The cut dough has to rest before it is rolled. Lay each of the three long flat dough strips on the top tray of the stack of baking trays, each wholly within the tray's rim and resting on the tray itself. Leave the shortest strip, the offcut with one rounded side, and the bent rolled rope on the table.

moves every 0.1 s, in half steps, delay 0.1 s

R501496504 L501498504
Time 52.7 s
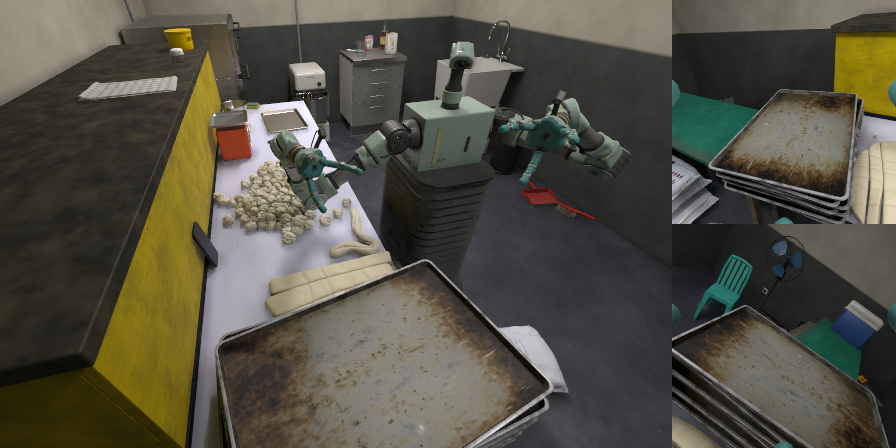C540 R497604421564507424424497435142t500418647i571541647m429541647e474663494 L614583418432507427432458560142t500582647i571459647m429459647e711619471

R501492504 L501492504
R501482504e500484500 L501482504e498486499
R502464501e500468500 L501464504e498470499
R502446501e500450498 L503446503e500452498
R503430503e497436495 L503432503e498438499
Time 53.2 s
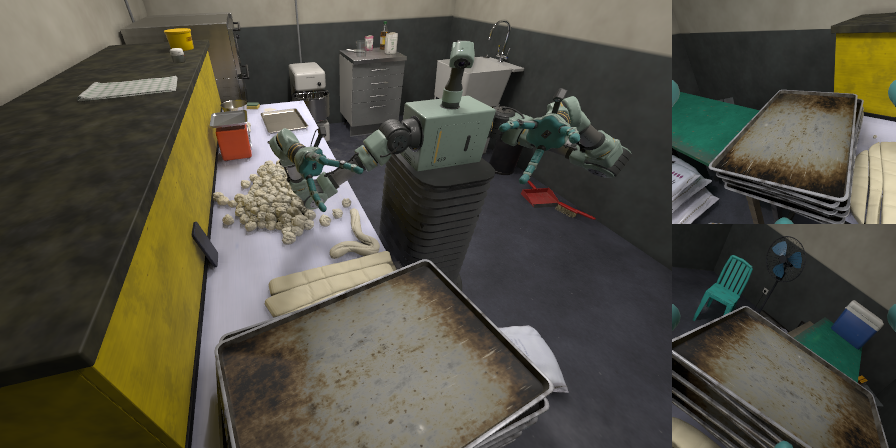C540 R497601421564507424424497435142t500418647i571541647m429541647e474659494 L614580418432507427432458560142t500582647i571459647m429459647e711615471

R501432504e497436497 L503432503e500438498
R501432504e497436497 L502434501e498438499
R500440502e500442500 L500440502e498444499
R503440503e500442500 L500440502e498444499
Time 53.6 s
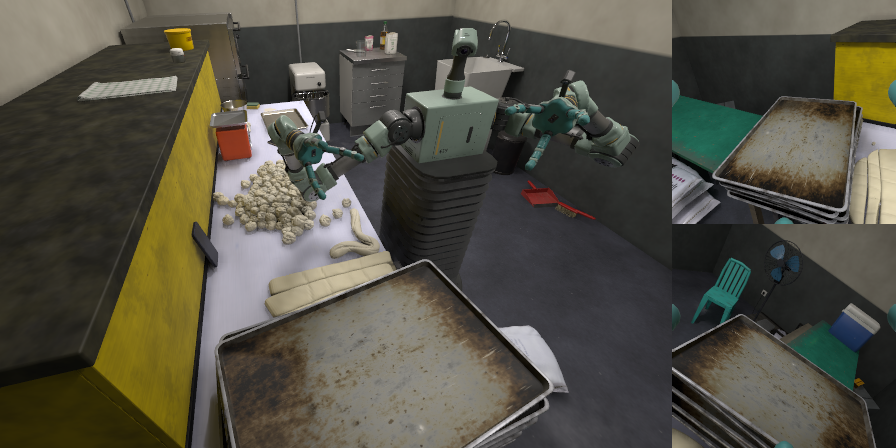C540 R497591421564507424424497435142t500418647i571541647m429541647e473649493 L614570418432507427432458560142t500582647i571459647m429459647e711605470

R503442503e502444500 L501442504e500446498
R503440503e502442500 L503440503e500444500
R501440504e502444500 L503442505e500446500
R501448504e504448501 L503450503e500452500
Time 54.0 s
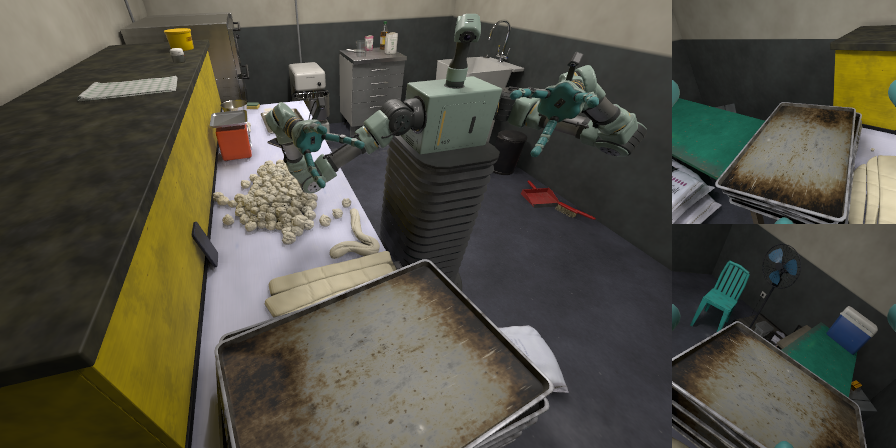C540 R497583421564507424424497435142t500418647i571541647m429541647e473642493 L614562418432507427432458560142t500582647i571459647m429459647e711598470

R501464504e505464503 L501466504e500468500
hold
hold
hold
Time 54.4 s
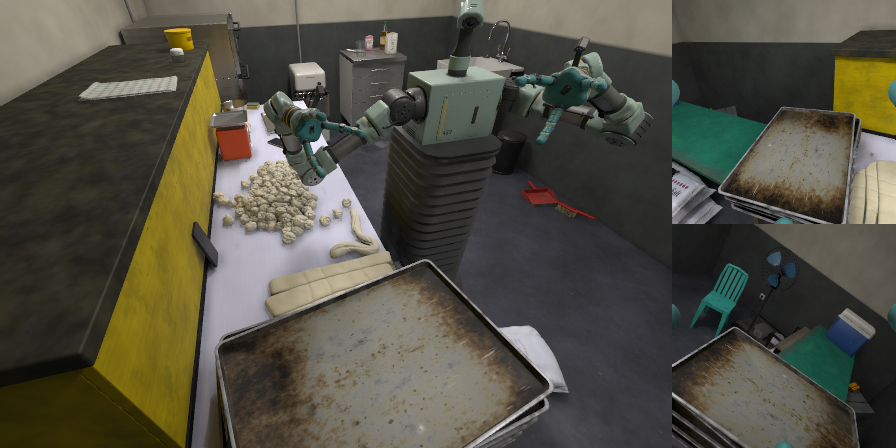C540 R497577421564507424424497435142t500418647i571541647m429541647e474635494 L614556418432507427432458560142t500582647i571459647m429459647e711591471

hold
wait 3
R502494501
R502492501499500496500
R504490499499500494500
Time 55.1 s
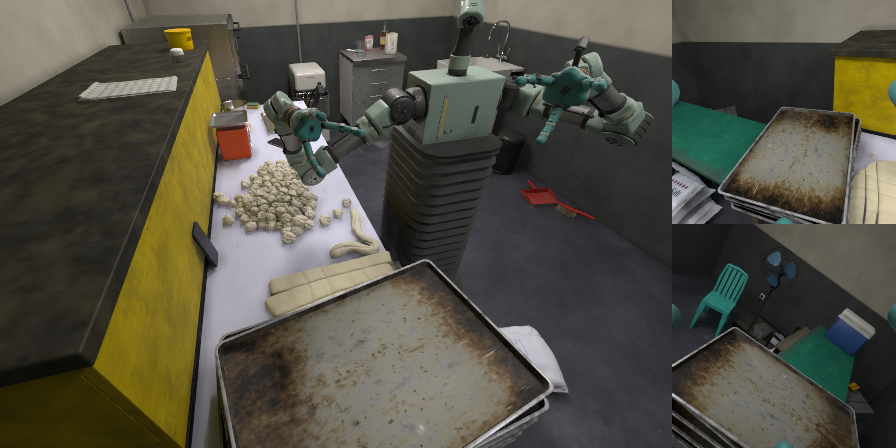C540 R497577421564507424424497435142t500418647i571541647m429541647e474635494 L614556418432507427432458560142t500582647i571459647m429459647e711591471

R504488499497502488500
R505484497496502485500e507510496
R505478497495502481500e509512496
R505474495494502475500e511514495
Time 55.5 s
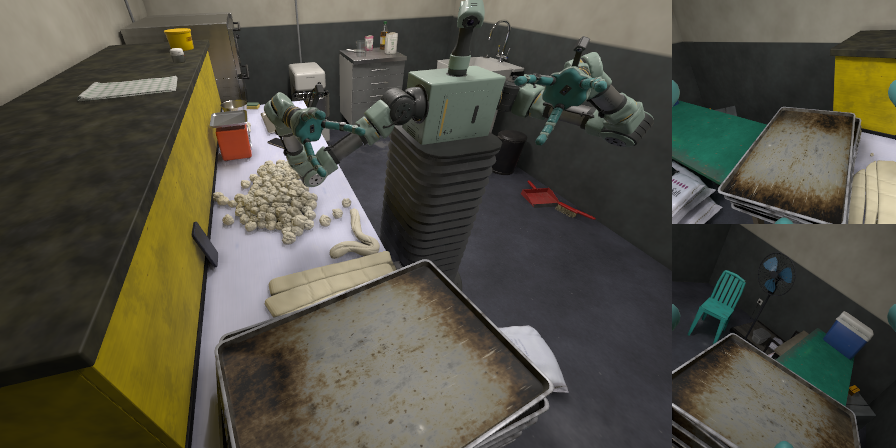C540 R497576420564503423423500436142t500418647i571541647m429541647e475636493 L614556418432507427432458560142t500582647i571459647m429459647e711591471

R505468495493502471500e516518490
R505464495491500465500e519522487
R505458497492500461500e521522484
R505454497491498455500e525526483
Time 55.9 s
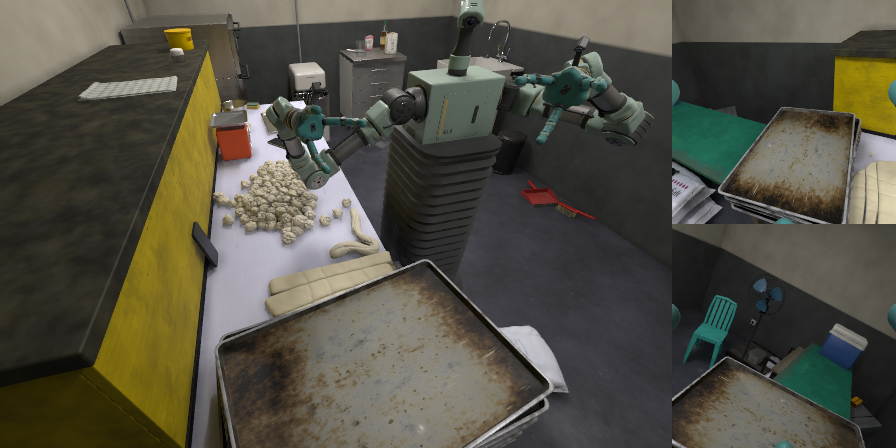C540 R498570419563489423424511436142t500418647i571541647m429541647e477640491 L614556418432507427432458560142t500582647i571459647m429459647e711591471

R504450499489496449500e528528480 L503496503
R502446501488494443500e532530479
R499442504487490439500e535532476
R496438507487486433500e537530474
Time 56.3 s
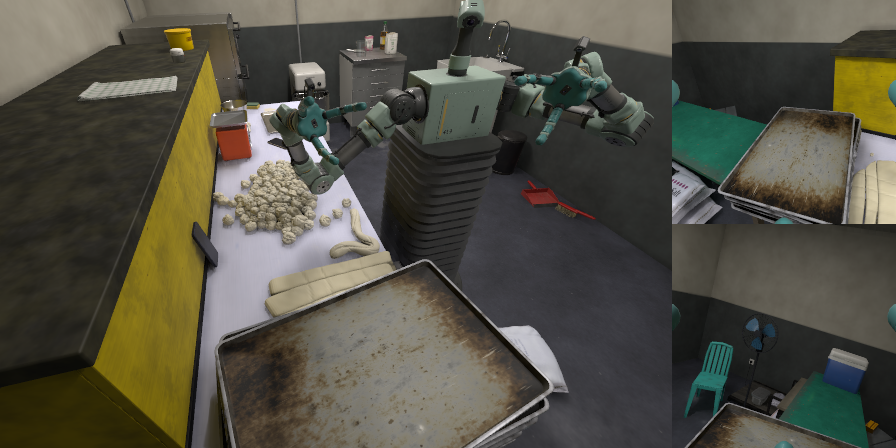C540 R498564418559471425429525434142t500418647i571541647m429541647e481643489 L614556418432507427432458560142t500582647i571459647m429459647e711591471

R491434513486482429500e542530469
R486434518484478423500e545532468
R479432524482474420500e549532465
R474436527481468416500e552532462
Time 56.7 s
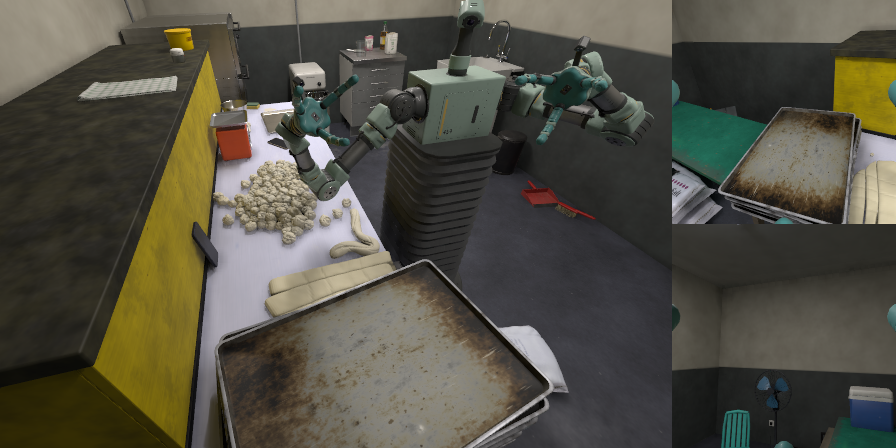C540 R496552420548443434452546425142t500418647i571541647m429541647e488649484 L614556418432507427432458560142t500582647i571459647m429459647e711591471

R467438531478462415500e556530459
R459444535475456411500e559528456
R454450539473452410500e562526453
R446460541470446407500e568524452
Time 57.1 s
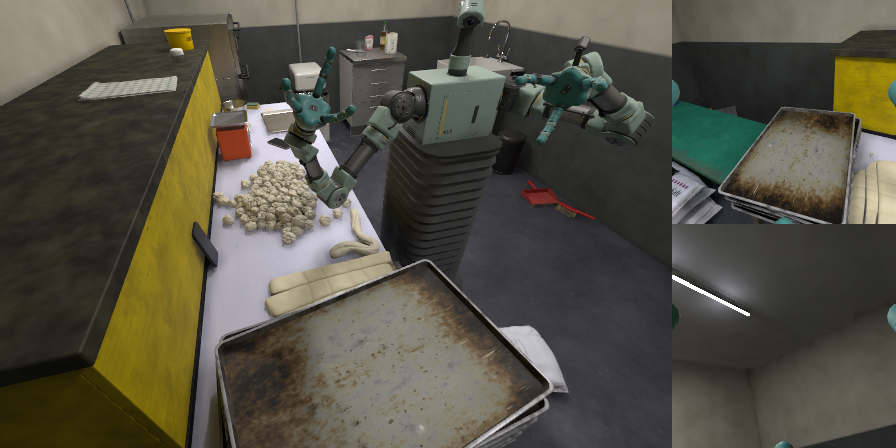C540 R490542425527418450491550414142t500418647i571541647m429541647e496653478 L614556418432507427432458560142t500582647i571459647m429459647e711591471

R442470540466440408500e570522449
R438482539462438409500e571516447
R437492537459438411500e572512444
R440498532457442414500e570504443
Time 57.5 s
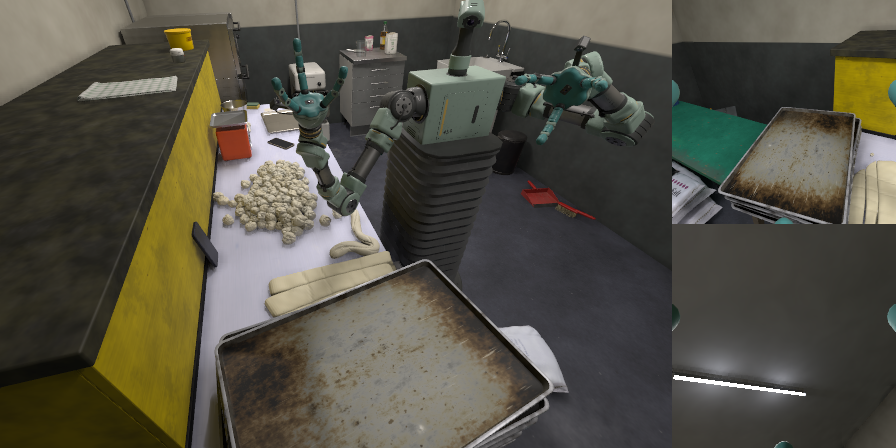C540 R480538431495405469540526412142t500418647i571541647m429541647e506656471 L614556418432507427432458560142t500582647i571459647m429459647e711591471

R445502527456446418500e566496442
R452506523458454424500e560490443
R459510519461460427500e553484443
R468514512466466432500e548480444
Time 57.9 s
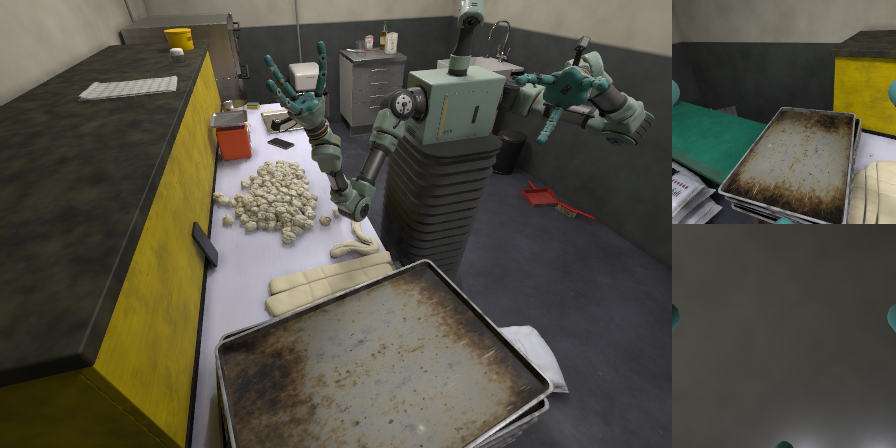C540 R471538435464408483565489425142t500418647i571541647m429541647e513656465 L614556418432507427432458560142t500582647i571459647m429459647e711591471

R476518502471468435500e544476445
R484522494475468436500e542472448
R493528487478468438500e540470448
R501532481482468439500e541468450
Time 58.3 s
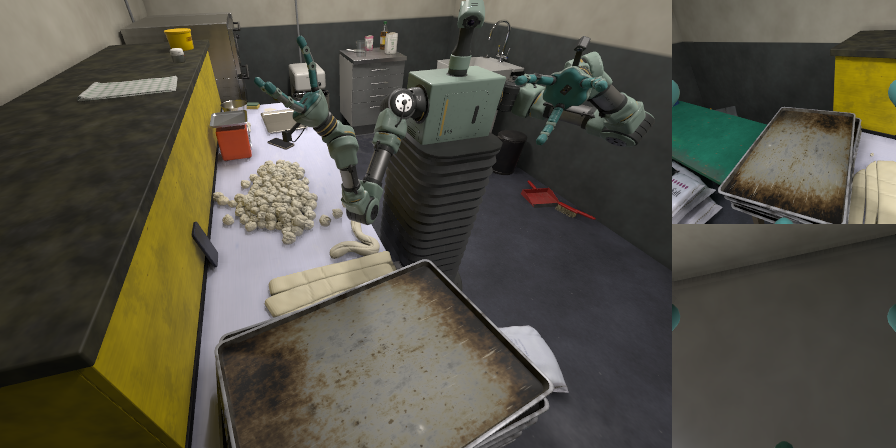C540 R465542435433427488566449445142t500418647i571541647m429541647e521651455 L614556418432507427432458560142t500582647i571459647m429459647e711591471

R510536475485468442500e539468453
R519536470488468445500e538466455
R526536466490468447500e538464455
R535536466495468450500e537464458
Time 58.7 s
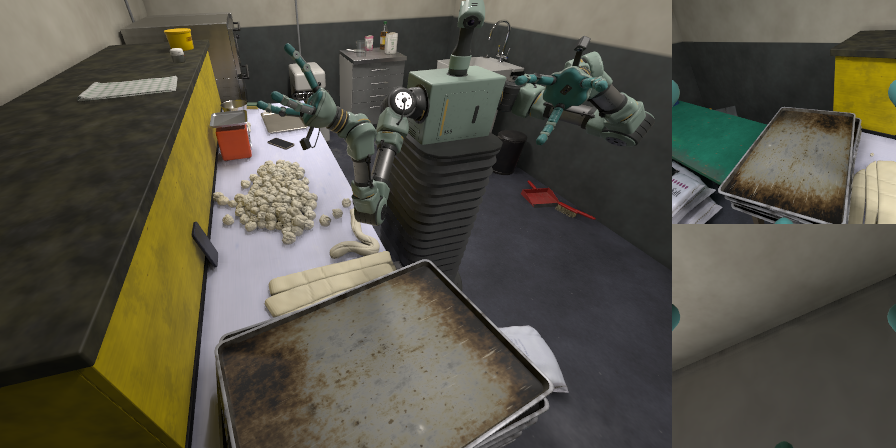C540 R465548431418446481556428459142t500418647i571541647m429541647e525648450 L614556418432507427432458560142t500582647i571459647m429459647e711591471

R541534467498470453500e535462460
R548532469501470456500e534462462
R555530472504472460500e534462464
R558532475507474463500e535464466
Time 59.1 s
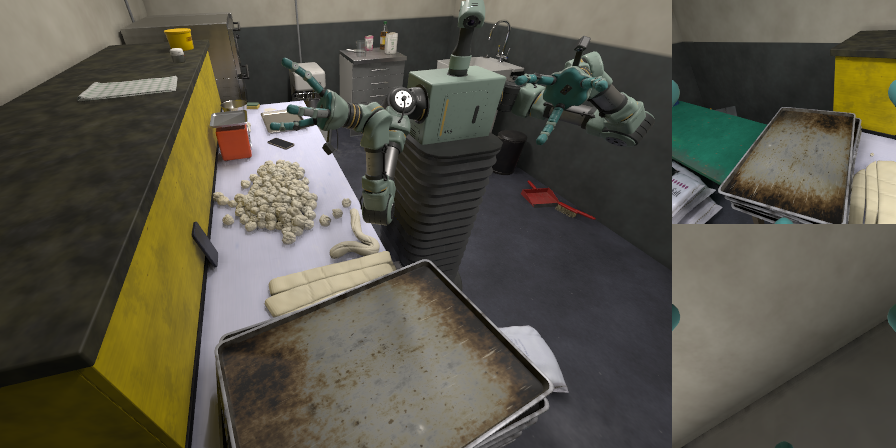C540 R472555424410471466539413470142t500418647i571541647m429541647e532641442 L614556418432507427432458560142t500582647i571459647m429459647e711591471

R560538476511476464500e540468471
R560554474518478464500e550478477
R560590468531480461500e569496488
R558630462545484459500e588522506
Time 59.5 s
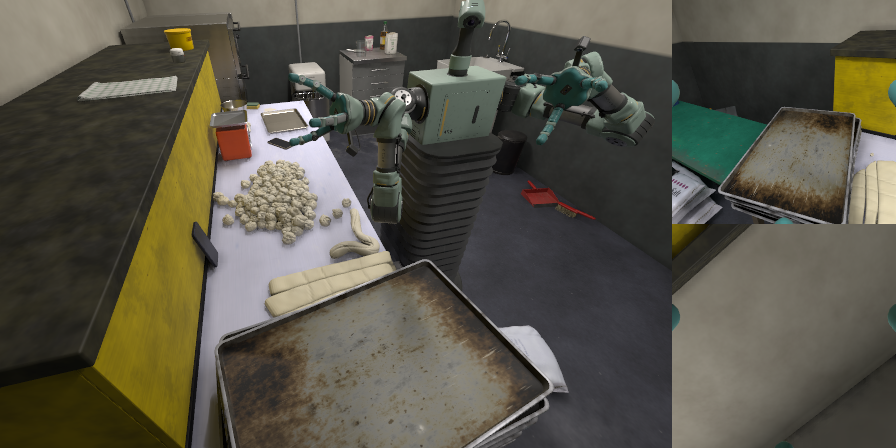C540 R480562420412488455528409469142t500418647i571541647m429541647e536637439 L614556418432507427432458560142t500582647i571459647m429459647e711591471

R556660461556488461500e602542521
R552674468561490464500e604552535
R550674479560492468500e602554544
R549666491559492471500e595548548
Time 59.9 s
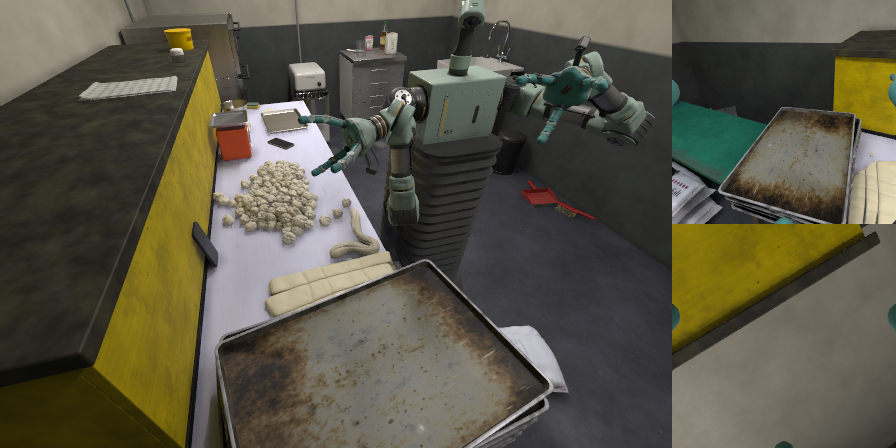C540 R490588413417523449511418444142t500418647i571541647m429541647e554644442 L614556418432507427432458560142t500582647i571459647m429459647e711591471

R550654502555492473500e589542549
R550642508551492474500
R549630514548494477500
R546616519545494480500
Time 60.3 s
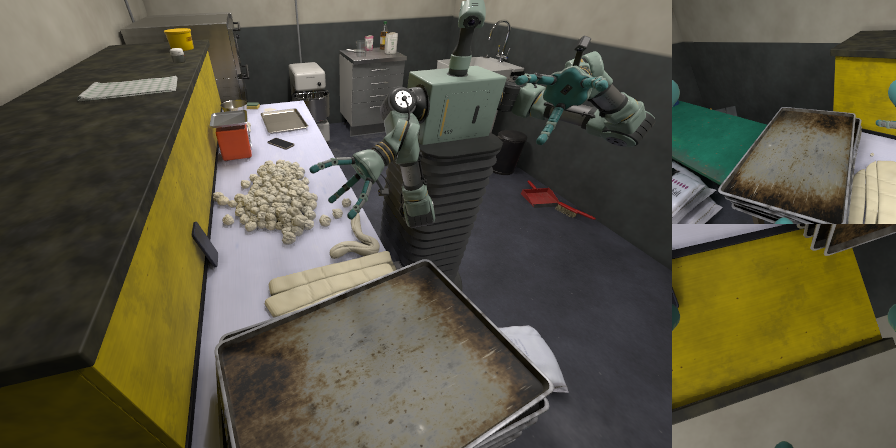C540 R498614413424549457503436423142t500418647i571541647m429541647e567650450 L614556418432507427432458560142t500582647i571459647m429459647e711591471

R545602522539494484500
R539588523535494485500
R535574522530494486500
R528560520524496488500
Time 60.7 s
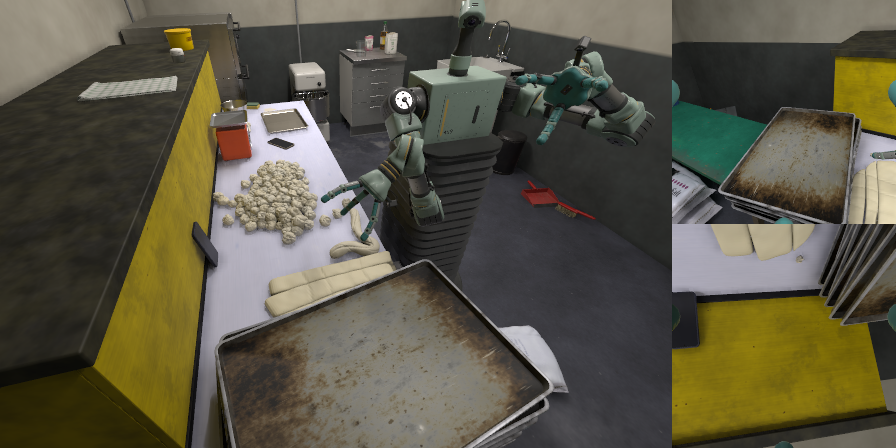C540 R504629415430562465501452412142t500418647i571541647m429541647e573653455 L614556418432507427432458560142t500582647i571459647m429459647e711591471

R523546517518496491500
R518532514513498493500
R511518510509498496500
hold
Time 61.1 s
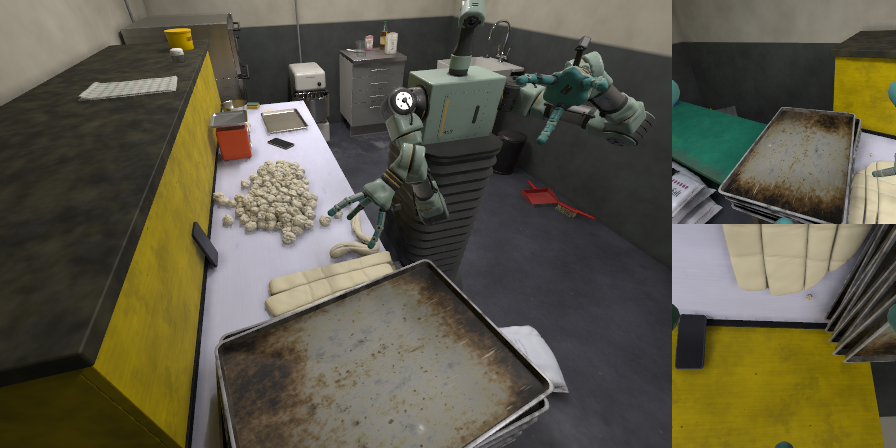C540 R508638418434569471501463407142t500418647i571541647m429541647e578655459 L614556418432507427432458560142t500582647i571459647m429459647e711591471

R501502504
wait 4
R499496504
hold
R499494504
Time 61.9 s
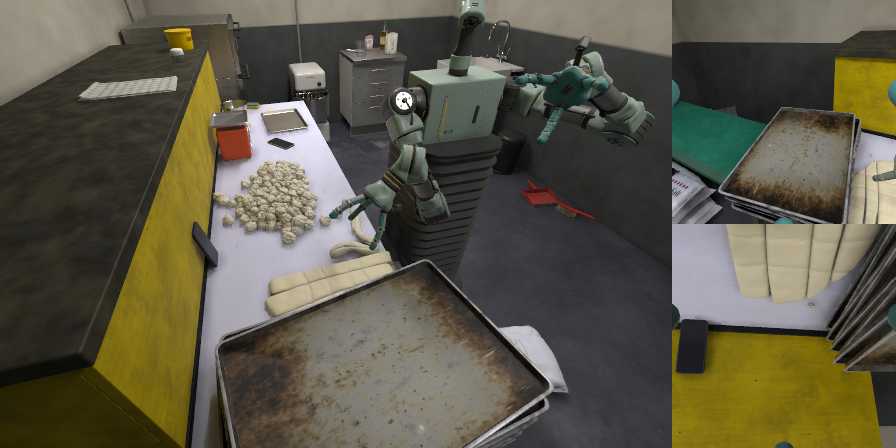C540 R509639419435571473501465406142t500418647i571541647m429541647e579655460 L614556418432507427432458560142t500582647i571459647m429459647e711591471

R499496502
hold
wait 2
Re482510503
Re460518504
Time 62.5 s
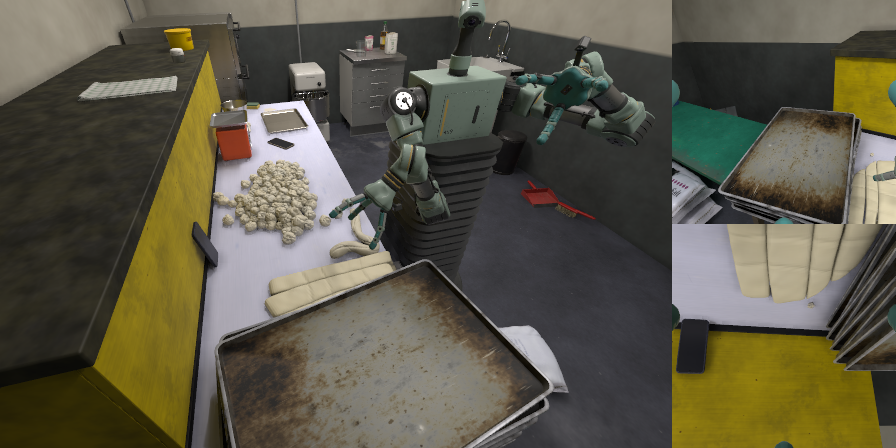C540 R509639419435571473501465406142t500418647i571541647m429541647e579655459 L614556418432507427432458560142t500582647i571459647m429459647e711591471

Re443526504
Re437524504
Re439522503
Re443518502
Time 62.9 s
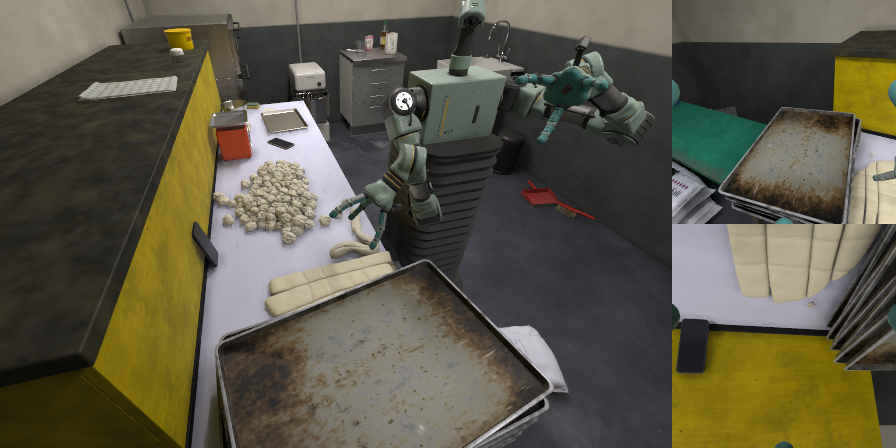C540 R509639419435571473501465406142t500418647i571541647m429541647e572658460 L614556418432507427432458560142t500582647i571459647m429459647e711591471

R497504505t500505500i496498500m504498500e450516507
R491530513501502496500t500512500i490494500m510494500e460524523
R484558519502504491500i490494500m510494500
R478582526505504486500t500510500i491495500m509495500
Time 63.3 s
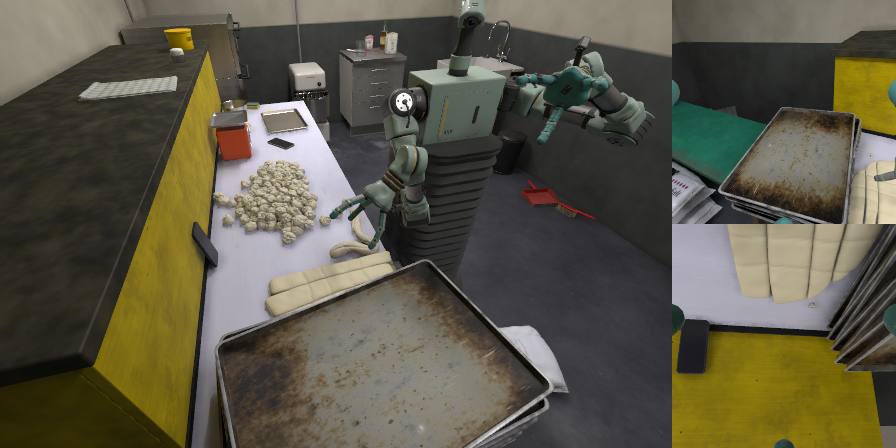C540 R509641420435571473500465406132t500426647i564537647m436537647e563662463 L614556418432507427432458560142t500582647i571459647m429459647e711591471

R476592527505504486500t500506500i491495500m509495500
R476596529505506486500t500505500i491495500m509495500
R476596529505506486500t500505500i491495500m509495500
R476596529505506486500t500506500i491495500m509495500e474536569
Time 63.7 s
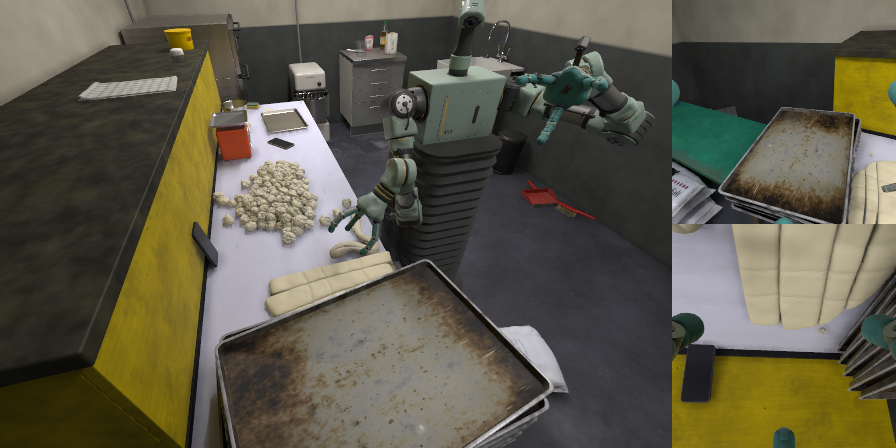C540 R505656423440576477495468406109t500435647i553531647m447531647e560669473 L614556418432507427432458560142t500582647i571459647m429459647e711591471

R476596529505506486500t500507500i492495500m508495500
R474596529505506486500t500508500i497498500m503498500
R476590527505506486500t500508500i497498500m503498500
R484564519t500498500
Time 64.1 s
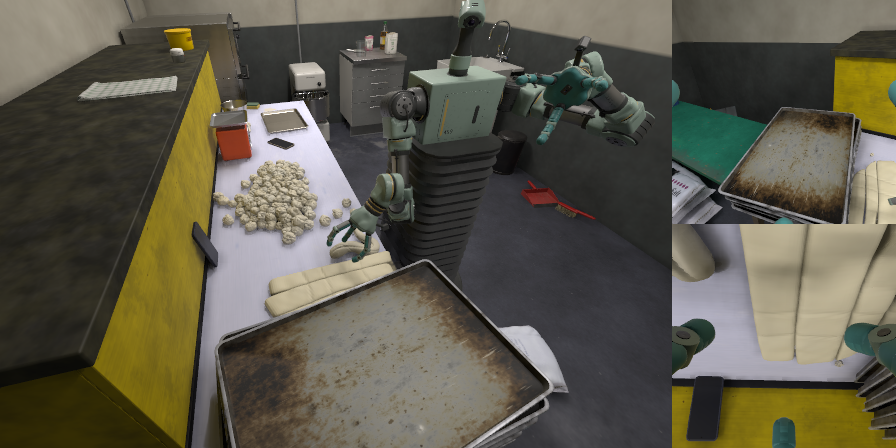C540 R501672428445581481490471405092t500444647i546526647m454526647e556674484 L614556418432507427432458560142t500582647i571459647m429459647e711591471

R491534513t500504500i488493499m512493499
R497510505t500501500i499499500m501499500
Rt500505500
Ri501500500m499500500
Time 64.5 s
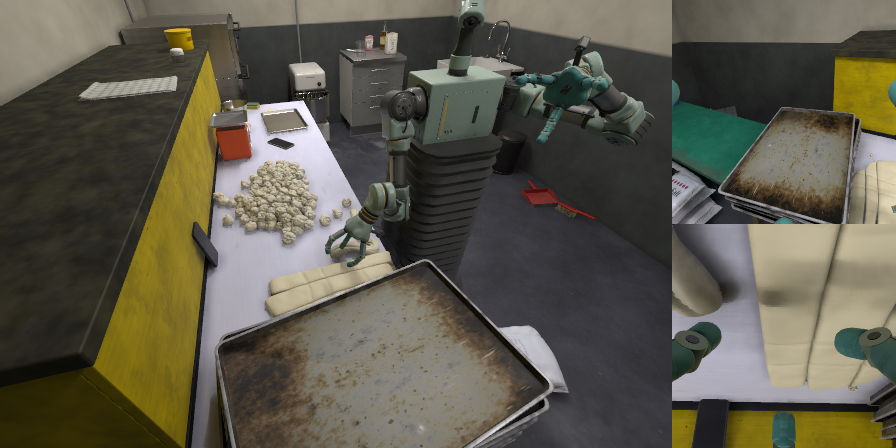C540 R500678430447583483487472405080t500446647i539522647m461522647e555675487 L614556418432507427432458560142t500582647i571459647m429459647e711591471

Rt500500499i499500500m501500500
R487508497t500507500i491495500m509495500
R465524492498500499500t500512500i495498500m505498500
R449542488t500512500i495497500m505497500
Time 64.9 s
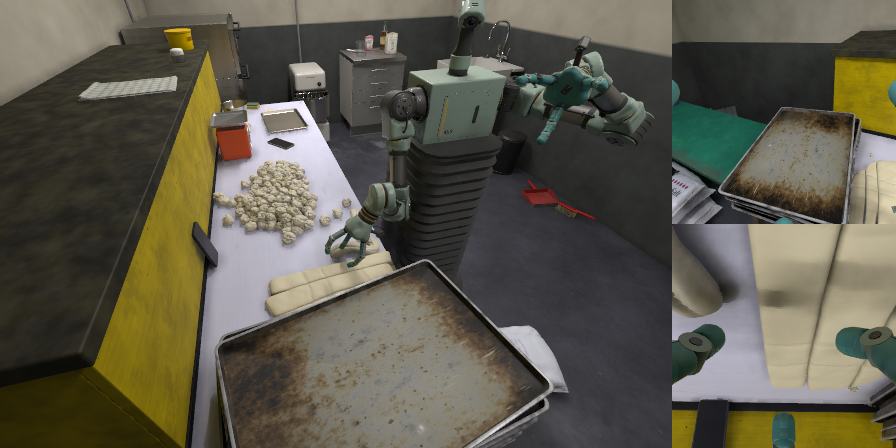C540 R499679429447583483488472405075t500451647i538522647m462522647e553675488 L614556418432507427432458560142t500582647i571459647m429459647e711591471

R447552487t500501499i497498499m503498499e431508530
R458552490498500499500t500506498i487492497m513492497
R474548494t500501500i499499500m501499500
R487544499t500509499i493496498m507496498
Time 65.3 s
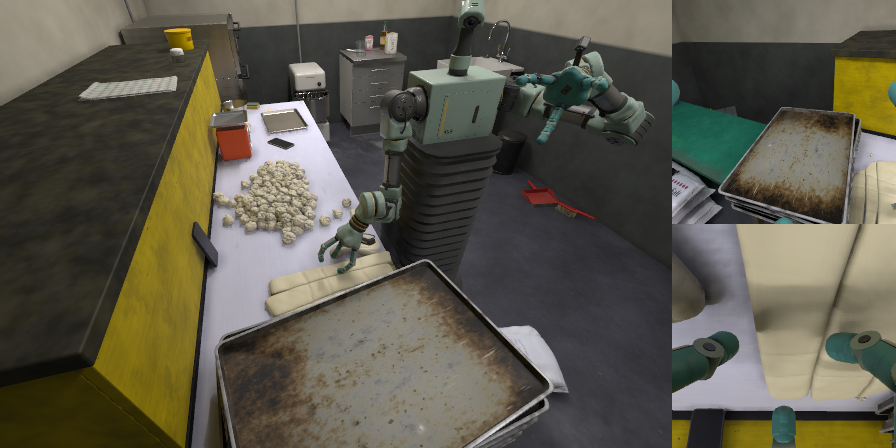C540 R492687427448583482487472405057t500460646i530517646m470517646e544677492 L614556418432507427432458560142t500582647i571459647m429459647e711591471

R496542501t500501501i504503501m496503501
R500534502i505502502
R499526504i509502503
Rt500498501i511501503
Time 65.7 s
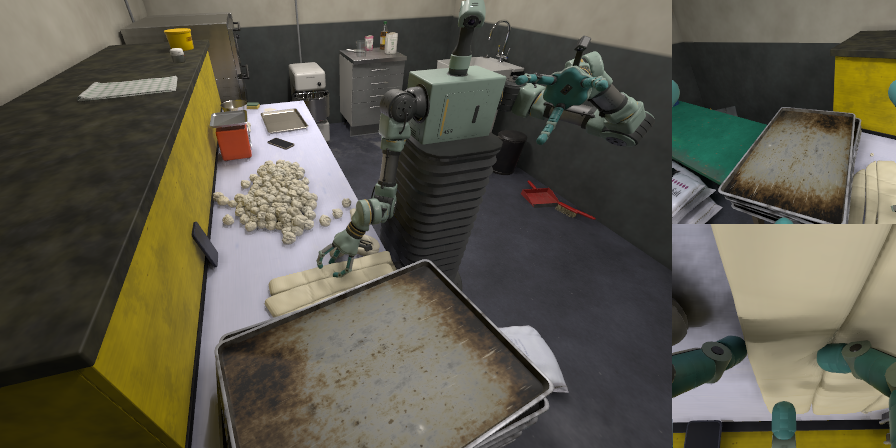C540 R491692427448583481487470405055t500463646i525520644m468519646e542677496 L615556418432507427432458560142t500582647i571459647m429459647e711591471

Rt500499500i514499503
Ri515498503
Rt500498500i517498503
Rt500504500i505494503m504498500
R500514502t500510500i502494502m509494500
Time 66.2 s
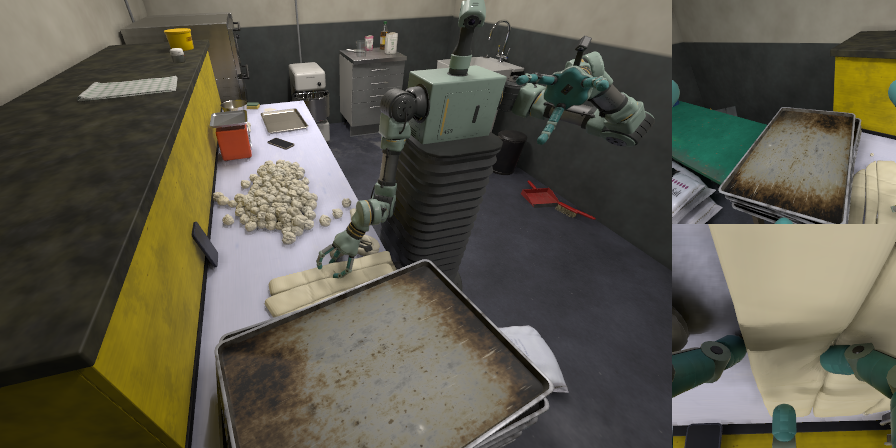C540 R491692427448583480487470406057t500463646i526521645m467519646e542677496 L615556418432507427432458560142t500582647i571459647m429459647e711591471

R503514503i501494501
R505514505t500504500i501494501m504498500
R505512505t500503500i501494502m503498500
R507514504t500500501i505495502m500501500
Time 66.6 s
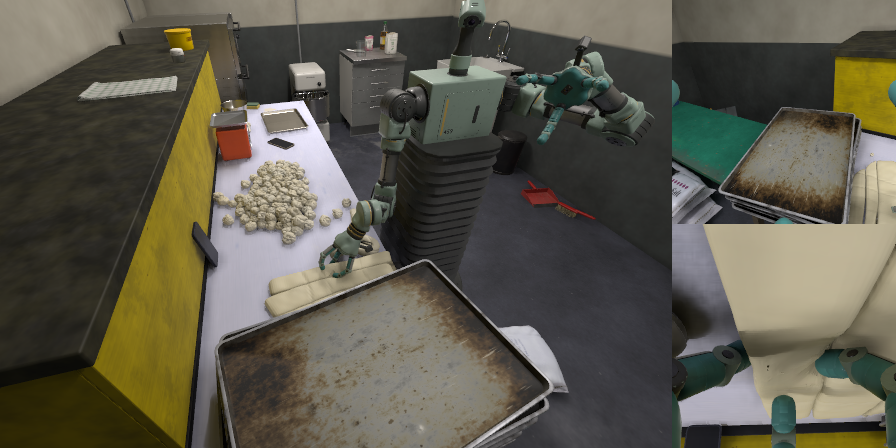C540 R492693427448583480487469406042t500471646i521520645m475514646e542677497 L615556418432507427432458560142t500582647i571459647m429459647e711591471

R508514506t500509497i495489497m512493495
Rt500518493i485482491m522487489
Rt500519492i484481490m523486488
Rt500514495i490484495m515491493
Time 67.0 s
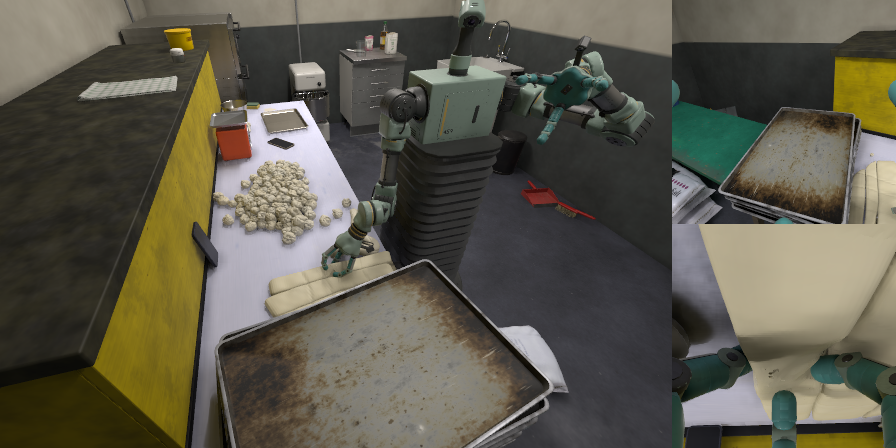C540 R493694427448583480487470406030t500476645i515519643m482510644e543678497 L615556418432507427432458560142t500582647i571459647m429459647e711591471

Rt500508498i497489499m508496498
Rt500505499i502491501m503498500
Rt500503500i505493502m501500501
Rt500501501i497489501
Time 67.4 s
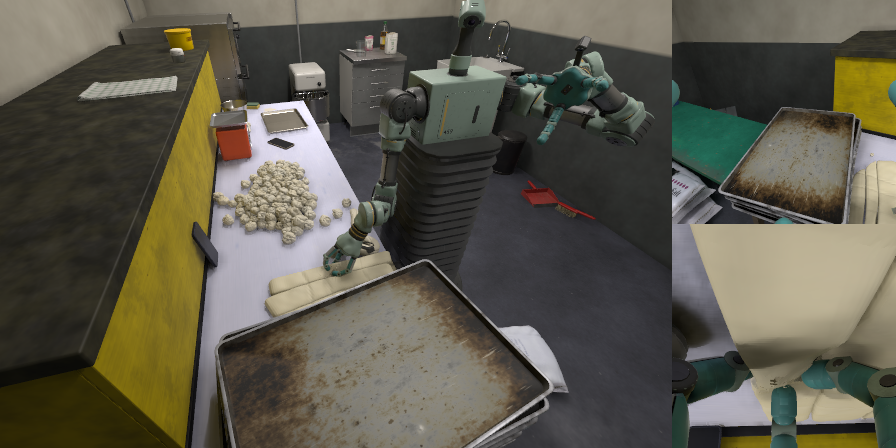C540 R493694427448583480487470406024t500478645i512517643m485509644e543678498 L615556418432507427432458560142t500582647i571459647m429459647e711591471

Rt500511500i498489501
Rt500511500i497488500m503498499
Rt500512500i495487499
Rt500512500i494487498
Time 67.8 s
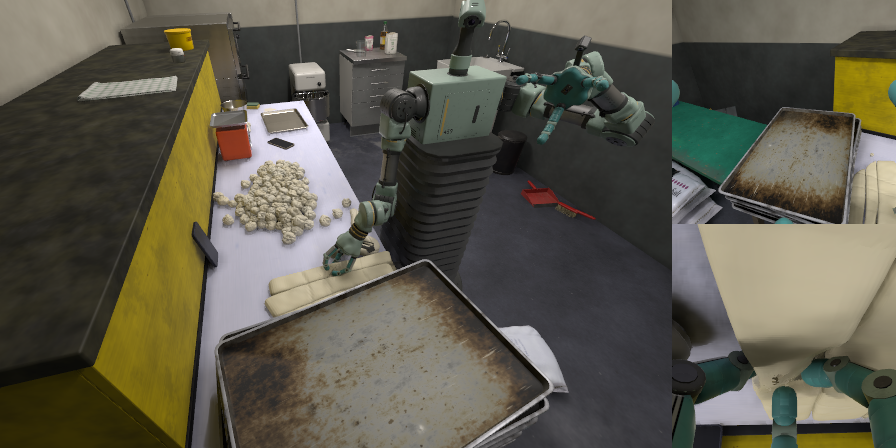C540 R493693427448583481487470406023t500481648i511516645m483510645e543678498 L615556418432507427432458560142t500582647i571459647m429459647e711591471

Rt500513498i494486497
Rt500514496i493486495
Rt500513496i492485495
hold
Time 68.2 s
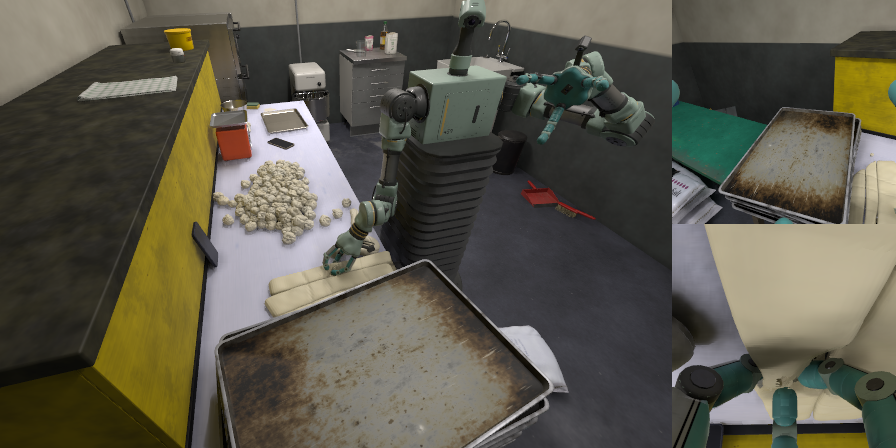C540 R493693428447583481487471405018t500486650i506514645m482511646e543678497 L615556418432507427432458560142t500582647i571459647m429459647e711591471

Rt500511496
Ri493486495
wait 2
R496486501
R496460501
R496428501t500511496e521488445
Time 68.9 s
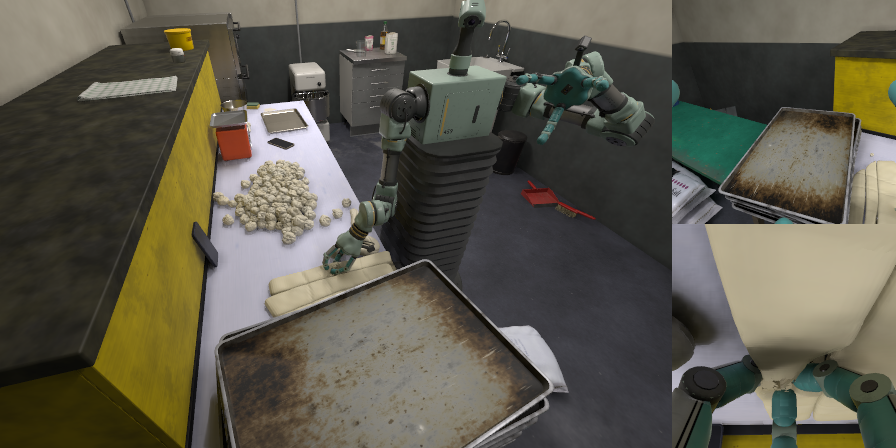C540 R493693428448583482487471405016t500486650i505513645m482511646e543678497 L615556418432507427432458560142t500582647i571459647m429459647e711591471

R498406500e529482429
R501420504e524484440
R503448503
hold
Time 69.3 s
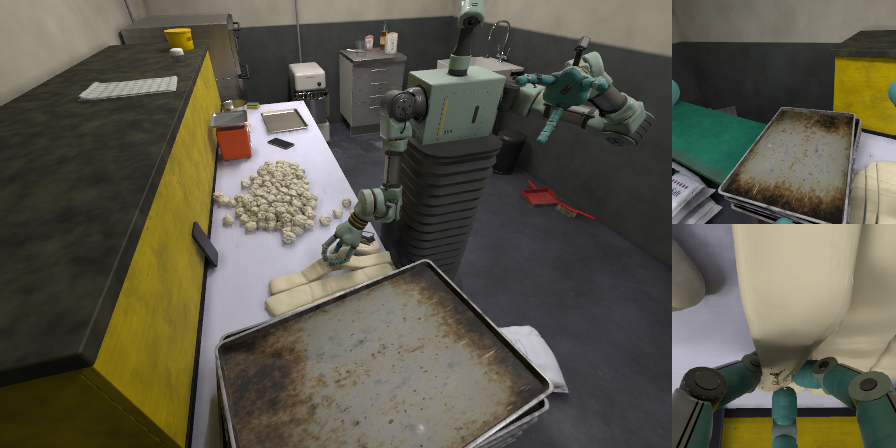C540 R493681427448583481487471405015t500486651i506511646m483510645e547676489 L614556418432507427432458560142t500582647i571459647m429459647e711591471

hold
hold
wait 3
R502494501
hold
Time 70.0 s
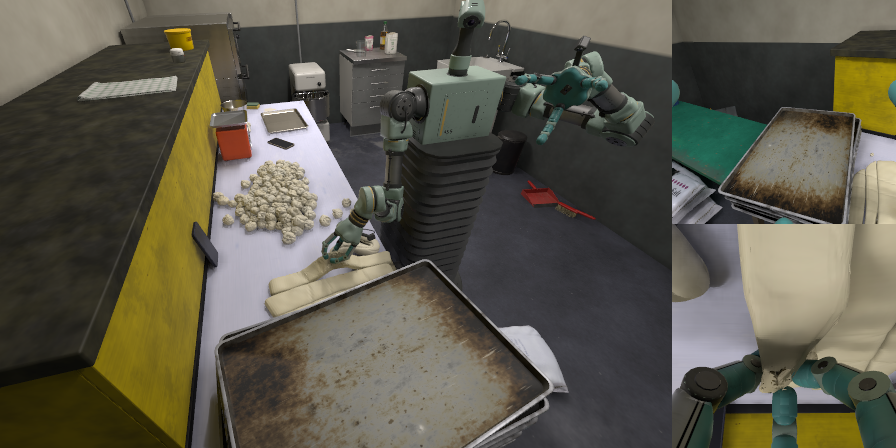C540 R493680427448583482487471405014t500486650i506511645m483510645e548675487 L614556418432507427432458560142t500582647i571459647m429459647e711591471

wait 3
R497440497500490502500
R492382494501478506500
R489330490500472508500e544430350
R487312491500472508500e557396320
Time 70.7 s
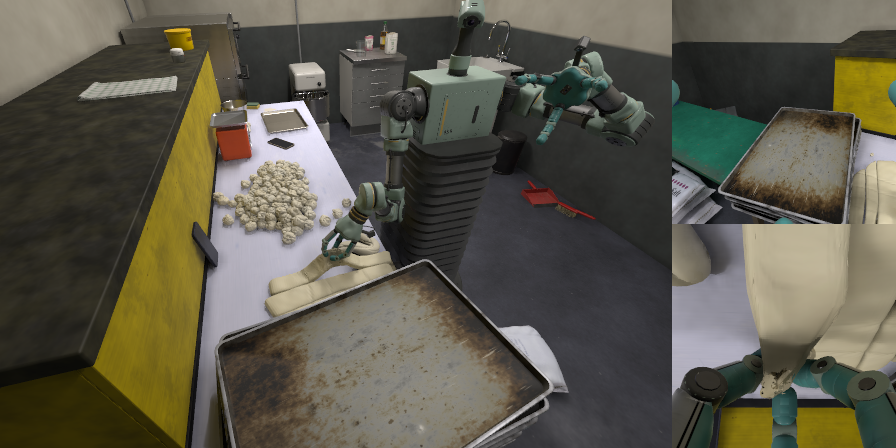C540 R492674427448583480491471405014t500486650i506510645m484510645e549673482 L614556418432507427432458560142t500582647i571459647m429459647e711591471

R490308492498474507500e562364307
R490308492498474507500e548336310
R490306494497474505500e533316324
R488306493498474507500e520296346
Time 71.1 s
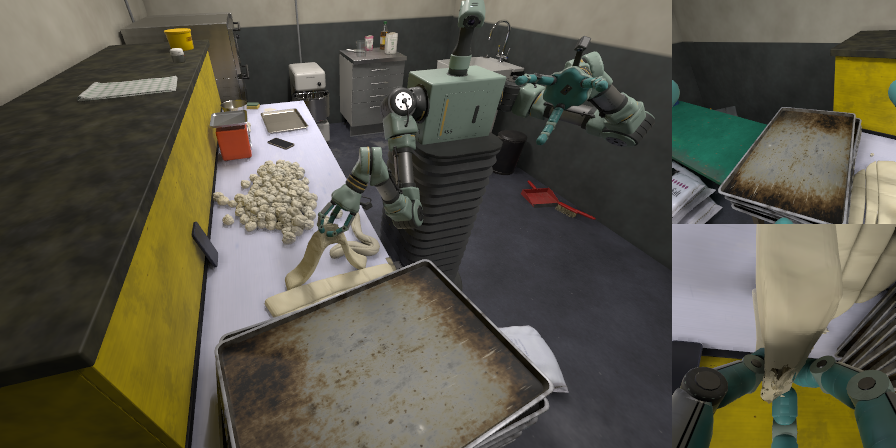C540 R490645424449581471507470405014t500486650i506510646m484510645e558655453 L614556417432507427432458560142t500582647i571459647m429459647e711591471

R487306491497474505500e510284369
R485308483497472505500e502278396
R480314464497470503500e495284423
R472326439497468503500e495296450
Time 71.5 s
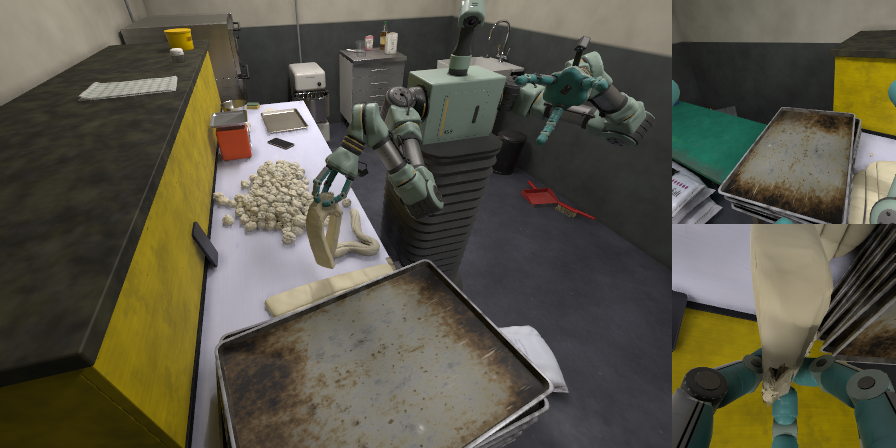C540 R488612421452579462523469408013t500486650i507509646m484510645e559613427 L614556418432507427432458560142t500582647i571459647m429459647e711591471

R461354405499468502500e478340471
R452386378499470502500e463388485
R446428355499472502500e449442493
R445458341495474503500e439478497
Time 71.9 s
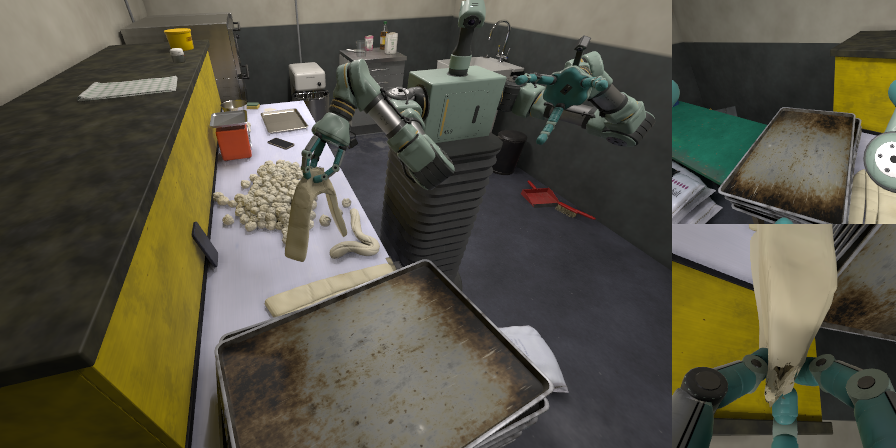C540 R483592409458579455537469412013t500486650i507508646m484510645e557593424 L614556418432507427432458560142t500582647i571459647m429459647e711591471

R445478333487476507500e428506500
R447490332482476511500e420528504
R447496332477476514500e415536507
R447498334473476515500e408534511
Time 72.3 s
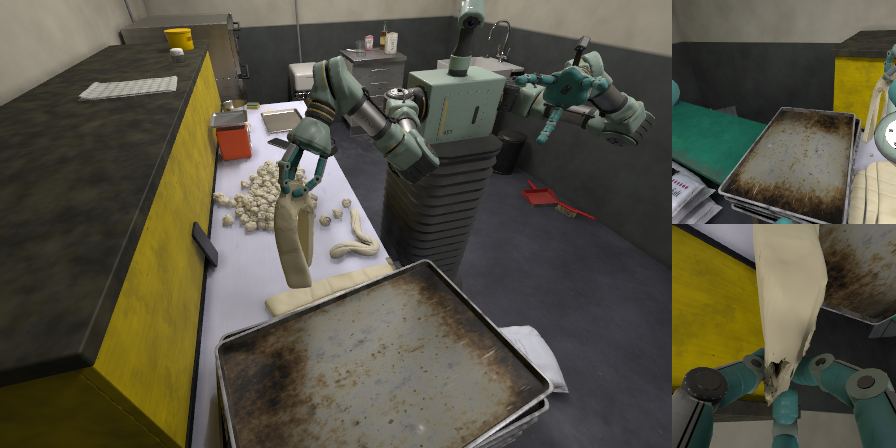C540 R473587380463575446551467420013t500486650i507508646m484510645e542592424 L614556418432507427432458560142t500582647i571459647m429459647e711591471

R447498332469476516500e397532518
R448498336469476516500e386518523
R451500349470478514500
R457502366473480509500
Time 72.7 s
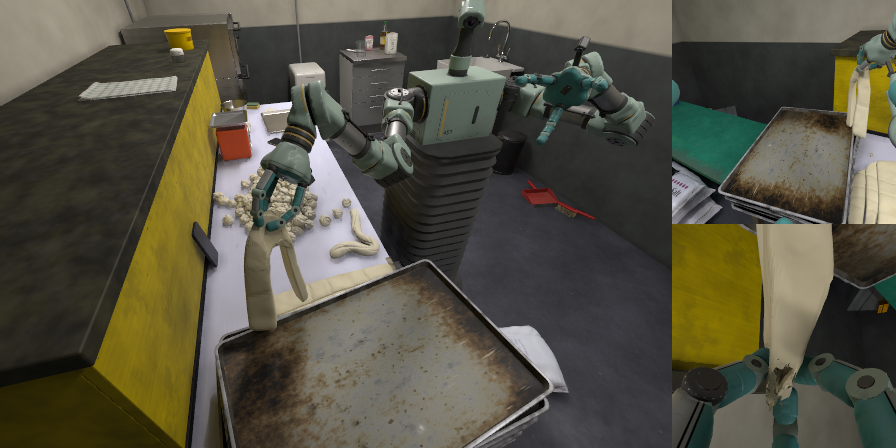C540 R465587356464565433562463431013t500486650i507508646m484510645e530594426 L614556418432507427432458560142t500582647i571459647m429459647e711591471

R470508382475482508500
R498530395477482506500
R528558414479484505500
R564582453490488502500
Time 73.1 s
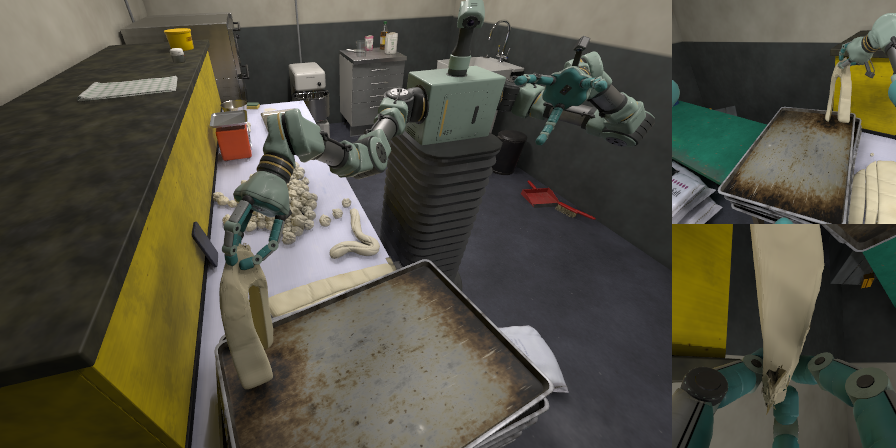C540 R459590332469554421571458444013t500486650i508507646m485511645e515590430 L614556418432507427432458560142t500582647i571459647m429459647e711591471

R589592492501494498500
R605594525513498495500
R607596541521500493500
R605600545525500492500
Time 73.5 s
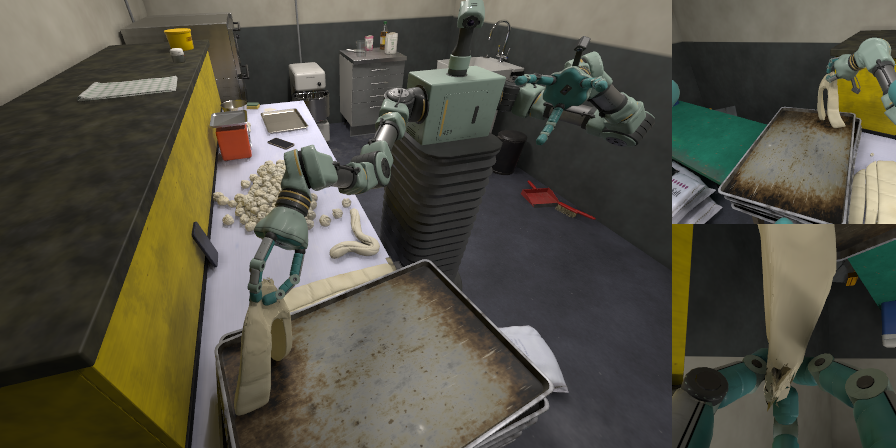C540 R470603329473553420573458447012t500487650i507508645m484510645e522602429 L614556418432507427432458560142t500582647i571459647m429459647e711591471

R598604545529500491500
R587604542530500488500
R575602536530500488500
R566600531530500488500
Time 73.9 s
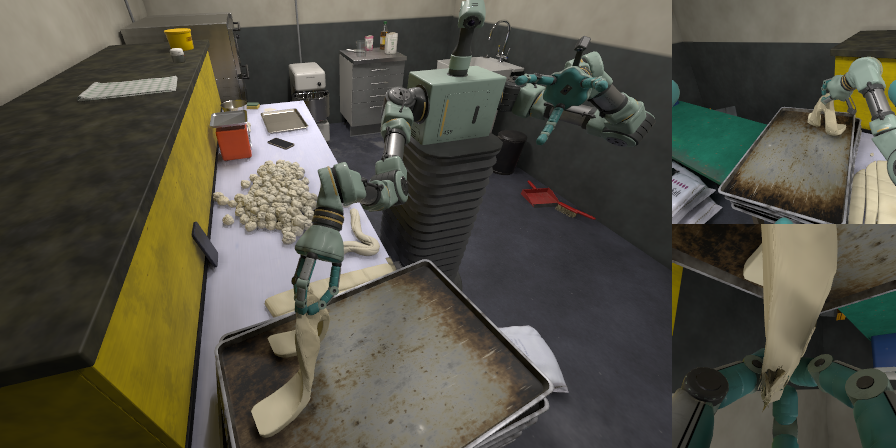C540 R486619335475565428572462441012t500487650i506507645m484510645e535615429 L614556418432507427432458560142t500582647i571459647m429459647e711591471

R559602528529500491500
R554602525527500491500
R550606526523500494500
R550606524517500496500
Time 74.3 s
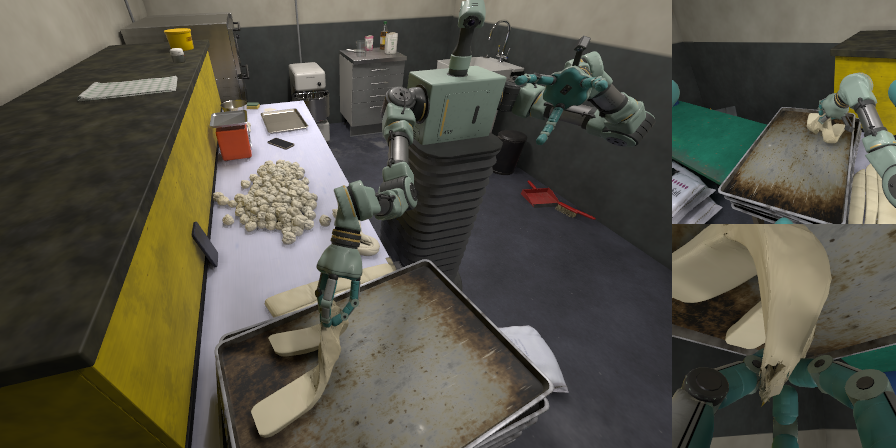C540 R496638340480578440569468435011t500487650i506508645m484510645e542622430 L614556418432507427432458560142t500582647i571459647m429459647e711591471

R545602523512500497500e530550519
R531572517
R517544510
hold
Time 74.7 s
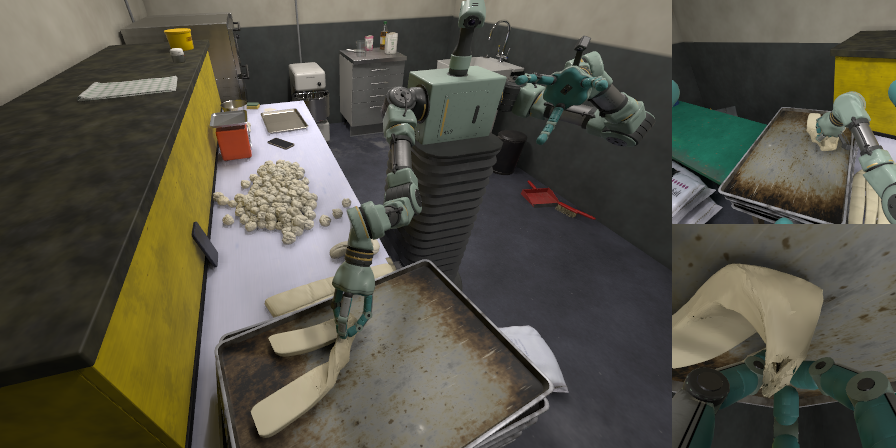C540 R503651343481581445569471434011t500489650i505509645m484511645e546628433 L614556418432507427432458560142t500582647i571459647m429459647e711591471

hold
hold
Rt500510495i499492499m498499501
Rt500493498i510499500m488505502
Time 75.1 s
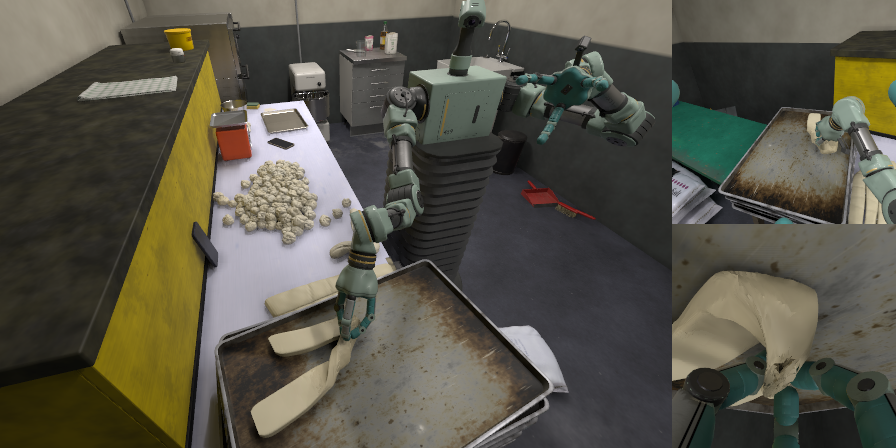C540 R504653343481581445569471434012t500489650i505510645m484511645e547630433 L615556418432507427432458560142t500582647i571459647m429459647e711591471

R497504503
Rt500492498i510498499m488505501
Rt500491498i513501502m488505501
Rt500489498i514502503
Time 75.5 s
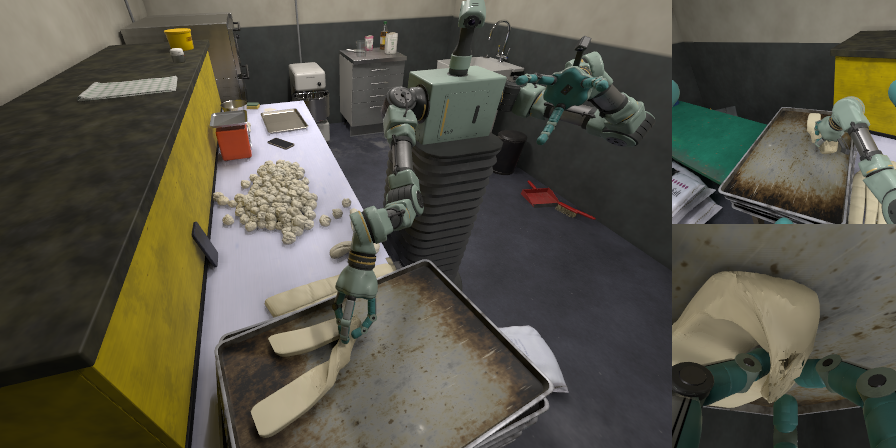C540 R504653343482581445569471434025t500483647i509511643m475516646e547630433 L615556418432507427432458560142t500582647i571459647m429459647e711591471

Rt500487500i515503504
Rt500485501i515503503
Rt500490501i515503503m499501500
Ri514503501
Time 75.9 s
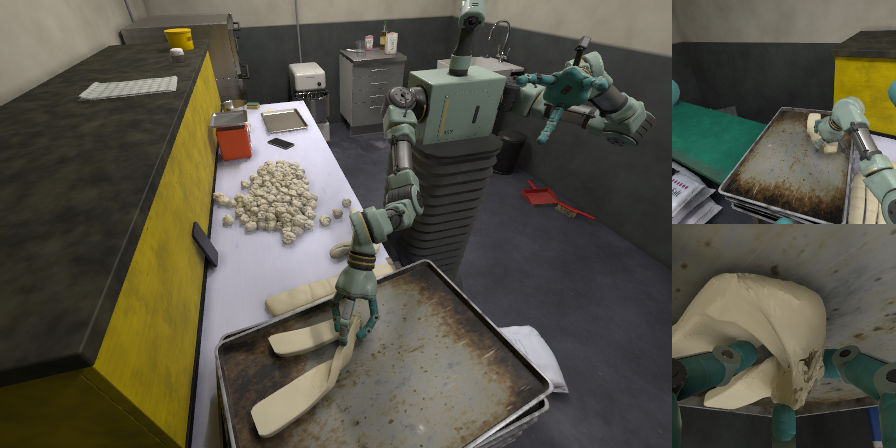C540 R504654343482582445569471433049t500469646i521517645m467519647e547630433 L614556418432507427432458560142t500582647i571459647m429459647e711591471

hold
Ri506503500
hold
Ri501501500
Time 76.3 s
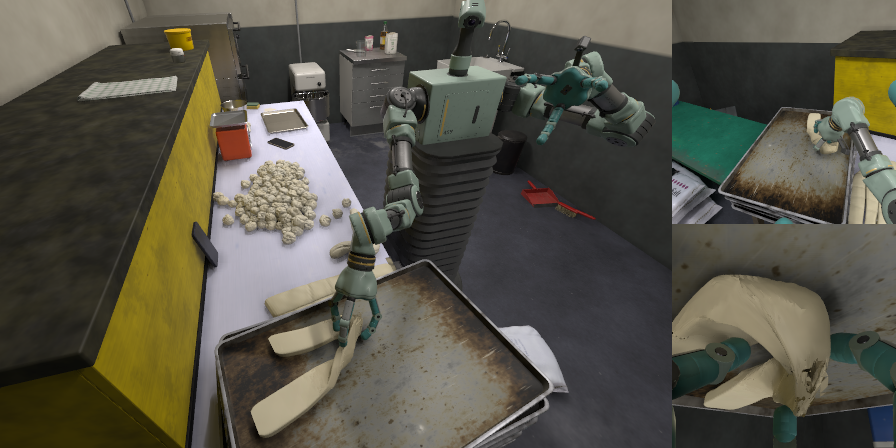C540 R504654343482582445569471434061t500466646i535520647m466521647e547630433 L614556418432507427432458560142t500582647i571459647m429459647e711591471

hold
R501478510t500486500i504502500m494503500
R505442521t500479500i508505500m488506500
R509406537t500477500m488506500
R514382548t500490500i505503500m494503500
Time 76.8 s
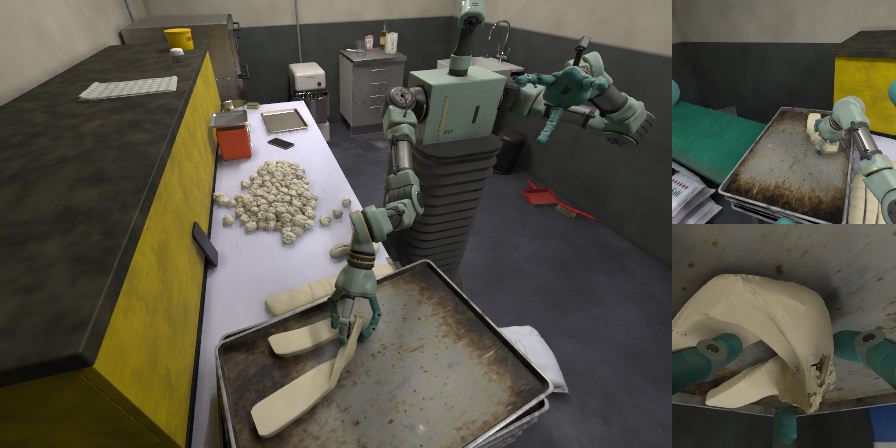C540 R504652344481582446569471433073t500455647i539522647m461523647e548629433 L614556418432507427432458560142t500582647i571459647m429459647e711591471

R515386568500508500500t500501500m499500500
R516404593500520500500t500505500
R513434623499536502500 L501498504
R512466650499550502500t500502500
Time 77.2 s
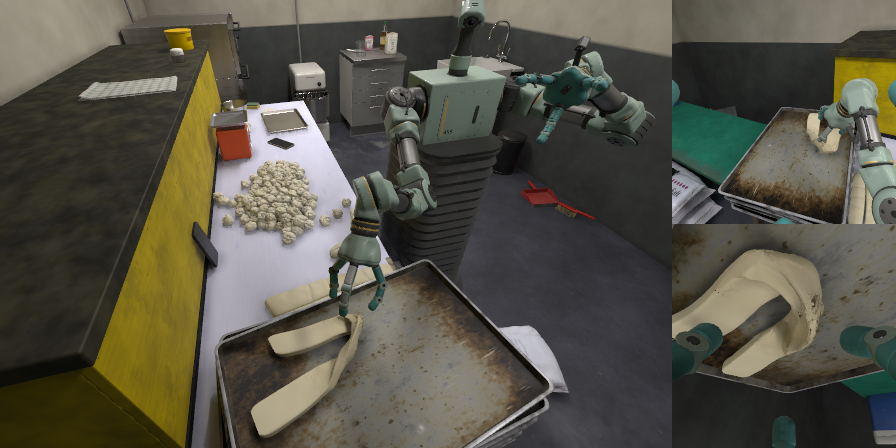C540 R505635353480581446567471432087t500447646i543525647m455526647e556624431 L614556418432507427432458560142t500582647i571459647m429459647e711591471

R508494669499560502500
R506510678499566502500
R504524677499568502500
R503538671497572503500
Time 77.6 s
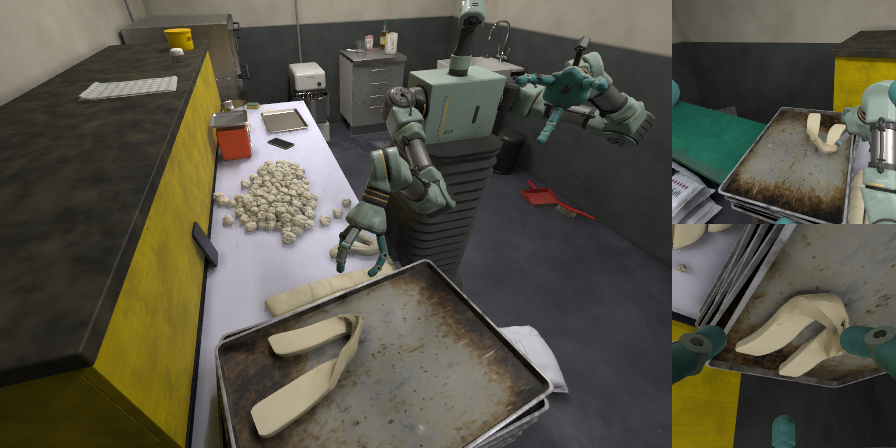C540 R507632380462580454542470414085t500449646i543525647m456525647e574632438 L614556418432507427432458560142t500582647i571459647m429459647e711591471

R498558651499566502500
R493578626500554500500
R487596592501538498500
R481612563503526497500e499580570
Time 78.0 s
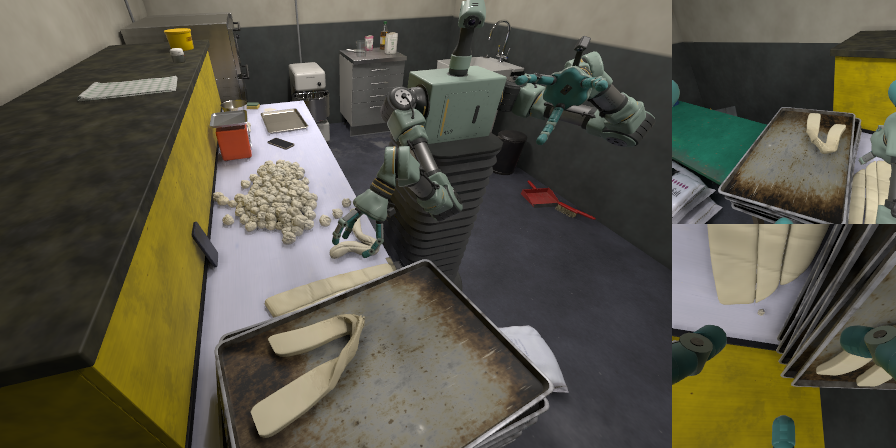C540 R506641404448579468512469406085t500449646i543525647m456525647e581643449 L614556418432507427432458560142t500582647i571459647m429459647e711591471

R477620541503518495500e489578569
R477626524503514495500
R477626514501512496500
R478628510501512496500
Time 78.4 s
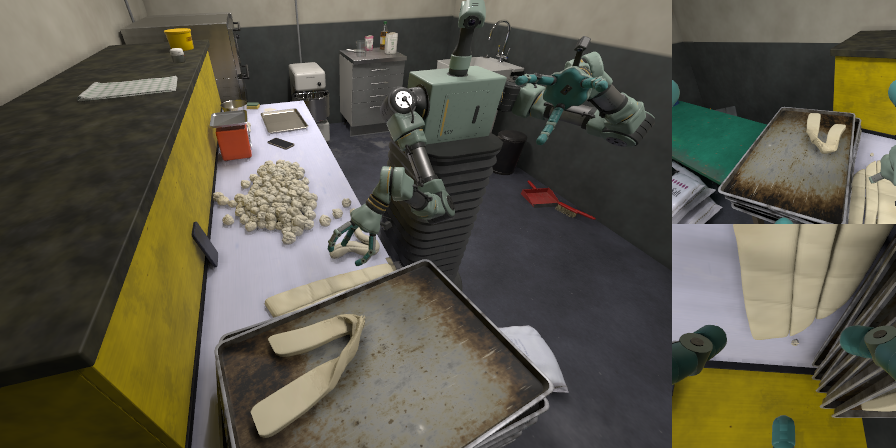C540 R503658410447581474502470404085t500449646i543525647m456525647e580652457 L614556418432507427432458560142t500582647i571459647m429459647e711591471

R482606509
R489570507501506498500
hold
R499508502
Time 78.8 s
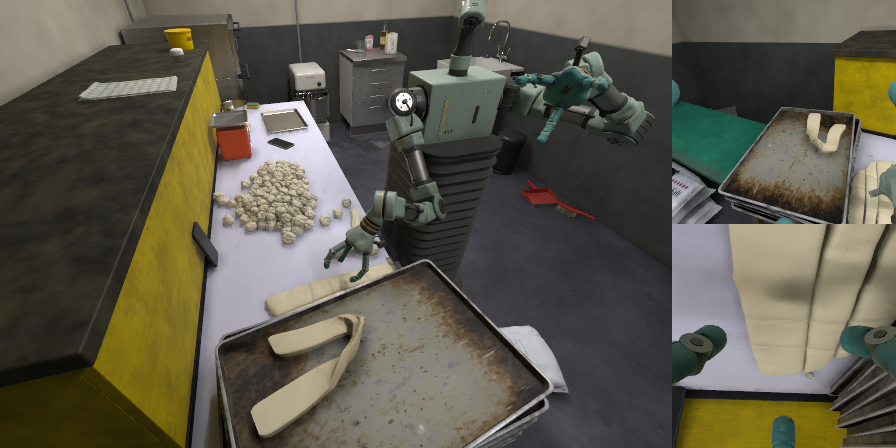C540 R500676411447582478496471404085t500449646i543525647m456525647e577660466 L614556418432507427432458560142t500582647i571459647m429459647e711591471

hold
hold
R477514500498500499500t500504500i497498500m504498500
R454532497t500505500i496497500
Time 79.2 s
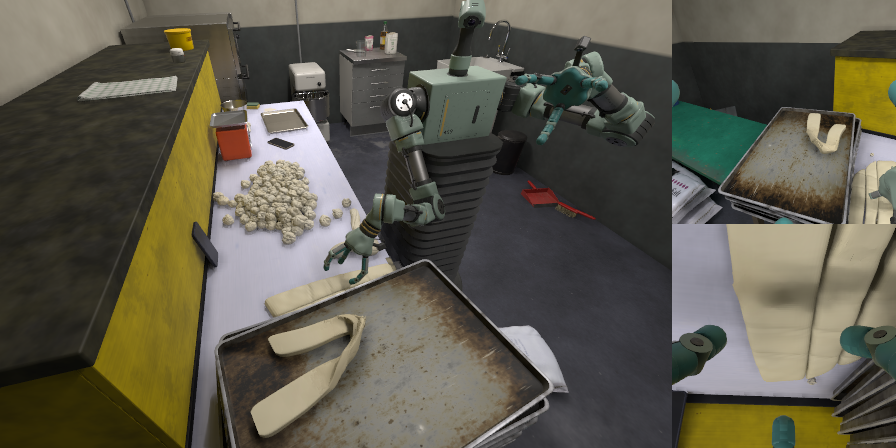C540 R500677411447582478495472404085t500449646i543525647m456525647e577660466 L614556418432507427432458560142t500582647i571459647m429459647e711591471

R442548498t500505500m504498500
R446552497498500499500i496498500m504498500
R463552499t500509499i489494498m511494498
R480546501t500503500i496498500m503498500
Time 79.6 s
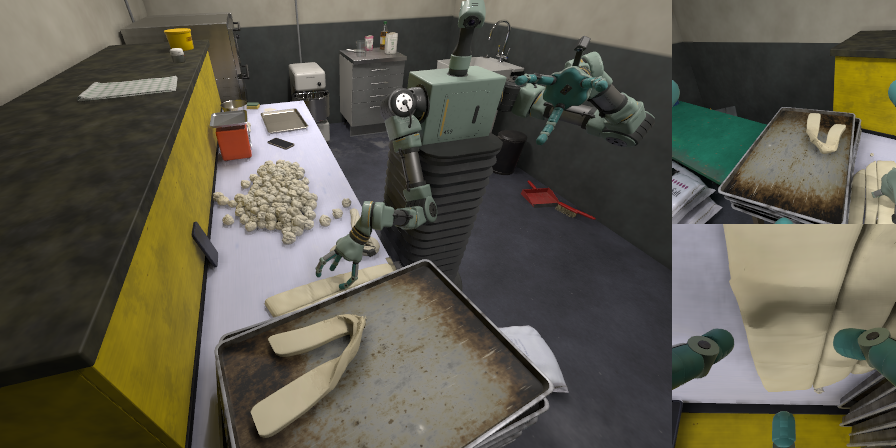C540 R492684411448582478495471405075t500454646i539522647m461523647e571663467 L614556418432507427432458560142t500582647i571459647m429459647e711591471

R492544502t500499500i502501500m499501500
R497540503
R499530502
Ri507501501
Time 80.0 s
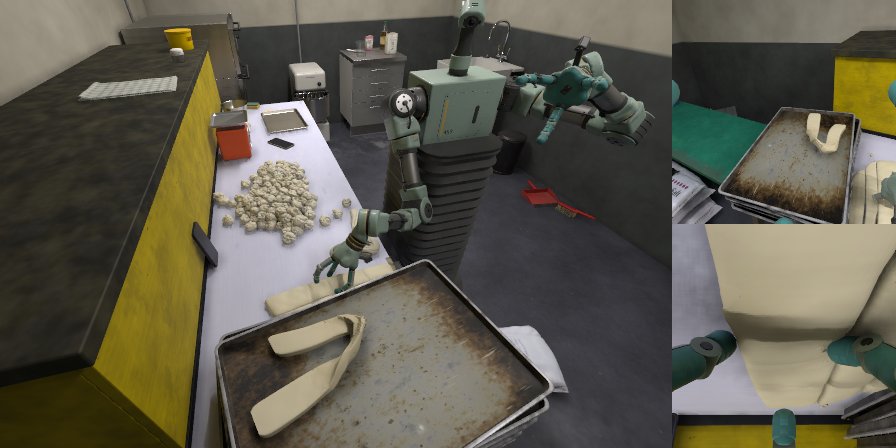C540 R490691410448582476495469405070t500456646i533522645m462522647e568666470 L614556418432507427432458560142t500582647i571459647m429459647e711591471

Ri510500502
R499510502i512499502
Ri514499502
Ri515499502
Rt500508500i499493502m507496500
R503512503t500512500i494491502m510494500
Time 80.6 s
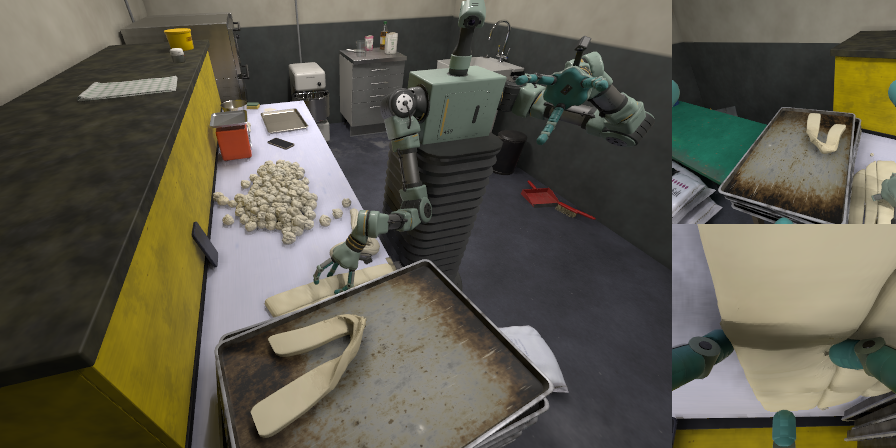C540 R490692410448582476495469405071t500455646i533524645m462522647e568666471 L615556418432507427432458560142t500582647i571459647m429459647e711591471

R505514505t500512500i494491501m510494500
R506514507t500512500i494491501m511494500
R504512507t500506499i497491499m507496498
R504514507t500516494i485483493m519489492
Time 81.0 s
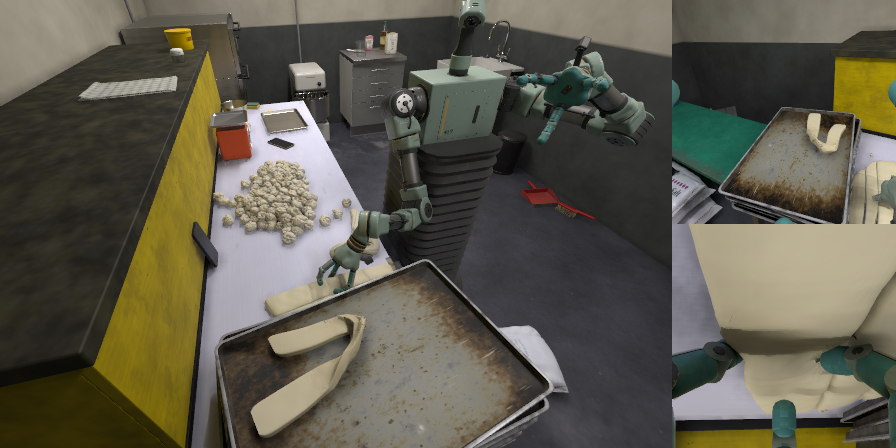C540 R491692410448582475495469405051t500465647i524522646m472516647e568666472 L615556418432507427432458560142t500582647i571459647m429459647e711591471

R504514507t500526489i474476485m528483484
R506514509t500527488i473476483m527484484
Rt500521491i479479487m518489489
R504508509t500515494i489485493m510494495
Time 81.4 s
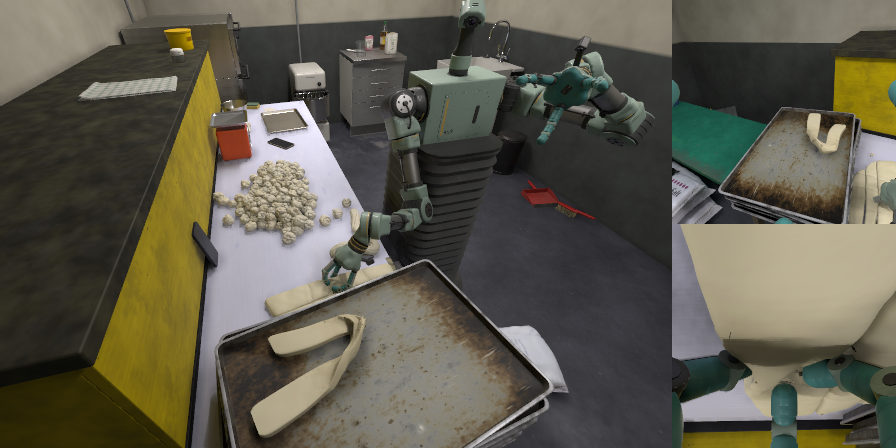C540 R492693411448582476495469405018t500478643i510514640m490506639e569667473 L614556418432507427432458560142t500582647i571459647m429459647e711591471

Rt500508498i497490499m503498500
Rt500505500i502492502m499500503
Rt500503500i504493503m497501503
R501508504t500503500i505493503m497502503
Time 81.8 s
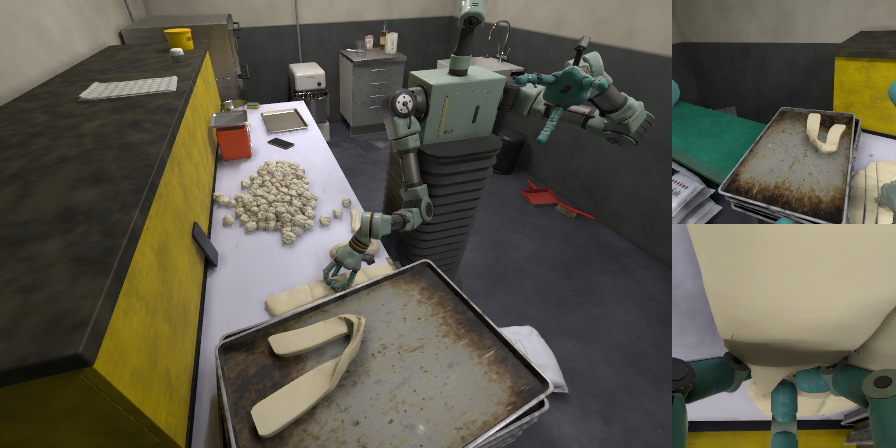C540 R493694411448582476495469405017t500478645i507514641m490506641e570667473 L614556418432507427432458560142t500582647i571459647m429459647e711591471

Rt500502501i500490502m497502502
Rt500512500i497488500
Rt500510501i496488499
Rt500512500i495487497
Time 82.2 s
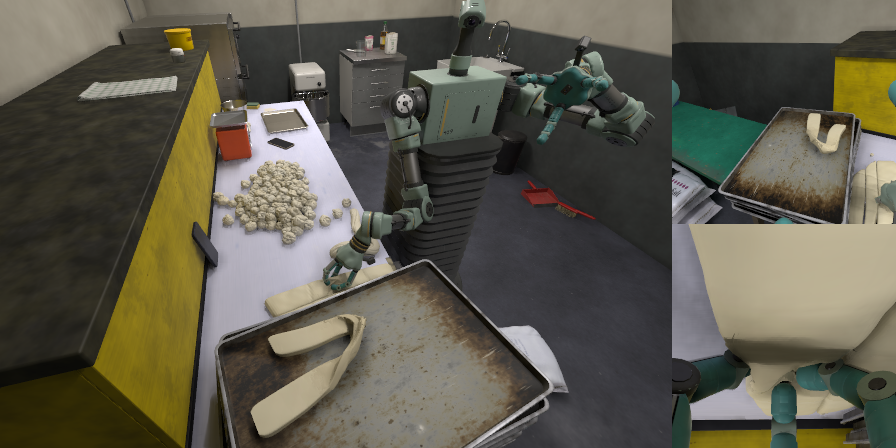C540 R493693411447582476495469405020t500479648i506514644m485509644e570667473 L615556418432507427432458560142t500582647i571459647m429459647e711591471

Rt500512500i494486497
Rt500514498i494486496
hold
hold
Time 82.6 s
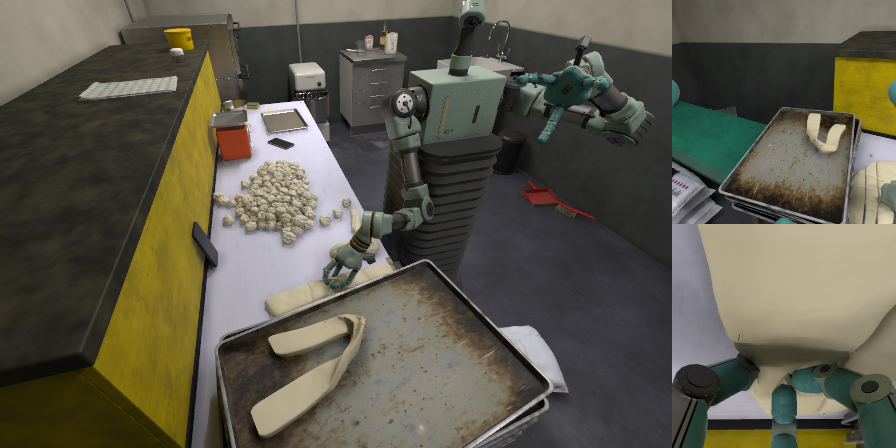C540 R493693412447582477495470405017t500483651i503513644m484509645e570667473 L615556418432507427432458560142t500582647i571459647m429459647e711591471

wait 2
R498486499
R498462499
R498428499e505476462
R498408500t500511496
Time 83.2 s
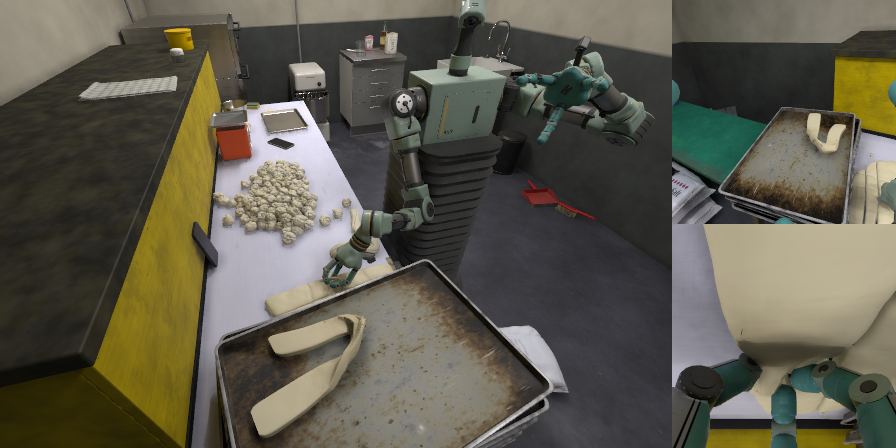C540 R493691411448582477495470405015t500483651i504512645m485509645e570666472 L614556418432507427432458560142t500582647i571459647m429459647e711591471

R499420504
R501448506
hold
R500488502
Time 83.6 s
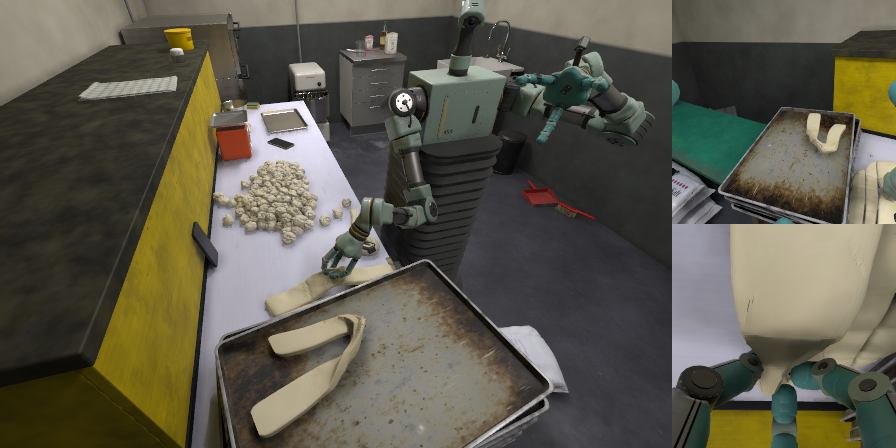C540 R493680412448582477495470405015t500484651i505511645m485509645e571662466 L614556418432507427432458560142t500582647i571459647m429459647e711591471

hold
R500494502
R502462500500496500500
R501408498501486504500
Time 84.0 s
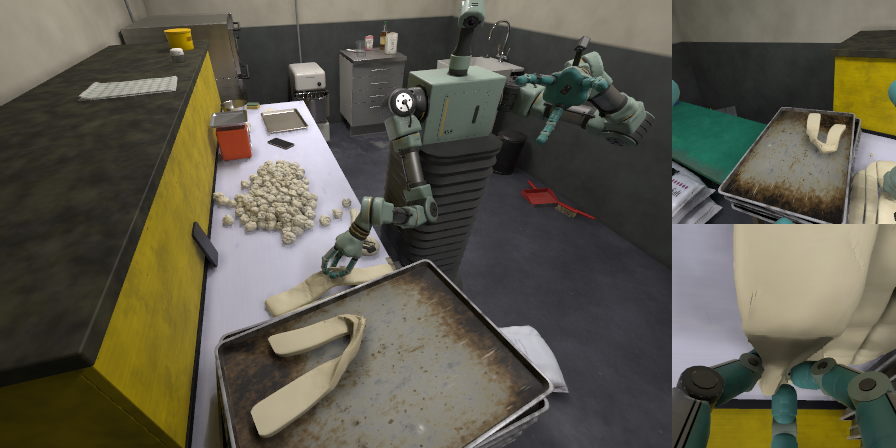C540 R493680411448582477495470405014t500484651i505511645m485509645e571662466 L614556418432507427432458560142t500582647i571459647m429459647e711591471

R503352495501480504500
R502318493500476506500
R502306493499478504500
R503302495499478504500e488382388
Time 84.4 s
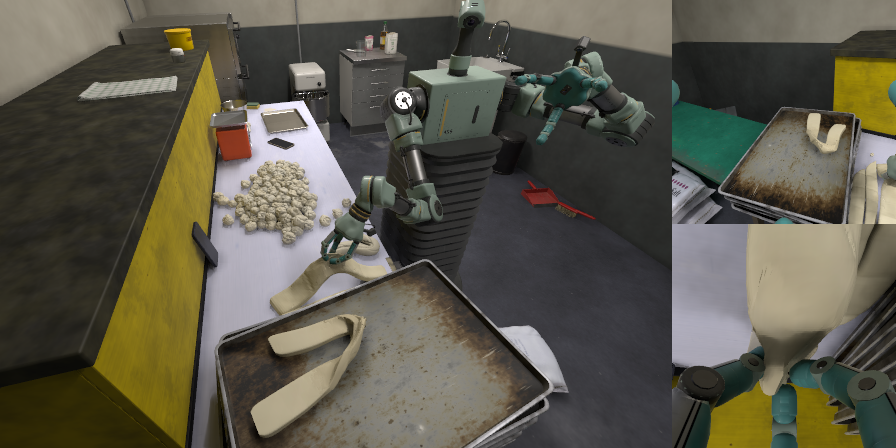C540 R493659410449581472506471405014t500484651i506510645m485509645e572655457 L614556418432507427432458560142t500582647i571459647m429459647e711591471

R501302496499480502500
R501300496497480505500
R502300493497480503500
R503300489497478505500
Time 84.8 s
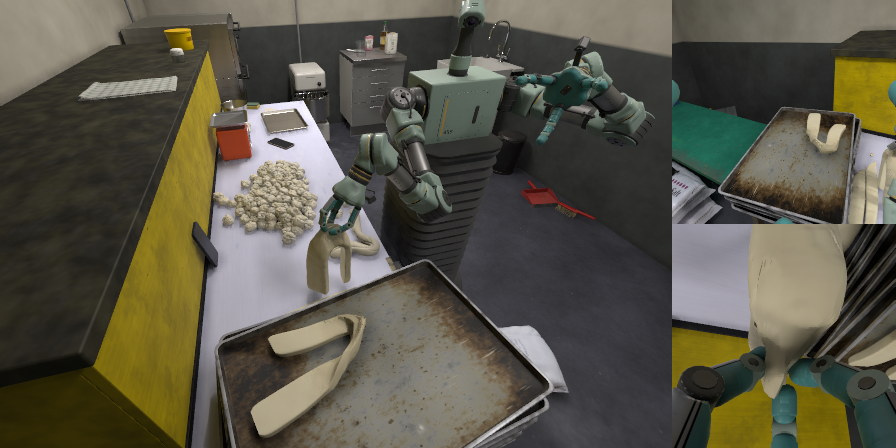C540 R493626408451580465518470406014t500484651i507509645m485509645e569629435 L614556418432507427432458560142t500582647i571459647m429459647e711591471

R508308473499478502500
R512320449499476502500
R518346419498476500500e488368468
R524378393498476500500
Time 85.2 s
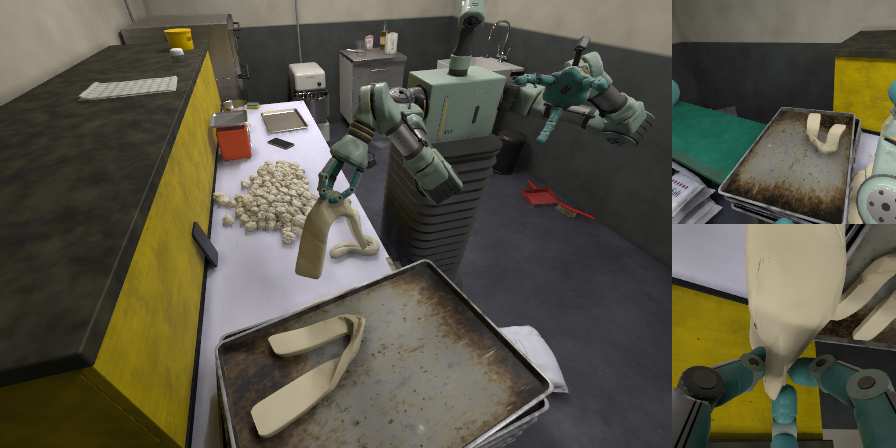C540 R494601403455579459528470409013t500484651i507509645m485509645e567609427 L614556418432507427432458560142t500582647i571459647m429459647e711591471

R529416371500478500500
R532448358500480500500
R534470351498480500500
R535484348496480501500
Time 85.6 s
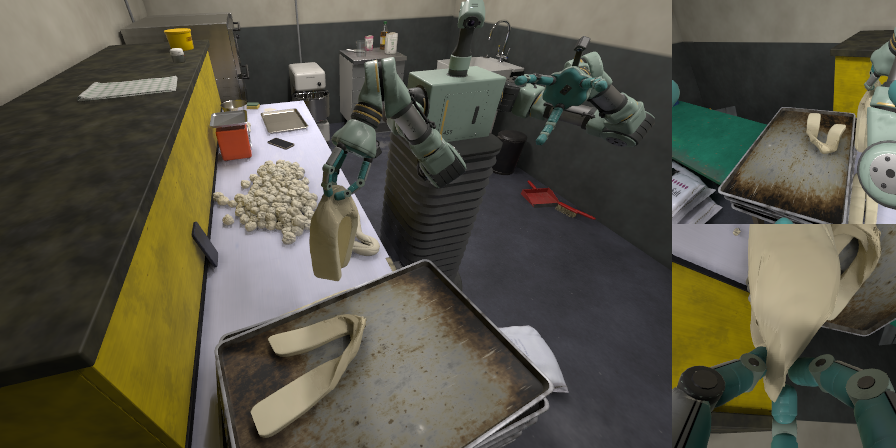C540 R498588382460580455539470413013t500485651i507508645m485509645e565594425 L614556418432507427432458560142t500582647i571459647m429459647e711591471

R537492348493482504500
R537496348487482507500
R538496350480482511500
R536498350477482514500
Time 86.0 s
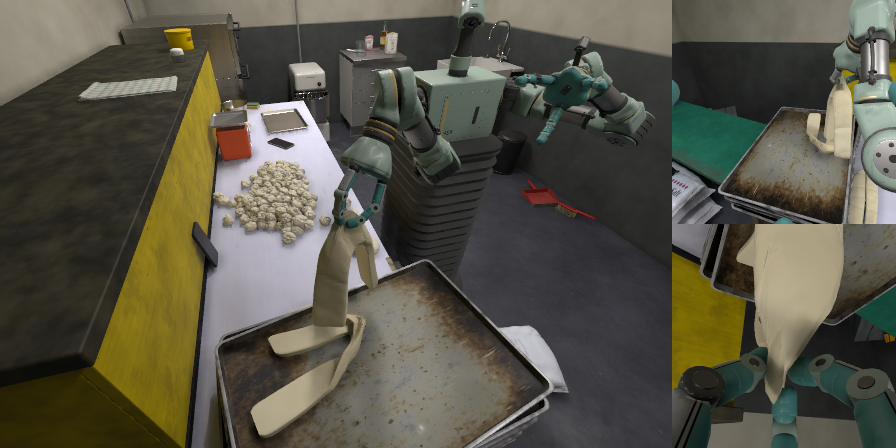C540 R503587357463578449548469418013t500485651i507508645m485509645e560591424 L614556418432507427432458560142t500582647i571459647m429459647e711591471

R536498350473482515500
R540500349473482515500
R549510360472482513500
R563528376474482511500
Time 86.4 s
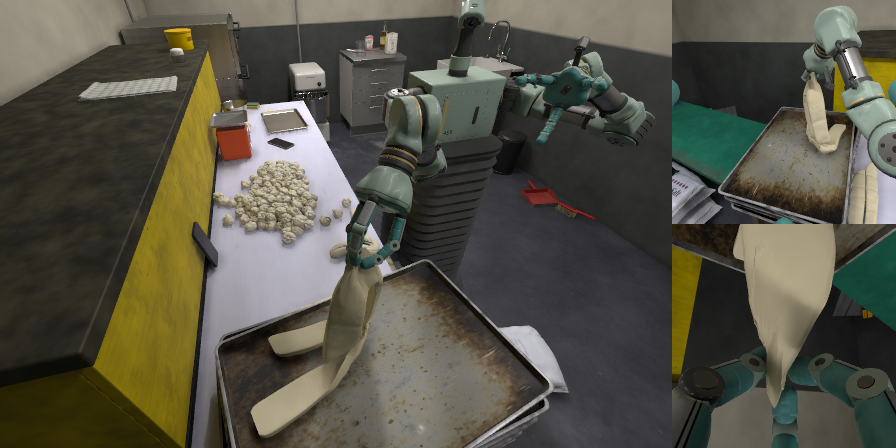C540 R510588330462567436559464428013t500485651i507507645m485510645e550588423 L614556418432507427432458560142t500582647i571459647m429459647e711591471

R582552409481484507500
R599572450492488500500
R607588489503494495500
R610596519511498493500
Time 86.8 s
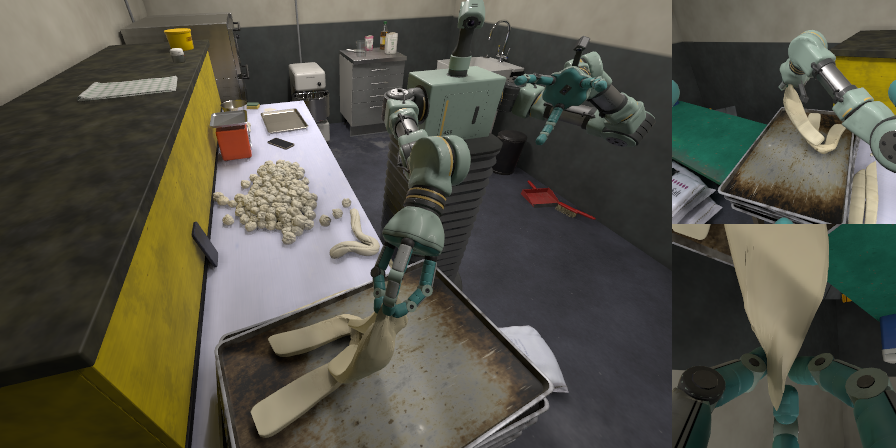C540 R521596318465562429564461434014t500485651i507507645m485511645e550589423 L614556418432507427432458560142t500582647i571459647m429459647e711591471

R608600534516500492500
R604604542520500489500
R595604540524500488500
R586604538526500487500
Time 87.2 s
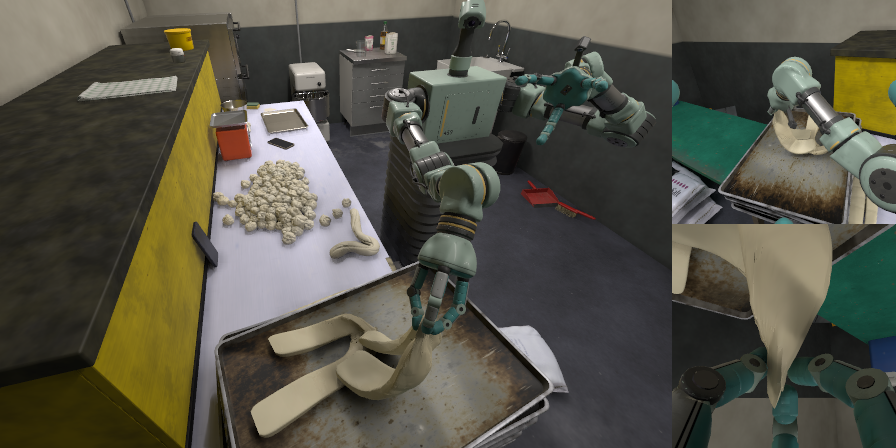C540 R537613322468569435563464431013t500485650i507508645m485510645e560600425 L614556418432507427432458560142t500582647i571459647m429459647e711591471

R576604532526500487500
R567602528522500490500
R558604526518500491500
R556608525
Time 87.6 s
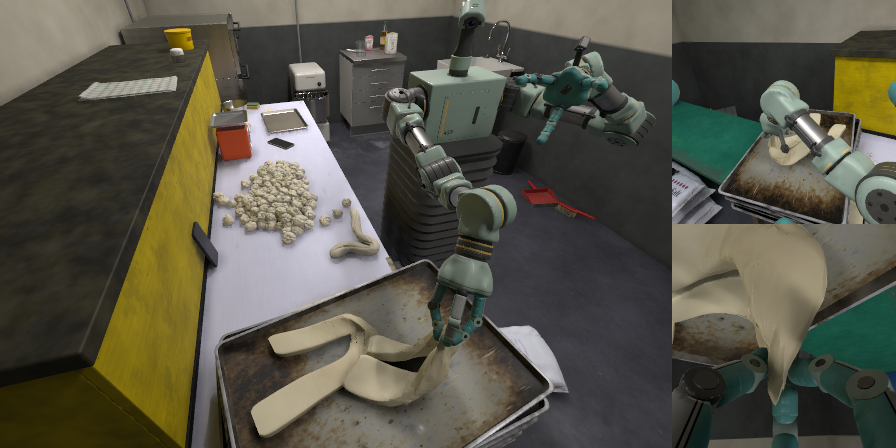C540 R551632326473579445560470426012t500486650i506509645m485510645e568606427 L614556418432507427432458560142t500582647i571459647m429459647e711591471

R554608523507500496500
R552610524
R542592520
R527562516
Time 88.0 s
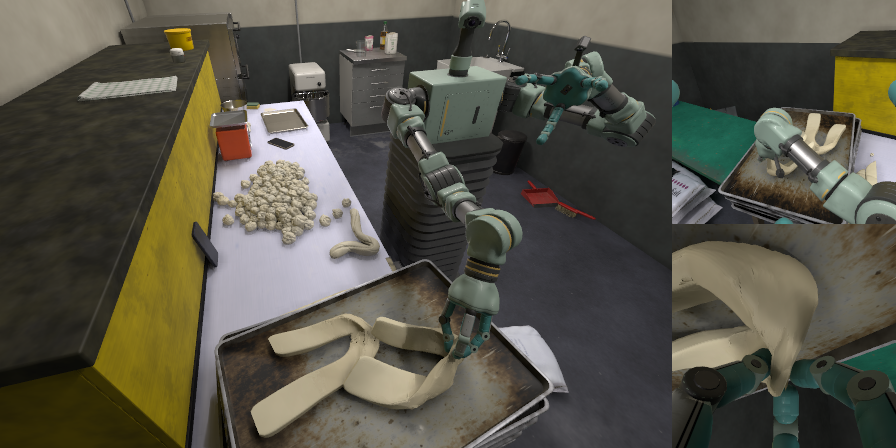C540 R558646329474581447560471426012t500487650i506510645m486510645e570612429 L614556418432507427432458560142t500582647i571459647m429459647e711591471

R511534510
hold
hold
hold
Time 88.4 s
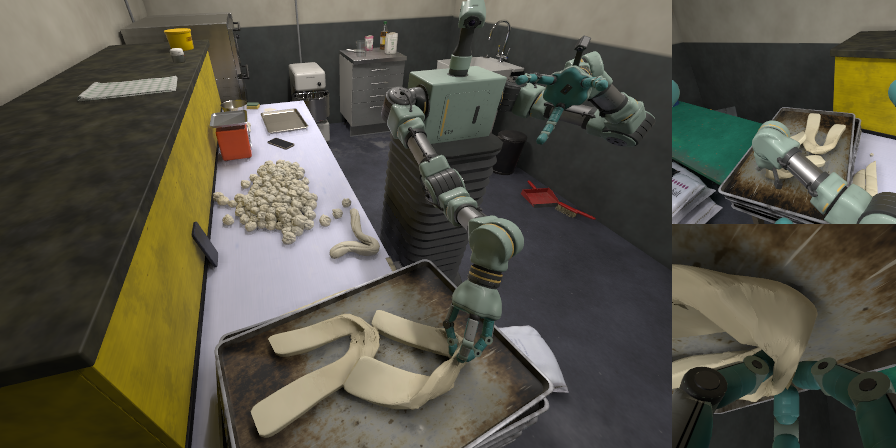C540 R561651330474581447560471426013t500488650i505511645m485511645e572616431 L615556418432507427432458560142t500582647i571459647m429459647e711591471

R507488502500496500500
R519470501498494500500
R537464499494492501500
R551474497490492502500
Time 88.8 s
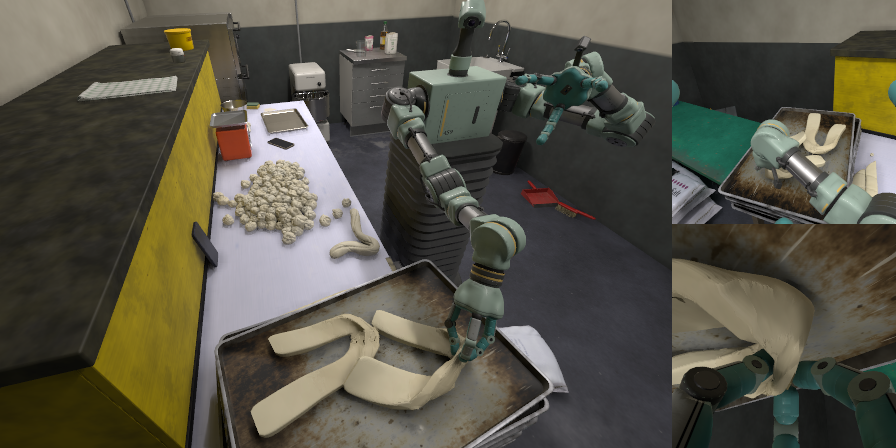C540 R563649330475580446562471427013t500486650i506510645m485510645e574615431 L614556418432507427432458560142t500582647i571459647m429459647e711591471

R561486497486492503500
R565496498485492504500
R560510499486492503500
R549522500490496502500
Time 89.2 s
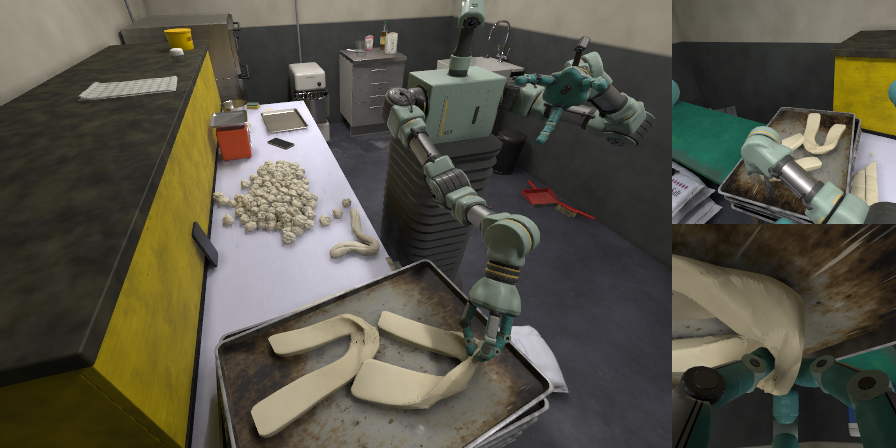C540 R571648328475577441565468431013t500485650i507509645m486510645e577617432 L614556418432507427432458560142t500582647i571459647m429459647e711591470

R532522502
R519516501
R511508503498498499500
R507504502
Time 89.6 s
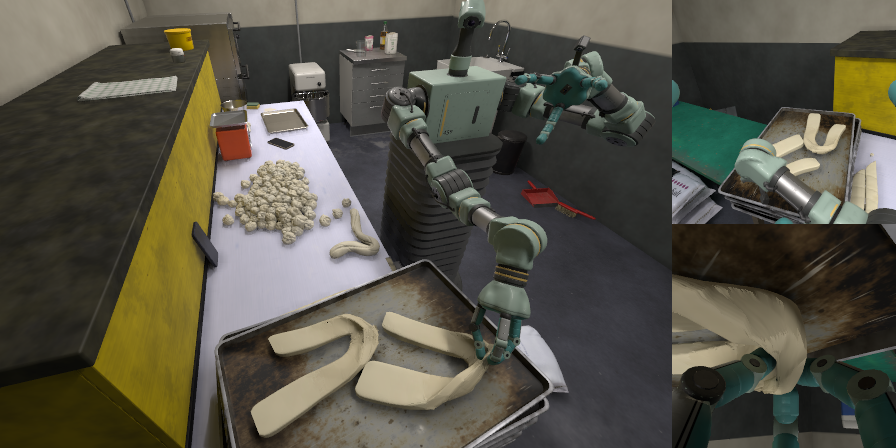C540 R576651328474574438566467433013t500485650i507509646m486510645e579618433 L614556418432507427432458560142t500582647i571459647m429459647e711591471

hold
hold
Rt500496497i509500500m489505502
Rt500492498
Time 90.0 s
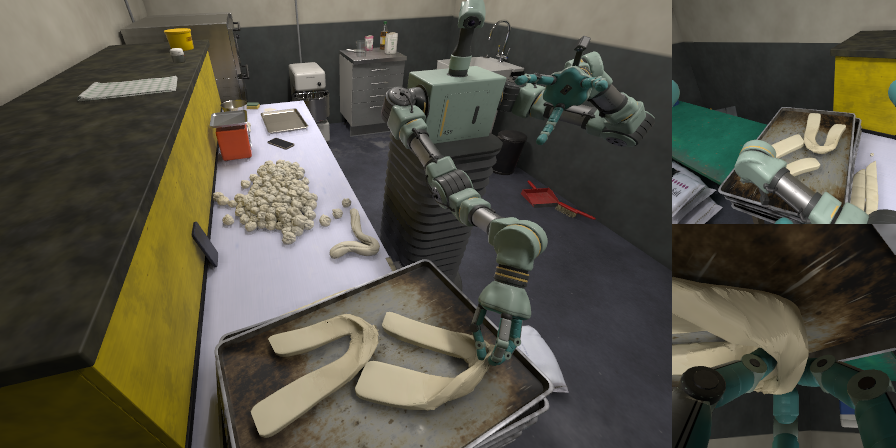C540 R576651328474574438567467433014t500485650i507510646m485510645e579618434 L614556418432507427432458560142t500582647i571459647m429459647e711591471

Rt500492498i509500499m489505501
Rt500491498i509502500m489506501
Rt500489499i509504500m490506500
R497500505t500487500i510506501m492504500
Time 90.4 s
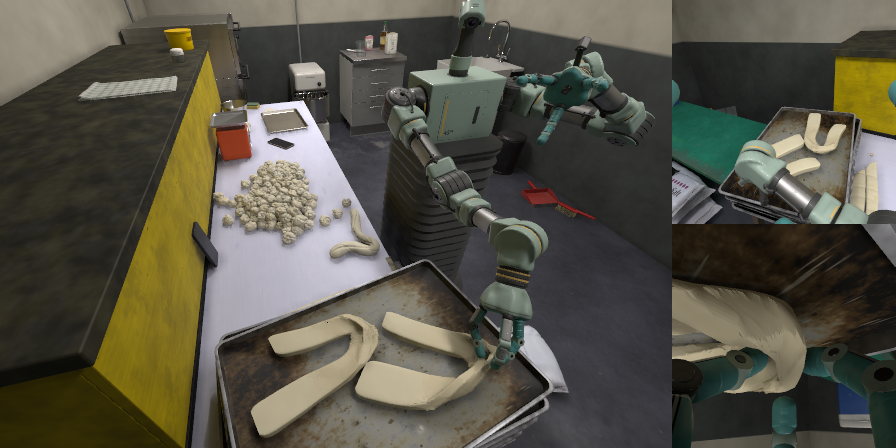C540 R577651328475574438567467433035t500477646i519511646m472516647e579619434 L615556418432507427432458560142t500582647i571459647m429459647e711591471

R497500505t500486501i510506501
Ri511506501
Ri510506500 L499498502
hold
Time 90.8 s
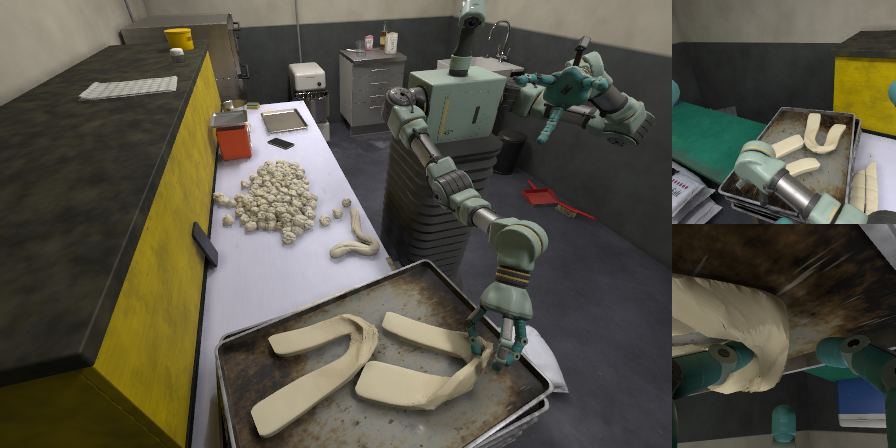C540 R577651328475574438567467434055t500468646i530517647m466519646e579619434 L614556418432507427432458560142t500582647i571459647m429459647e711591471

hold
hold
hold
R499462511t500486500i504502500m495503500
R501426518t500478500i508505500m490506500
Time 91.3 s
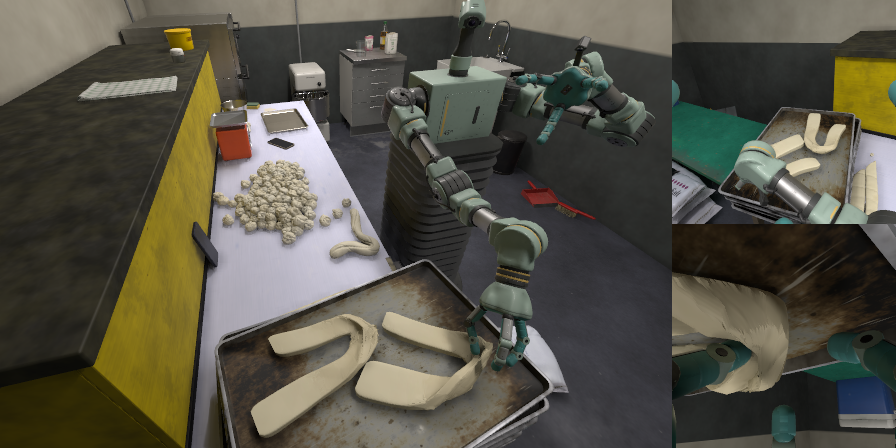C540 R577651328475574438567467433062t500465646i536521646m465520646e579619434 L614556418432507427432458560142t500582647i571459647m429459647e711591471

R495392530t500476500
R486386541t500489500
R454418561505502497500t500501500
R425460579509504496500t500506500i501500500
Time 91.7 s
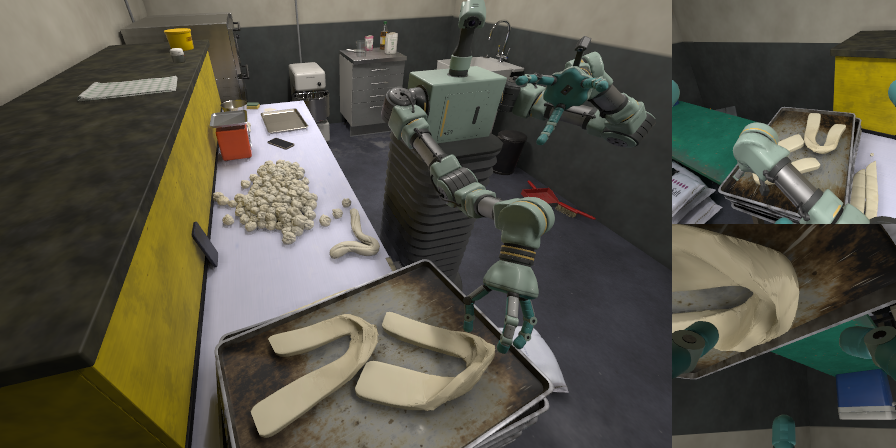C540 R575635333475574438567466434088t500445646i543525646m456525646e584618435 L615556418432507427432458560142t500582647i571459647m429459647e711591471

R398500594513504495500
R389524599513504495500 L496498501
R387540597514504497500
R393552589514506497500e479560524
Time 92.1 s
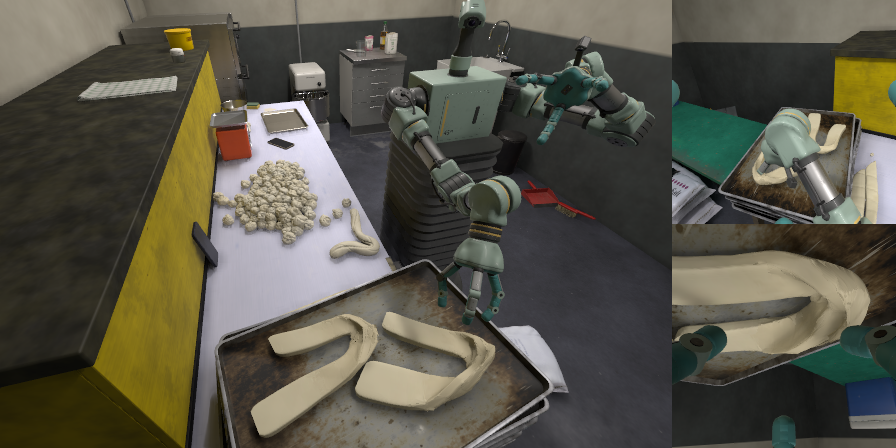C540 R560637347477579443564468430085t500449646i543525646m456525646e586627440 L614556418432507427432458560142t500582647i571459647m429459647e711591471

R418564566512504497500
R445574543
R470580518
R482578501
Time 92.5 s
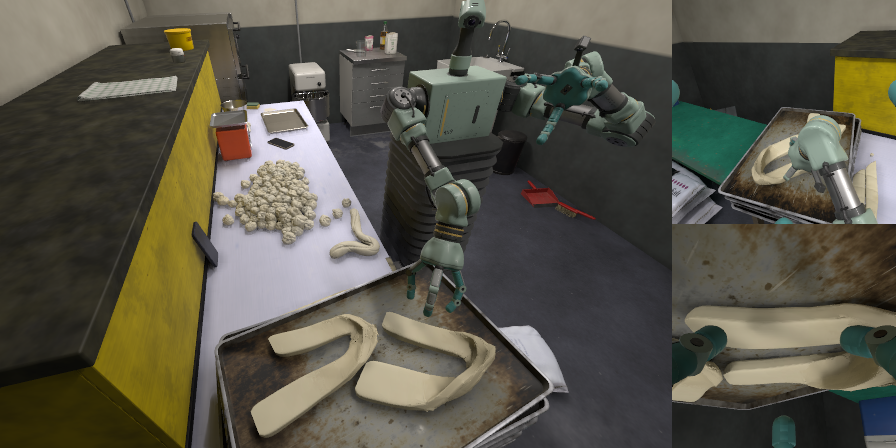C540 R549646356477582447563471428085t500449646i543525646m456525646e583634443 L614556418432507427432458560142t500582647i571459647m429459647e711591471

R485560481500498500500
R483536465500492500500
R478516454500488500500
R477504450500482500500
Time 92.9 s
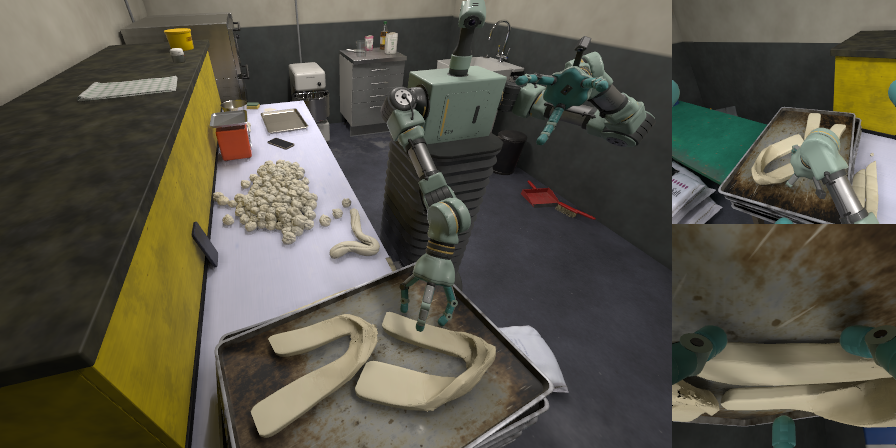C540 R546656352478582447565472429085t500449646i543525646m456525646e576639444 L614556418432507427432458560142t500582647i571459647m429459647e711591471

R477498450498476500500
R479498452498472500500
R480498454498468500500
R482498453500466498500
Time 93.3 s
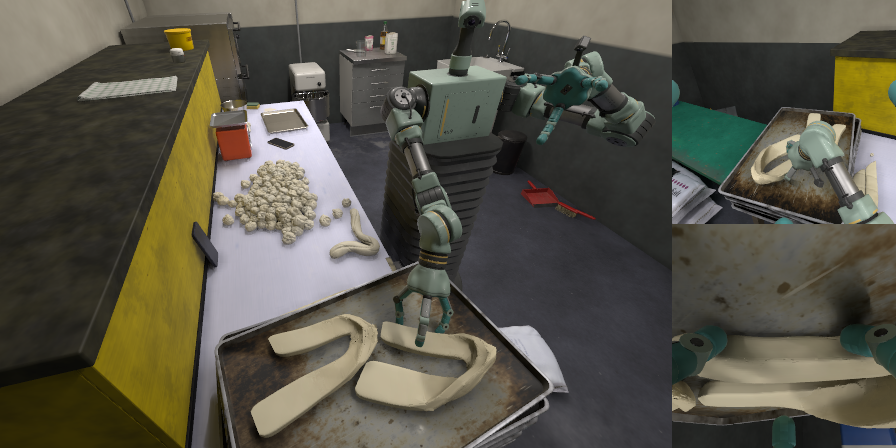C540 R544656344484582445573472437085t500449646i544524646m456525646e570636440 L614556418432507427432458560142t500582647i571459647m429459647e711591471

R480498455500466500500i499502500
R482498455500468500500t500500501i499502501
R486498469498476500500
hold
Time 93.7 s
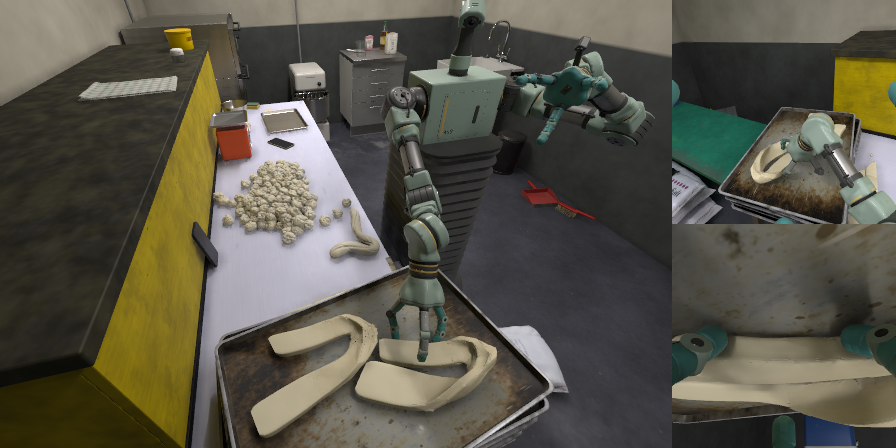C540 R541656336496582443584472453086t500450647i545525647m456525646e560631435 L614556418432507427432458560142t500582647i571459647m429459647e711591471

hold
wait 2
Ri497501500
R502490514500502500500t500508500i493497500m507496500
R504474538t500512499i490494499m510494500
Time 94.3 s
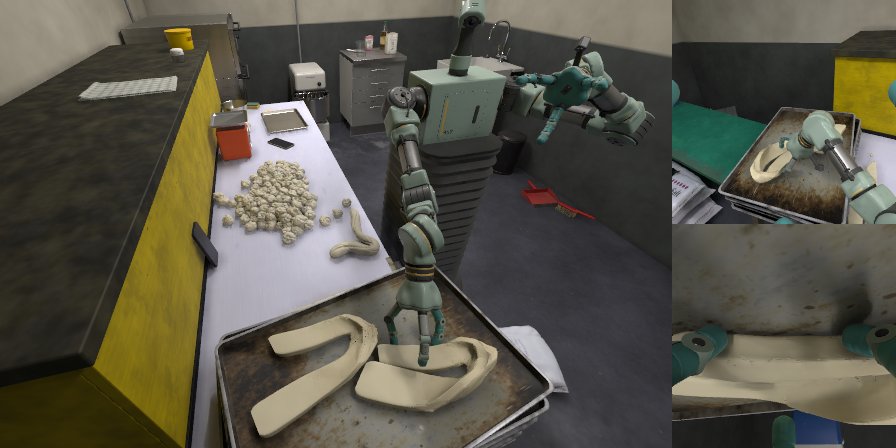C540 R541656336498582443585471455086t500450647i545526647m456525646e559630434 L614556418432507427432458560142t500582647i571459647m429459647e711591471

R506446563500508500500i490494499
R504412581500516500500t500510498i486492498m513493498
R498392596500528500500t500519495i475486492m525486492
R485392609500540500500t500499501i500500501m500500501
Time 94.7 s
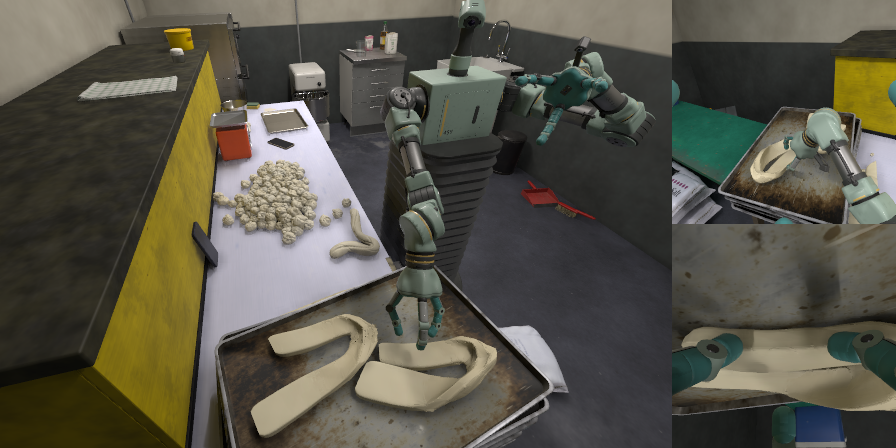C540 R541648344495582443583471452057t500463646i532518646m469518646e568632437 L614556418432507427432458560142t500582647i571459647m429459647e711591471

R462416625500552500500m493504502
R437448642500564500500i512507504
R417474651500574502500
R404492659500580502500t500499500
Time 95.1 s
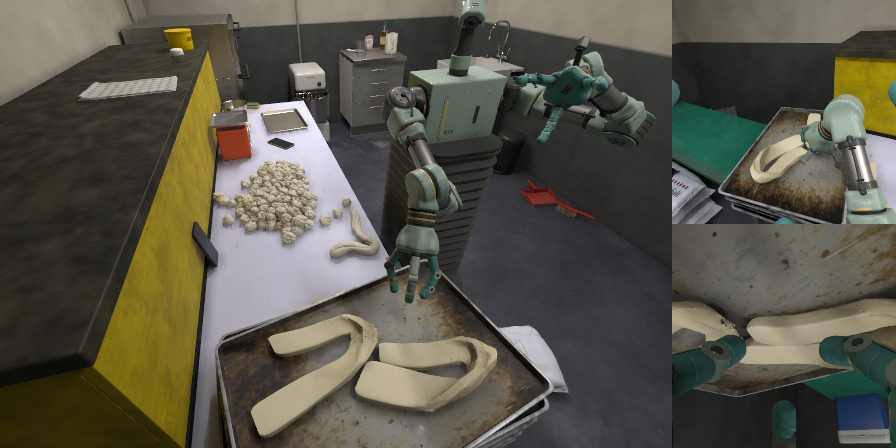C540 R537636360483581444570470435058t500462647i532518647m469518646e577631439 L614556418432507427432458560142t500582647i571459647m429459647e711591471

R403502659500582502500
R403508655499582502500
R412526640500576500500
R425552616500566500500e489556536
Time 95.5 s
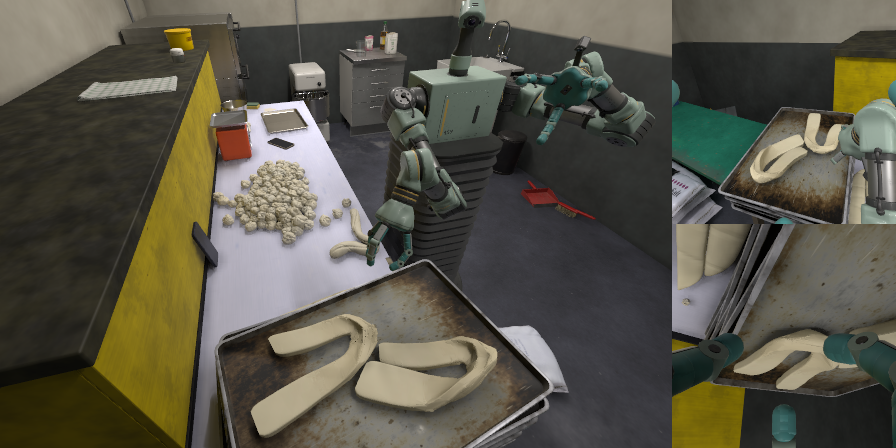C540 R519636387459581458533470411062t500461647i533519647m466519646e582637445 L614556418432507427432458560142t500582647i571459647m429459647e711591471

R442582587501552498500e483566546
R459608558503536497500e481576556
R475624531503524497500
R487632514503516497500
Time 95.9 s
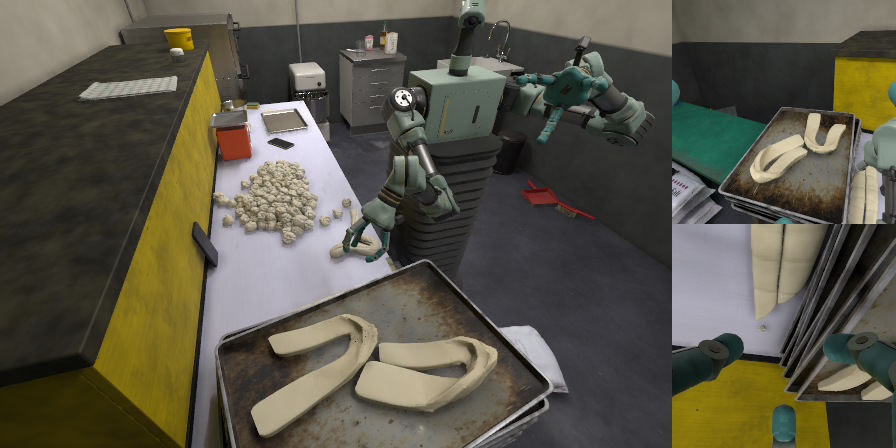C540 R510648400450581471507470405062t500461647i533519647m466519647e579648453 L614556418432507427432458560142t500582647i571459647m429459647e711591471

R493636506503512495500
R497638503503510495500
R497614503501508496500
R499574502
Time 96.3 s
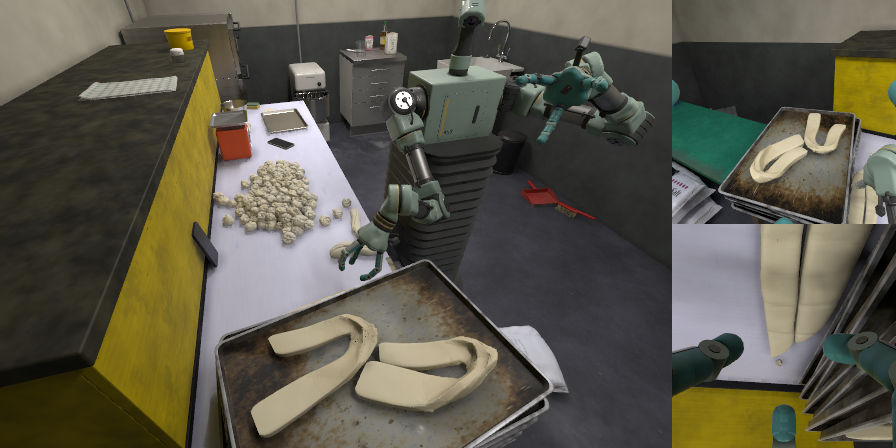C540 R509670401450583476500472404062t500461647i533519647m466519647e577658462 L614556418432507427432458560142t500582647i571459647m429459647e711591471

hold
hold
R500500502
hold
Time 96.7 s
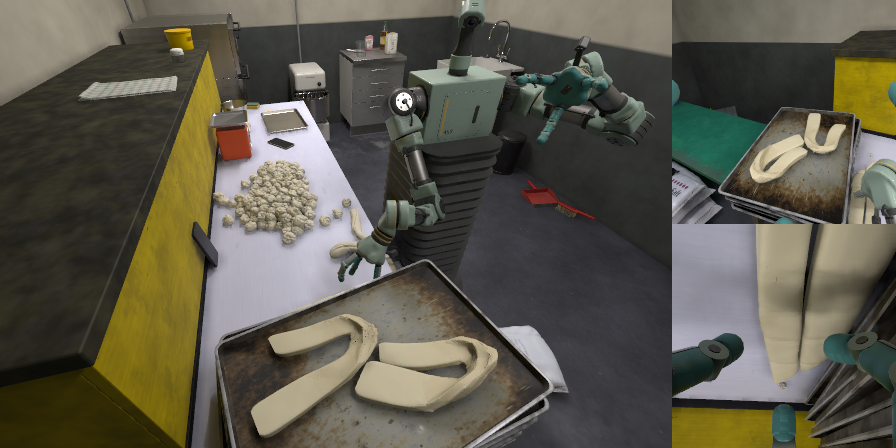C540 R509677401450583477498472404062t500461647i533519647m466519647e577659464 L614556418432507427432458560142t500582647i571459647m429459647e711591471

R496502501t500505500i496498500m503498500
R477518498500498500500m504498500
R457536494500498498500t500506500i496497500m504498500
R447552493498496499500t500504500i496498500m504498500
R451556494t500503499i497498499m503498499e444526516
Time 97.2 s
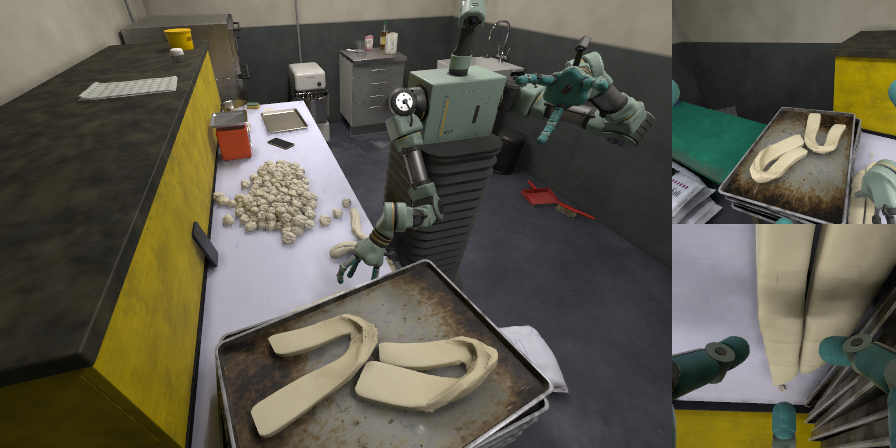C540 R506679401450583477499472404053t500466647i530517647m470518646e575660465 L614556418432507427432458560142t500582647i571459647m429459647e711591471

R464554497498498499500t500509498i489494497m510494497e455526520
R481548499t500502499i498499499m502499499
R492544500t500506499i494496499m506496499
R499540502t500496501i504502502m497502502
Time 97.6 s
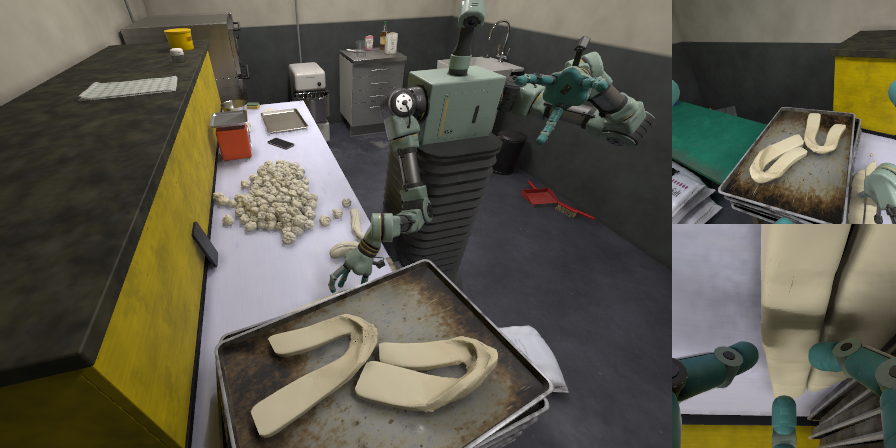C540 R500688400451584475500471404038t500473645i523513645m476514645e567664467 L614556418432507427432458560142t500582647i571459647m429459647e711591471

R500530502i504502502
R499518504i507502502
Ri509501502
Ri511500502
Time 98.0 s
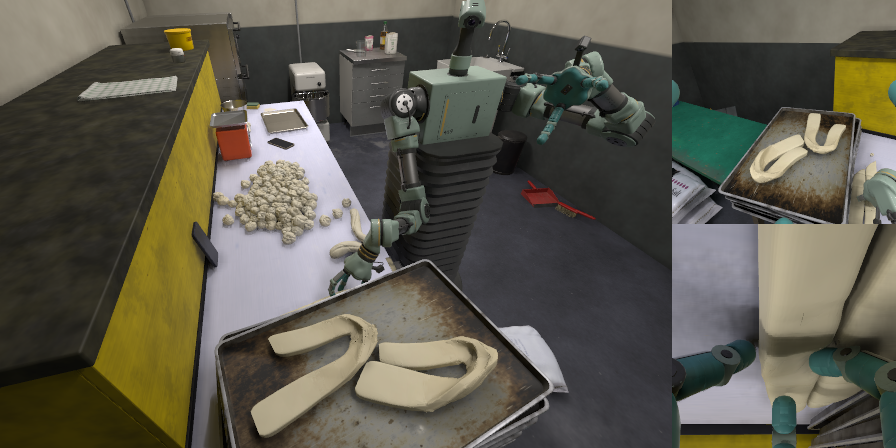C540 R500693399451583474500470404042t500469646i520516645m474515646e566666470 L615556418432507427432458560142t500582647i571459647m429459647e711591471

Ri512499503
Ri512499503
R499508502t500504500i503496502m504497500
R501510504i501496502
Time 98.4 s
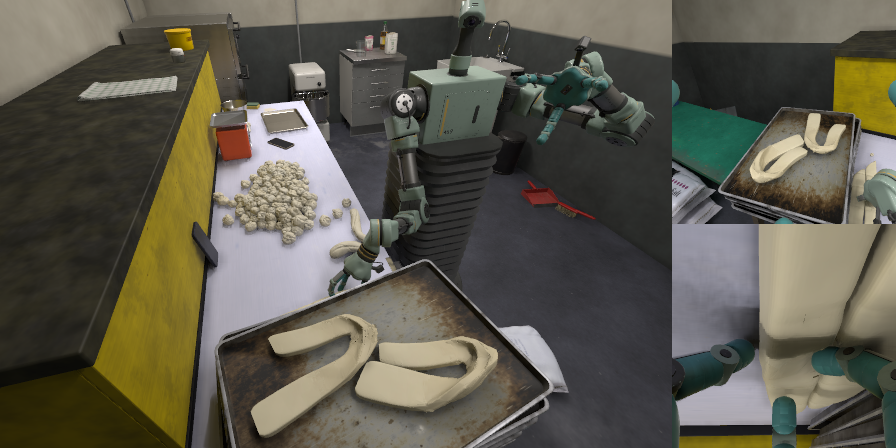C540 R500693399451583474500470405043t500470646i522517645m474515647e566666470 L614556418432507427432458560142t500582647i571459647m429459647e711591471

Rt500504500i501496502m504497500
R503510505t500504500i501496502m504498500
R502510508t500505500i501495502
R504512507t500505498i498493499m507496497
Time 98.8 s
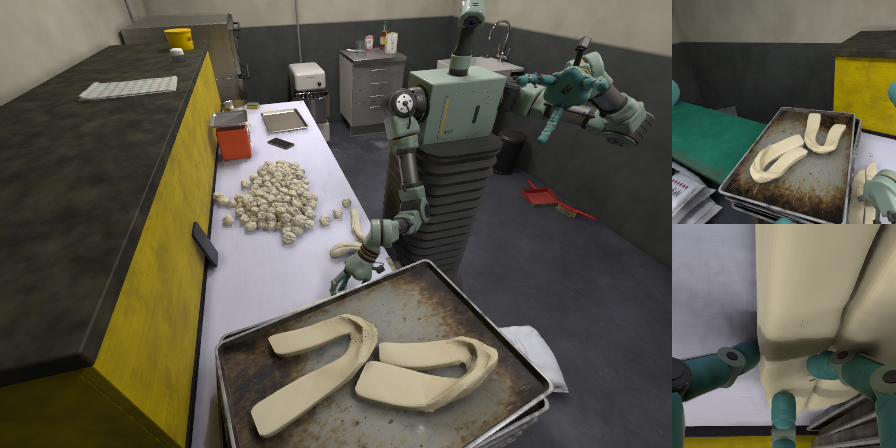C540 R501693399451583474500470405034t500474647i517516645m478512647e566666470 L615556418432507427432458560142t500582647i571459647m429459647e711591471

Rt500514494i487486493m518490491
Rt500520491i481482487m525485485
Rt500516493i486484491m520489489
Rt500511495i491488494m514492492
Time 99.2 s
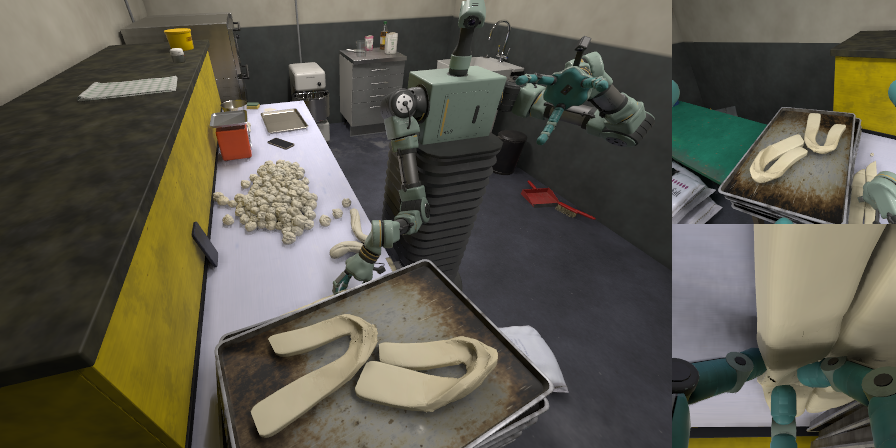C540 R501694399451583474500470405017t500481644i509512642m486507643e567666471 L614556418432507427432458560142t500582647i571459647m429459647e711591471

Rt500507498i496491498m509496497
Rt500504499i500493500m505498499
Rt500505502i496490500m504498499
Rt500512500
Rt500513498
Rt500516496i493489496
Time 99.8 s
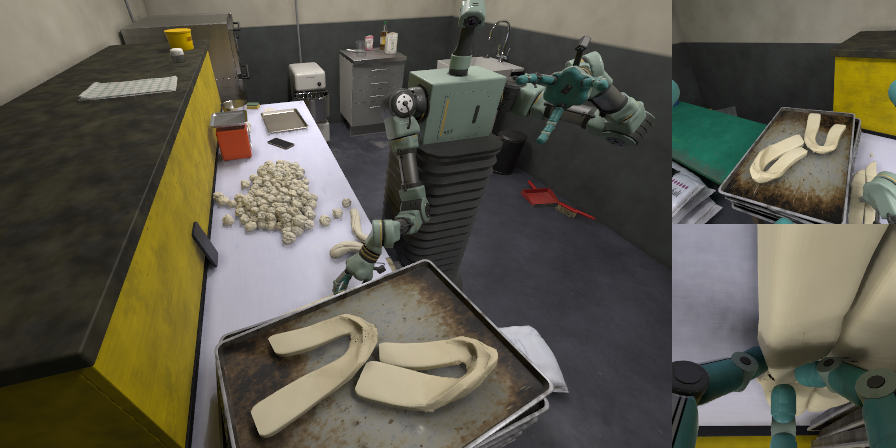C540 R501694400451583474500470405017t500482648i508512645m485508645e567666471 L615556418432507427432458560142t500582647i571459647m429459647e711591471

Rt500517494i492488496
Rt500517494
Ri493487496
hold
Ri494487495
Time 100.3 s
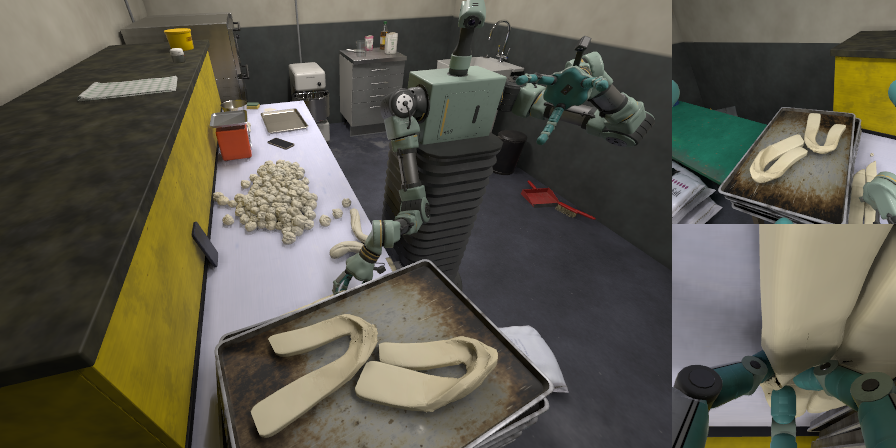C540 R501694400451583474500471404013t500488648i505512645m484509645e567666471 L615556418432507427432458560142t500582647i571459647m429459647e711591471

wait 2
R497482503
R497456503
R499424502
R498406500
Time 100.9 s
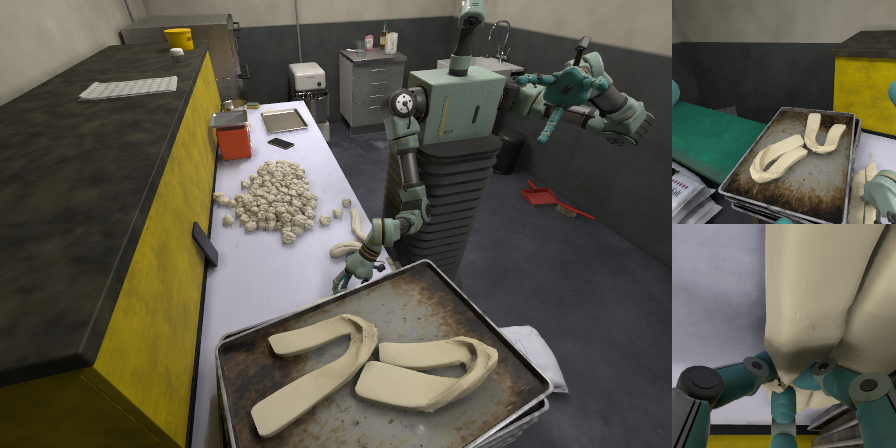C540 R501690400451584475500471404012t500489648i506511645m485509645e568665468 L614556418432507427432458560142t500582647i571459647m429459647e711591471

R500422502
R501450504
hold
hold
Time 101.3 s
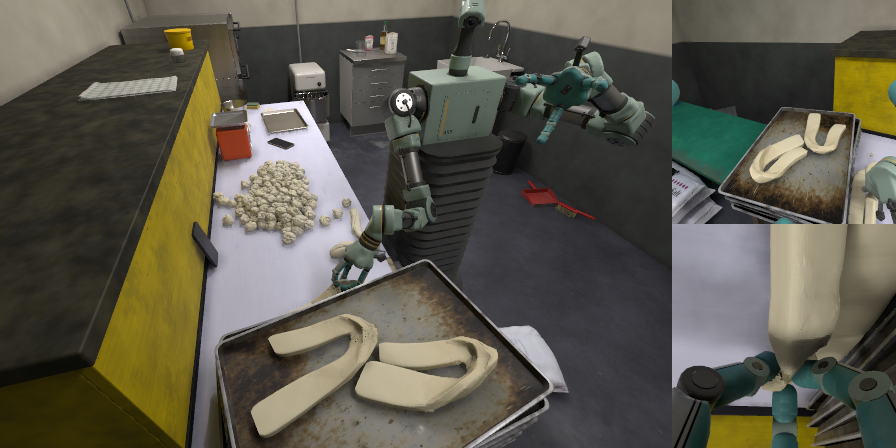C540 R501680400451584475500471404011t500489648i506511645m485509645e570661464 L614556418432507427432458560142t500582647i571459647m429459647e711591471

R500494502
hold
R502464500
R503408497500498502500
R505350495501496504500
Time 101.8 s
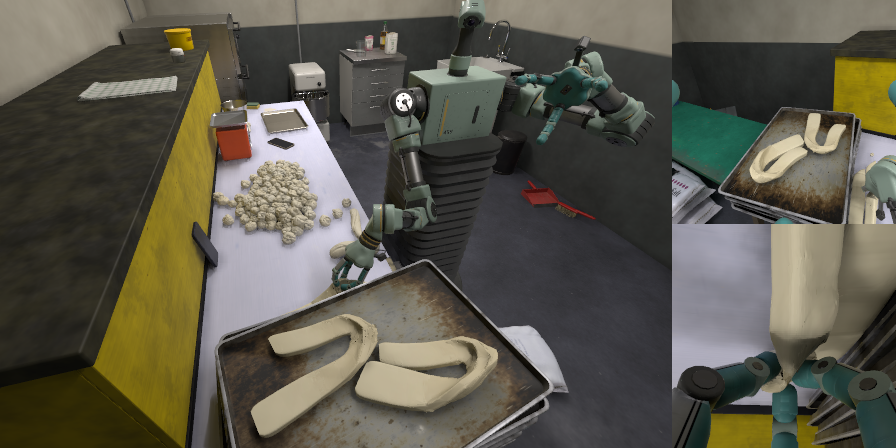C540 R501678400451584475500471404011t500489648i506510645m486509645e571659462 L614556418432507427432458560142t500582647i571459647m429459647e711591471

R507316494501498504500e515408405
R507304494
R507302494500504502500
R507302494500504502500
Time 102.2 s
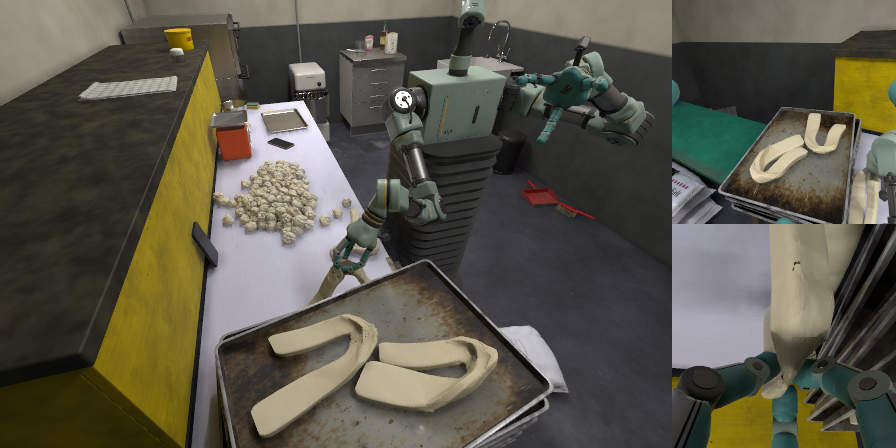C540 R502652398450583475502472404010t500489648i506510645m486509645e573644446 L614556418432507427432458560142t500582647i571459647m429459647e711591471

R507302494499504502500
R508302492499504502500
R512302489499504502500e497348431
R519310479500504502500
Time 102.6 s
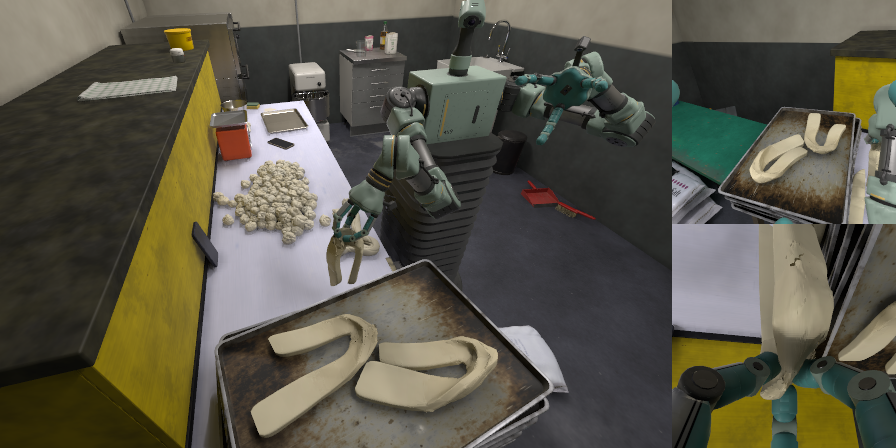C540 R503625397449582475500471404010t500489648i506510645m486509645e574627436 L614556418432507427432458560142t500582647i571459647m429459647e711591471

R530324465500506502500
R544356445500506500500
R560396427500506500500
R575444415500506500500
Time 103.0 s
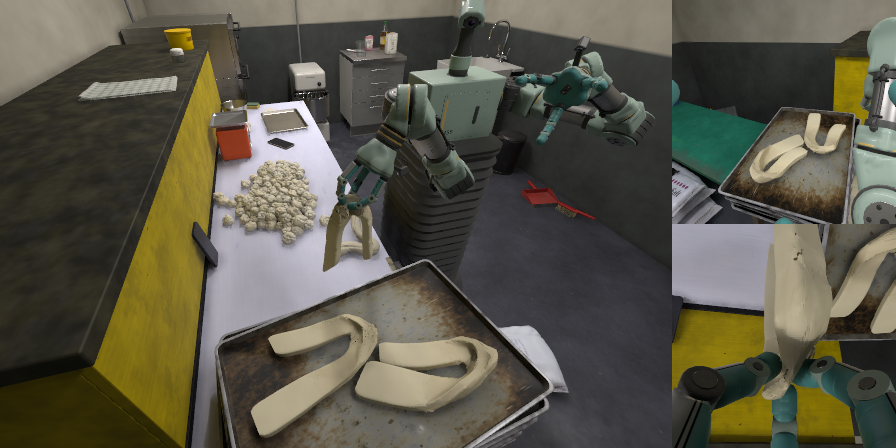C540 R507596391448582478497472404009t500490648i506510645m486508645e576599428 L614556418432507427432458560142t500582647i571459647m429459647e711591471

R584486410500508500500
R592524415
R596556422498504499500
R597582436
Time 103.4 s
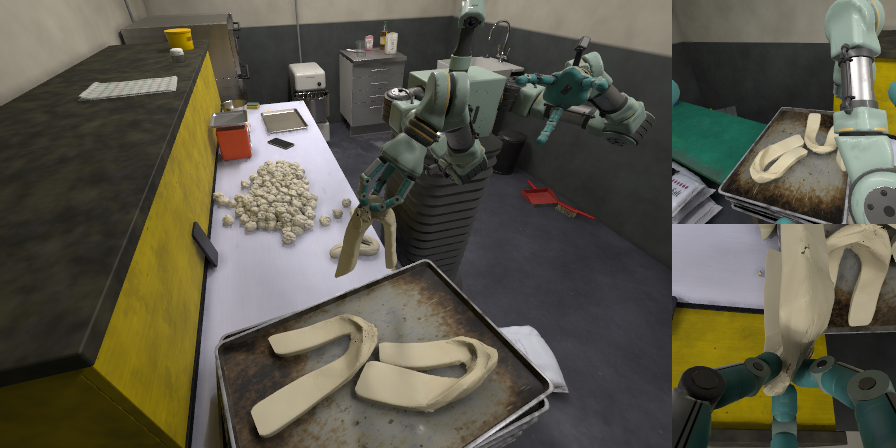C540 R520593376447583480493473404009t500490648i506509645m486508645e581594429 L614556418432507427432458560142t500582647i571459647m429459647e711591471

R595602451
R591614462e533570525
R585620470500500498500
R579620471
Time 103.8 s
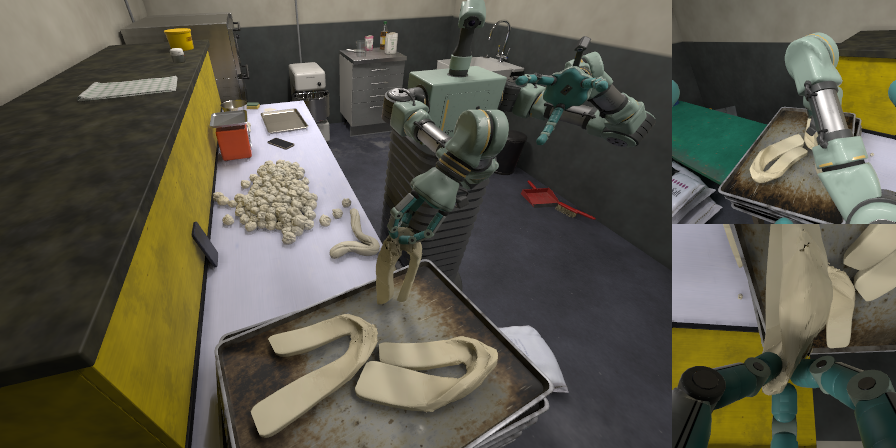C540 R535610368447583480493472404009t500490648i506509645m486508645e587604433 L614556418432507427432458560142t500582647i571459647m429459647e711591471

R574616475
R566614477
R559610479
R555608480501500498500
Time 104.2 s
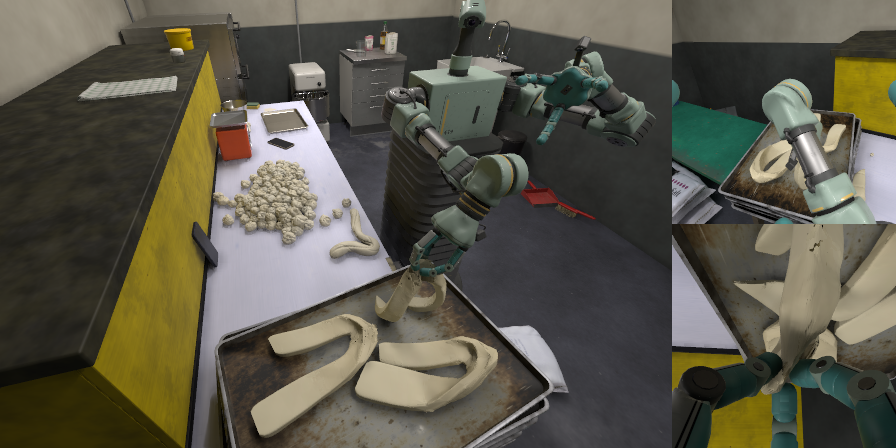C540 R545626364448583480492472404009t500490647i506509645m486508645e590611436 L614556418432507427432458560142t500582647i571459647m429459647e711591471

R553608482
R551608483
R551610483
R544592485500498498500
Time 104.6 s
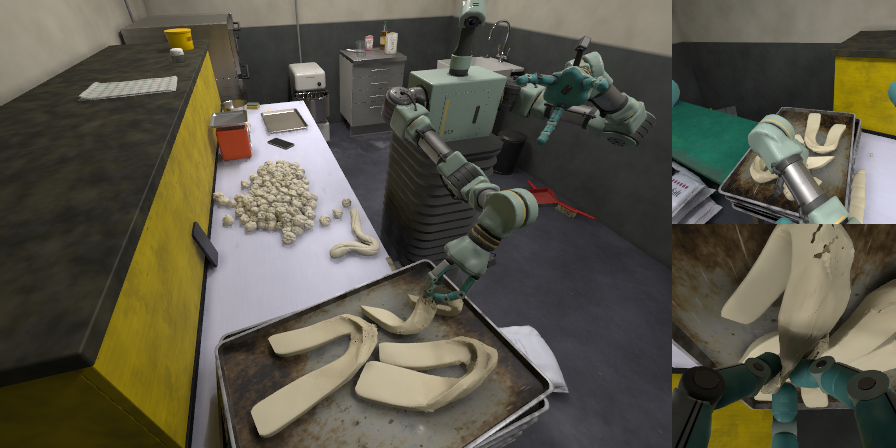C540 R554643360448583481492473404009t500490647i506509645m486508645e591617438 L615556418432507427432458560142t500582647i571459647m429459647e711591471

R527560491
hold
hold
R499502502
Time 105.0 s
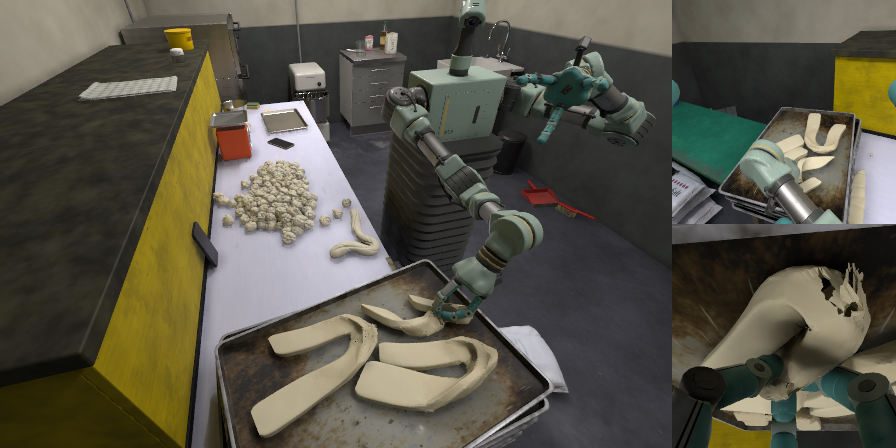C540 R560655358449583480492473404008t500491647i504511644m486508645e590620439 L615556418432507427432458560142t500582647i571459647m429459647e711591471

hold
hold
R490490501
R483480496
R472480495
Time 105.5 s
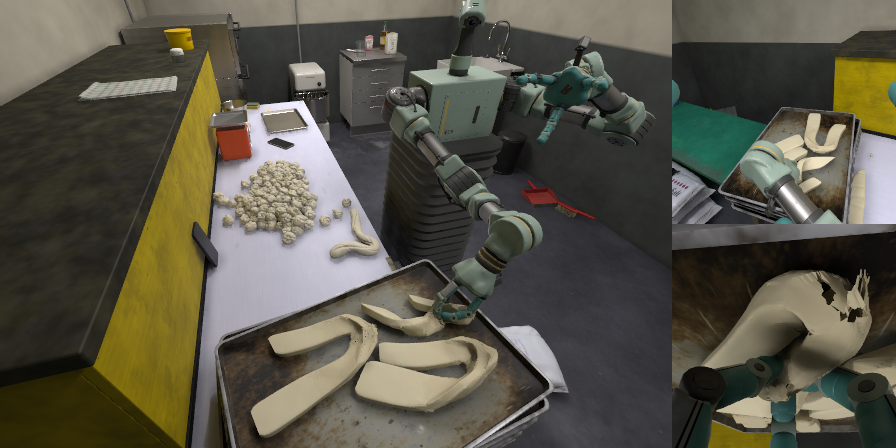C540 R560655358449584480492473404008t500491647i504511644m486508645e589620439 L614556418432507427432458560142t500582647i571459647m429459647e711591471

R467488494
R470502495
R474512496
R484514500
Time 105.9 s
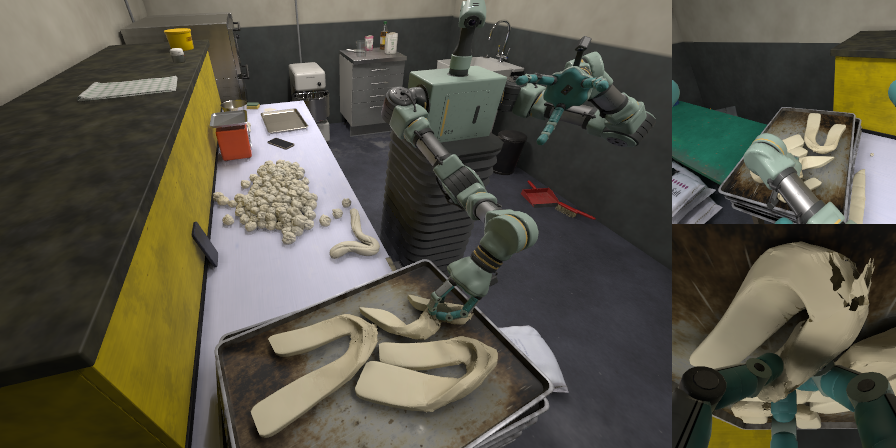C540 R556654356449584480492473404008t500491647i504510644m486508645e587619437 L615556418432507427432458560142t500582647i571459647m429459647e711591471

hold
hold
hold
Rt500502497i512499503m491506502
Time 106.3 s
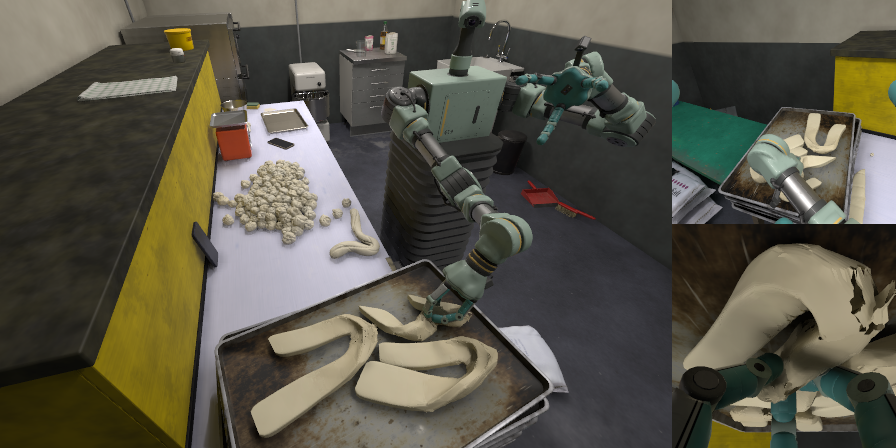C540 R554655356449584480492473404008t500491647i504510644m486508645e586620437 L615556418432507427432458560142t500582647i571459647m429459647e711591471

Rt500492498i510498500m490506502
Ri510498500m490506501
Rt500490499i511500501m490506501
R499498502t500486500i512503502m490506500
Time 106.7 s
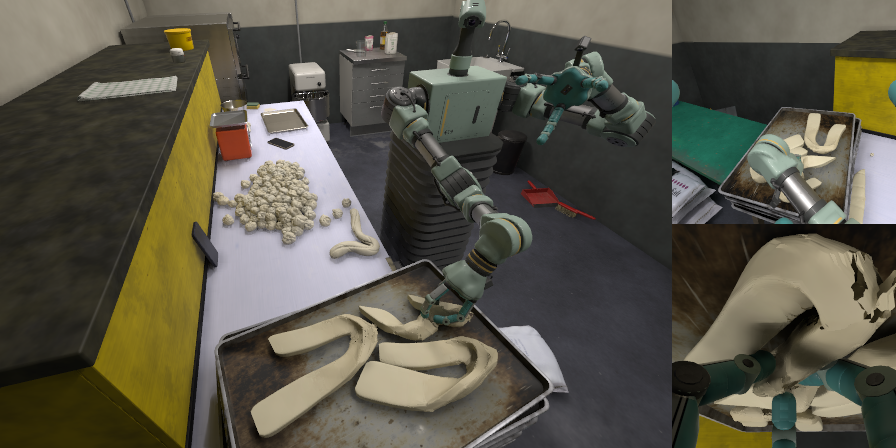C540 R554655356449584480492473404022t500484645i510509643m477513646e586620437 L614556418432507427432458560142t500582647i571459647m429459647e711591471

Rt500485501i512504502m490506500
Rt500483501i512505502m493504500
Ri513505502
Ri512505502
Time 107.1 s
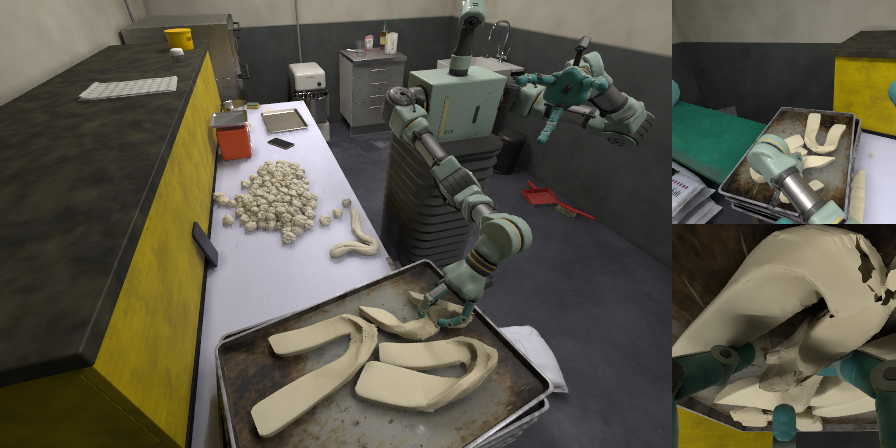C540 R554655356449584480492473404050t500466646i523515645m466520646e586620437 L614556418432507427432458560142t500582647i571459647m429459647e711591471

Rt500496501
hold
hold
R506458507t500492500i510504500m497502500
R513416511t500481500i519509500m489506500
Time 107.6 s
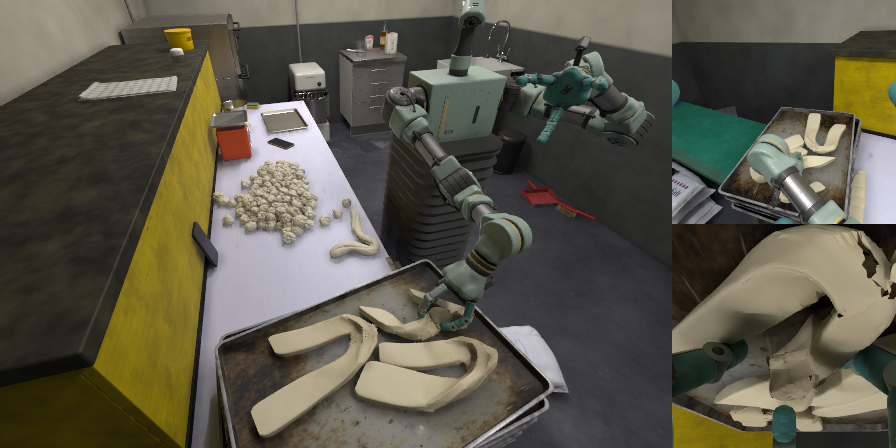C540 R554655356449584480492473404057t500464646i529518646m466520646e586620437 L614556418432507427432458560142t500582647i571459647m429459647e711591471

R515378519t500472499i527514498m484509500
R504368532t500481499i517510499
R475388554499496502500t500494500i507504500
R444416578497490505500t500502501i499500501e524528523
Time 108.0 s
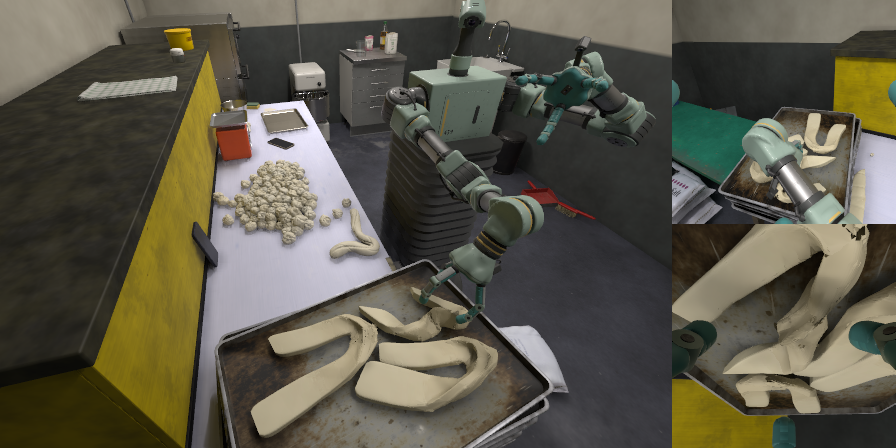C540 R556641358449584480493473404100t500439646i551529646m453527647e590614437 L614556418432507427432458560142t500582647i571459647m429459647e711591471

R412448599498486507500t500503501e510566530
R393470614496482507500
R380486622496482507500t500501500i499499500
R374492627496482509500
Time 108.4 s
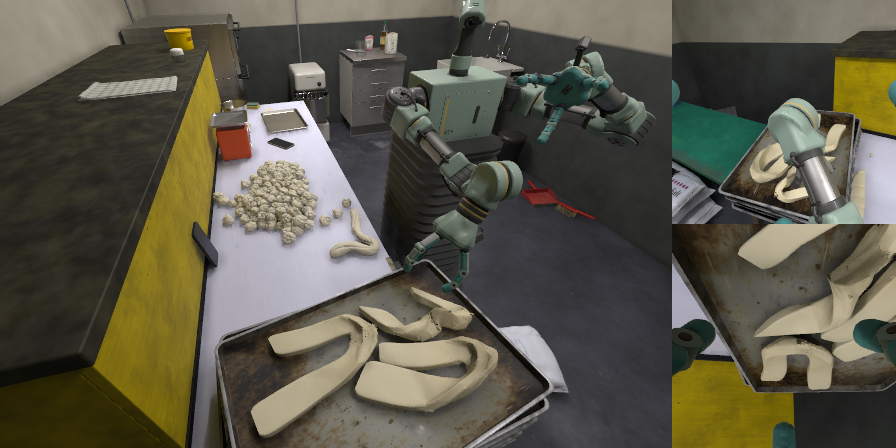C540 R546630371449582475499471404101t500441647i551530647m450529646e593620441 L615556418432507427432458560142t500582647i571459647m429459647e711591471

R372494628496482509500
R370494628496482509500
R372496628496482509500e439556505
R373496625498482509500e431546497
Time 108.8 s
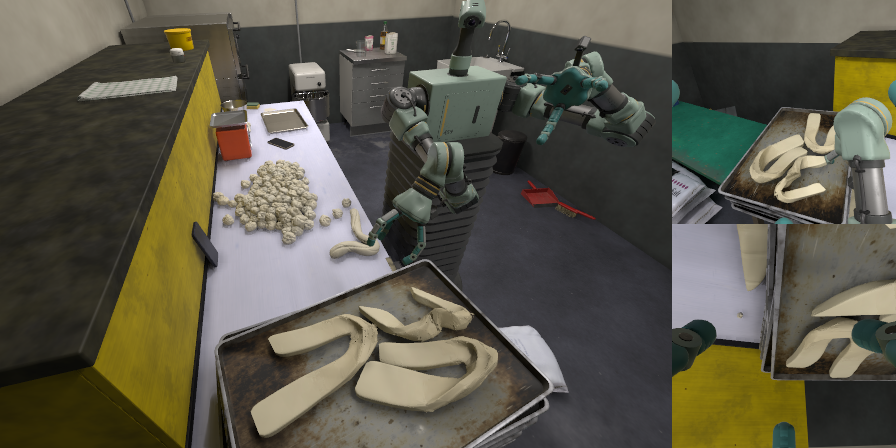C540 R526629390448579467511468406100t500442647i550529647m450529646e589633445 L614556418432507427432458560142t500582647i571459647m429459647e711591471

R400496600498486509500
R438496563
hold
hold
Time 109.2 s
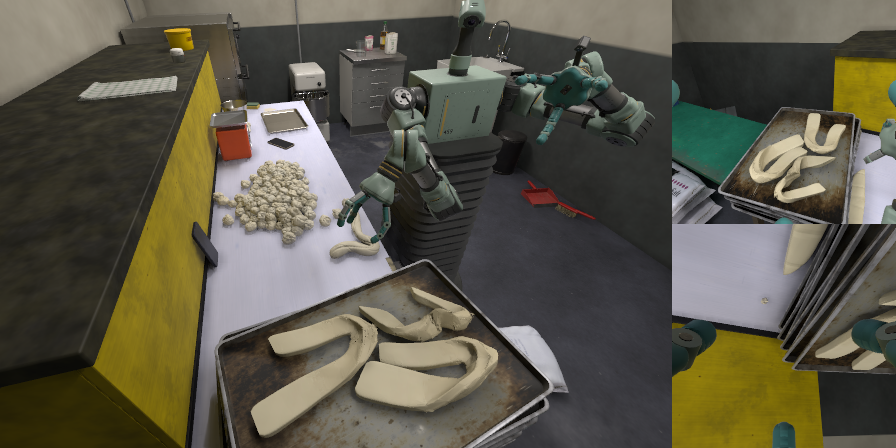C540 R509629407448576461521467408100t500442647i550529647m450529646e579639445 L614556418432507427432458560142t500582647i571459647m429459647e711591471

R499496504
hold
hold
hold
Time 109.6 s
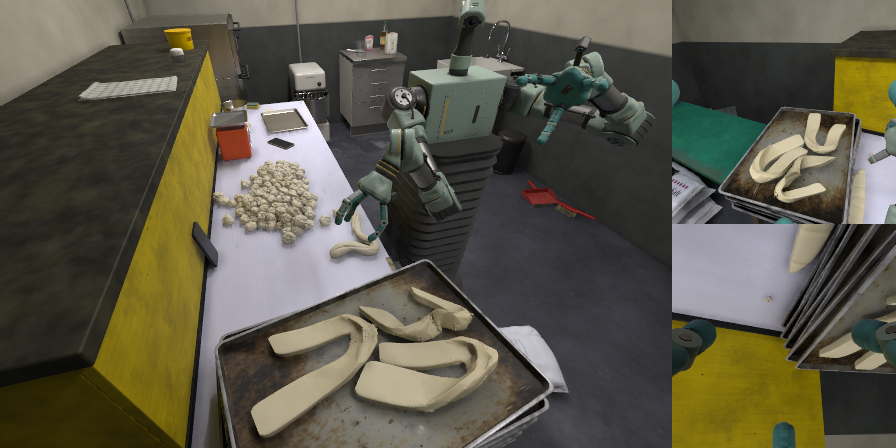C540 R509629407448576462521468408100t500442647i550529647m450529646e579639445 L614556418432507427432458560142t500582647i571459647m429459647e711591471

hold
hold
hold
hold
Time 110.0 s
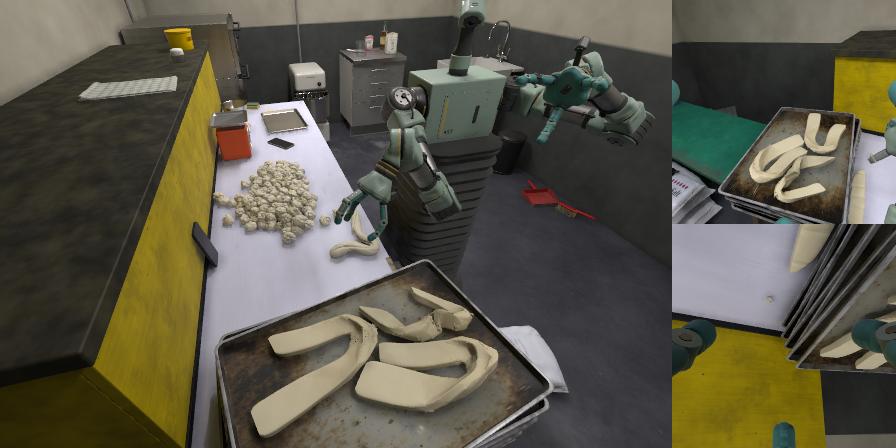C540 R508629407448576462521468408100t500442647i550529647m450529646e579639445 L614556418432507427432458560142t500582647i571459647m429459647e711591471

hold
hold
hold
hold
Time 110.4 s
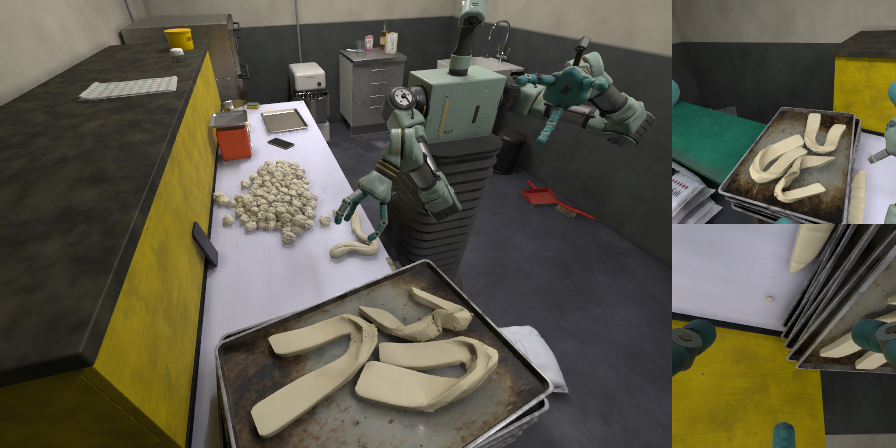C540 R508629407448576462520468408100t500442647i550529647m450529646e579639445 L614556418432507427432458560142t500582647i571459647m429459647e711591471

done
